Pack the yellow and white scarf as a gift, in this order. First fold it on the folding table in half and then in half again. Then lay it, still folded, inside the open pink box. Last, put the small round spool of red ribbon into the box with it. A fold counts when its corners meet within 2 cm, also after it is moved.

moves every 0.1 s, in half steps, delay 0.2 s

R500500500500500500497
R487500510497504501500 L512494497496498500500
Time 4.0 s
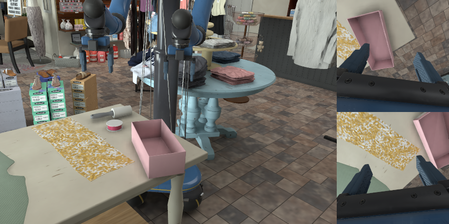C523 R435577525500600500600500494094e440540602 L515584534500600500600500494094e535550607

R469502521492508503493 L531488490490494502500
R448506534487514505500 L552482481488490501500
R430508545483520508488 L568476475491488500500
R420510552481522509500 L578472473492486499500
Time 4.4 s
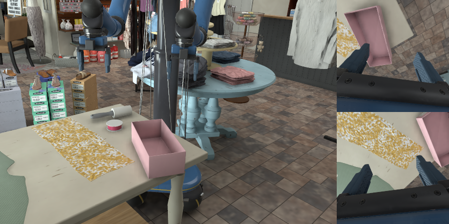C523 R429578529498600494599502488087e437546607 L521582531499600494600501499094e538552608

R420510552481524509495 L581472470489484500500
R417510553481524509500 L581472470489484500500
R417510553481524509495 L581472470489484500500
R416510552480524511500 L582470468487484499500
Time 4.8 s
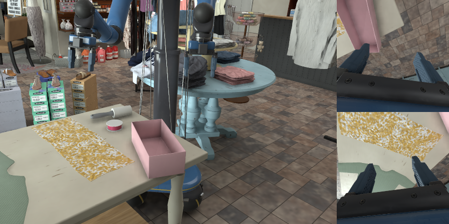C523 R408580542488597479595505468072e432559622 L541575524501599486599501512094e546550605

R416510551480522511495 L579472469487486501500
R418510551481522509500 L579472469487486501500
R417510553481524509495 L581472470487484499500
R417510553481524509500 L581472470487484499500
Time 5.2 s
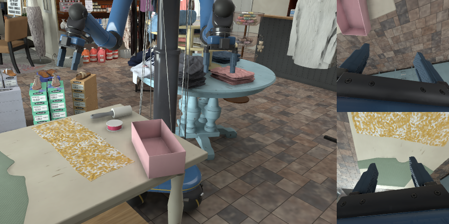C523 R390582554476591467587505451062e429567636 L559569517502597477597503523094e554548603

R417510553480524511496 L581472470487484501500
R421510550482522512500 L578472471487486501500
R424508547483522510500 L573474473489486500500
R437506540484518506500 L561478477491488500500
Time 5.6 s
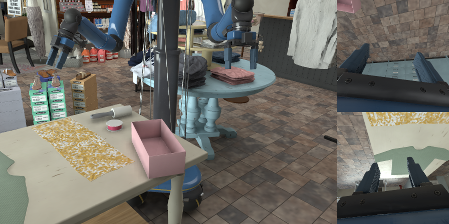C523 R374584564465585460578503437058e429572649 L575564511505595469594506533094e562544600

R454506530489514506500 L546484481492492499500
R472504518494508504500 L526490490496496500500
R488502508497504501497 L511496496498498499500
R497500501500502500497
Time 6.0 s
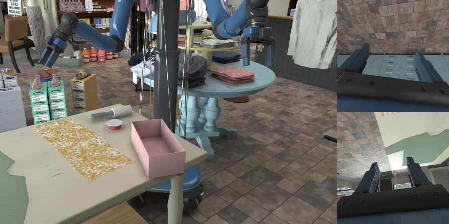C523 R363586571457579457571500429058e429574655 L585560507507593464592508538094e567541598

hold
hold
hold
hold
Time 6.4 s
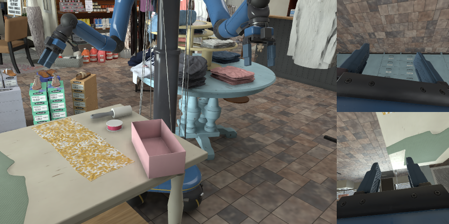C523 R363586571457579457570500429055e429574655 L585560507508593464592507539094e566541598

R500504500 L499504502
R500514500e500514500 L499514502e500516500
R500524500e500528500 L500524500e501526498
R500530500e500536500 L500532500e501534498
R500538500e502538501 L500538500e500538500
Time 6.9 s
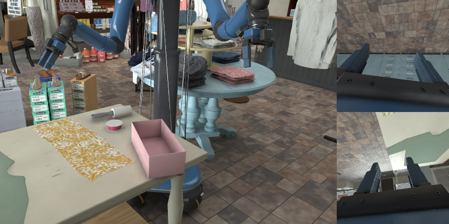C523 R363589571457580457570500429055e429577655 L585563507508593464592507539094e566544598

R500548500e503542503 L500548500e501542503
R500548500e503542503 L500548500e501544503
R500544500e501542503 L502544501e501542503
R499540502e502540501 L500540500e500540500
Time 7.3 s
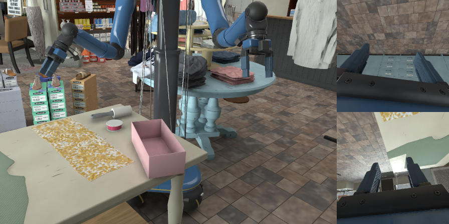C523 R363600571457579457570500429055e430586655 L585575507508593464592507539094e566553599

R499538502e502540501 L499540502e500540500
R500536500e500540500 L499536502e500540500
R500538500e500540500 L500538500e500540500
R500536500e500540500 L500536500e501538498
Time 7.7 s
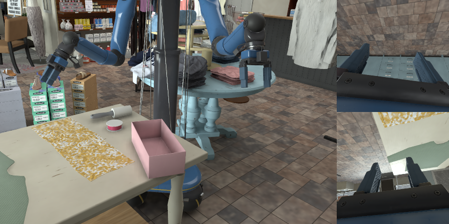C523 R363609571457579457570500429055e430595655 L585584507508593464592507539094e566562599

R500540500e502540501 L500538500e500540500
R500538500e500540500 L500538500e500540500
R502540501e502540501 L500540500e500540500
R500538500e502540501 L500538500e500540500
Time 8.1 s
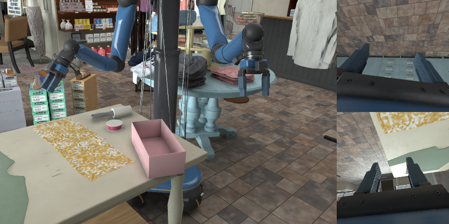C523 R363618571457579457570500429055e430603655 L585592507508593464592507539094e566571599

R499540502e500540500 L502540501e502540501
R499538502e500540500 L501538503e500540500
R500538500e500540500 L499538502e500540500
R500538500e500540500 L500538500e500540500
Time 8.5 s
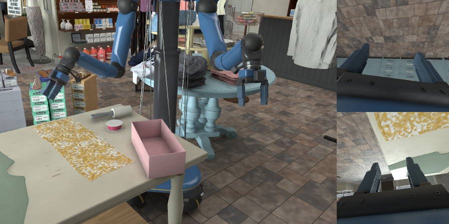C523 R363627571457579457570500429055e430612655 L586601507508593464592507539094e566580599

R500542500e502542501 L500542500e500540500
R500540500e500540500 L500540500e500540500
R500538500e500540500 L500538500e500540500
R500538500e500540500 L500538500e500540500
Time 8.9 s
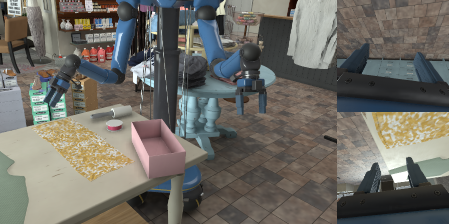C523 R363635571457579457570500429055e430621655 L586609507508593464592507539094e566589599

R500540500e502540501 L499540502e500540500
R500536500e500540500 L499536502e500538500
R501532503e500540500 L500532500e501538498
R499526502e497538497 L500526500e502534496
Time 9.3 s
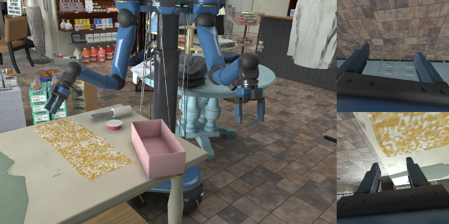C523 R363644571457579457570500429055e430630655 L585618507508593464592507539094e566598599

R500516500e499526497 L500516500e502522496
R500506500 L500506500
hold
hold
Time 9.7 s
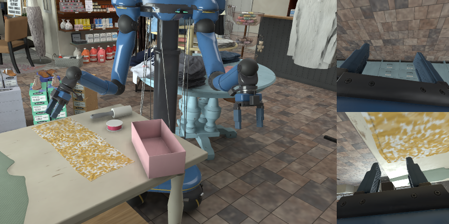C523 R363647571457579457570500429055e429636655 L585622507508593464592507539094e566603598

hold
hold
R500514500
R499526502
R499530502499498502500
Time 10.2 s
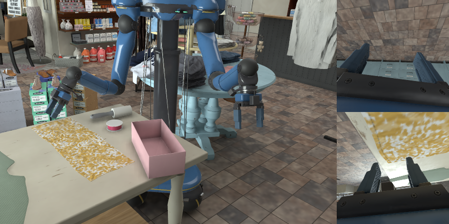C523 R363648571457579457570500429055e430636655 L585622507508593464592507539094e566603598

R497530501
R497528501
R499524502
R501516503
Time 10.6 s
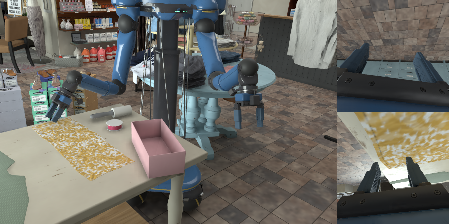C523 R362655571457579457571500429055e431637658 L585622507508593464592507539094e566603598

hold
hold
hold
R500502500
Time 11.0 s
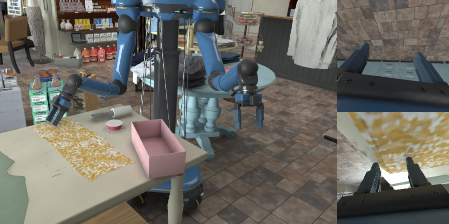C523 R362657571457579457571500429055e432637658 L585622507508593464592507539094e566603598

R500506500
R500508500
hold
R500510500
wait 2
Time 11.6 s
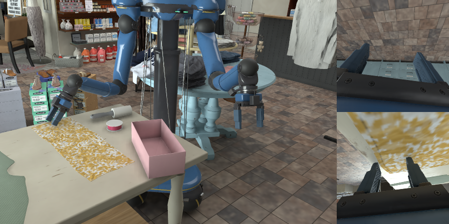C523 R362657571456579456571500429055e432637658 L586622507508593464592507539094e566603598

R499508502503500499490
R497508501503500499490
R497510501501500498490
R497508503501500498490
R496508505503500499490
R496508505503500499490
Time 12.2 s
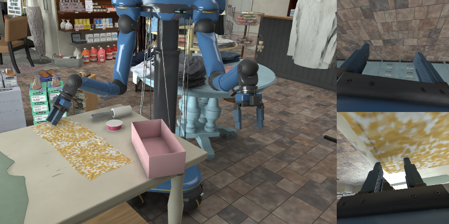C523 R362657571456579456571500429045e432637658 L586622507508593464592507539094e566603598

R497510503501500498490
R498510504501500498490
R498508504501500498490
R497510501501500498490
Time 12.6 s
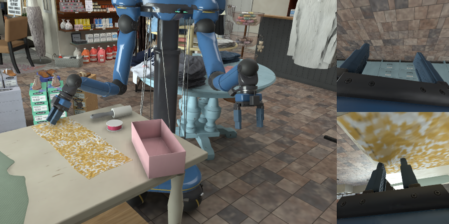C523 R362657572456579457571500429026e431637659 L586622507508593464592507539094e566603598

R497510501500500500490
R499510502503500499492
R499510502503500499493
hold
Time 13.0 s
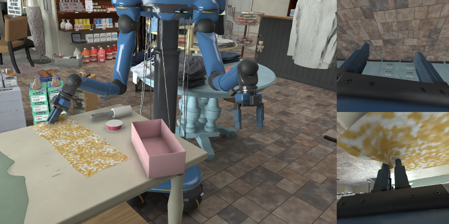C523 R361657572456579456571500429007e431637659 L586622507508593464592507539094e566603598

hold
R500488500501500498500
R501464498
R500436496498500499495
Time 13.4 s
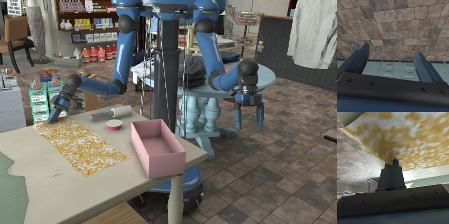C523 R361657573456579457571501429003e431637658 L586622507508593464592507539094e566603598

R502418496
R503408499
R500404500
R501404498
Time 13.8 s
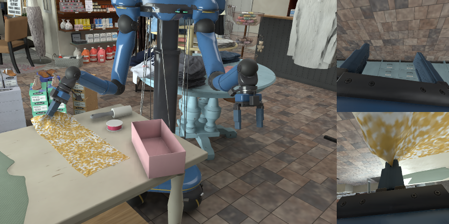C523 R361642572457579456571500429002e427635653 L585622507508593464592507539094e566603598

R505404493
R521414477
R537426462
R544440456
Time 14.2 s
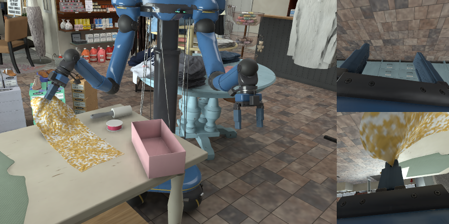C523 R362621571457579456571500429002e421629642 L585622507508593464592507539094e566603598

R541452457
R532464466
R523474477
R511486490
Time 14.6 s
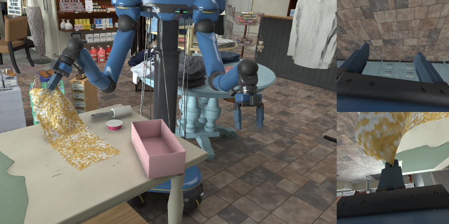C523 R372609561457579457571500429002e421624631 L586622507508593464592507539094e566603598

hold
hold
hold
R500500500
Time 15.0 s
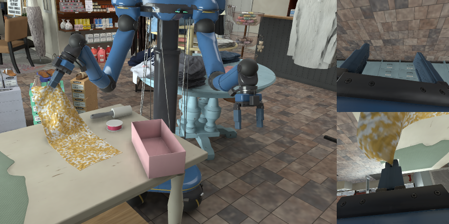C523 R374606559457579457571500429002e421623629 L585622507508593464592507539094e566603598

hold
hold
hold
hold
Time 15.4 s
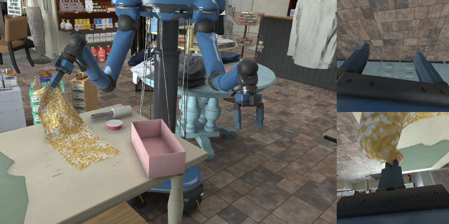C523 R374606559457579457571500429002e421623629 L585622507508593464592507539094e566603598

hold
hold
hold
hold
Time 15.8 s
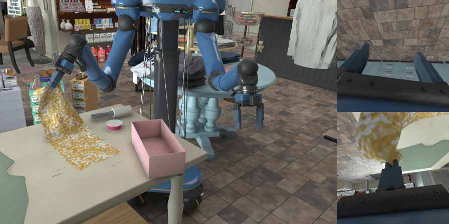C523 R374606559457579457571500429002e421623629 L585622507508593464592507539094e566603598

hold
hold
hold
hold
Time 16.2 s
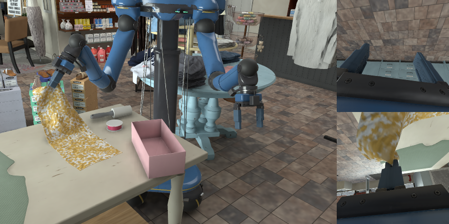C523 R374606559457579457571500429002e421623629 L585622507508593464592507539094e566603598

hold
hold
hold
hold
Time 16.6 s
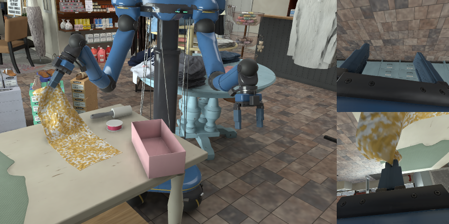C523 R374606559457579457571500429002e421623629 L585622507508593464592507539094e566603598

hold
R519500482
R543500462
R561500446
R570498437
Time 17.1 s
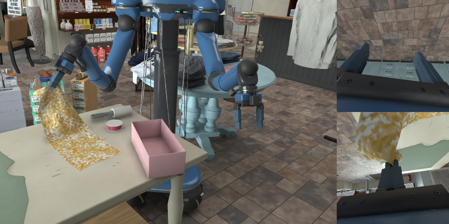C523 R377607556457579457571500429002e423622627 L585622507508593464592507539094e566603598

R571500433
R569508432
R563528436
R559546441
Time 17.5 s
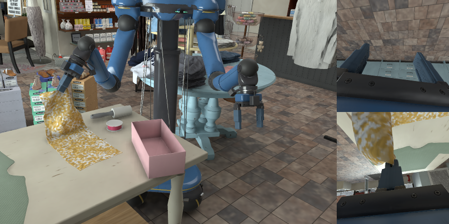C523 R392607542457579457571500429002e431619619 L586622507508593464592507539094e566603598

R557556444
R555558445
R555562445
R554562447
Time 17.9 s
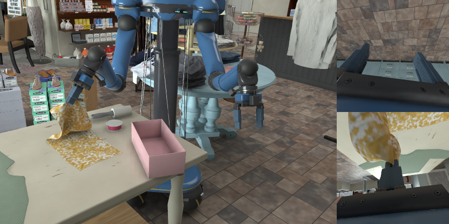C523 R405617529456579457570500429002e438618618 L585622507508593464592507539094e566603598

R553564449
R550566450
R550564452
R546558455
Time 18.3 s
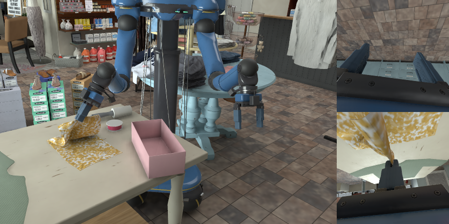C523 R417632517456579457571500429002e444616615 L585622507508593464592507539094e566603598

R539552461
R536548463
R535546465
R534546467
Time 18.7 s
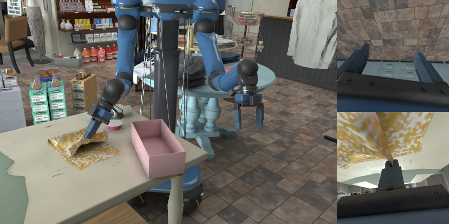C523 R427645507456579457571500429002e448612610 L585622507508593464592507539094e566603598

R528540471
R524532476
R515518487
hold
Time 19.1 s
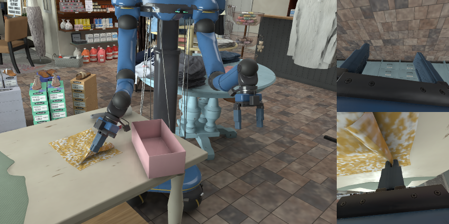C523 R434655500456579457571500429002e451604604 L585622507508593464592507539094e566603598

hold
hold
hold
hold
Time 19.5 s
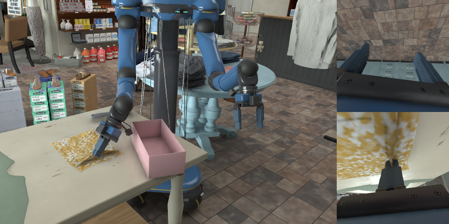C523 R435656499457579456571500429002e452604604 L585622507508593464592507539094e566603598

R500500500500500500522
hold
hold
hold
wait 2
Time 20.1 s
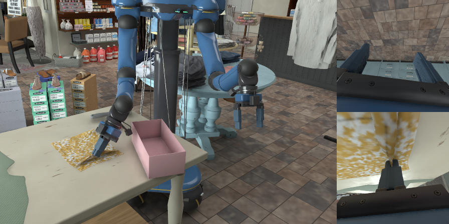C523 R435656499457579457571500429022e452604604 L585622507508593464592507539094e566603598

hold
hold
R507498494497500501500
R518498484491500500500
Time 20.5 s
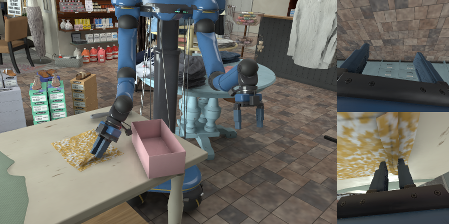C523 R435656499457579457571500429024e452604604 L585622507508593464592507539094e566603598

R527498475487500501500
R528500471485500500500
R527488473489500500500
R523474477
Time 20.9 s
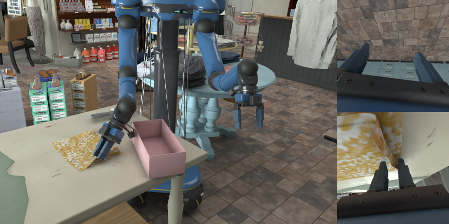C523 R440656494457575450571494430024e454601602 L585622507508593464592507539094e566603598

R516454483503500499500
R507440494512500499500
R489446515518500493507
R462468542522500486500
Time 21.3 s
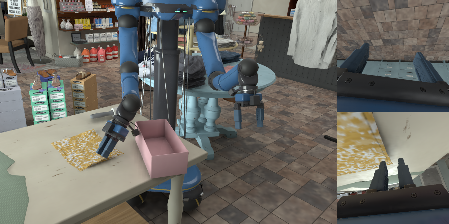C523 R443647491457576452571495429024e456593598 L585622507508593464592507539094e566603598

R442490562524500480514
R434502571526500476500
R432506575526500476520
R434506576526500476500
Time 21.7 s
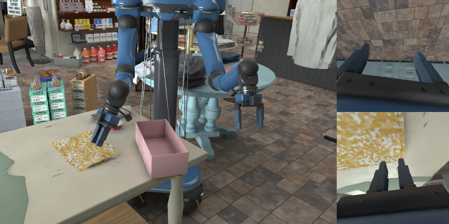C523 R433643502469589466570498429035e447601602 L585622507508593464592507539094e566603598

R434506576526500476507
R431508577526500476500
R433508573525500478506
R436506570524500480500
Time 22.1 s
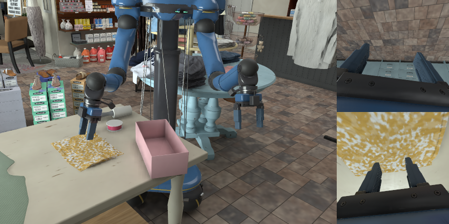C523 R416644521488598486571499429057e436606606 L586622507508593464592507539094e566603598

R447504562521500481503
R460504546515500485500
R474502528509500491500
hold
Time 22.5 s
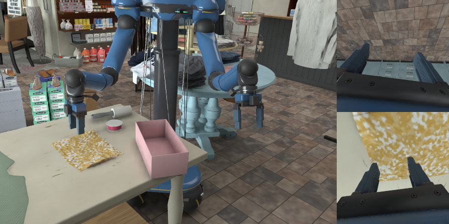C523 R406645532499600498571499429060e426606608 L585622507508593464592507539094e566603598

hold
hold
R497514507499502502500
R494528513498502504500
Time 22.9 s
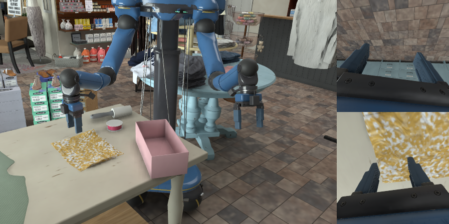C523 R405646533501600500571499429060e425606608 L586622507508593464592507539094e566603598

R495534515498502504500
R496534514497502503500
R497534512497502503500
R497534507
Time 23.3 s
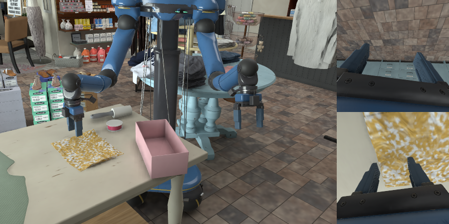C523 R404653536499600498570500428060e426611612 L585622507508593464592507539094e566603598

R498532505
R499528502
R500516500
R501508503
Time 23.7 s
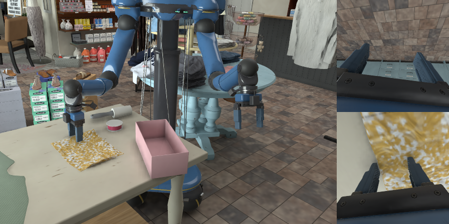C523 R404659537498600497569499428060e426613614 L585622507508593464592507539094e566603598

hold
hold
R501508503500500500490
R499508502500500500490
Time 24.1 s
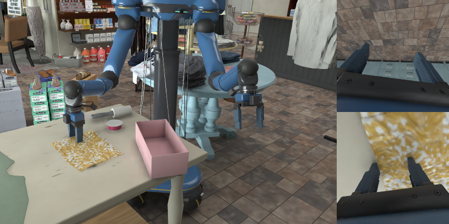C523 R404659537498600497569499428060e426613615 L586622507508593464592507539094e566603598

R498508504502500501490
hold
R498506504500500500490
R498508505500500500490
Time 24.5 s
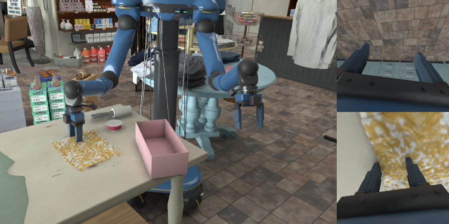C523 R404659537498600497569500428050e426614615 L586622507508593464592507539094e566603598

R498508504500500500490
R498508504500500500490
R498508504503500499490
R498508505503500499490
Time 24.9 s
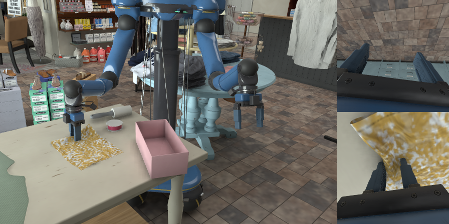C523 R403659538497600496569499428031e426614615 L586622507508593464592507539094e566603598

R496508505500500500490
R496508505500500500490
R498508505502500501493
R498508504502500501494
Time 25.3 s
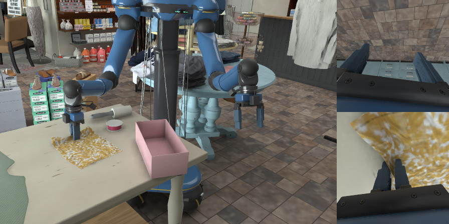C523 R403659538498600496569499428012e426614616 L586622507508593464592507539094e566603598

hold
R499508502
hold
R493502506
R480490515501500503500
R469472526498500504500
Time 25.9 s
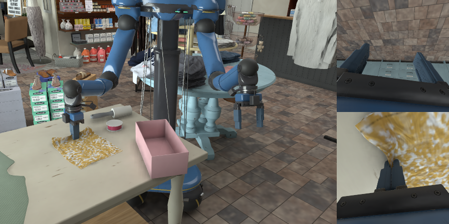C523 R402659539498600497569499428005e426615616 L586622507508593464592507539094e566603598

R463456534497500503500
R469450530494500504500
R488448512
R511454490
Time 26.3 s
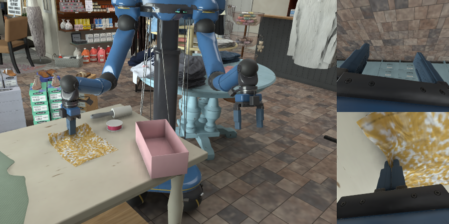C523 R395651545495600494569499428005e424617620 L585622507508593464592507539094e566603598

R532468466503500499500
R542482455505500498500
R537486460505500498500
R527490475503500497500
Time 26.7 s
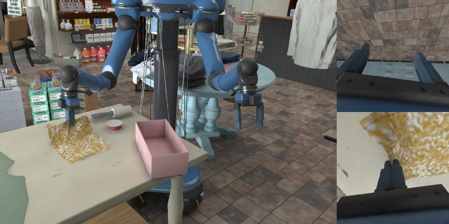C523 R399644541495600495569499428005e425612614 L585622507508593464592507539094e566603598

R512494488
R503498499500500500500
hold
R500500500
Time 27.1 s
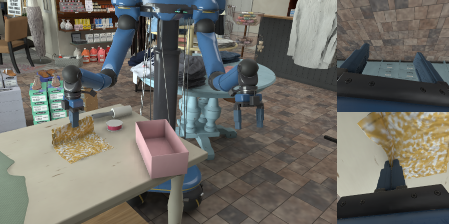C523 R404643536497600497569500428005e426609610 L585622507508593464592507539094e566603598

hold
hold
hold
hold
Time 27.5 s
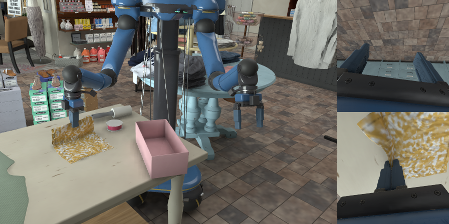C523 R404643536496600497569501428005e426609610 L585622507508593464592507539094e566603598

R514498482
R530496463
R537502455
R539510456
R540518459
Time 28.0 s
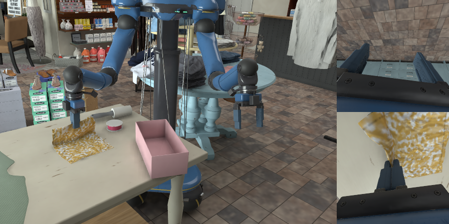C523 R408642530497600497569501428005e428604606 L585622507508593464592507539094e566603598

R539524461
R537530462
R533534464
R529534469
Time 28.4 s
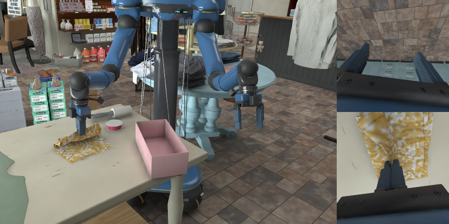C523 R417647521496600498569501428005e432597600 L585622507508593464592507539094e566603598

R526530472
R523526477496500500500
R521524481491500500500
R511516490
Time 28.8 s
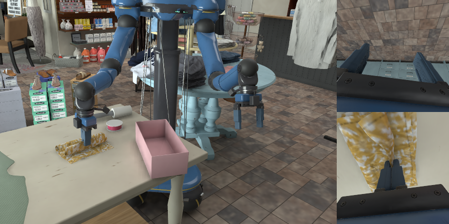C523 R423655514496600497569501428005e435589595 L585622507508593464592507539094e566603598

hold
hold
hold
R500500500500500500519
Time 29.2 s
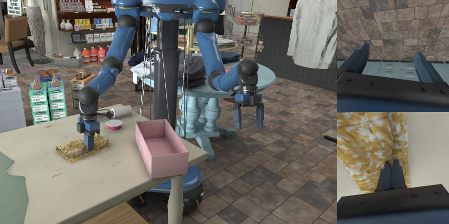C523 R425657512496600494569498428005e436589595 L585622507508593464592507539094e566603598

hold
hold
hold
hold
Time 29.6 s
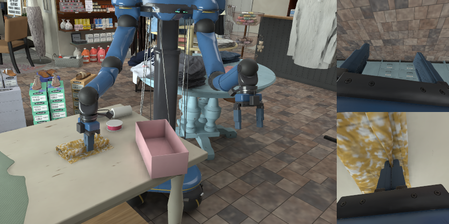C523 R425657512496600494569498428012e436589595 L585622507508593464592507539094e566603598

hold
R500498500
R508494492496500500500
R516492483491500500500
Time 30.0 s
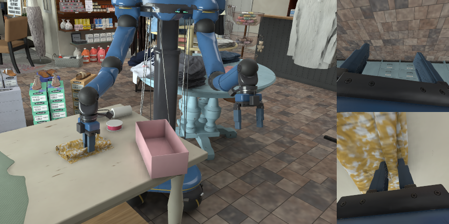C523 R425657512496600494569498428024e436589595 L585622507508593464592507539094e566603598

R523496477488500501500
R527496475487500501500
R527492475487500501500
R525484474488500501500
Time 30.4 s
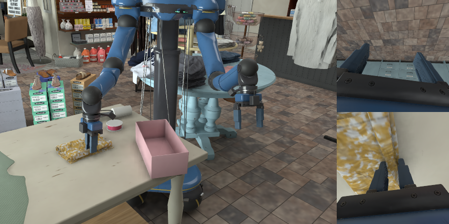C523 R431656507496599485569492428024e438590595 L585622507508593464592507539094e566603598

R518464479
R510444487503498499500
R504442495504490500500
R499452502504480500505
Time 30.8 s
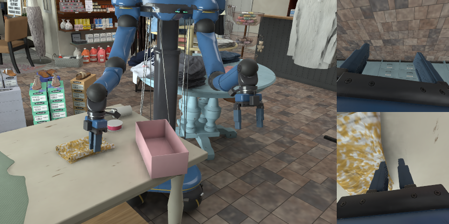C523 R434647503496598483570491429024e440587593 L585622507508593464592507539094e566603598

R495474507504474502500
R490490509504470502508
R490500513504466502500
R491498511504466502503
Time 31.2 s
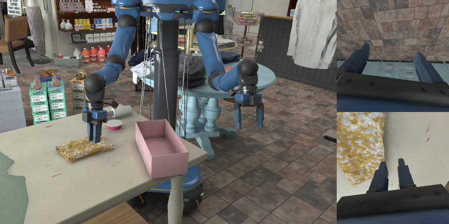C523 R433642504498599485584493446032e439586593 L585622507508593464592507539094e566603598

R490500513504466502500
R489498510503466503503
R490500513503466503500
R490500513504466502503
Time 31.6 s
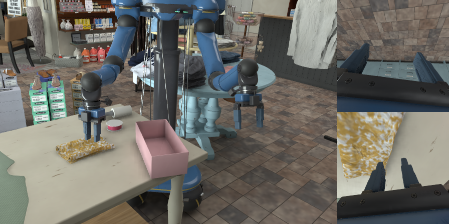C523 R431642506500599487594496466038e437588594 L585622507508593464592507539094e566603598

R489500510504468502500
R489498510504466502503
R491498511502466501500
R490500513501468503503
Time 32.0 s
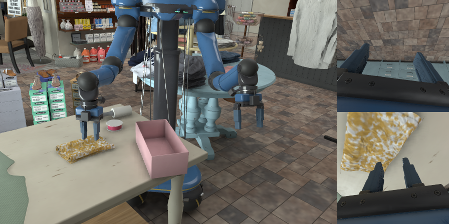C523 R428642509502599489600498492044e436589595 L585622507508593464592507539094e566603598

R490500513503468503500
R489498510504466502503
R489498510504466502500
R491500511502466501503
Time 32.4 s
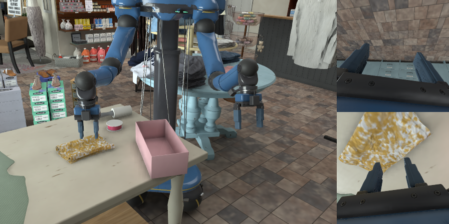C523 R426642512503600492598499521050e434590595 L585622507508593464592507539094e566603598

R491500511502466501500
R490498513503466503503
R490498513503468503500
R491500511502468501500
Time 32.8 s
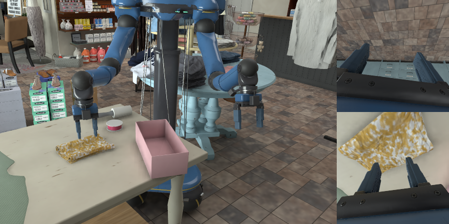C523 R424642514503600494590500543056e433591596 L585622507508593464592507539094e566603598

R489500510502468501500
R491500511504472502504
R494500508502478501500
R496498505500484500500
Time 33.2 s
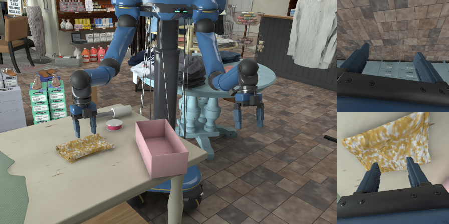C523 R422642516503600497577500563060e432592597 L585622507508593464592507539094e566603598

R497498503500490500500
hold
hold
R504518506
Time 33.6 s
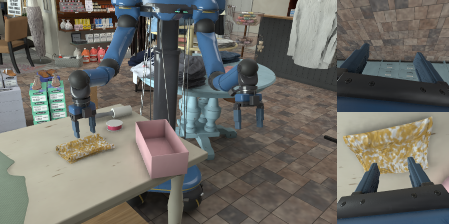C523 R421642517503600497572500570060e431592597 L585622507508593464592507539094e566603598

R506538511
R505548513
R505548513
R505544509
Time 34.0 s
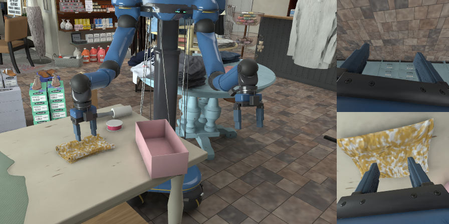C523 R422649519503600497572500569060e432596599 L585622507508593464592507539094e566603598

R502538505
R499532502
R500528500
R500516500
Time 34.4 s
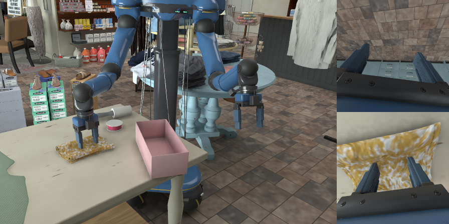C523 R422658520503600497572500569060e432598601 L585622507508593464592507539094e566603598

hold
hold
hold
R498508504500506500500
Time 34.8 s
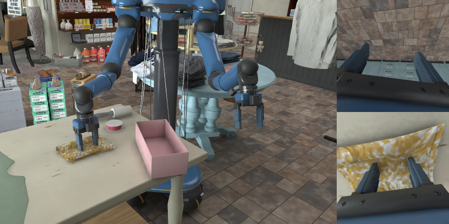C523 R422659520503600497572500569060e432598600 L586622507508593464592507539094e566603598

R494506508500512500500
R491506511500518500500
R487506514500522500500
R486504516502522501500
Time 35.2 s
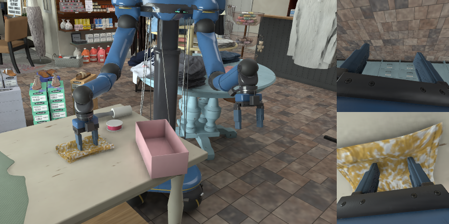C523 R421659521503600497577500563060e432600602 L586622507508593464592507539094e566603598

R487506514502522501500
R487506514500522500500
R486504516500522500500
R486506516500522500500
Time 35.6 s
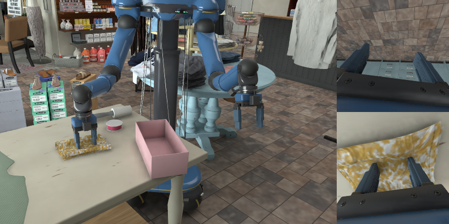C523 R419659524502600496588500548060e431603604 L586622507508593464592507539094e566603598

R485504513500522500500
R485506513502522501500
R487506514502522501500
R486506516500524500500
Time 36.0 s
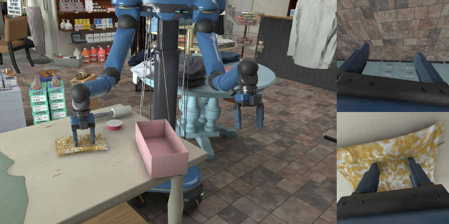C523 R416659526502600496594500535060e430606606 L585622507508593464592507539094e566603598

R486506516500524500500
R486506516500522500500
R485506515502522501500
R485506515502522501500
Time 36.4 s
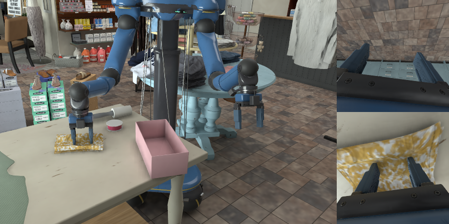C523 R413659529501600496599500516060e430609609 L586622507508593464592507539094e566603598

R487506514499522502500
R487506514499522502500
R488506512502518501500
R491506509502512501500
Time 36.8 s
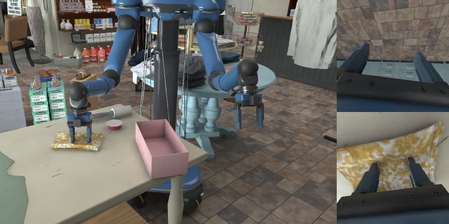C523 R411659531500600495600500502060e429611611 L586622507508593464592507539094e566603598

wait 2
R497506503
hold
R494506504500506500500
R486506507500514500500
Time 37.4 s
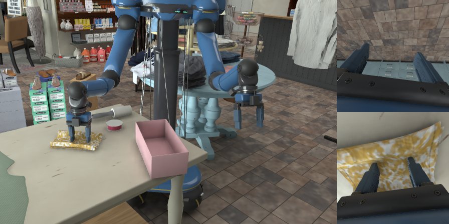C523 R410659532500600496600500497060e429611612 L586622507508593464592507539094e566603598

R481506509502522501500
R478506510502526501500
R478506510499526502500
R477506512499526502500
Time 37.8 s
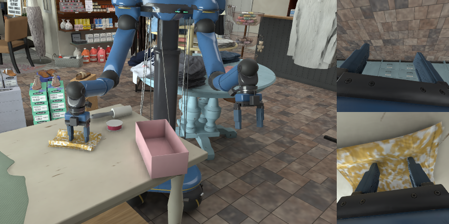C523 R408659533500600496599500485060e427611612 L586622507508593464592507539094e566603598

R477506512500526500500
R477506512502526501500
R478508510502526501500
R478508510500526500500
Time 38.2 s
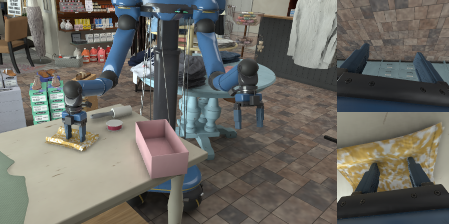C523 R403659536499600496593500464060e426612614 L586622507508593464592507539094e566603598

R477506512499526502500
R477506512501526503500
R474506515502526501500
R467506525500526500500
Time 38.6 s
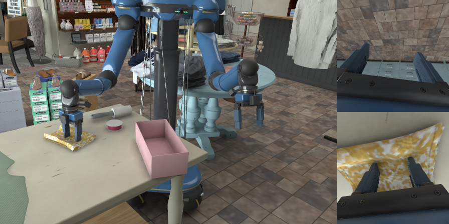C523 R399659537498600496586500449060e424613615 L586622507508593464592507539094e566603598

R461506538500522500500
R458504549502518501500
R457504558502514501500
R458506560502510501500
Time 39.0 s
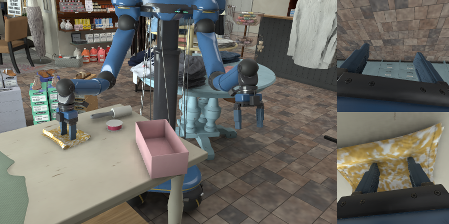C523 R392659543498600497576500435060e421616619 L586622507508593464592507539094e566603598

R458506560501506503500
R460506561502506501500
R460506561502508501500
R458506560502508501500
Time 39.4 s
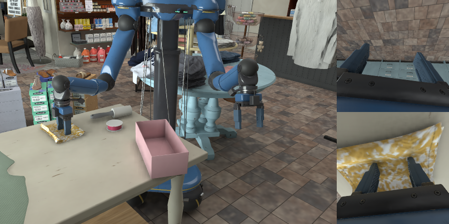C523 R383659556497600497571500430060e419621628 L586622507508593464592507539094e566603598

R460506557502506501500
R467506551502504501500
R478506536502504501500
R487508519
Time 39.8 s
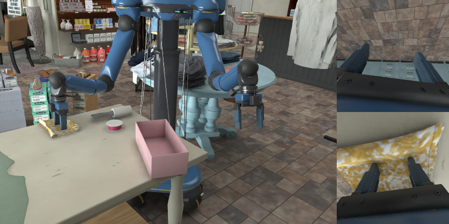C523 R374659569497600497567500426060e417625634 L586622507508593464592507539094e566603598

hold
hold
hold
hold
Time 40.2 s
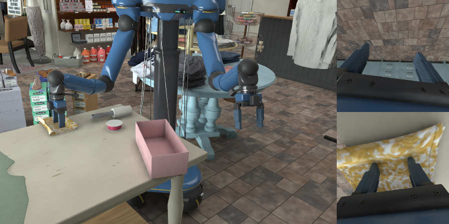C523 R373659571497600497566500425060e417625635 L586622507508593464592507539094e566603598

hold
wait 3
R499504502499500502500
R499490502496500505504
R498472504490500509509
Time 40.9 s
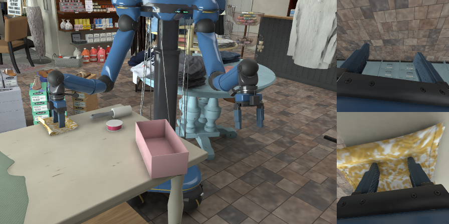C523 R373659571497600497566500425060e417625636 L586622507508593464592507539094e566603598

R498454504482500512500
R495448507478500510503
R485456515475498498500
R475472526474494484500
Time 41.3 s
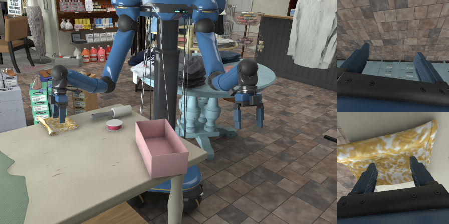C523 R372651571490598484567495426070e419628640 L585622507508593464592507539094e566603598

R469480530476492481500
R467484531477492479500
R468484532475492478500
R470482533475494478500
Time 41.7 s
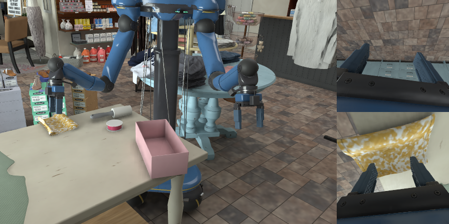C523 R365645578506593463568469433070e414629646 L585622507508593464592507539094e566603598

R470484533475494478500
R468484532475492478500
R469488530477492477500
R472496529478494475500
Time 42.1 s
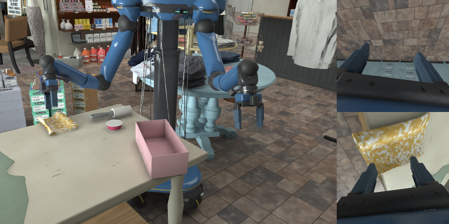C523 R359642585522583449565448444070e407628653 L586622507508593464592507539094e566603598

R474508528482496472500
R478518525484496471500
R480528522485496469500
R482534521487498470500
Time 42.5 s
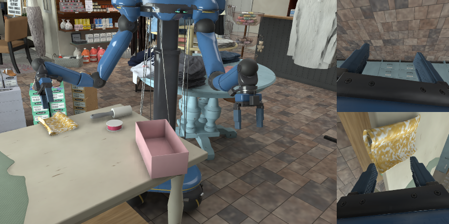C523 R353643591540568439554428455070e400626657 L585622507508593464592507539094e566603598

R482534521487498470500
R482532521487496470500
R486532516488498473500
R493534510486498476500
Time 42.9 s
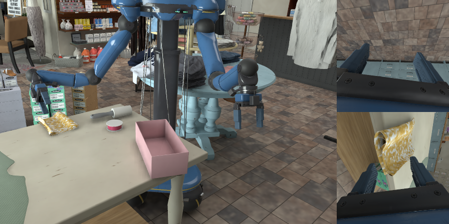C523 R349650595556549434535413465070e392621659 L585622507508593464592507539094e566603598

R499532502487500481500
R504528495487500485500
R507524494487500490500
R504518495491500491500
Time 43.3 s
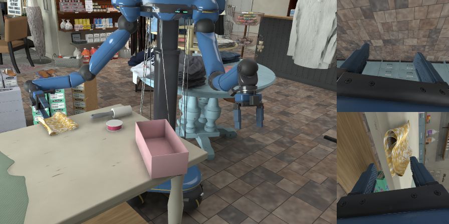C523 R349657596563532430521405475070e385616659 L585622507508593464592507539094e566603598

R502512496495500496500
R500504500498500499500
hold
hold
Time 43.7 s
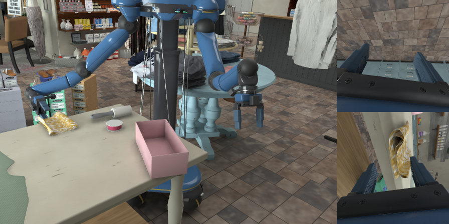C523 R349660595564526428518404480070e382612658 L585622507508593464592507539094e566603598

R515506487
R525512474
R526510470
R523506473
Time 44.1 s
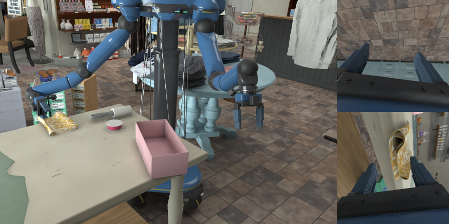C523 R352661592564526428518404480070e384614657 L585622507508593464592507539094e566603598

R522502475
R521500477
R520500478
R519500482
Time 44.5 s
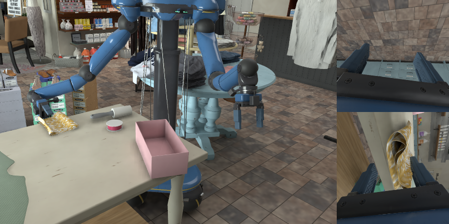C523 R358662586564527428518404480070e389618655 L585622507508593464592507539094e566603598

R511500490
hold
R500500500
hold
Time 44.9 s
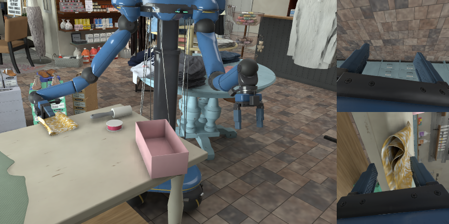C523 R360662584564527428518404480070e391620654 L585622507508593464592507539094e566603598

R500498500500500500460
R500496500500500500460
R500494500500500500460
R500492500
R500490500500500500460
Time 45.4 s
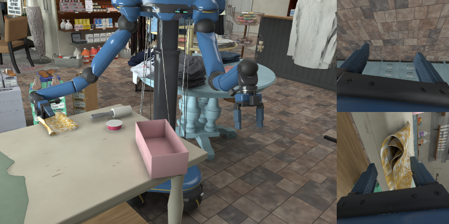C523 R359662584564527428518404480057e392620654 L585622507508593464592507539094e566603598

R500492500500500500460
R502494501500500500464
hold
hold
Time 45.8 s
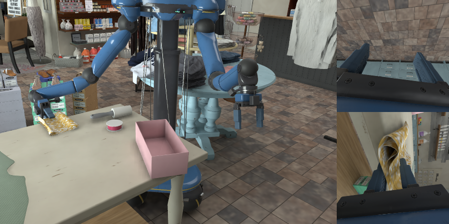C523 R360660584564527428518404480022e392620655 L585622507508593464592507539094e566603598

hold
hold
R501504498
hold
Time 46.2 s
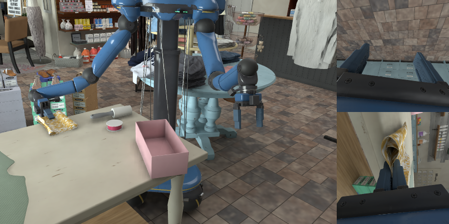C523 R359660584564526428518404481007e392620655 L585622507508593464592507539094e566603598

hold
hold
R505488493507500505500
R509470491515500511500
R512452488516500514500
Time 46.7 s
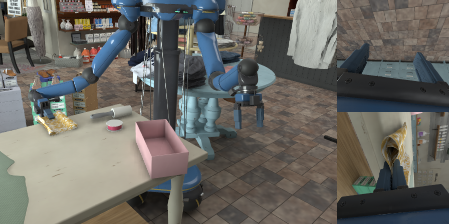C523 R359659584564527428518404480007e393621655 L586622507508593464592507539094e566603598

R514446489517500516500
R515442485517502521500
R518438479515502524500
R526434470510502526500
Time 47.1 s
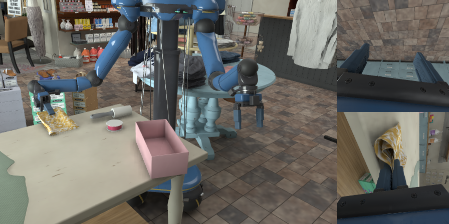C523 R362649581559544433530410467007e400625655 L586622507508593464592507539094e567603598

R532428462506504531500 L500500500
R538426458505506533500 L502500501
R541426457503506532500
R543426453503504532500
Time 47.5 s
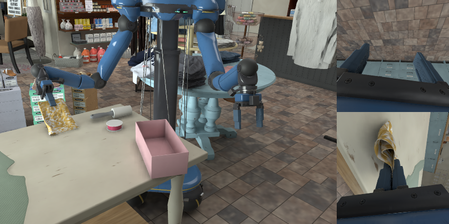C523 R368634574545561435547422459007e405627651 L585622507508593464592507539094e566603598

R545428452502504529500
R557434451502502525500
R568444449502500516500
R578452447501498507500
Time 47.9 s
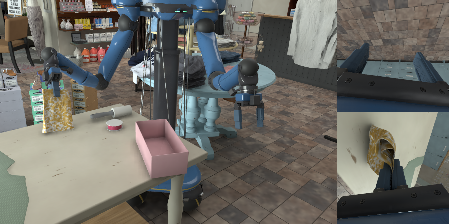C523 R378618564527572436563436455007e409626643 L586622507508593464592507539094e566603598

R583460445501496503500
R585464446
R587466447501496498500
R586466448
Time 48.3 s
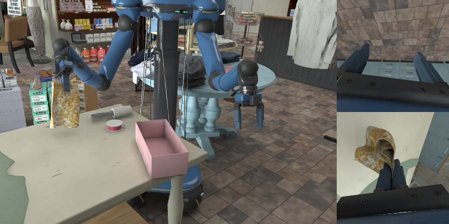C523 R396608552524574437567441455007e414623632 L586622507508593464592507539094e566603598

R586464448501496498500
R587464447
R587464447501498498500
R588466449503496499500
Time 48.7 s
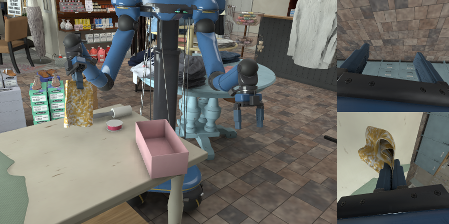C523 R415601540526574438567440456007e421618621 L586622507508593464592507539094e566603598

R588468449504496500500
R591472453506496501500
R593476458510496502500
R594480461514496504500
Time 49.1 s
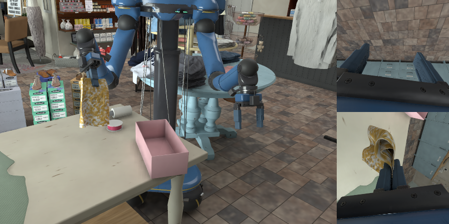C523 R435594528528576441568441456007e431610610 L586622507508593464592507539094e566603598

R595482463516498503500
R598486467516498503500
R597488469515496505500
R597488469518496504500
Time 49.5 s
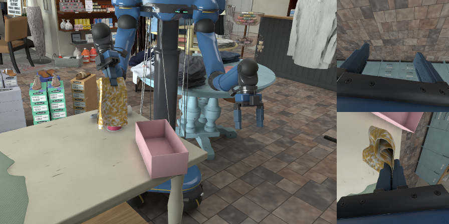C523 R456590520527583451570448451007e443599600 L586622507508593464592507539094e566603598

R597488469522496505500
R597488469525496507500
R595488468526498505500
R583492471519498502500
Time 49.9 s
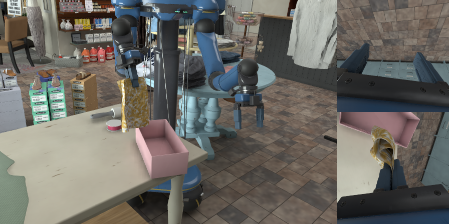C523 R478588512525591466574459446007e457582592 L586622507508593464592507539094e566603598

R571496472513498501500
R559504469507498499500
R546520461498498490500
R531534455492500483500
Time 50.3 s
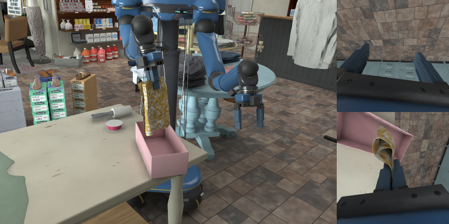C523 R496586506523595480576469442007e466561588 L586622507508593464592507539094e566603598

R517534457489500484500
R506524467490500487500
R501512483
R498502495497500497500
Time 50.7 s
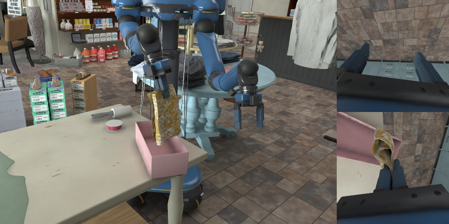C523 R503593497533591476573459445007e465556587 L586622507508593464592507539094e566603598

R500498500498500499500
hold
hold
hold
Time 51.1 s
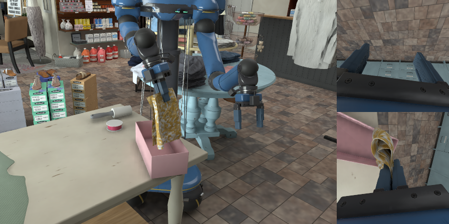C523 R503594496535590474572457445007e465557587 L586622507508593464592507539094e566603598

hold
hold
hold
hold
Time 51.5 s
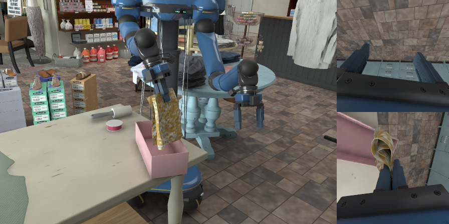C523 R503594496535590474572457445007e465557587 L586622507508593464592507539094e566603598

hold
hold
R493498501498496499500
R488498501499490497500
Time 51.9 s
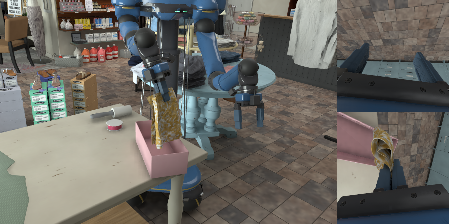C523 R503594496535590474572457445007e465557587 L586622507508593464592507539094e566603598

R488498501499488497500
R488496501497490497500
R488498503497490497500
R488502503498490499500
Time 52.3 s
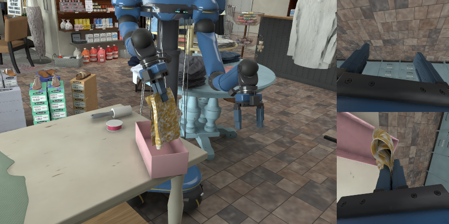C523 R501594496538589475575454452007e462558587 L586622507508593464592507539094e566603598

R492516503500492500500
R497530501500494500500
R498538499
R498538499
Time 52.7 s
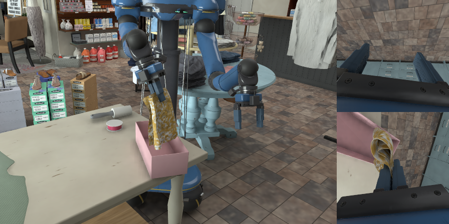C523 R499596496540589477577454456007e460560587 L586622507508593464592507539094e566603598

R499536502
R499532502
R500520500
hold
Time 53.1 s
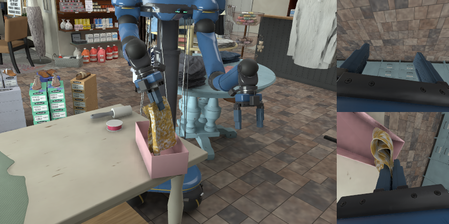C523 R499605496541589477577454457007e460564588 L586622507508593464592507539094e566603598

hold
hold
hold
hold
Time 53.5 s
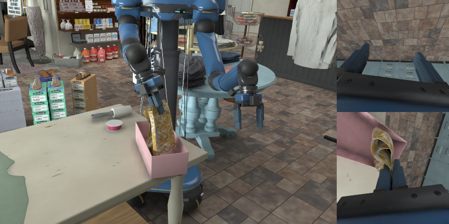C523 R499606496541589477577453457007e460564588 L586622507508593464592507539094e566603598

hold
hold
hold
R502506501500506500500
R504514502500512500500
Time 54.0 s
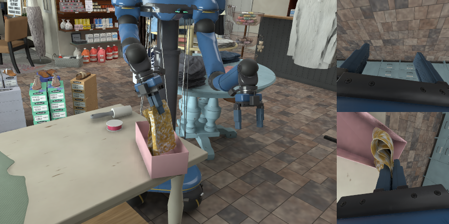C523 R499606496541589477577454457007e460564588 L586622507508593464592507539094e566603598

R505518502502516501500
R506516501502516501500
R504516500501516503500
R504516500501516503500
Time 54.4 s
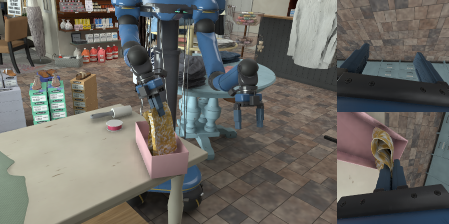C523 R499610496538589474573454449007e462570589 L586622507508593464592507539094e566603598

R504516500499516502500
R504516502499514502500
R502518505502514501500
R503518508500516500500
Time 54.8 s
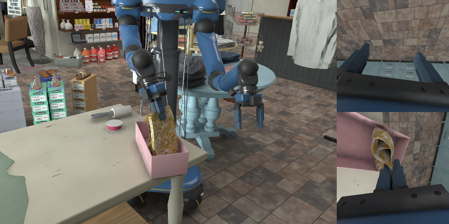C523 R500613496533590470567455441007e464575591 L586622507508593464592507539094e566603598

R502520510498516499500
R501520513498516499500
R499518517498516499500
R498520519498516499500
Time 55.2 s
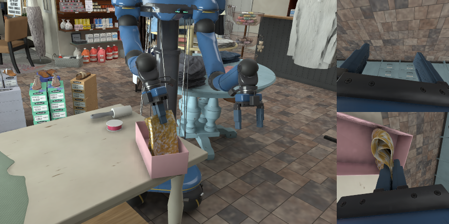C523 R501618498530589466559455433007e465583594 L586622507508593464592507539094e566603598

R498522519499516497500
R498524519499514497500
R496528524498514499500
R494532528498514499500
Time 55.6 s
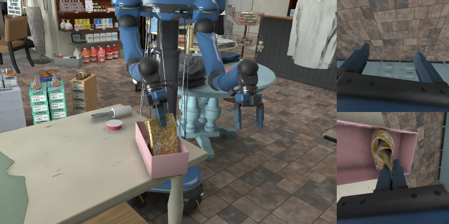C523 R501623502526589462550454427007e465593599 L586622507508593464592507539094e566603598

R493534530496512498500
R493534532496510498500
R493538532498510499500
R493538530500510500500
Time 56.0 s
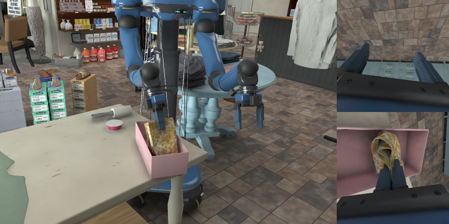C523 R499630508523587457543451424007e464605607 L586622507508593464592507539094e566603598

R495538526502510501500
R494538524504510502500
R494538524506508501500
R495538522505508502500
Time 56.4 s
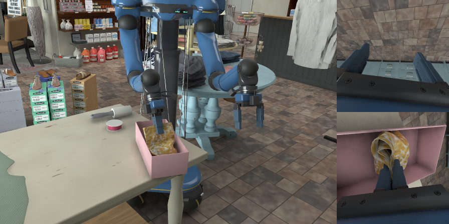C523 R498638514520588456537452420007e463612613 L586622507508593464592507539094e566603598

R495538517507508503500
R496532514509508504500
R499528513509506504500
R500524511510504502500
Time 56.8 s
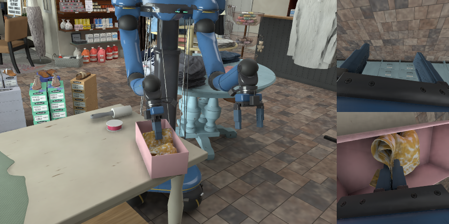C523 R497647518516590459532457416007e464614616 L586622507508593464592507539094e566603598

R499520508512504503500
R498518505511504505500
R500516504509504504500
R500516504508504501500
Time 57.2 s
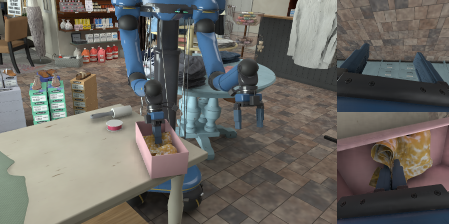C523 R496652521512593466530464412007e465612614 L586622507508593464592507539094e566603598

R500510504
hold
R499508502502500501500
hold
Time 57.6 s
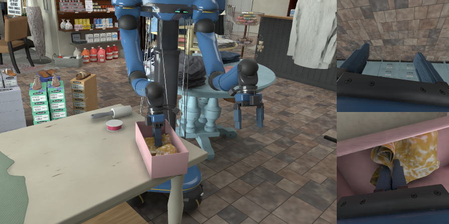C523 R496654521510595470529468410007e465611613 L586622507508593464592507539094e566603598

R500508500
hold
R500506500
R501492494496498498500
R503474488491494496500
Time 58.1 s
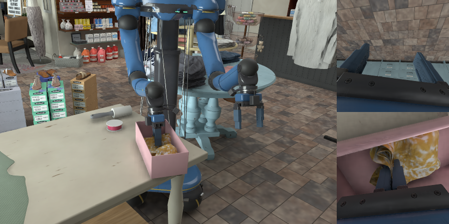C523 R496654521510595470529469410007e465611613 L586622507508593464592507539094e566603598

R503458484489490495500
R504448482490490498500
R505446478492490499500
R507448475495490498500
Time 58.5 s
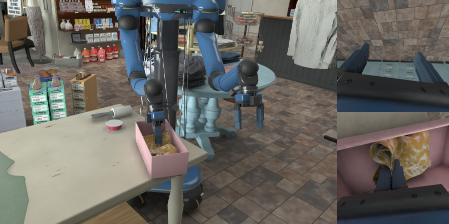C523 R497647519514593465533463413007e465611613 L586622507508593464592507539094e566603598

R507450470498492499500
R507450468500492500500
R507448470500492500500
R507448470500492500500
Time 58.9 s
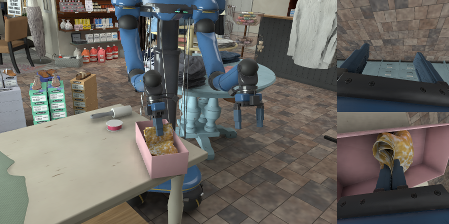C523 R498636512517591463539460417007e466603606 L586622507508593464592507539094e566603598

R507448470
R507450470
R507452468498500499500
R508450466
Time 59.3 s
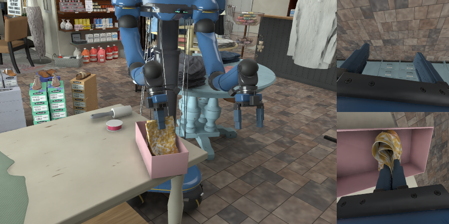C523 R500623505518592464542460419007e467592599 L586622507508593464592507539094e566603598

R509458465496502498500
R511466461493504497500
R511478459489506495500
R511486459487508494500
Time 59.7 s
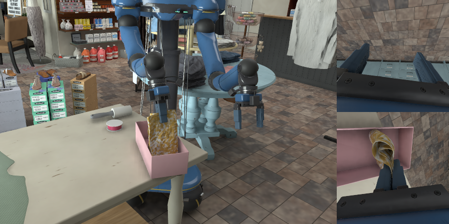C523 R502615498519591462541458419007e468580594 L586622507508593464592507539094e566603598

R511494461487508494500
R511494465487508494500
R507496479
hold
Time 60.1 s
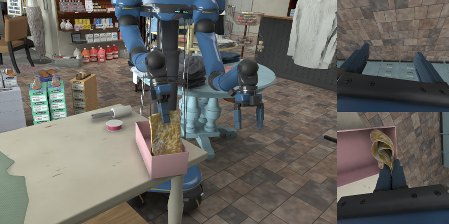C523 R505613488520586452534448421007e470573592 L586622507508593464592507539094e566603598

hold
hold
hold
hold
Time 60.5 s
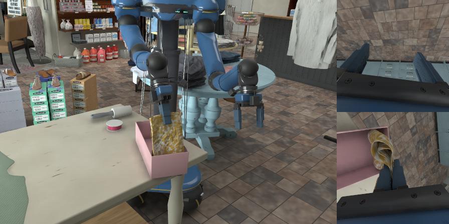C523 R505613487520585451533447422007e470572592 L586622507508593464592507539094e566603598

hold
hold
hold
hold
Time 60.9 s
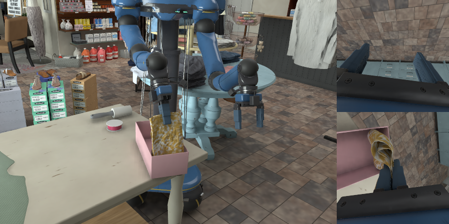C523 R505613487520585451533447422007e470572592 L586622507508593464592507539094e566603598

R498512510504500502500
R495524522509500504500
R492530529511500505500
R491528535514500504500
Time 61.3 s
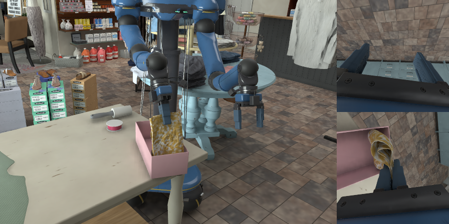C523 R504615489519587454534450420007e470573592 L586622507508593464592507539094e566603598

R489524539515500505500
R489522541516498507500
R488522543518498508500
R490524543518500508500
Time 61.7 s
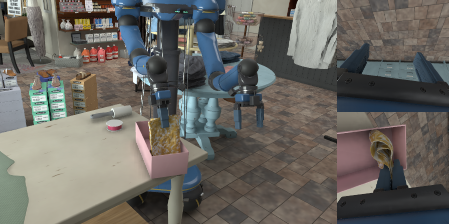C523 R502621497515592464536461415007e469579594 L586622507508593464592507539094e566603598

R490526542516500507500
R489530541516498507500
R489532539518498508500
R489534539516500507500
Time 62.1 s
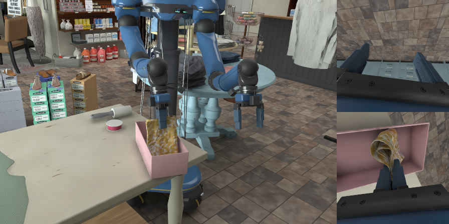C523 R500626506511596475539473412007e469583596 L586622507508593464592507539094e566603598

R490536537515502506500
R490536537515502506500
R491534535515502506500
R491536535515504506500
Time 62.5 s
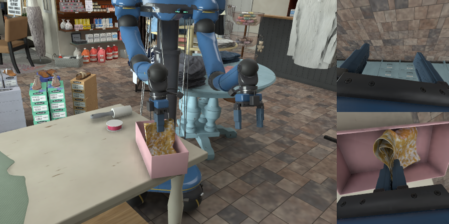C523 R498634514506599487539486409007e470586597 L586622507508593464592507539094e566603598

R490534533515506506500
R490532533514506504500
R491532531512504503500
R492530527509504504500
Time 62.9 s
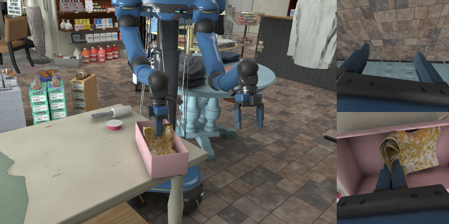C523 R495643522501600499536499407007e470589599 L586622507508593464592507539094e566603598

R494526524507506503500
R495524522507506503500
R496524520507506503500
R496522518507504503500
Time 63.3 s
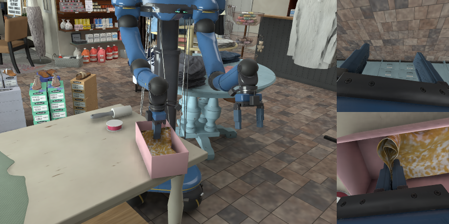C523 R494649527498600504533505406007e469592600 L586622507508593464592507539094e566603598

R497514512504502500500
hold
hold
hold
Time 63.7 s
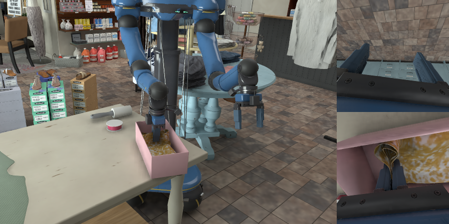C523 R493653530498600508531509405007e469594601 L586622507508593464592507539094e566603598

R500500500499500502515
hold
hold
hold
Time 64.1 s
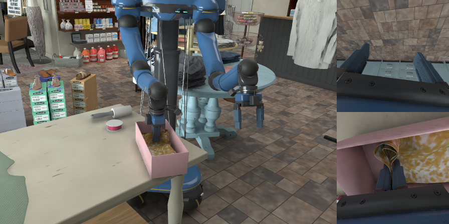C523 R493652530497600508531509405010e469594601 L586622507508593464592507539094e566603598

R499498502
R496502514504500500500
R493506525506500501500
R492502527505500502500
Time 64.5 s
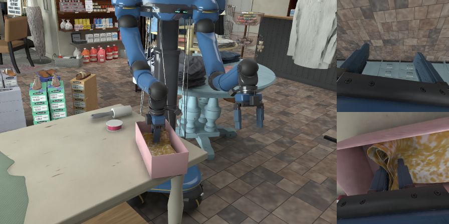C523 R493653532497599510530511405022e469594601 L586622507508593464592507539094e566603598

R491492525
R494470515498500499500
R499446502493500497500
R500432491485500495500
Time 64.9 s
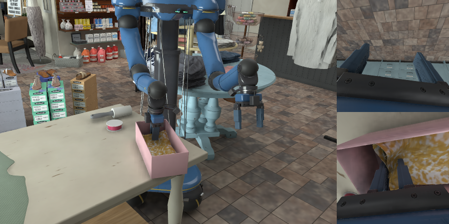C523 R491650536496599511530511405022e468600605 L586622507508593464592507539094e566603598

R499428487479500493500
R498428484475500491500
R497428481475500493500
R498442486479500493500
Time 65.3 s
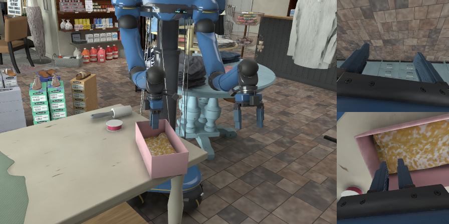C523 R491635533502600495531495405022e467604607 L586622507508593464592507539094e566603598

R499458488485500495500
R499478493
R501492498498500499500
hold
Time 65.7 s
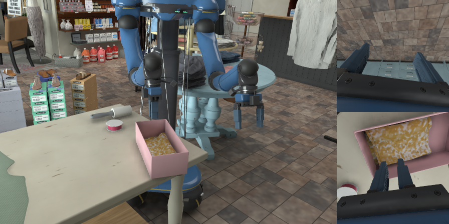C523 R491625530505598483530483406022e466604607 L586622507508593464592507539094e566603598

hold
R474494504490500502500 L482498496498500504493
R446488504482500505500 L462498492498500505481
R421486506479502508500 L445496487496502505500
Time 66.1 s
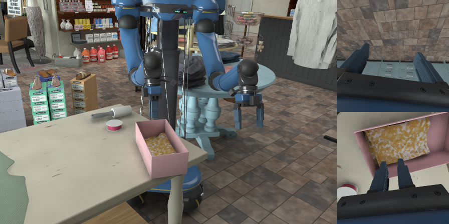C523 R489624531505598480530480407022e465606609 L584622507507593464592509539094e566603598

R406482509478502510500 L435494484495502507469
R400482508482500512500 L431496483495500507500
R398482508485500513500 L431496483495500507486
R398482508487500514500 L429496482494502508500
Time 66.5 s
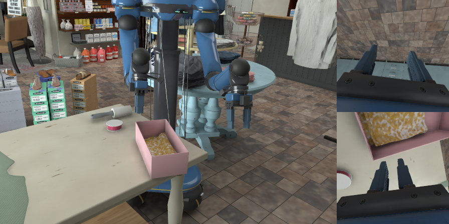C523 R469621532498594465532468411022e457614615 L571621503502592461592514538062e561603597

R399480510491502516500 L429496482494502508489
R399480510494502515500 L431496483494502508500
R398482512494500513500 L431498483494502508491
R398484514494500513500 L429498482495502507500
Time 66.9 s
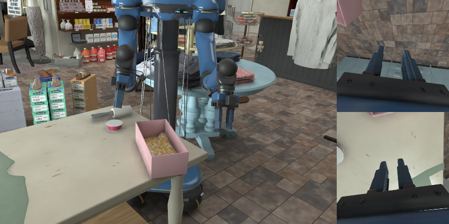C523 R447617534488590458535464413022e449618617 L555621499496590457591521536039e554602596

R397484516493500512500 L429498482497502507492
R399484516494500513500 L429500482496502509500
R400486519496500514500 L429502482494502508494
R401488522499500513500 L431502483494502508500
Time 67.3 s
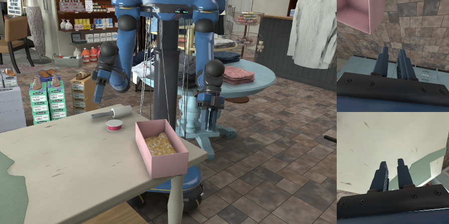C523 R424613537480586454539464415022e440620620 L539621495490588454590527534022e548600595

R400488524501500512500 L431502483494502508495
R400488524502500510500 L431502483494502508500
R399488525502502510500 L431504483495502507497
R399488525503502512500 L431504483495502507500
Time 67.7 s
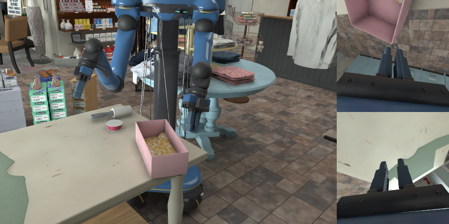C523 R401611542473584454542467415022e430620622 L524622491484586451589534531011e542599594

R401488526503500512500 L431506483494500508494
R406490524502500510500 L431514483494500508500
R416490522503500508500 L433524483495502507500
R443492514503500508500 L446538483496502505500
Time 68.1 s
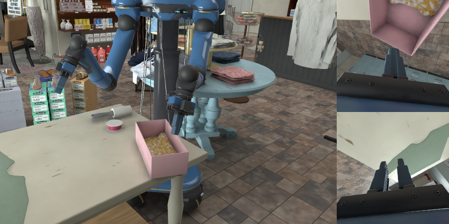C523 R379608548466583456544472415022e421619623 L508624487480583448587540529000e536595593

R471496507 L461552485
R489498504 L473558488
L478554490
L484548493
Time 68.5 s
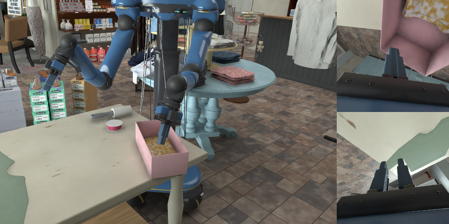C523 R370607550463582457545475414022e417618623 L498635483477581447586542528000e531591592

L485540494
L491522496
hold
hold
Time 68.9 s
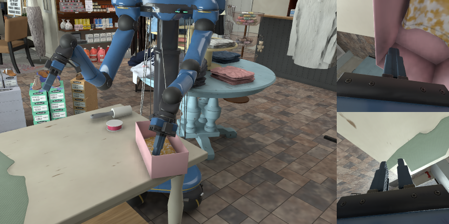C523 R371607550463582457545475414022e417618623 L495643482477581446586542528000e530586590

hold
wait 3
L501498503
hold
hold
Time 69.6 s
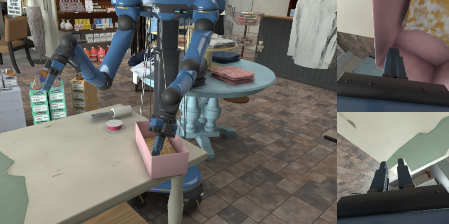C523 R371607550463582457545475414022e417618623 L495643482477581446586542528000e530587590

hold
R500504500 L500504500
R500518500e500518500 L500518500e501516498
R500534500e499534497 L500532500e501534498
R500542500e500542500 L500542500e501542498
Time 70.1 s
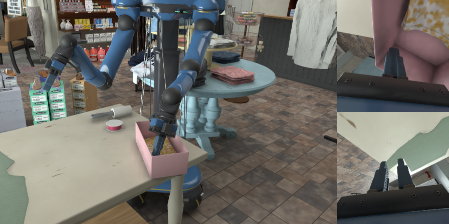C523 R371609550463582457545475414022e417619624 L495645482477581446586542528000e530588590

R500540500e500540500 L501540498e501538498
R500532500e499536497 L500532500e500540500
R500516500e497520497 L500516500e500526500
hold
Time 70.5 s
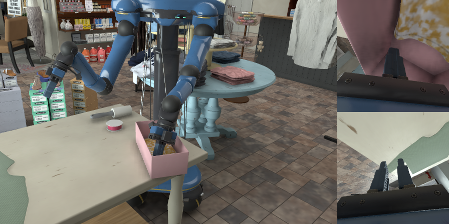C523 R371618550463582457545475414022e417628624 L495654482477581446586542528000e530597590

hold
hold
hold
L499500508
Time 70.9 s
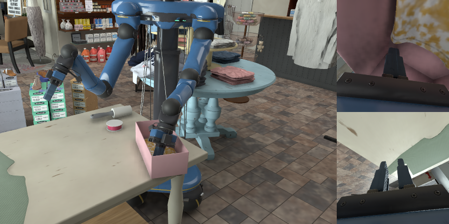C523 R371618550463582457545475414022e417629623 L495654482477581446586542528000e530598590

L496500514
L495500515
L496500514
L496502514
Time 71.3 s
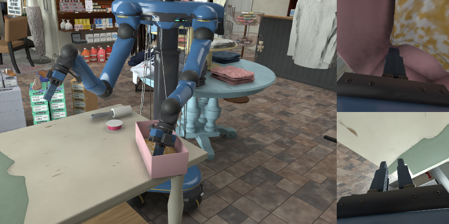C523 R371619550463582457545475414022e417629623 L495654484477581446586542528000e530603592

L496500514
L495500515
L496500514
L499500508
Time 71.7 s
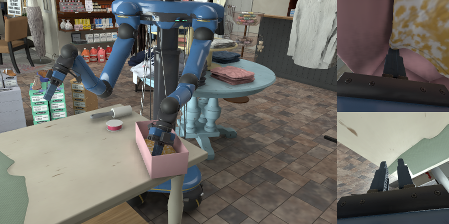C523 R371619550463582457545475414022e417629623 L494655487477581446586542528000e530608595

hold
L500500500
hold
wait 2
L498500505
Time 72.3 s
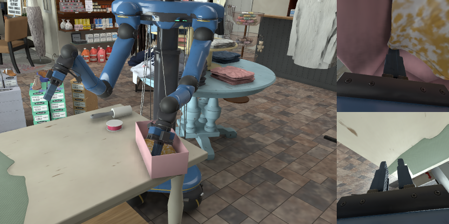C523 R371619550463582457545475414022e417629623 L493655488477581446586542528000e530609596

L497500512
L496500514
L496502514
hold
L498500504
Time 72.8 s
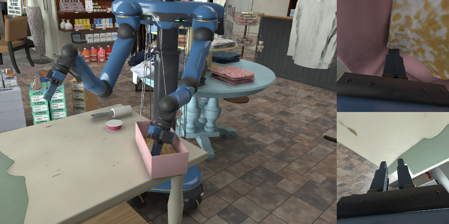C523 R371619550463582457545475414022e417629623 L493655490477581446586542528000e530612598

hold
hold
hold
L503482497
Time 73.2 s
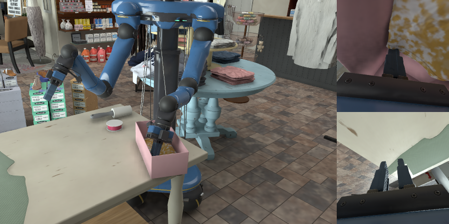C523 R371619550463582457545475414022e417629623 L492655491477581446586542528000e529613599

L507464494
L506452496
L504444500
L500432509502502501500
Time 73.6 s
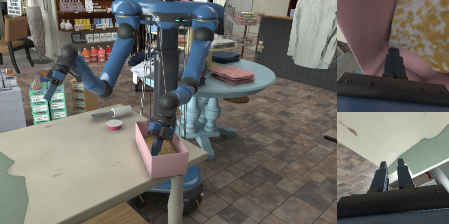C523 R371619550463582457545475414022e417629623 L493649490477581446586542528000e530611598

L496426518503504499513
L496432524505512498500
L496446529509522495526
L498460530511528494500
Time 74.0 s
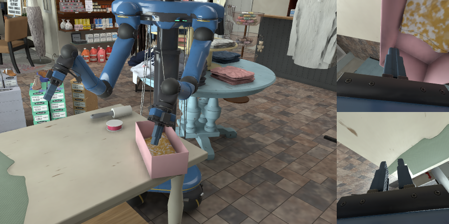C523 R371619550463582457545475414022e417629623 L493634494475583449588541525000e529609597

L499472528514532493530
L499476526514532493500
L499476526513530495513
L498478525511530494500
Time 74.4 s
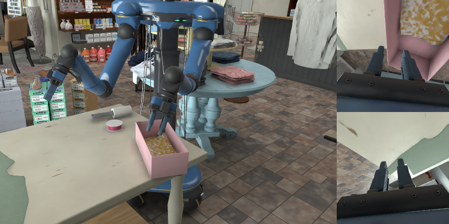C523 R371619550463582457545475414022e417629623 L493626500470588464593535507039e530604593

L498478523511528494506
L500482520511520496500
L501488513508514497500
L499494506503508499500
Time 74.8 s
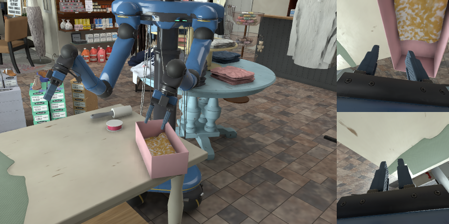C523 R371619550463582457545475414022e417629623 L492622505467592479594531490057e530598590

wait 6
L500500500
hold
hold
R501498503
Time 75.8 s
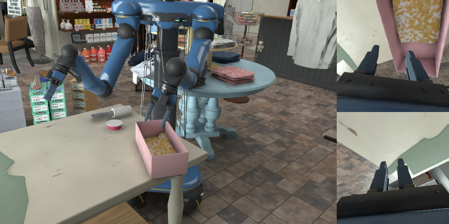C523 R371619550463582457545475414022e417629623 L492621506467592480594531488057e530597589

R501490503e500490500 L499490502e498490499
R500474500e500476500 L499474502e498474499
R500460500e499462497 L500460500e498460499
R499450502e498456495 L500450500e499454497
R499448502e498456495 L502448501e499454497
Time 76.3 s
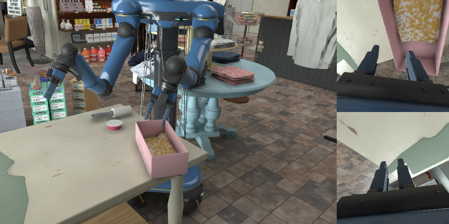C523 R371615550463582457545475414022e417624623 L492617506467592480594531488057e530592589

R500456500e499458497 L501456503e500458500
R500460500e502460501 L500460500e500460500
R502460501e502460501 L500460500e500458500
R502466501e502464505 L500466500e499462502
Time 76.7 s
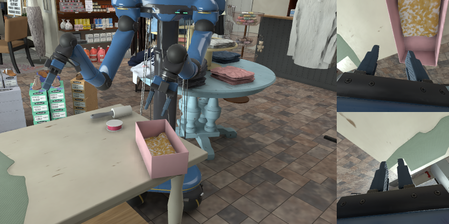C523 R370604550463582457545475414022e416614622 L492607506467592480594531488057e530582589

R500482500e504476506 L499482502e499474502
hold
R500500500
hold
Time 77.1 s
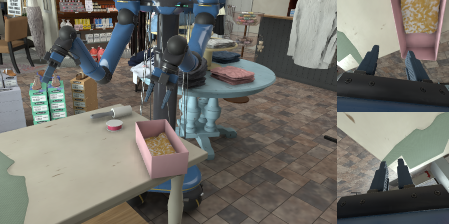C523 R371598550463582457545475414022e417609623 L492601506467592480594531488057e530577589

hold
L498498504501502498506
L487504520499508497500
L469512541498514495516
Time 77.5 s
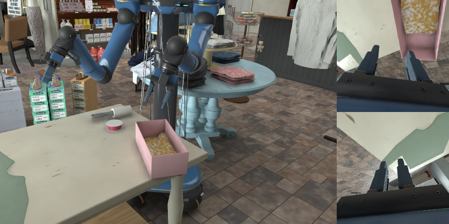C523 R371599550463582457545475414022e417609623 L492602506467592480594531488057e530577589

L452520560498522490500
L442524573496526489522
L437526579496528489500
L437528579497528488507
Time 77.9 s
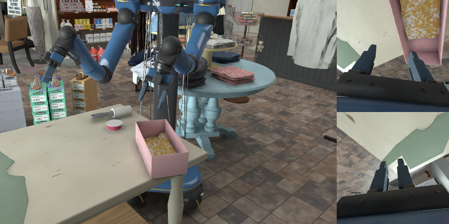C523 R371599550463582457545475414022e417609623 L484605516469594482593526475080e525586596

L437530577497530488500
L439534578499530488503
L440536576498528490500
L440538576496528489500
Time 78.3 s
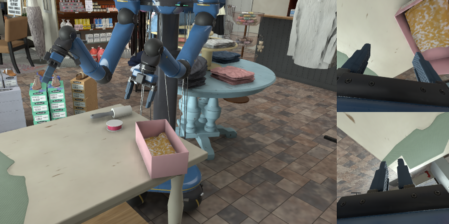C523 R371599550463582457545475414022e417609623 L470612533475596486587516454093e516594605

L440542576496528489500
L441544574498526490500
L441546574499526488500
L442548573498526490500
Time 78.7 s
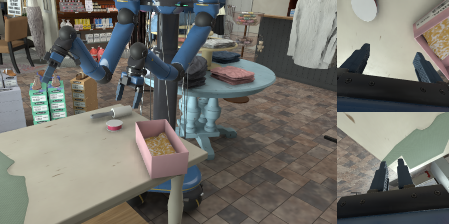C523 R371599550463582457545475414022e417609623 L456621550480597488577508436093e510600616

L450554563497524492500
L459560552497520492500
L474564534498512495500
L487566519499506497500
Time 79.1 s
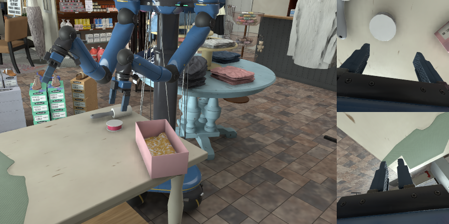C523 R371599550463582457545475414022e417609623 L444632565485598489564501423093e506604625

L495560507
L500548500
L500526500
hold
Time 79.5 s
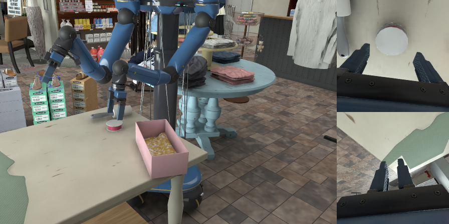C523 R371599550463582457545475414022e417609623 L441646569487599489560499420093e507607628

hold
hold
hold
hold
L500512500
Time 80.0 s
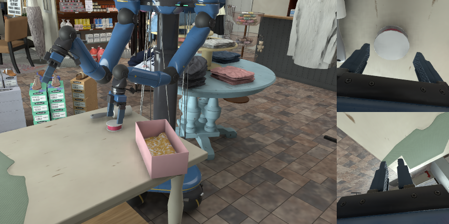C523 R371599550463582457545475414022e417609623 L441649569487599489560499420093e507607628

L500524500
L499528502
L499526502
L499526502
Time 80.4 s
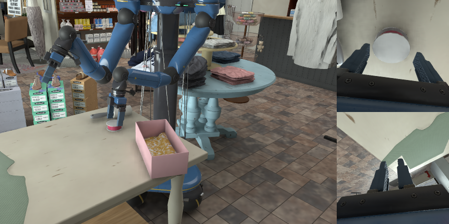C523 R371599550463582457545475414022e417609623 L441654569487599489560499420093e507608629

L499524502
L499514502
hold
hold
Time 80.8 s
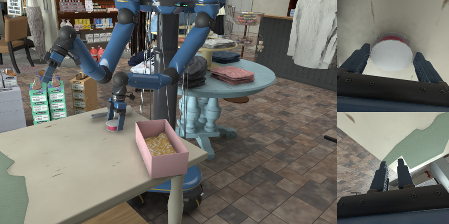C523 R371599550463582457545475414022e417609623 L441658569487599489560499420093e508608629

hold
L500498500500500500496
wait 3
L500500500500500500496
L500500500500500500496
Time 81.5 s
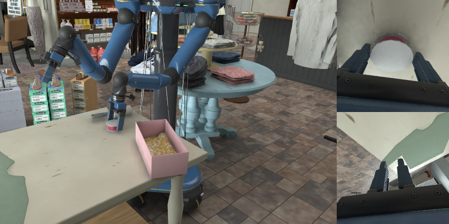C523 R371599550463582457545475414022e417609623 L441658569487599489560499420089e507608629

L500500500500500500496
L500498500500500500496
L502498501500500500496
L502500501500500500496
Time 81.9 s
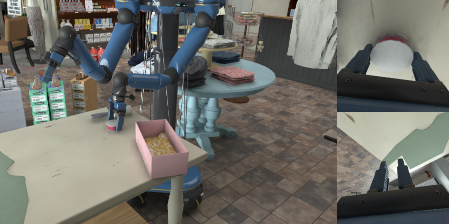C523 R371599550463582457545475414022e417609623 L441658569487599489560499420081e507608629

L500500500500500500496
L500500500
L500500500500500500496
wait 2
L504474495
L510446491
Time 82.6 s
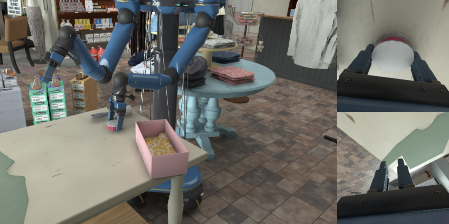C523 R371599550463582457545475414022e417609623 L441657569487599489560499420077e507608629

L515420487
L521406483
L530406472
L541416461500502500500
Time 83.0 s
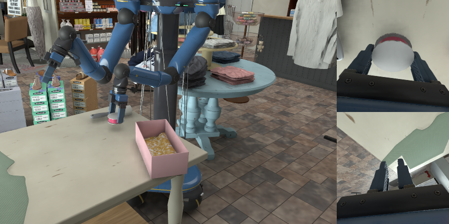C523 R371599550463582457545475414022e417609623 L444642566486598489560499420077e507606626

L558440447500504500500
L572466436
L577484429500504500500
L580490428501504498500
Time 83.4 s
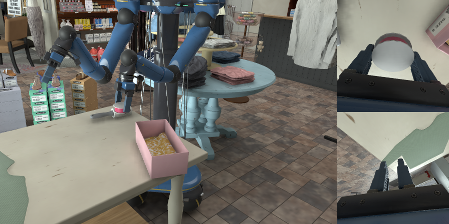C523 R371599550463582457545475414022e417609623 L457628555486598489559500419077e511603618

L580492428500504500500
L577494429500504500500
L577492429500504500500
L579492430
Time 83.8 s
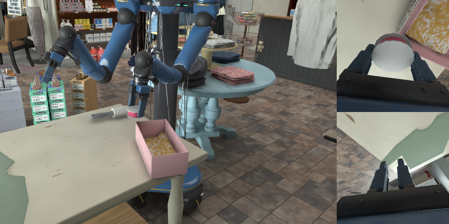C523 R371599550463582457545475414022e417609623 L474626539486599491556500417077e518599609

L579496430498504499500
L574502432
L556526448498502499500
L536550468
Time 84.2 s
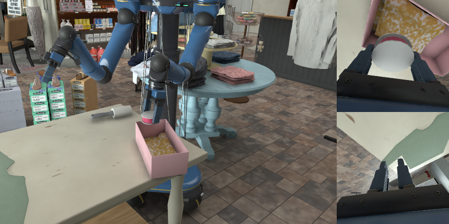C523 R371599550463582457545475414022e417609623 L493627522486599491553500415077e526592600

L517564486
L504566495500500500500
L499564502
L501560503
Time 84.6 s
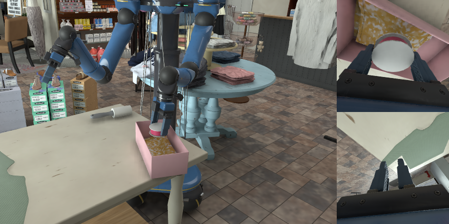C523 R371599550463582457545475414022e417609623 L496639518486599491553500415077e529593599

L501550503
L500538500
L500530500
L499524502
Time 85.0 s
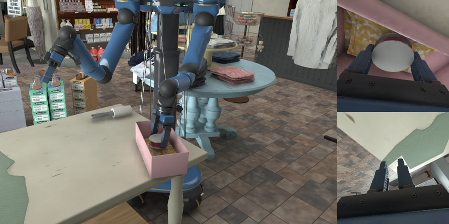C523 R371599550463582457545475414022e417609623 L496651519486599491553500415077e529594600

L499514502
hold
hold
hold
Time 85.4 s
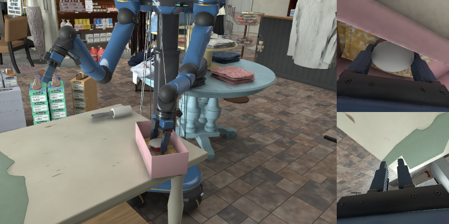C523 R371599550463582457545475414022e417609623 L496654519486599491553500415077e529594600

hold
L500500500500500500517
hold
L502498501
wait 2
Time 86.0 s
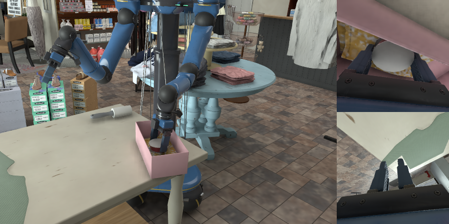C523 R371599550463582457545475414022e417609623 L496654519486599491553500415094e529594600

hold
L500486500
L498460499
L498436499
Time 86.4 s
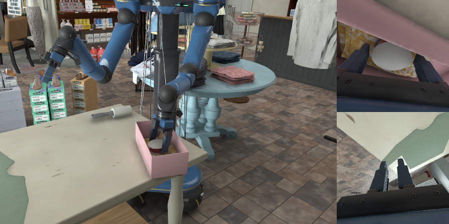C523 R371599550463582457545475414022e417609623 L497654519486599491553500415094e529594600

L499424502
L501418503
L500412500
L500406500
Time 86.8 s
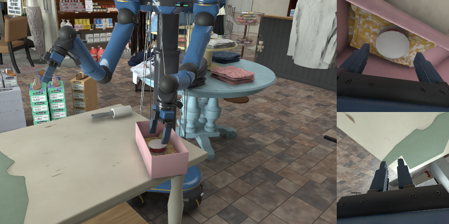C523 R371599550463582457545475414022e417609623 L496637519486599491553500415094e529593599

L500404500
L500414500
L500434500
L499460502
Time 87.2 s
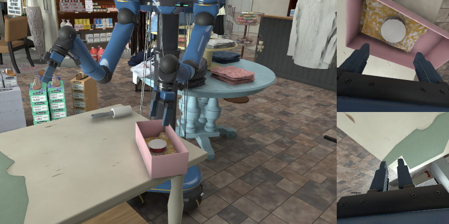C523 R371599550463582457545475414022e417609623 L496619519486599491553500415094e528587596

L500484500
L500498500
hold
hold
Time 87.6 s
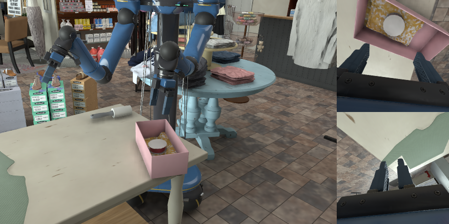C523 R371599550463582457545475414022e417609623 L496612519486599491553500415094e527585594

L498506505504494502496
L494512513509488504500
L492516514510484507500
L492516514510482507500
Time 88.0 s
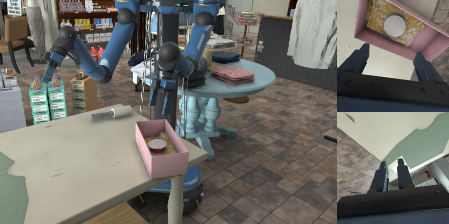C523 R371599550463582457545475414022e417609623 L495613520484599494558505419094e527585594

L494516515511482505500
L494516515511484505496
L494516515510484507500
L491516516510482507496
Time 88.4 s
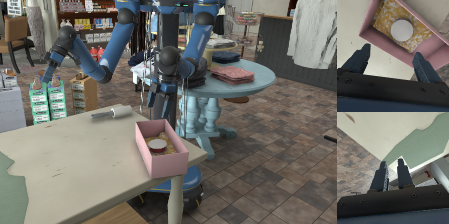C523 R371599550463582457545475414022e417609623 L494617523480598500568514428086e528586595

L491516516511482505500
L492516514511484505496
L494516515510484507500
L494516515512484507496
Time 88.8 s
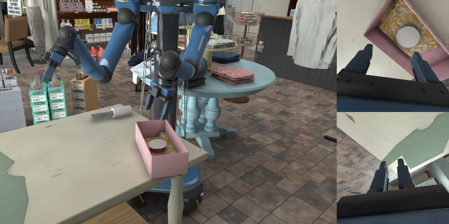C523 R371599550463582457545475414022e417609623 L492621526476597504575521438078e529588596

L492518514512484507500
L491522516511482505496
L490536517509484504500
L489550515507490505496
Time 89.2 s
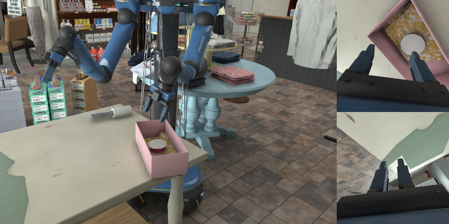C523 R371599550463582457545475414022e417609623 L490625529471595509581530450070e530591598

L490558513
L491562511500498500496
L491562511
L489560510500500500496
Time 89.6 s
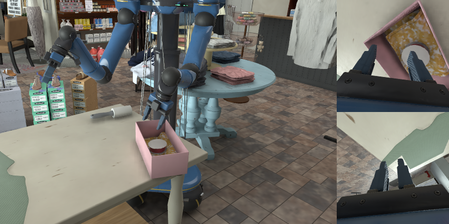C523 R371599550463582457545475414022e417609623 L488638532468594511583533455062e530596601

L490550507
L491542505500500500496
L489532504
L488526503500500500496
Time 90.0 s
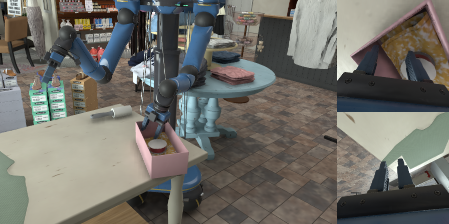C523 R371598550463582457545475414022e417609623 L485649534469594511583533455053e529598603

L483530503
L482530501502500501496
L485526500
L487510499500500500496
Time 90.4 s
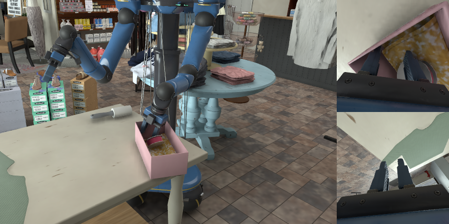C523 R371598550463582457545475414022e417609623 L483654535469594511583532456045e528598604

L489502506
L489500510499500502496
L491502511
L491502509500500500496
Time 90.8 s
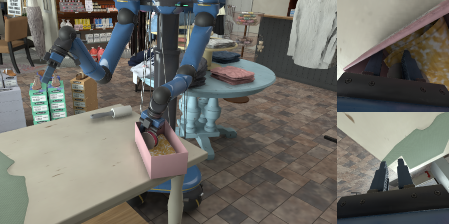C523 R371598550463582457545475414022e417609623 L480655536468594510583533456036e527598604

hold
L497502501500500500496
hold
L501500503502500501496
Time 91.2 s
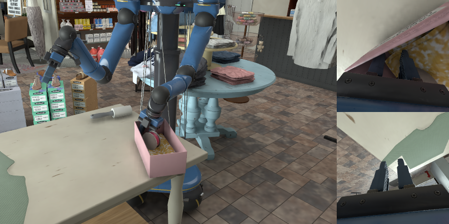C523 R371599550463582457545475414022e417609623 L479656536469594510583533456028e526599605

hold
L500500500500500500496
hold
L500500500500500500496
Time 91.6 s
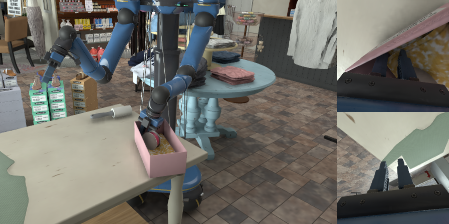C523 R371598550463582457545475414022e417609623 L479656537469594510583533456020e526599605

hold
L500500500502500501496
hold
L500500500500500500497
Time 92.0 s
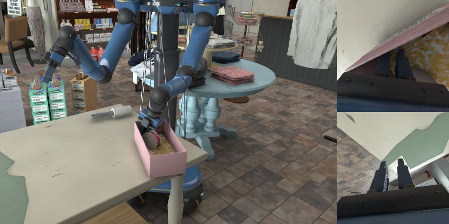C523 R371598550463582457545475414022e417609623 L479656537469594511583533456012e526598605

hold
L499500502500500500497
hold
L500500500500500500497
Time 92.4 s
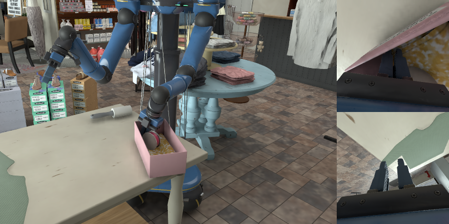C523 R371599550463582457545475414022e417609623 L479656537469594510584533456002e526599605

hold
hold
L502500501502500501510
L502500501502500501508
hold
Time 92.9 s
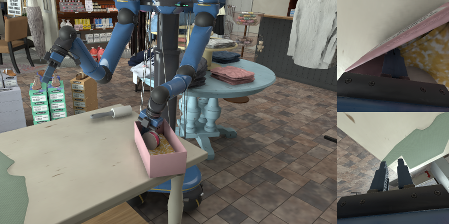C523 R371599550463582457545475414022e417609623 L479656537469594510584532456002e526598605

hold
L499496502
L499480502
L501466503
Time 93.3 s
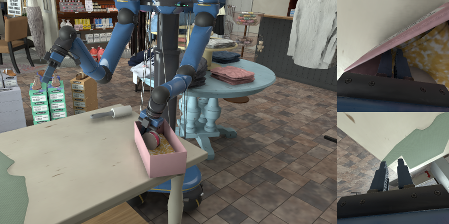C523 R371599550463582457545475414022e417609623 L479655537469594511584533456009e526598605

L502456501
L504450502497500501500
L504442502
L505438502499502502500
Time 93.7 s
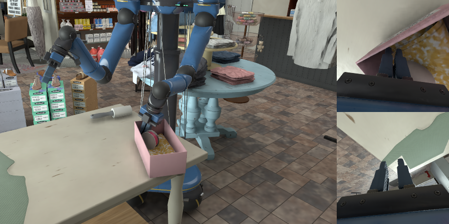C523 R371599550463582457545475414022e417609623 L479646537468594510583533456009e527599605

L506432501497502501500
L507434499497500501500
L504442500
L504456500499500502500
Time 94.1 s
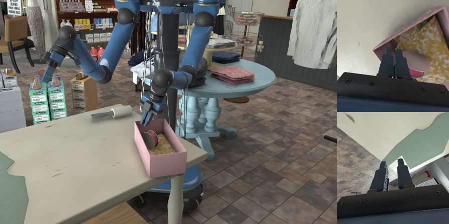C523 R371599550463582457545475414022e417609623 L481632537468594508583533455009e527598604

L502478501
hold
L500500500
hold
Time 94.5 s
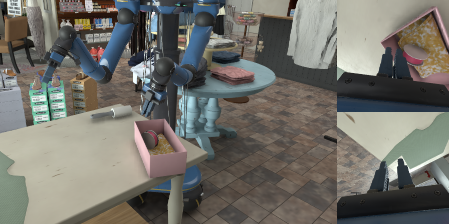C523 R371599550463582457545475414022e417609623 L481626537467594508583533454009e527597603

hold
hold
L506502496495500498540
L512504492489500495540
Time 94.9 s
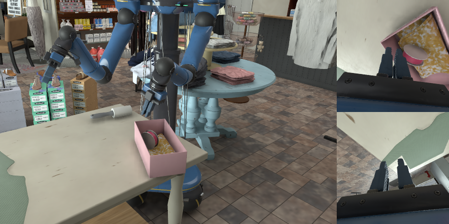C523 R371599550463582457545475414022e417609623 L481626537467594508583533454009e527597603

L515506491485502494540
L515506491486502492540
L515506491488500493540
L514506489487500494540
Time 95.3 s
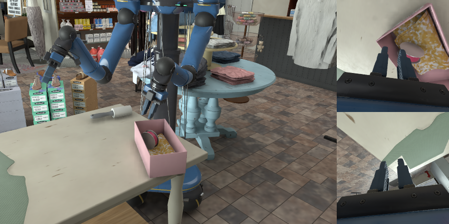C523 R371599550463582457545475414022e417609623 L484627535470596500583526451038e527599605

L514506489487502494540
L515506491485502494540
L515506491485500494540
L515506491488500493528
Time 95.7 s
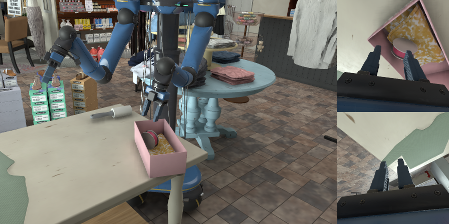C523 R371599550463582457545475414022e417609623 L487628533475596491584517449059e528602608

L515506491488500493500
L514506489487502494500
L514506489487502494500
L515508491487500494500
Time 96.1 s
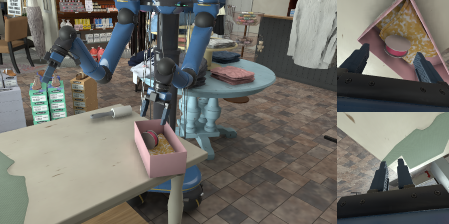C523 R371599550463582457545475414022e417609623 L490630531480596481585507447094e529605610

L509516495491500496500
L503522497
L501514498498500499500
hold
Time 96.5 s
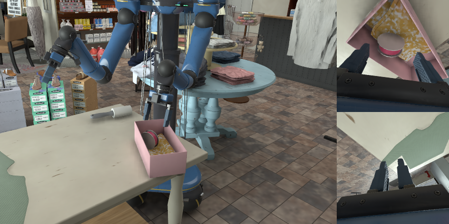C523 R371599550463582457545475414022e417609623 L493633529483595474584500446094e529607613

hold
L501500503
L500504500
L496520494
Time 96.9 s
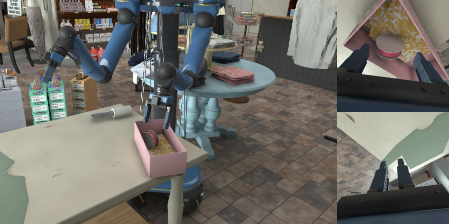C523 R371599550463582457545475414022e417609623 L493634529484595474584500446094e529608613

L491538490
L490546487
L490548487
L492540488
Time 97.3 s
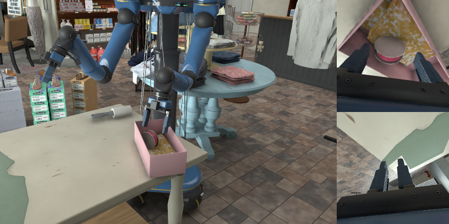C523 R371599550463582457545475414022e417609623 L491642527484595474584500446094e529608613

L495532491
L496526494
L495524496
L497512497
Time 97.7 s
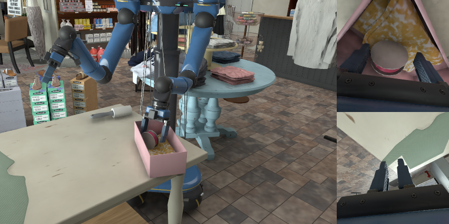C523 R371599550463582457545475414022e417609623 L490650524484595474584500446094e529607613

hold
hold
hold
L500500500500500500497
hold
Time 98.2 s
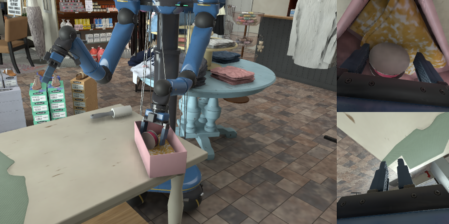C523 R371599550463582457545475414022e417609623 L489651524484595474584500446094e529607613

hold
hold
L501500503500500500497
hold
L500500500500500500497
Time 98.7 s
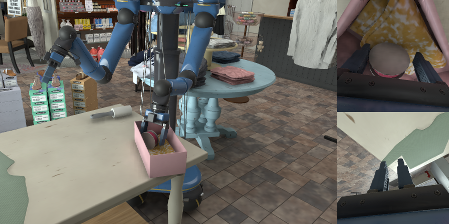C523 R371599550463582457545475414022e417609623 L489651524484595474584500446089e529607613

hold
L500498500500500500497
hold
L500498500500500500497
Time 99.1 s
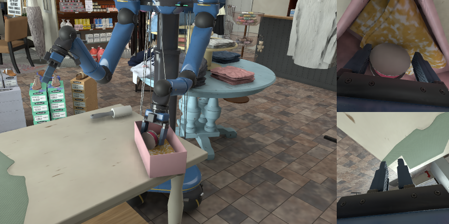C523 R371599550463582457545475414022e417609623 L489651524484595474584500446083e529607613

hold
L502500501500500500497
hold
hold
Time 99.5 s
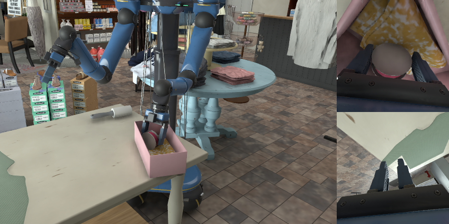C523 R371599550463582457545475414022e417609623 L489651524484595474584500446078e529607613

L500500500
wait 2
L500474500
L500448500
L498432499
L499426502
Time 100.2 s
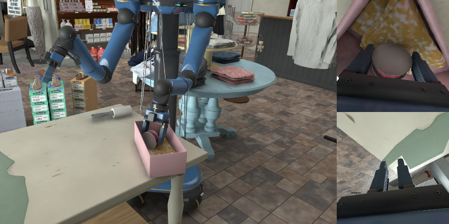C523 R371599550463582457545475414022e417609623 L489646524484595474584500446078e528606612

L499422502
L495424507502498501500
L477438523505490502500
L459458543509482504500
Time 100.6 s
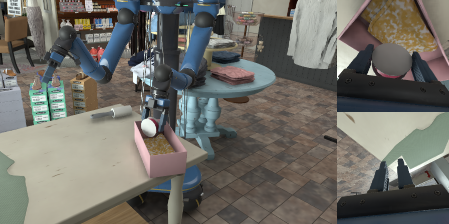C523 R371599550463582457545475414022e417609623 L489631524484595474584500446078e527603609

L446480559510476507500
L440496567512472507500
L439502569514470508500
L440502567514472508500
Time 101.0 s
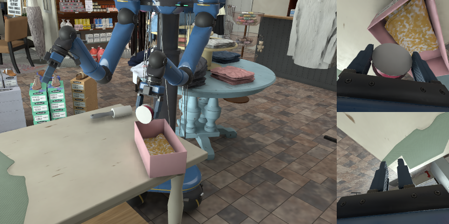C523 R371599550463582457545475414022e417609623 L478624536483596478592508463078e521603612

L440504566514472508500
L441506564516472507500
L447510562517474505500
L449512556518474504500
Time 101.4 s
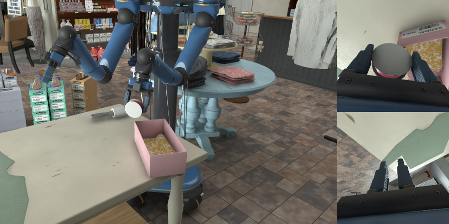C523 R371599550463582457545475414022e417609623 L466625549482597484597515483078e515605618

L453516551521474503500
L459518548523476502500
L464520543524478500500
L463522540525480498500
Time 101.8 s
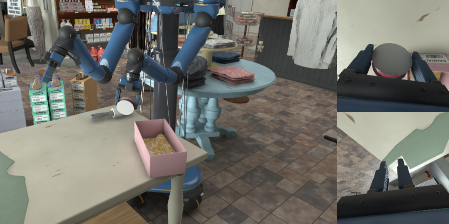C523 R371599550463582457545475414022e417609623 L454629563482598497598518508078e511605620

L463522538523480497500
L465522539522478499500
L468526538522480499500
L472534534521482496500
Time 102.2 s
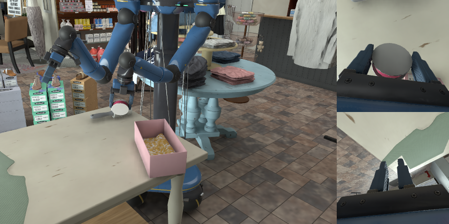C523 R371599550463582457545475414022e417609623 L447633571483598510596514524078e507602621

L482544521518488493500
L491550509513494490500
L497548503508498492500
L500540500507500494500
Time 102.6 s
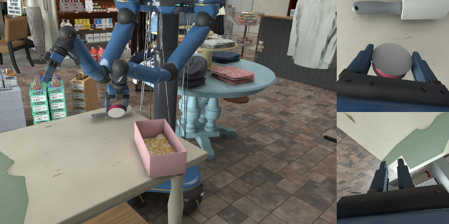C523 R371599550463582457545475414022e417609623 L442642577486596523593505537078e504599620

L500522500
hold
L502500501
hold
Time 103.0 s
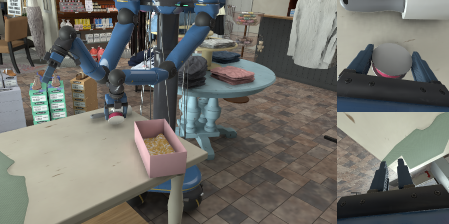C523 R371599550463582457545475414022e417609623 L441649577489596527593500537078e503597618

hold
L499506497
L501514494
L503514488
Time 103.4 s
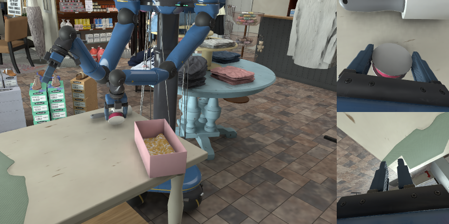C523 R371599550463582457545475414022e417609623 L441649577489596527593500537078e503597618

L507508484
L512508479500500500497
L510510478500500500496
L509512480498500499508
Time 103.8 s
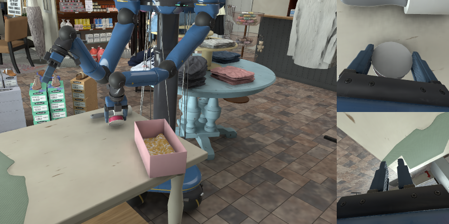C523 R371599550463582457545475414022e417609623 L442652574489596527593500537078e503595616

L508514482
L507514484
L506512485
L504510491
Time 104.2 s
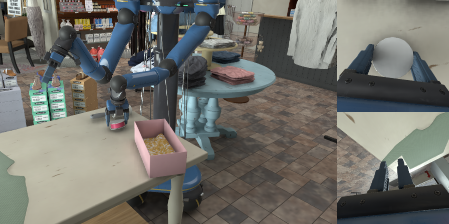C523 R371599550463582457545475414022e417609623 L444655569489596527593500537077e503592613

L502506496501500498500
R500500500 L500502500
hold
hold
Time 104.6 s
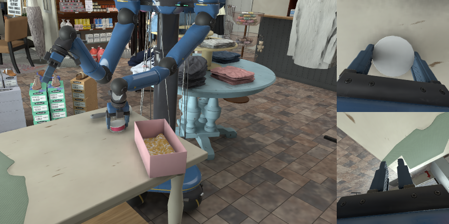C523 R371599550463582457545475414022e417609623 L445656567489596527593500537077e503590612

hold
L499500502500500500517
hold
hold
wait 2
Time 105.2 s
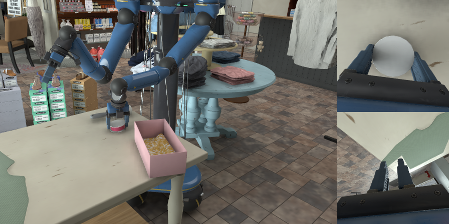C523 R371599550463582457545475414022e417609623 L445656568489596527593500537082e503591612

hold
L500486500
L500466500
L503448497498500499497
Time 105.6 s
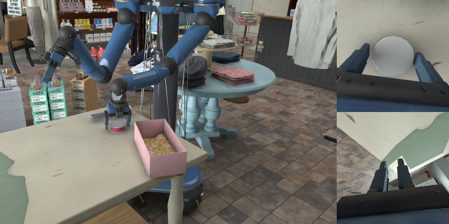C523 R371599550463582457545475414022e417609623 L445655568489596527593500537094e503591612

L509436489494500499500
L521434477487498501487
L534438463479498502500
L543442451473498501486
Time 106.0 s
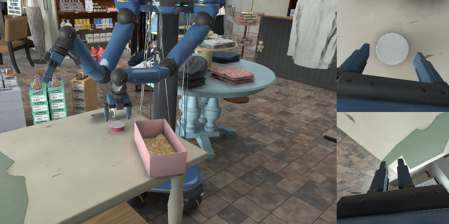C523 R371599550463582457545475414022e417609623 L448641564489598519593503538081e504593613

L546442446471498502500
L547450442473498501489
L554462437476498500500
L559476432478500501490
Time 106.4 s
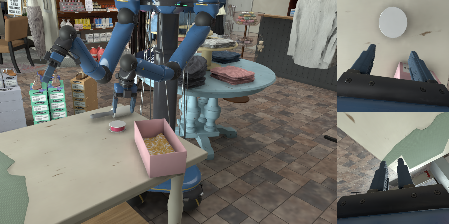C523 R371599550463582457545475414022e417609623 L457630553487599500592512538059e510598613

L561490426482500501500
L562498425484498502489
L564500425484498502500
L564502425485498500491
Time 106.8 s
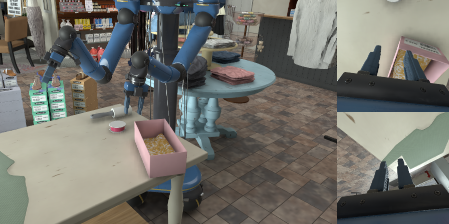C523 R371599550463582457545475414022e417609623 L470627537486598486591518536038e516598609

L561504426485500500500
L554510437488500501497
L544520450493498501500
L533524460
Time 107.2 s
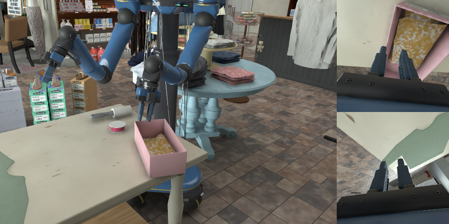C523 R371599550463582457545475414022e417609623 L484628521486596476591522535026e523597605

L525524469
L517518481498500499500
hold
hold
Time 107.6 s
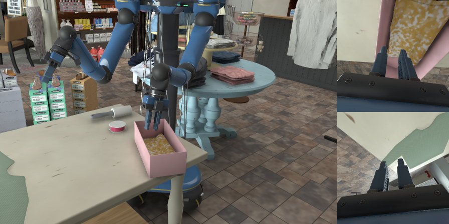C523 R371599550463582457545475414022e417609623 L490633514486596474591523535026e526595602

hold
hold
L494524493500500500496
L489548484499500497500
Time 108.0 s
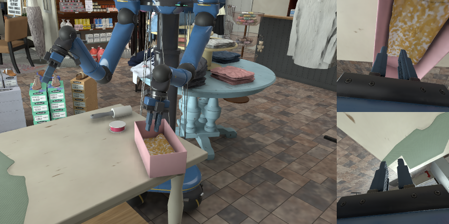C523 R371599550463582457545475414022e417609623 L490634514486595474591523535026e526595602

L489558480498500495500
L487558479
L491552481499500497500
L497544483
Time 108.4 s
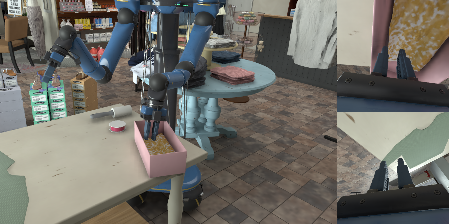C523 R371599550463582457545475414022e417609623 L487646510488596474592521535022e524591600

L499534487
L501526492
L502520496
L500518500
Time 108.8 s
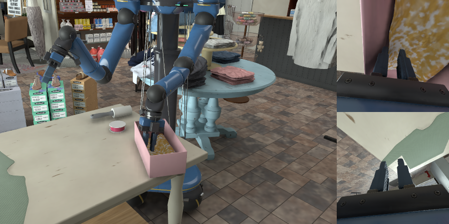C523 R371599550463582457545475414022e417609623 L487655507489596473592520534022e522585596

hold
L499502502
hold
hold
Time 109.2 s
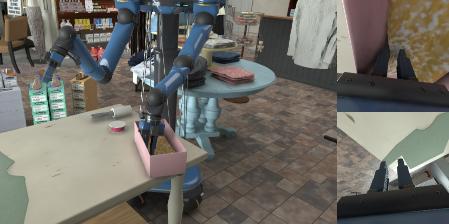C523 R371599550463582457545475414022e417609623 L487656507489596473592520534022e522583595

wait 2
L500500500500500500490
L502500501500500500490
L502500501500500500490
L500500500500500500491
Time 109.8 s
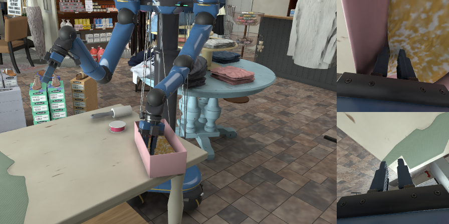C523 R371599550463582457545475414022e417609623 L487656507489596473592520534018e522584596

L500498500500500500494
hold
L502502501501500498495
hold
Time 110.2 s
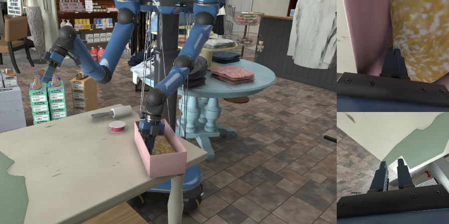C523 R371599550463582457545475414022e417609623 L487656507489596473592520534003e522584596

L500500500500500500500
hold
hold
L500496504
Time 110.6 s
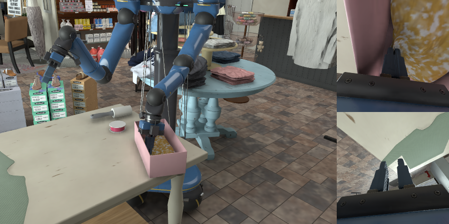C523 R371599550463582457545475414022e417609623 L487656507489596473592520535002e522583595

L498492510
L494490513502500501500
L494494515
L492496514504500502500
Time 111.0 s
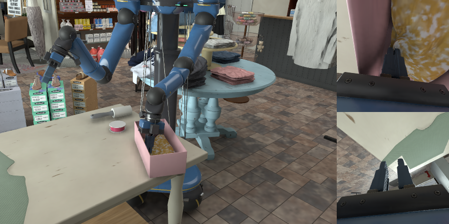C523 R371599550463582457545475414022e417609623 L486655509489596474592520535002e522587597

L494500515504502502500
L494498515504502502500
L494500515504500500500
L496498509504500500500
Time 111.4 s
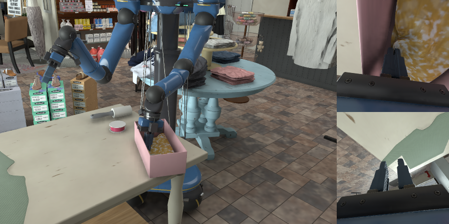C523 R371599550463582457545475414022e417609623 L485655512488596476592520534002e522589599

hold
L500500500
hold
hold
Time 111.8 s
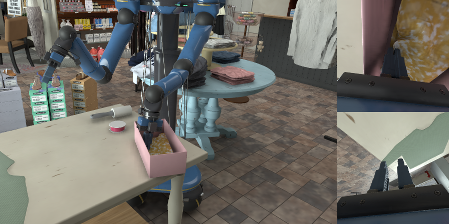C523 R371599550463582457545475414022e417609623 L484655513488597478592519535002e522589599

L499500497
L500504496
L498506495
L500506496500500500510
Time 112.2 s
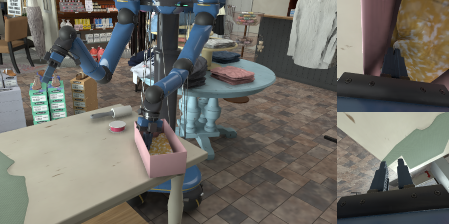C523 R371599550463582457545475414022e417609623 L484655512488597478592519535002e522588598

hold
hold
hold
L499498502
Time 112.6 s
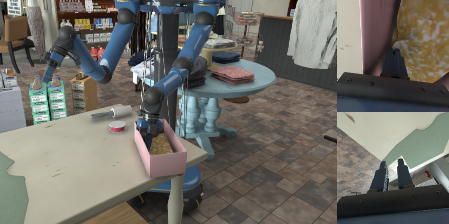C523 R371599550463582457545475414022e417609623 L484656512488597478592519535012e521586597

L500486500
L502472501
L502462505
L503458512502500501500
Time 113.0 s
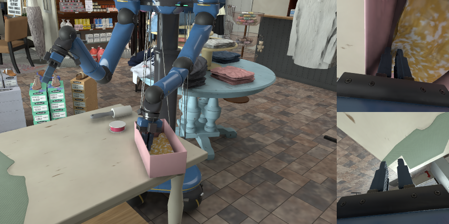C523 R371599550463582457545475414022e417609623 L484653512488597478592519535012e522587598

L502450525507502503500
L503444538513504506500
L501444547515504505500
L501444547515502505500
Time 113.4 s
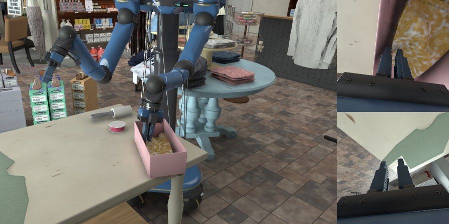C523 R371599550463582457545475414022e417609623 L484642517485597483592520534012e523592601

L502452540514502504500
L501464531512502503500
L501480518
hold
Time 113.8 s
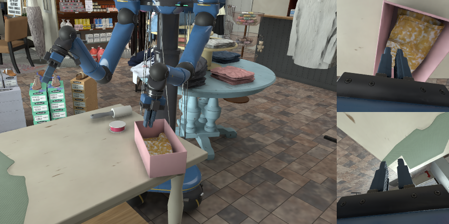C523 R371599550463582457545475414022e417609623 L485632526482598493592519535012e524594602

hold
hold
L503506484492498503488
L508514466484494506500
L513518455479490508500
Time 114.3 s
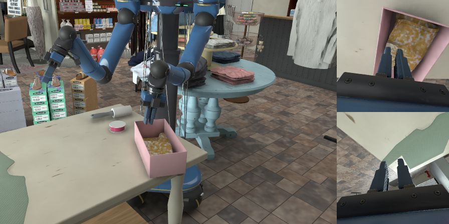C523 R371599550463582457545475414022e417609623 L485631526482598493592520535012e525594602

L514522449474490508500
L513526447473490508500
L510530448474490508500
L505540454477492507500
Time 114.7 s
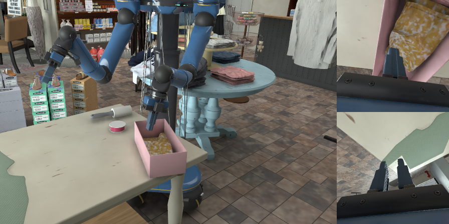C523 R371599550463582457545475414022e417609623 L487636515477594475588531537000e528598604

L497548462482492507500
L492554468487494505500
L489552475489496504500
L490540483492498503500
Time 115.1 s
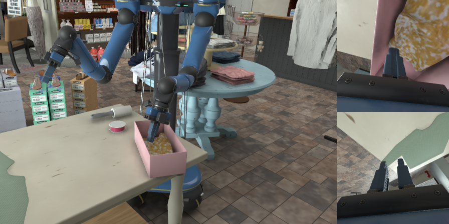C523 R371599550463582457545475414022e417609623 L488645506474588460583541537000e529599604

L495530491
L499520493
L501516492
L503508488
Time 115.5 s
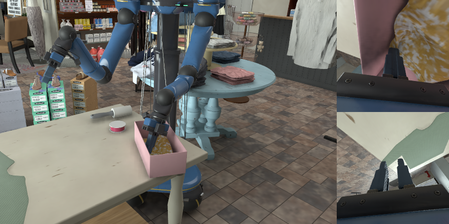C523 R371599550463582457545475414022e417609623 L487654502473586456582544536000e528597603

L505504485
L504500482
L505498485
L505498485
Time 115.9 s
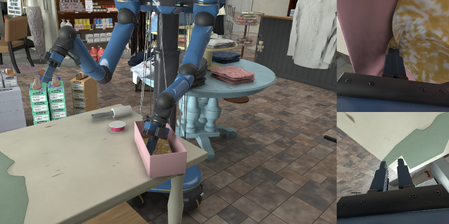C523 R371599550463582457545475414022e417609623 L487656499473586456582544536000e528593599

L506500485
L504498491
L502498496
hold
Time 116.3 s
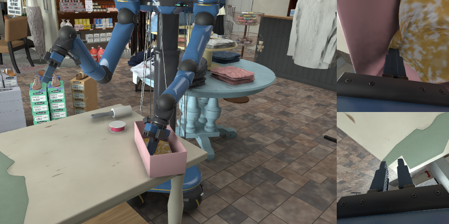C523 R371599550463582457545475414022e417609623 L488655496473586456582544536000e528588596

hold
hold
hold
L501488503
L501474507
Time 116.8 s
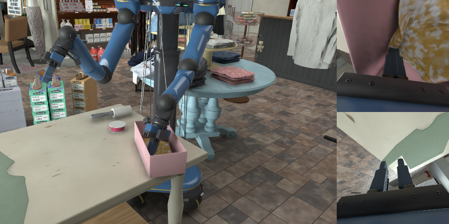C523 R371599550463582457545475414022e417609623 L488655496473586456582544536000e528587596

L500474515
L496478524
L494482528
L494486528
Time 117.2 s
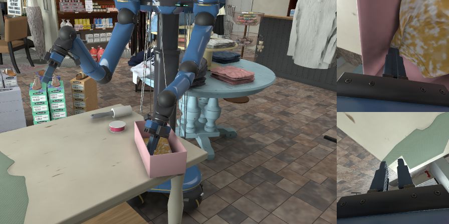C523 R371599550463582457545475414022e417609623 L488651498473586456582544536000e529594600

L495492517
L498498505
hold
hold
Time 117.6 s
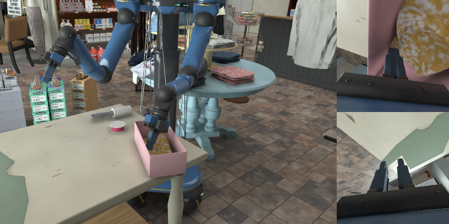C523 R371599550463582457545475414022e417609623 L487648503473586456582544536000e529599604

L498512499
L496524498
L496526498
L497522497
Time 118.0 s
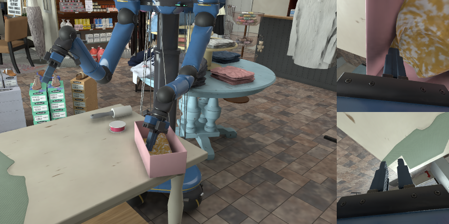C523 R371599550463582457545475414022e417609623 L487651502473586456582544536000e529598604

L497518497
L500514496
L502508495
L503504493
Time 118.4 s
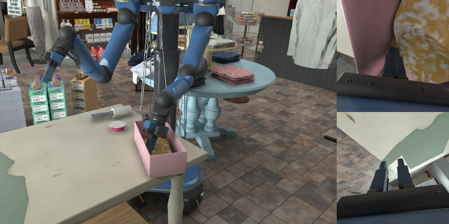C523 R371599550463582457545475414022e417609623 L486655501473586456582544536000e528596602

L503500488
L502500490
L502500495
hold
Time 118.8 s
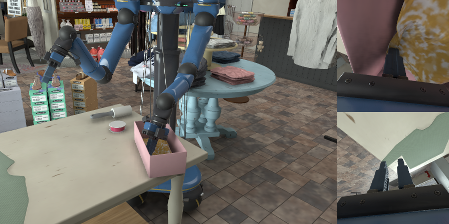C523 R371599550463582457545475414022e417609623 L487656499473586456582544536000e528593600

hold
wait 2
L502498496
L503496493
L503484493
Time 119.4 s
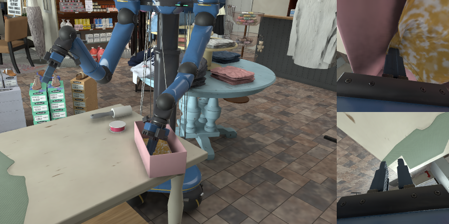C523 R371599550463582457545475414022e417609623 L487656499473586456582544536000e528593599

L504472500
L503462512503502497500
L501458527510504498500
L499452541515506496500
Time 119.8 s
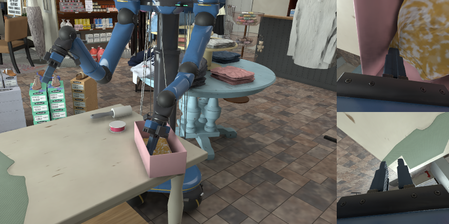C523 R371599550463582457545475414022e417609623 L488651499474587457583543536000e528594600

L497454556520508494500
L496456564522510494500
L495458566525510493500
L496464568525510493500
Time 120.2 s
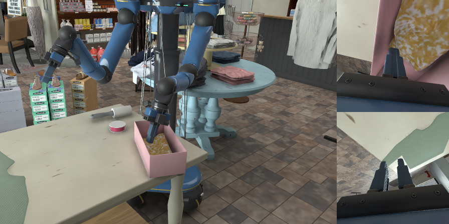C523 R371599550463582457545475414022e417609623 L488639512475593473587534536000e528596602

L496470568525510493500
L495480561522510494500
L494486548517508497500
L499492528510504498500
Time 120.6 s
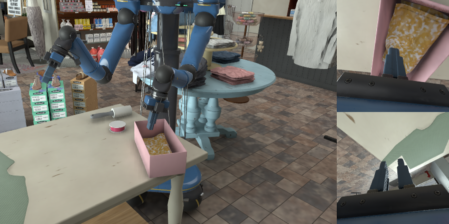C523 R371599550463582457545475414022e417609623 L487633524478597488590525535000e527597603

hold
hold
hold
L489486510499506497511
L475470522496514494530
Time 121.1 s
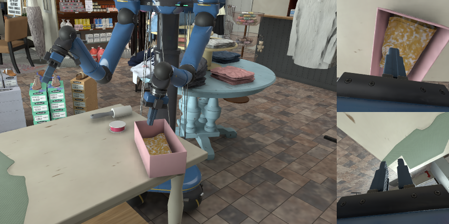C523 R371599550463582457545475414022e417609623 L486633528479597493591523534000e526597604

L466468533494522493500
L459474539492526492540
L455486543493528490534
L451494546493530490540
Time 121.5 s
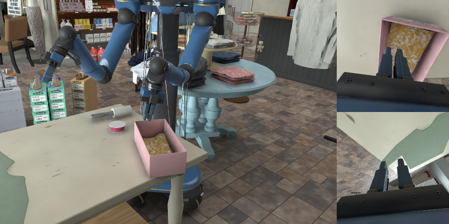C523 R371599550463582457545475414022e417609623 L481627533482598492596520522025e522598606

L450500548493530490500
L450502550493530490527
L447506551492530492500
L442512553492530492508
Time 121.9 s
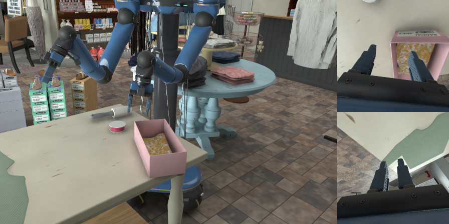C523 R371599550463582457545475414022e417609623 L470626543487599490599513499079e515600612

L440522557493530490500
L439530558493528490500
L440536557492524492500
L447542551493520495500
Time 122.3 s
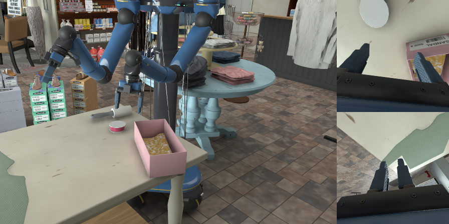C523 R371599550463582457545475414022e417609623 L457630555491599487597505475094e509603620

L464552537497516497500
L478558521499510497500
L490552509
L498540504
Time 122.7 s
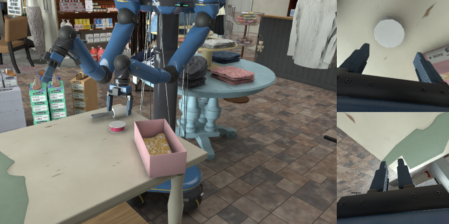C523 R371599550463582457545475414022e417609623 L447640565494599484592500462094e506606627

L500520500499500502500
L500506500
hold
hold
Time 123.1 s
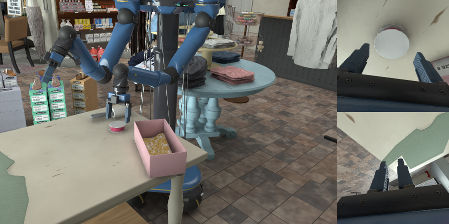C523 R371599550463582457545475414022e417609623 L446648566493599484592500461094e507607628

L501514503
L500528504
L498530504
L500526500
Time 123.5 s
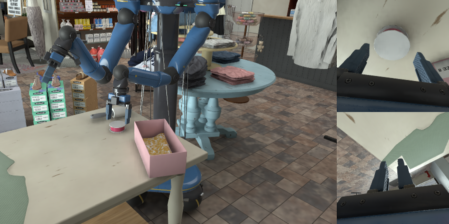C523 R371599550463582457545475414022e417609623 L446651566493599484592500461094e507608629

L500526500
L500522500
L500514500
hold
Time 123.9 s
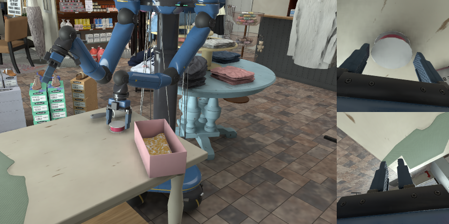C523 R371599550463582457545475414022e417609623 L446657566493599484592500461094e508609629

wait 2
L501498503500500500496
hold
L500500500
hold
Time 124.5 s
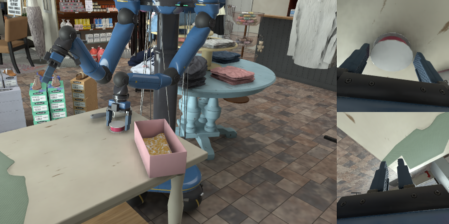C523 R371599550463582457545475414022e417609623 L446657566493599484592500461094e508609629

hold
L500498500500500500496
hold
L500500500500500500496
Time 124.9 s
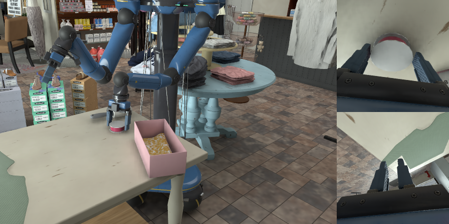C523 R371599550463582457545475414022e417609623 L446657566493599484592500461086e508609629

hold
L500498500500500500496
hold
L500498500500500500496
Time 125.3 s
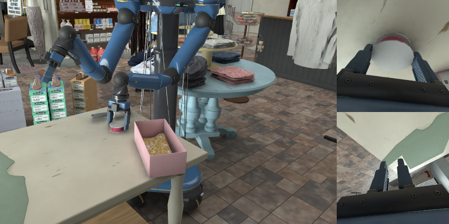C523 R371599550463582457545475414022e417609623 L446657566493599484592500461080e508609629

hold
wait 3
L503474497500506500500
L508444492500512500500
L512420488500516500500
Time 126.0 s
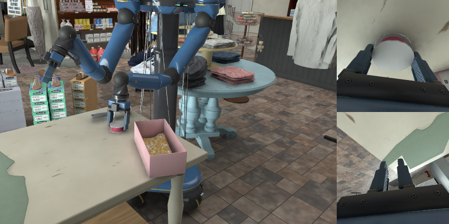C523 R371599550463582457545475414022e417609623 L446655566493599484591500459079e508609629

L515406485500518500500
L524404476500522500500
L535414465501524498500
L551438448501526498500
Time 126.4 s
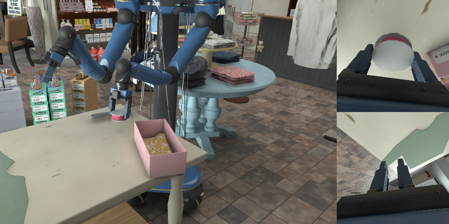C523 R371599550463582457545475414022e417609623 L450636562491598485584500446079e508605624

L565464432500528500500
L574482426500528500500
L574490426500526500500
L574494426500524500500
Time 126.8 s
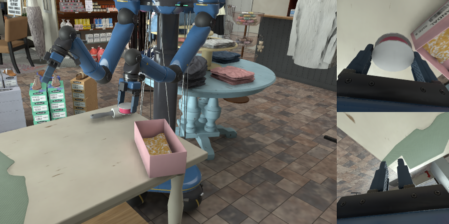C523 R371599550463582457545475414022e417609623 L465626546488599488569500428079e512601615

L573492425498524499500
L573492425498526499500
L572496427500526500500
L562516438500522500500
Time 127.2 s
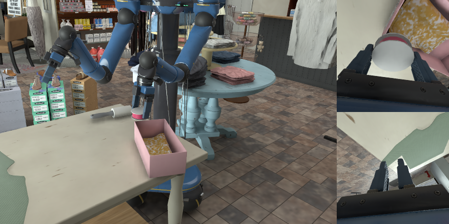C523 R371599550463582457545475414022e417609623 L479625531486599491556500417079e520595604

L548536451497516501500
L525552474498508499500
L508562492
L501566503
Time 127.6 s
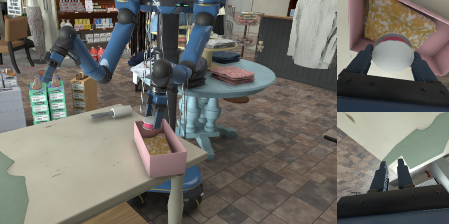C523 R371599550463582457545475414022e417609623 L490632520485599493545500411079e526590599

L499564502
L500558500
L501552498
L501538498
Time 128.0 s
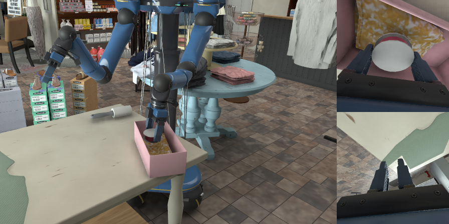C523 R371599550463582457545475414022e417609623 L490646520485599492545500411079e526593600

L501524498
L503520499
L502518496
L501510498
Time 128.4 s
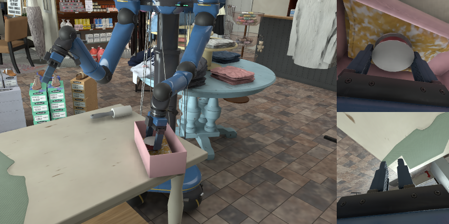C523 R371599550463582457545475414022e417609623 L491654520485599492545500411079e526592600

hold
hold
hold
hold
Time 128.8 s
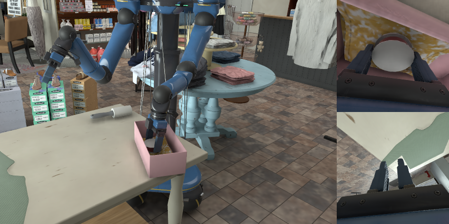C523 R371599550463582457545475414022e417609623 L491655520485599492545500411079e526592599

L500500500
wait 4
L502498501500500500515
hold
L500500500
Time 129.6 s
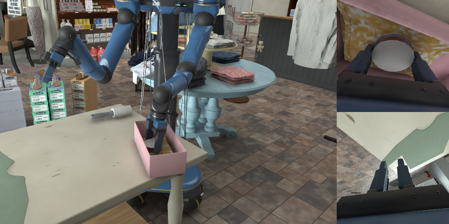C523 R371599550463582457545475414022e417609623 L491655520485599492545500411079e526592599

hold
L499498502
L499482502
L500458500
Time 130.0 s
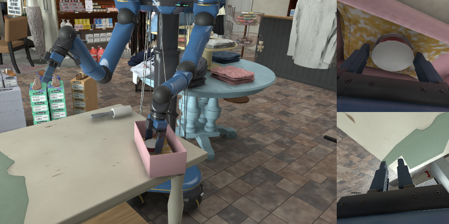C523 R371599550463582457545475414022e417609623 L491655520485599492545500411094e526592599

L500442500
L500434500
L502430501
L502424501
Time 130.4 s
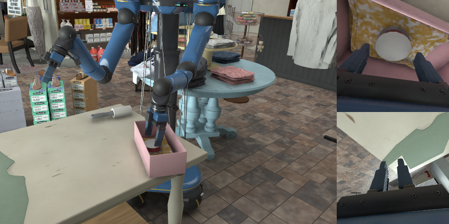C523 R371599550463582457545475414022e417609623 L490644520485599492545500411094e526592599

L502420501
L503420503
L503430503
L504444502
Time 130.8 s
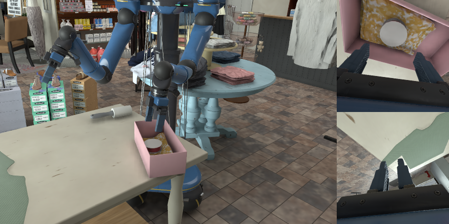C523 R371599550463582457545475414022e417609623 L491626520485599492545500411094e526589597

L502466501
hold
hold
L499502497500492504460
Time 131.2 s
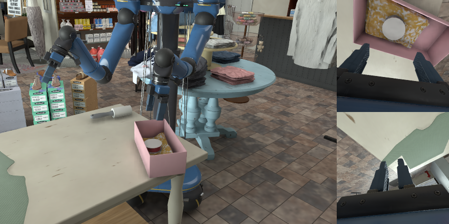C523 R371599550463582457545475414022e417609623 L491618520485599492545500411094e525586596

L501504494501482507460
L501508492500474509460
L500510491500470511460
L500510491500468511460
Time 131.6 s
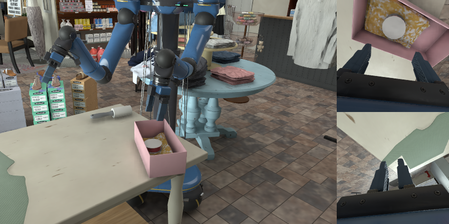C523 R371599550463582457545475414022e417609623 L491620519481598490558503419066e527587596

L500508491501468512460
L500508491501468512460
L501508492500466511460
L500508491500466511460
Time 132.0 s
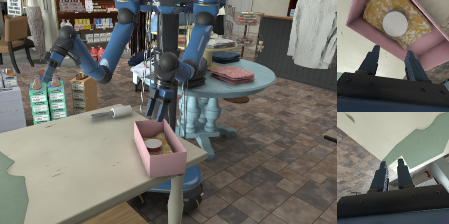C523 R371599550463582457545475414022e417609623 L491622516476596485576509436033e528590597

L500508491501468512500
L500508489501468513500
L500510491500468511500
L500510491500468511500
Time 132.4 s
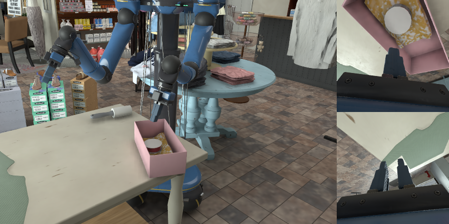C523 R371599550463582457545475414022e417609623 L491623514472594480588516455000e530593599

L500508491501468512500
L501508492501468512500
L500508489500468511500
L500508489500468511500
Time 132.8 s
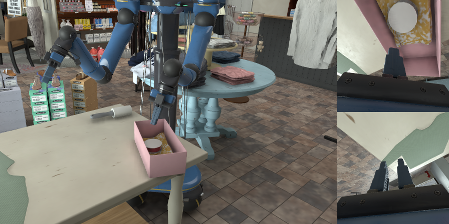C523 R371599550463582457545475414022e417609623 L491626512470591472595525481000e531596601

L500510491501468512500
L498514490501468512500
L497516488500468511500
L497526483500468511500
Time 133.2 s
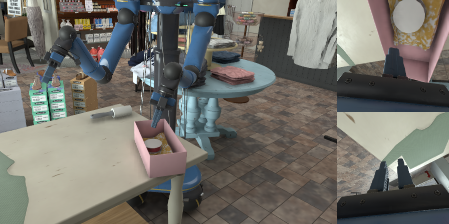C523 R371599550463582457545475414022e417609623 L491629510470589465594533505000e531598603

L494538478500470511500
L493544477500470511500
L493542477500472509500
L495536481501476507500
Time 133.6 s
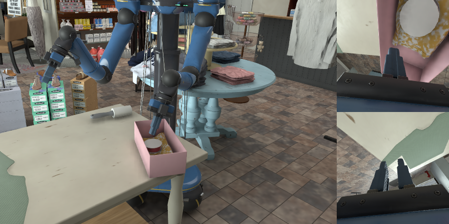C523 R371599550463582457545475414022e417609623 L490637505472587459587541527000e531599604

L496526485499482506500
L497512492
L501502498499498502500
hold
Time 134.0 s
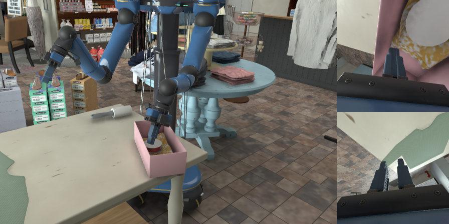C523 R371599550463582457545475414022e417609623 L489642502474586456583544536000e529598603

hold
L497516492
L494534484
L494538484
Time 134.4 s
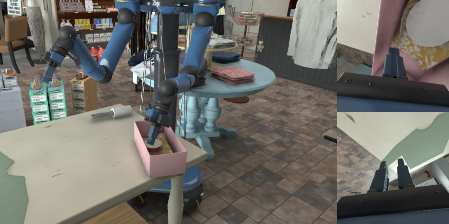C523 R371598550463582457545475414022e417609623 L489644501473586456582544536000e529598603

L496534489
L497528492
L500524496
L501520498
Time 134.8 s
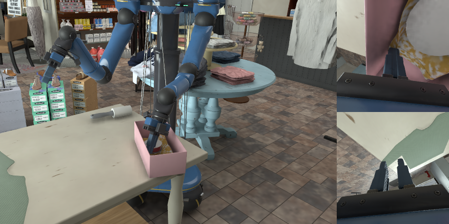C523 R371599550463582457545475414022e417609623 L488652498473586456582544536000e528593600

L501520498
L501514494
L501502492
L504484495
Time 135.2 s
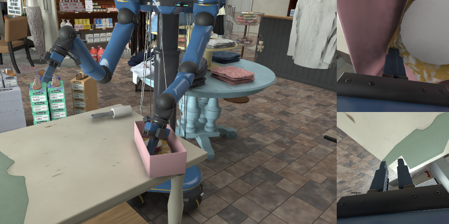C523 R371599550463582457545475414022e417609623 L488656497473586456582544536000e528591598

L504468500
L504460506
L501456512503500499500
L499454532512504497500
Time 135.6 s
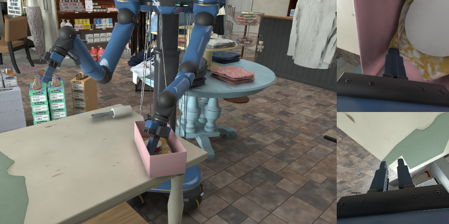C523 R371599550463582457545475414022e417609623 L489649498473586456582544536000e529592599

L497454556519510495500
L495454570524512495500
L493456576524512495500
L491464579526512496500
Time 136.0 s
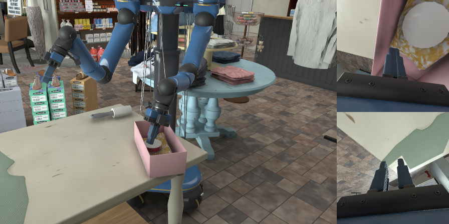C523 R371599550463582457545475414022e417609623 L488640508474591468586537536000e529596602

L491472579527512494500
L492480567524510495500
L493488550519508497500
L496494529
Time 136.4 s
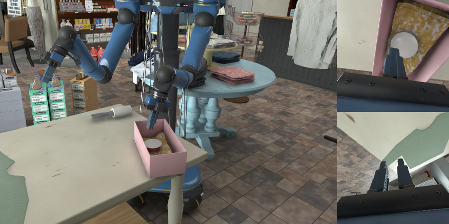C523 R371599550463582457545475414022e417609623 L486633524475596487590528535000e528598604

hold
hold
hold
L509518484502500490500
L518536469504500482500
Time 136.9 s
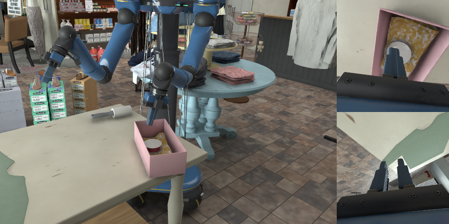C523 R371599550463582457545475414022e417609623 L486633527475597492590526534000e527598604

L521544461504500480500
L521546463504498480500
L515542476504500486500
L507538488501500494500
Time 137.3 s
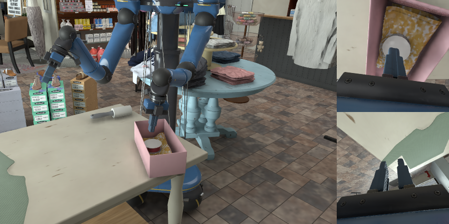C523 R371599550463582457545475414022e417609623 L490641521488599495593513535000e524588597

L504534495
L502528501
L500516500
hold
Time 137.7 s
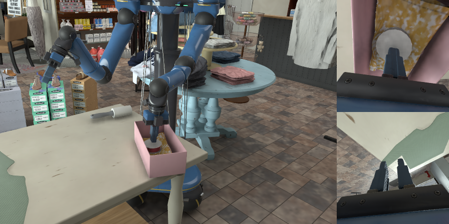C523 R371599550463582457545475414022e417609623 L491649518492600496593508536000e524584595

hold
hold
hold
hold
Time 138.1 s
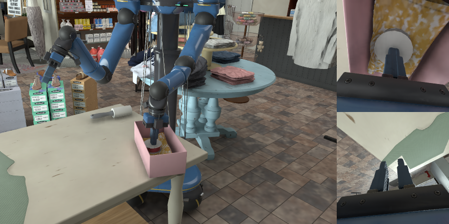C523 R371599550463582457545475414022e417609623 L491650518492600496593509536000e524584595

L500502500
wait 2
L500502500
hold
L502502501
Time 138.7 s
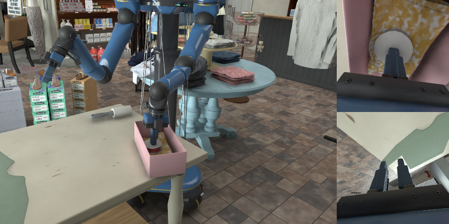C523 R371599550463582457545475414022e417609623 L491651518492600496593509536000e524584595

L504502502
L505504502
L507504503
L507504503
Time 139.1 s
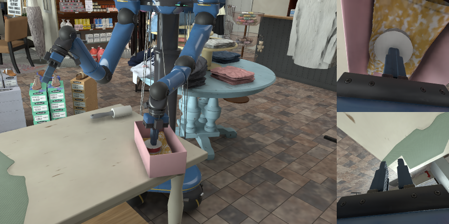C523 R371599550463582457545475414022e417609623 L492651518492600496593509535000e524585595

L507504503
L507504503
hold
hold
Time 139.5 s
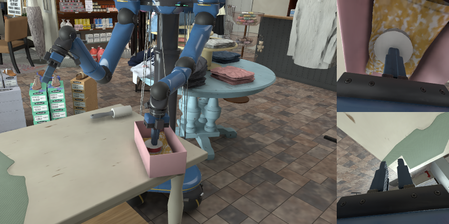C523 R371599550463582457545475414022e417609623 L492651519492600495593509535000e525586596

L502478501
L502452501
L500434500
L501430503498500499528
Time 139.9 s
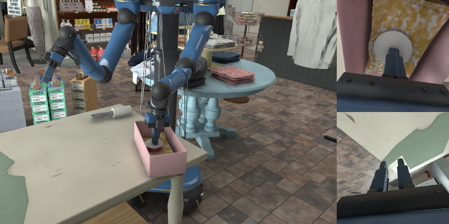C523 R371599550463582457545475414022e417609623 L493648519492600496593509536000e525587597

L497424512495500502500
L495418522489500506540
L493414530483500508540
L491416535479500508540
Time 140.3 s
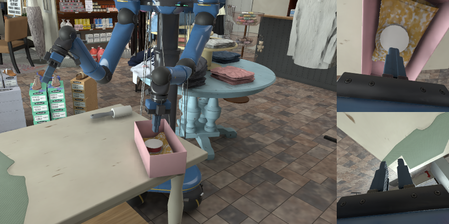C523 R371599550463582457545475414022e417609623 L493632520491599492593511535006e525591599

L493432532482500507540
L494450524489502506540
L497474512494502504538
hold
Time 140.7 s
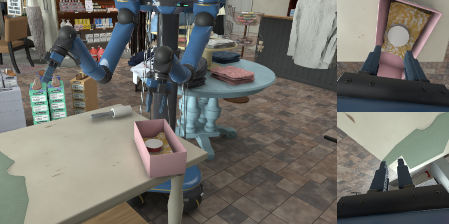C523 R371598550463582457545475414022e417609623 L491615527485596478592521533064e526598605

hold
hold
L500498500
hold
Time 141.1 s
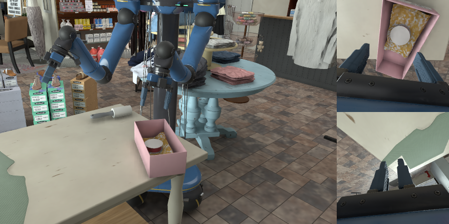C523 R371599550463582457545475414022e417609623 L491613528484596477592523532094e526598605

hold
hold
hold
hold
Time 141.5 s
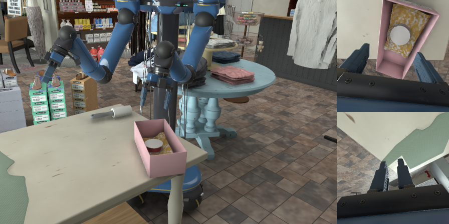C523 R371599550463582457545475414022e417609623 L491613528484596477592523532094e526598605

hold
hold
hold
hold
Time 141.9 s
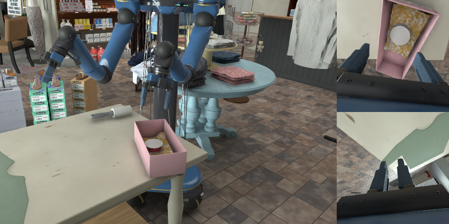C523 R371599550463582457545475414022e417609623 L491613528484596477592523532094e526598605

hold
hold
hold
hold
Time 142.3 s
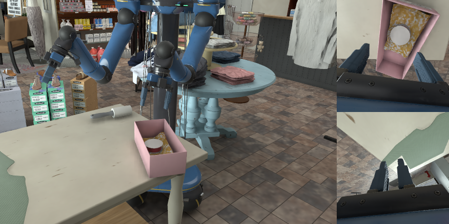C523 R371599550463582457545475414022e417609623 L491613528484596477592523532094e526598605

done
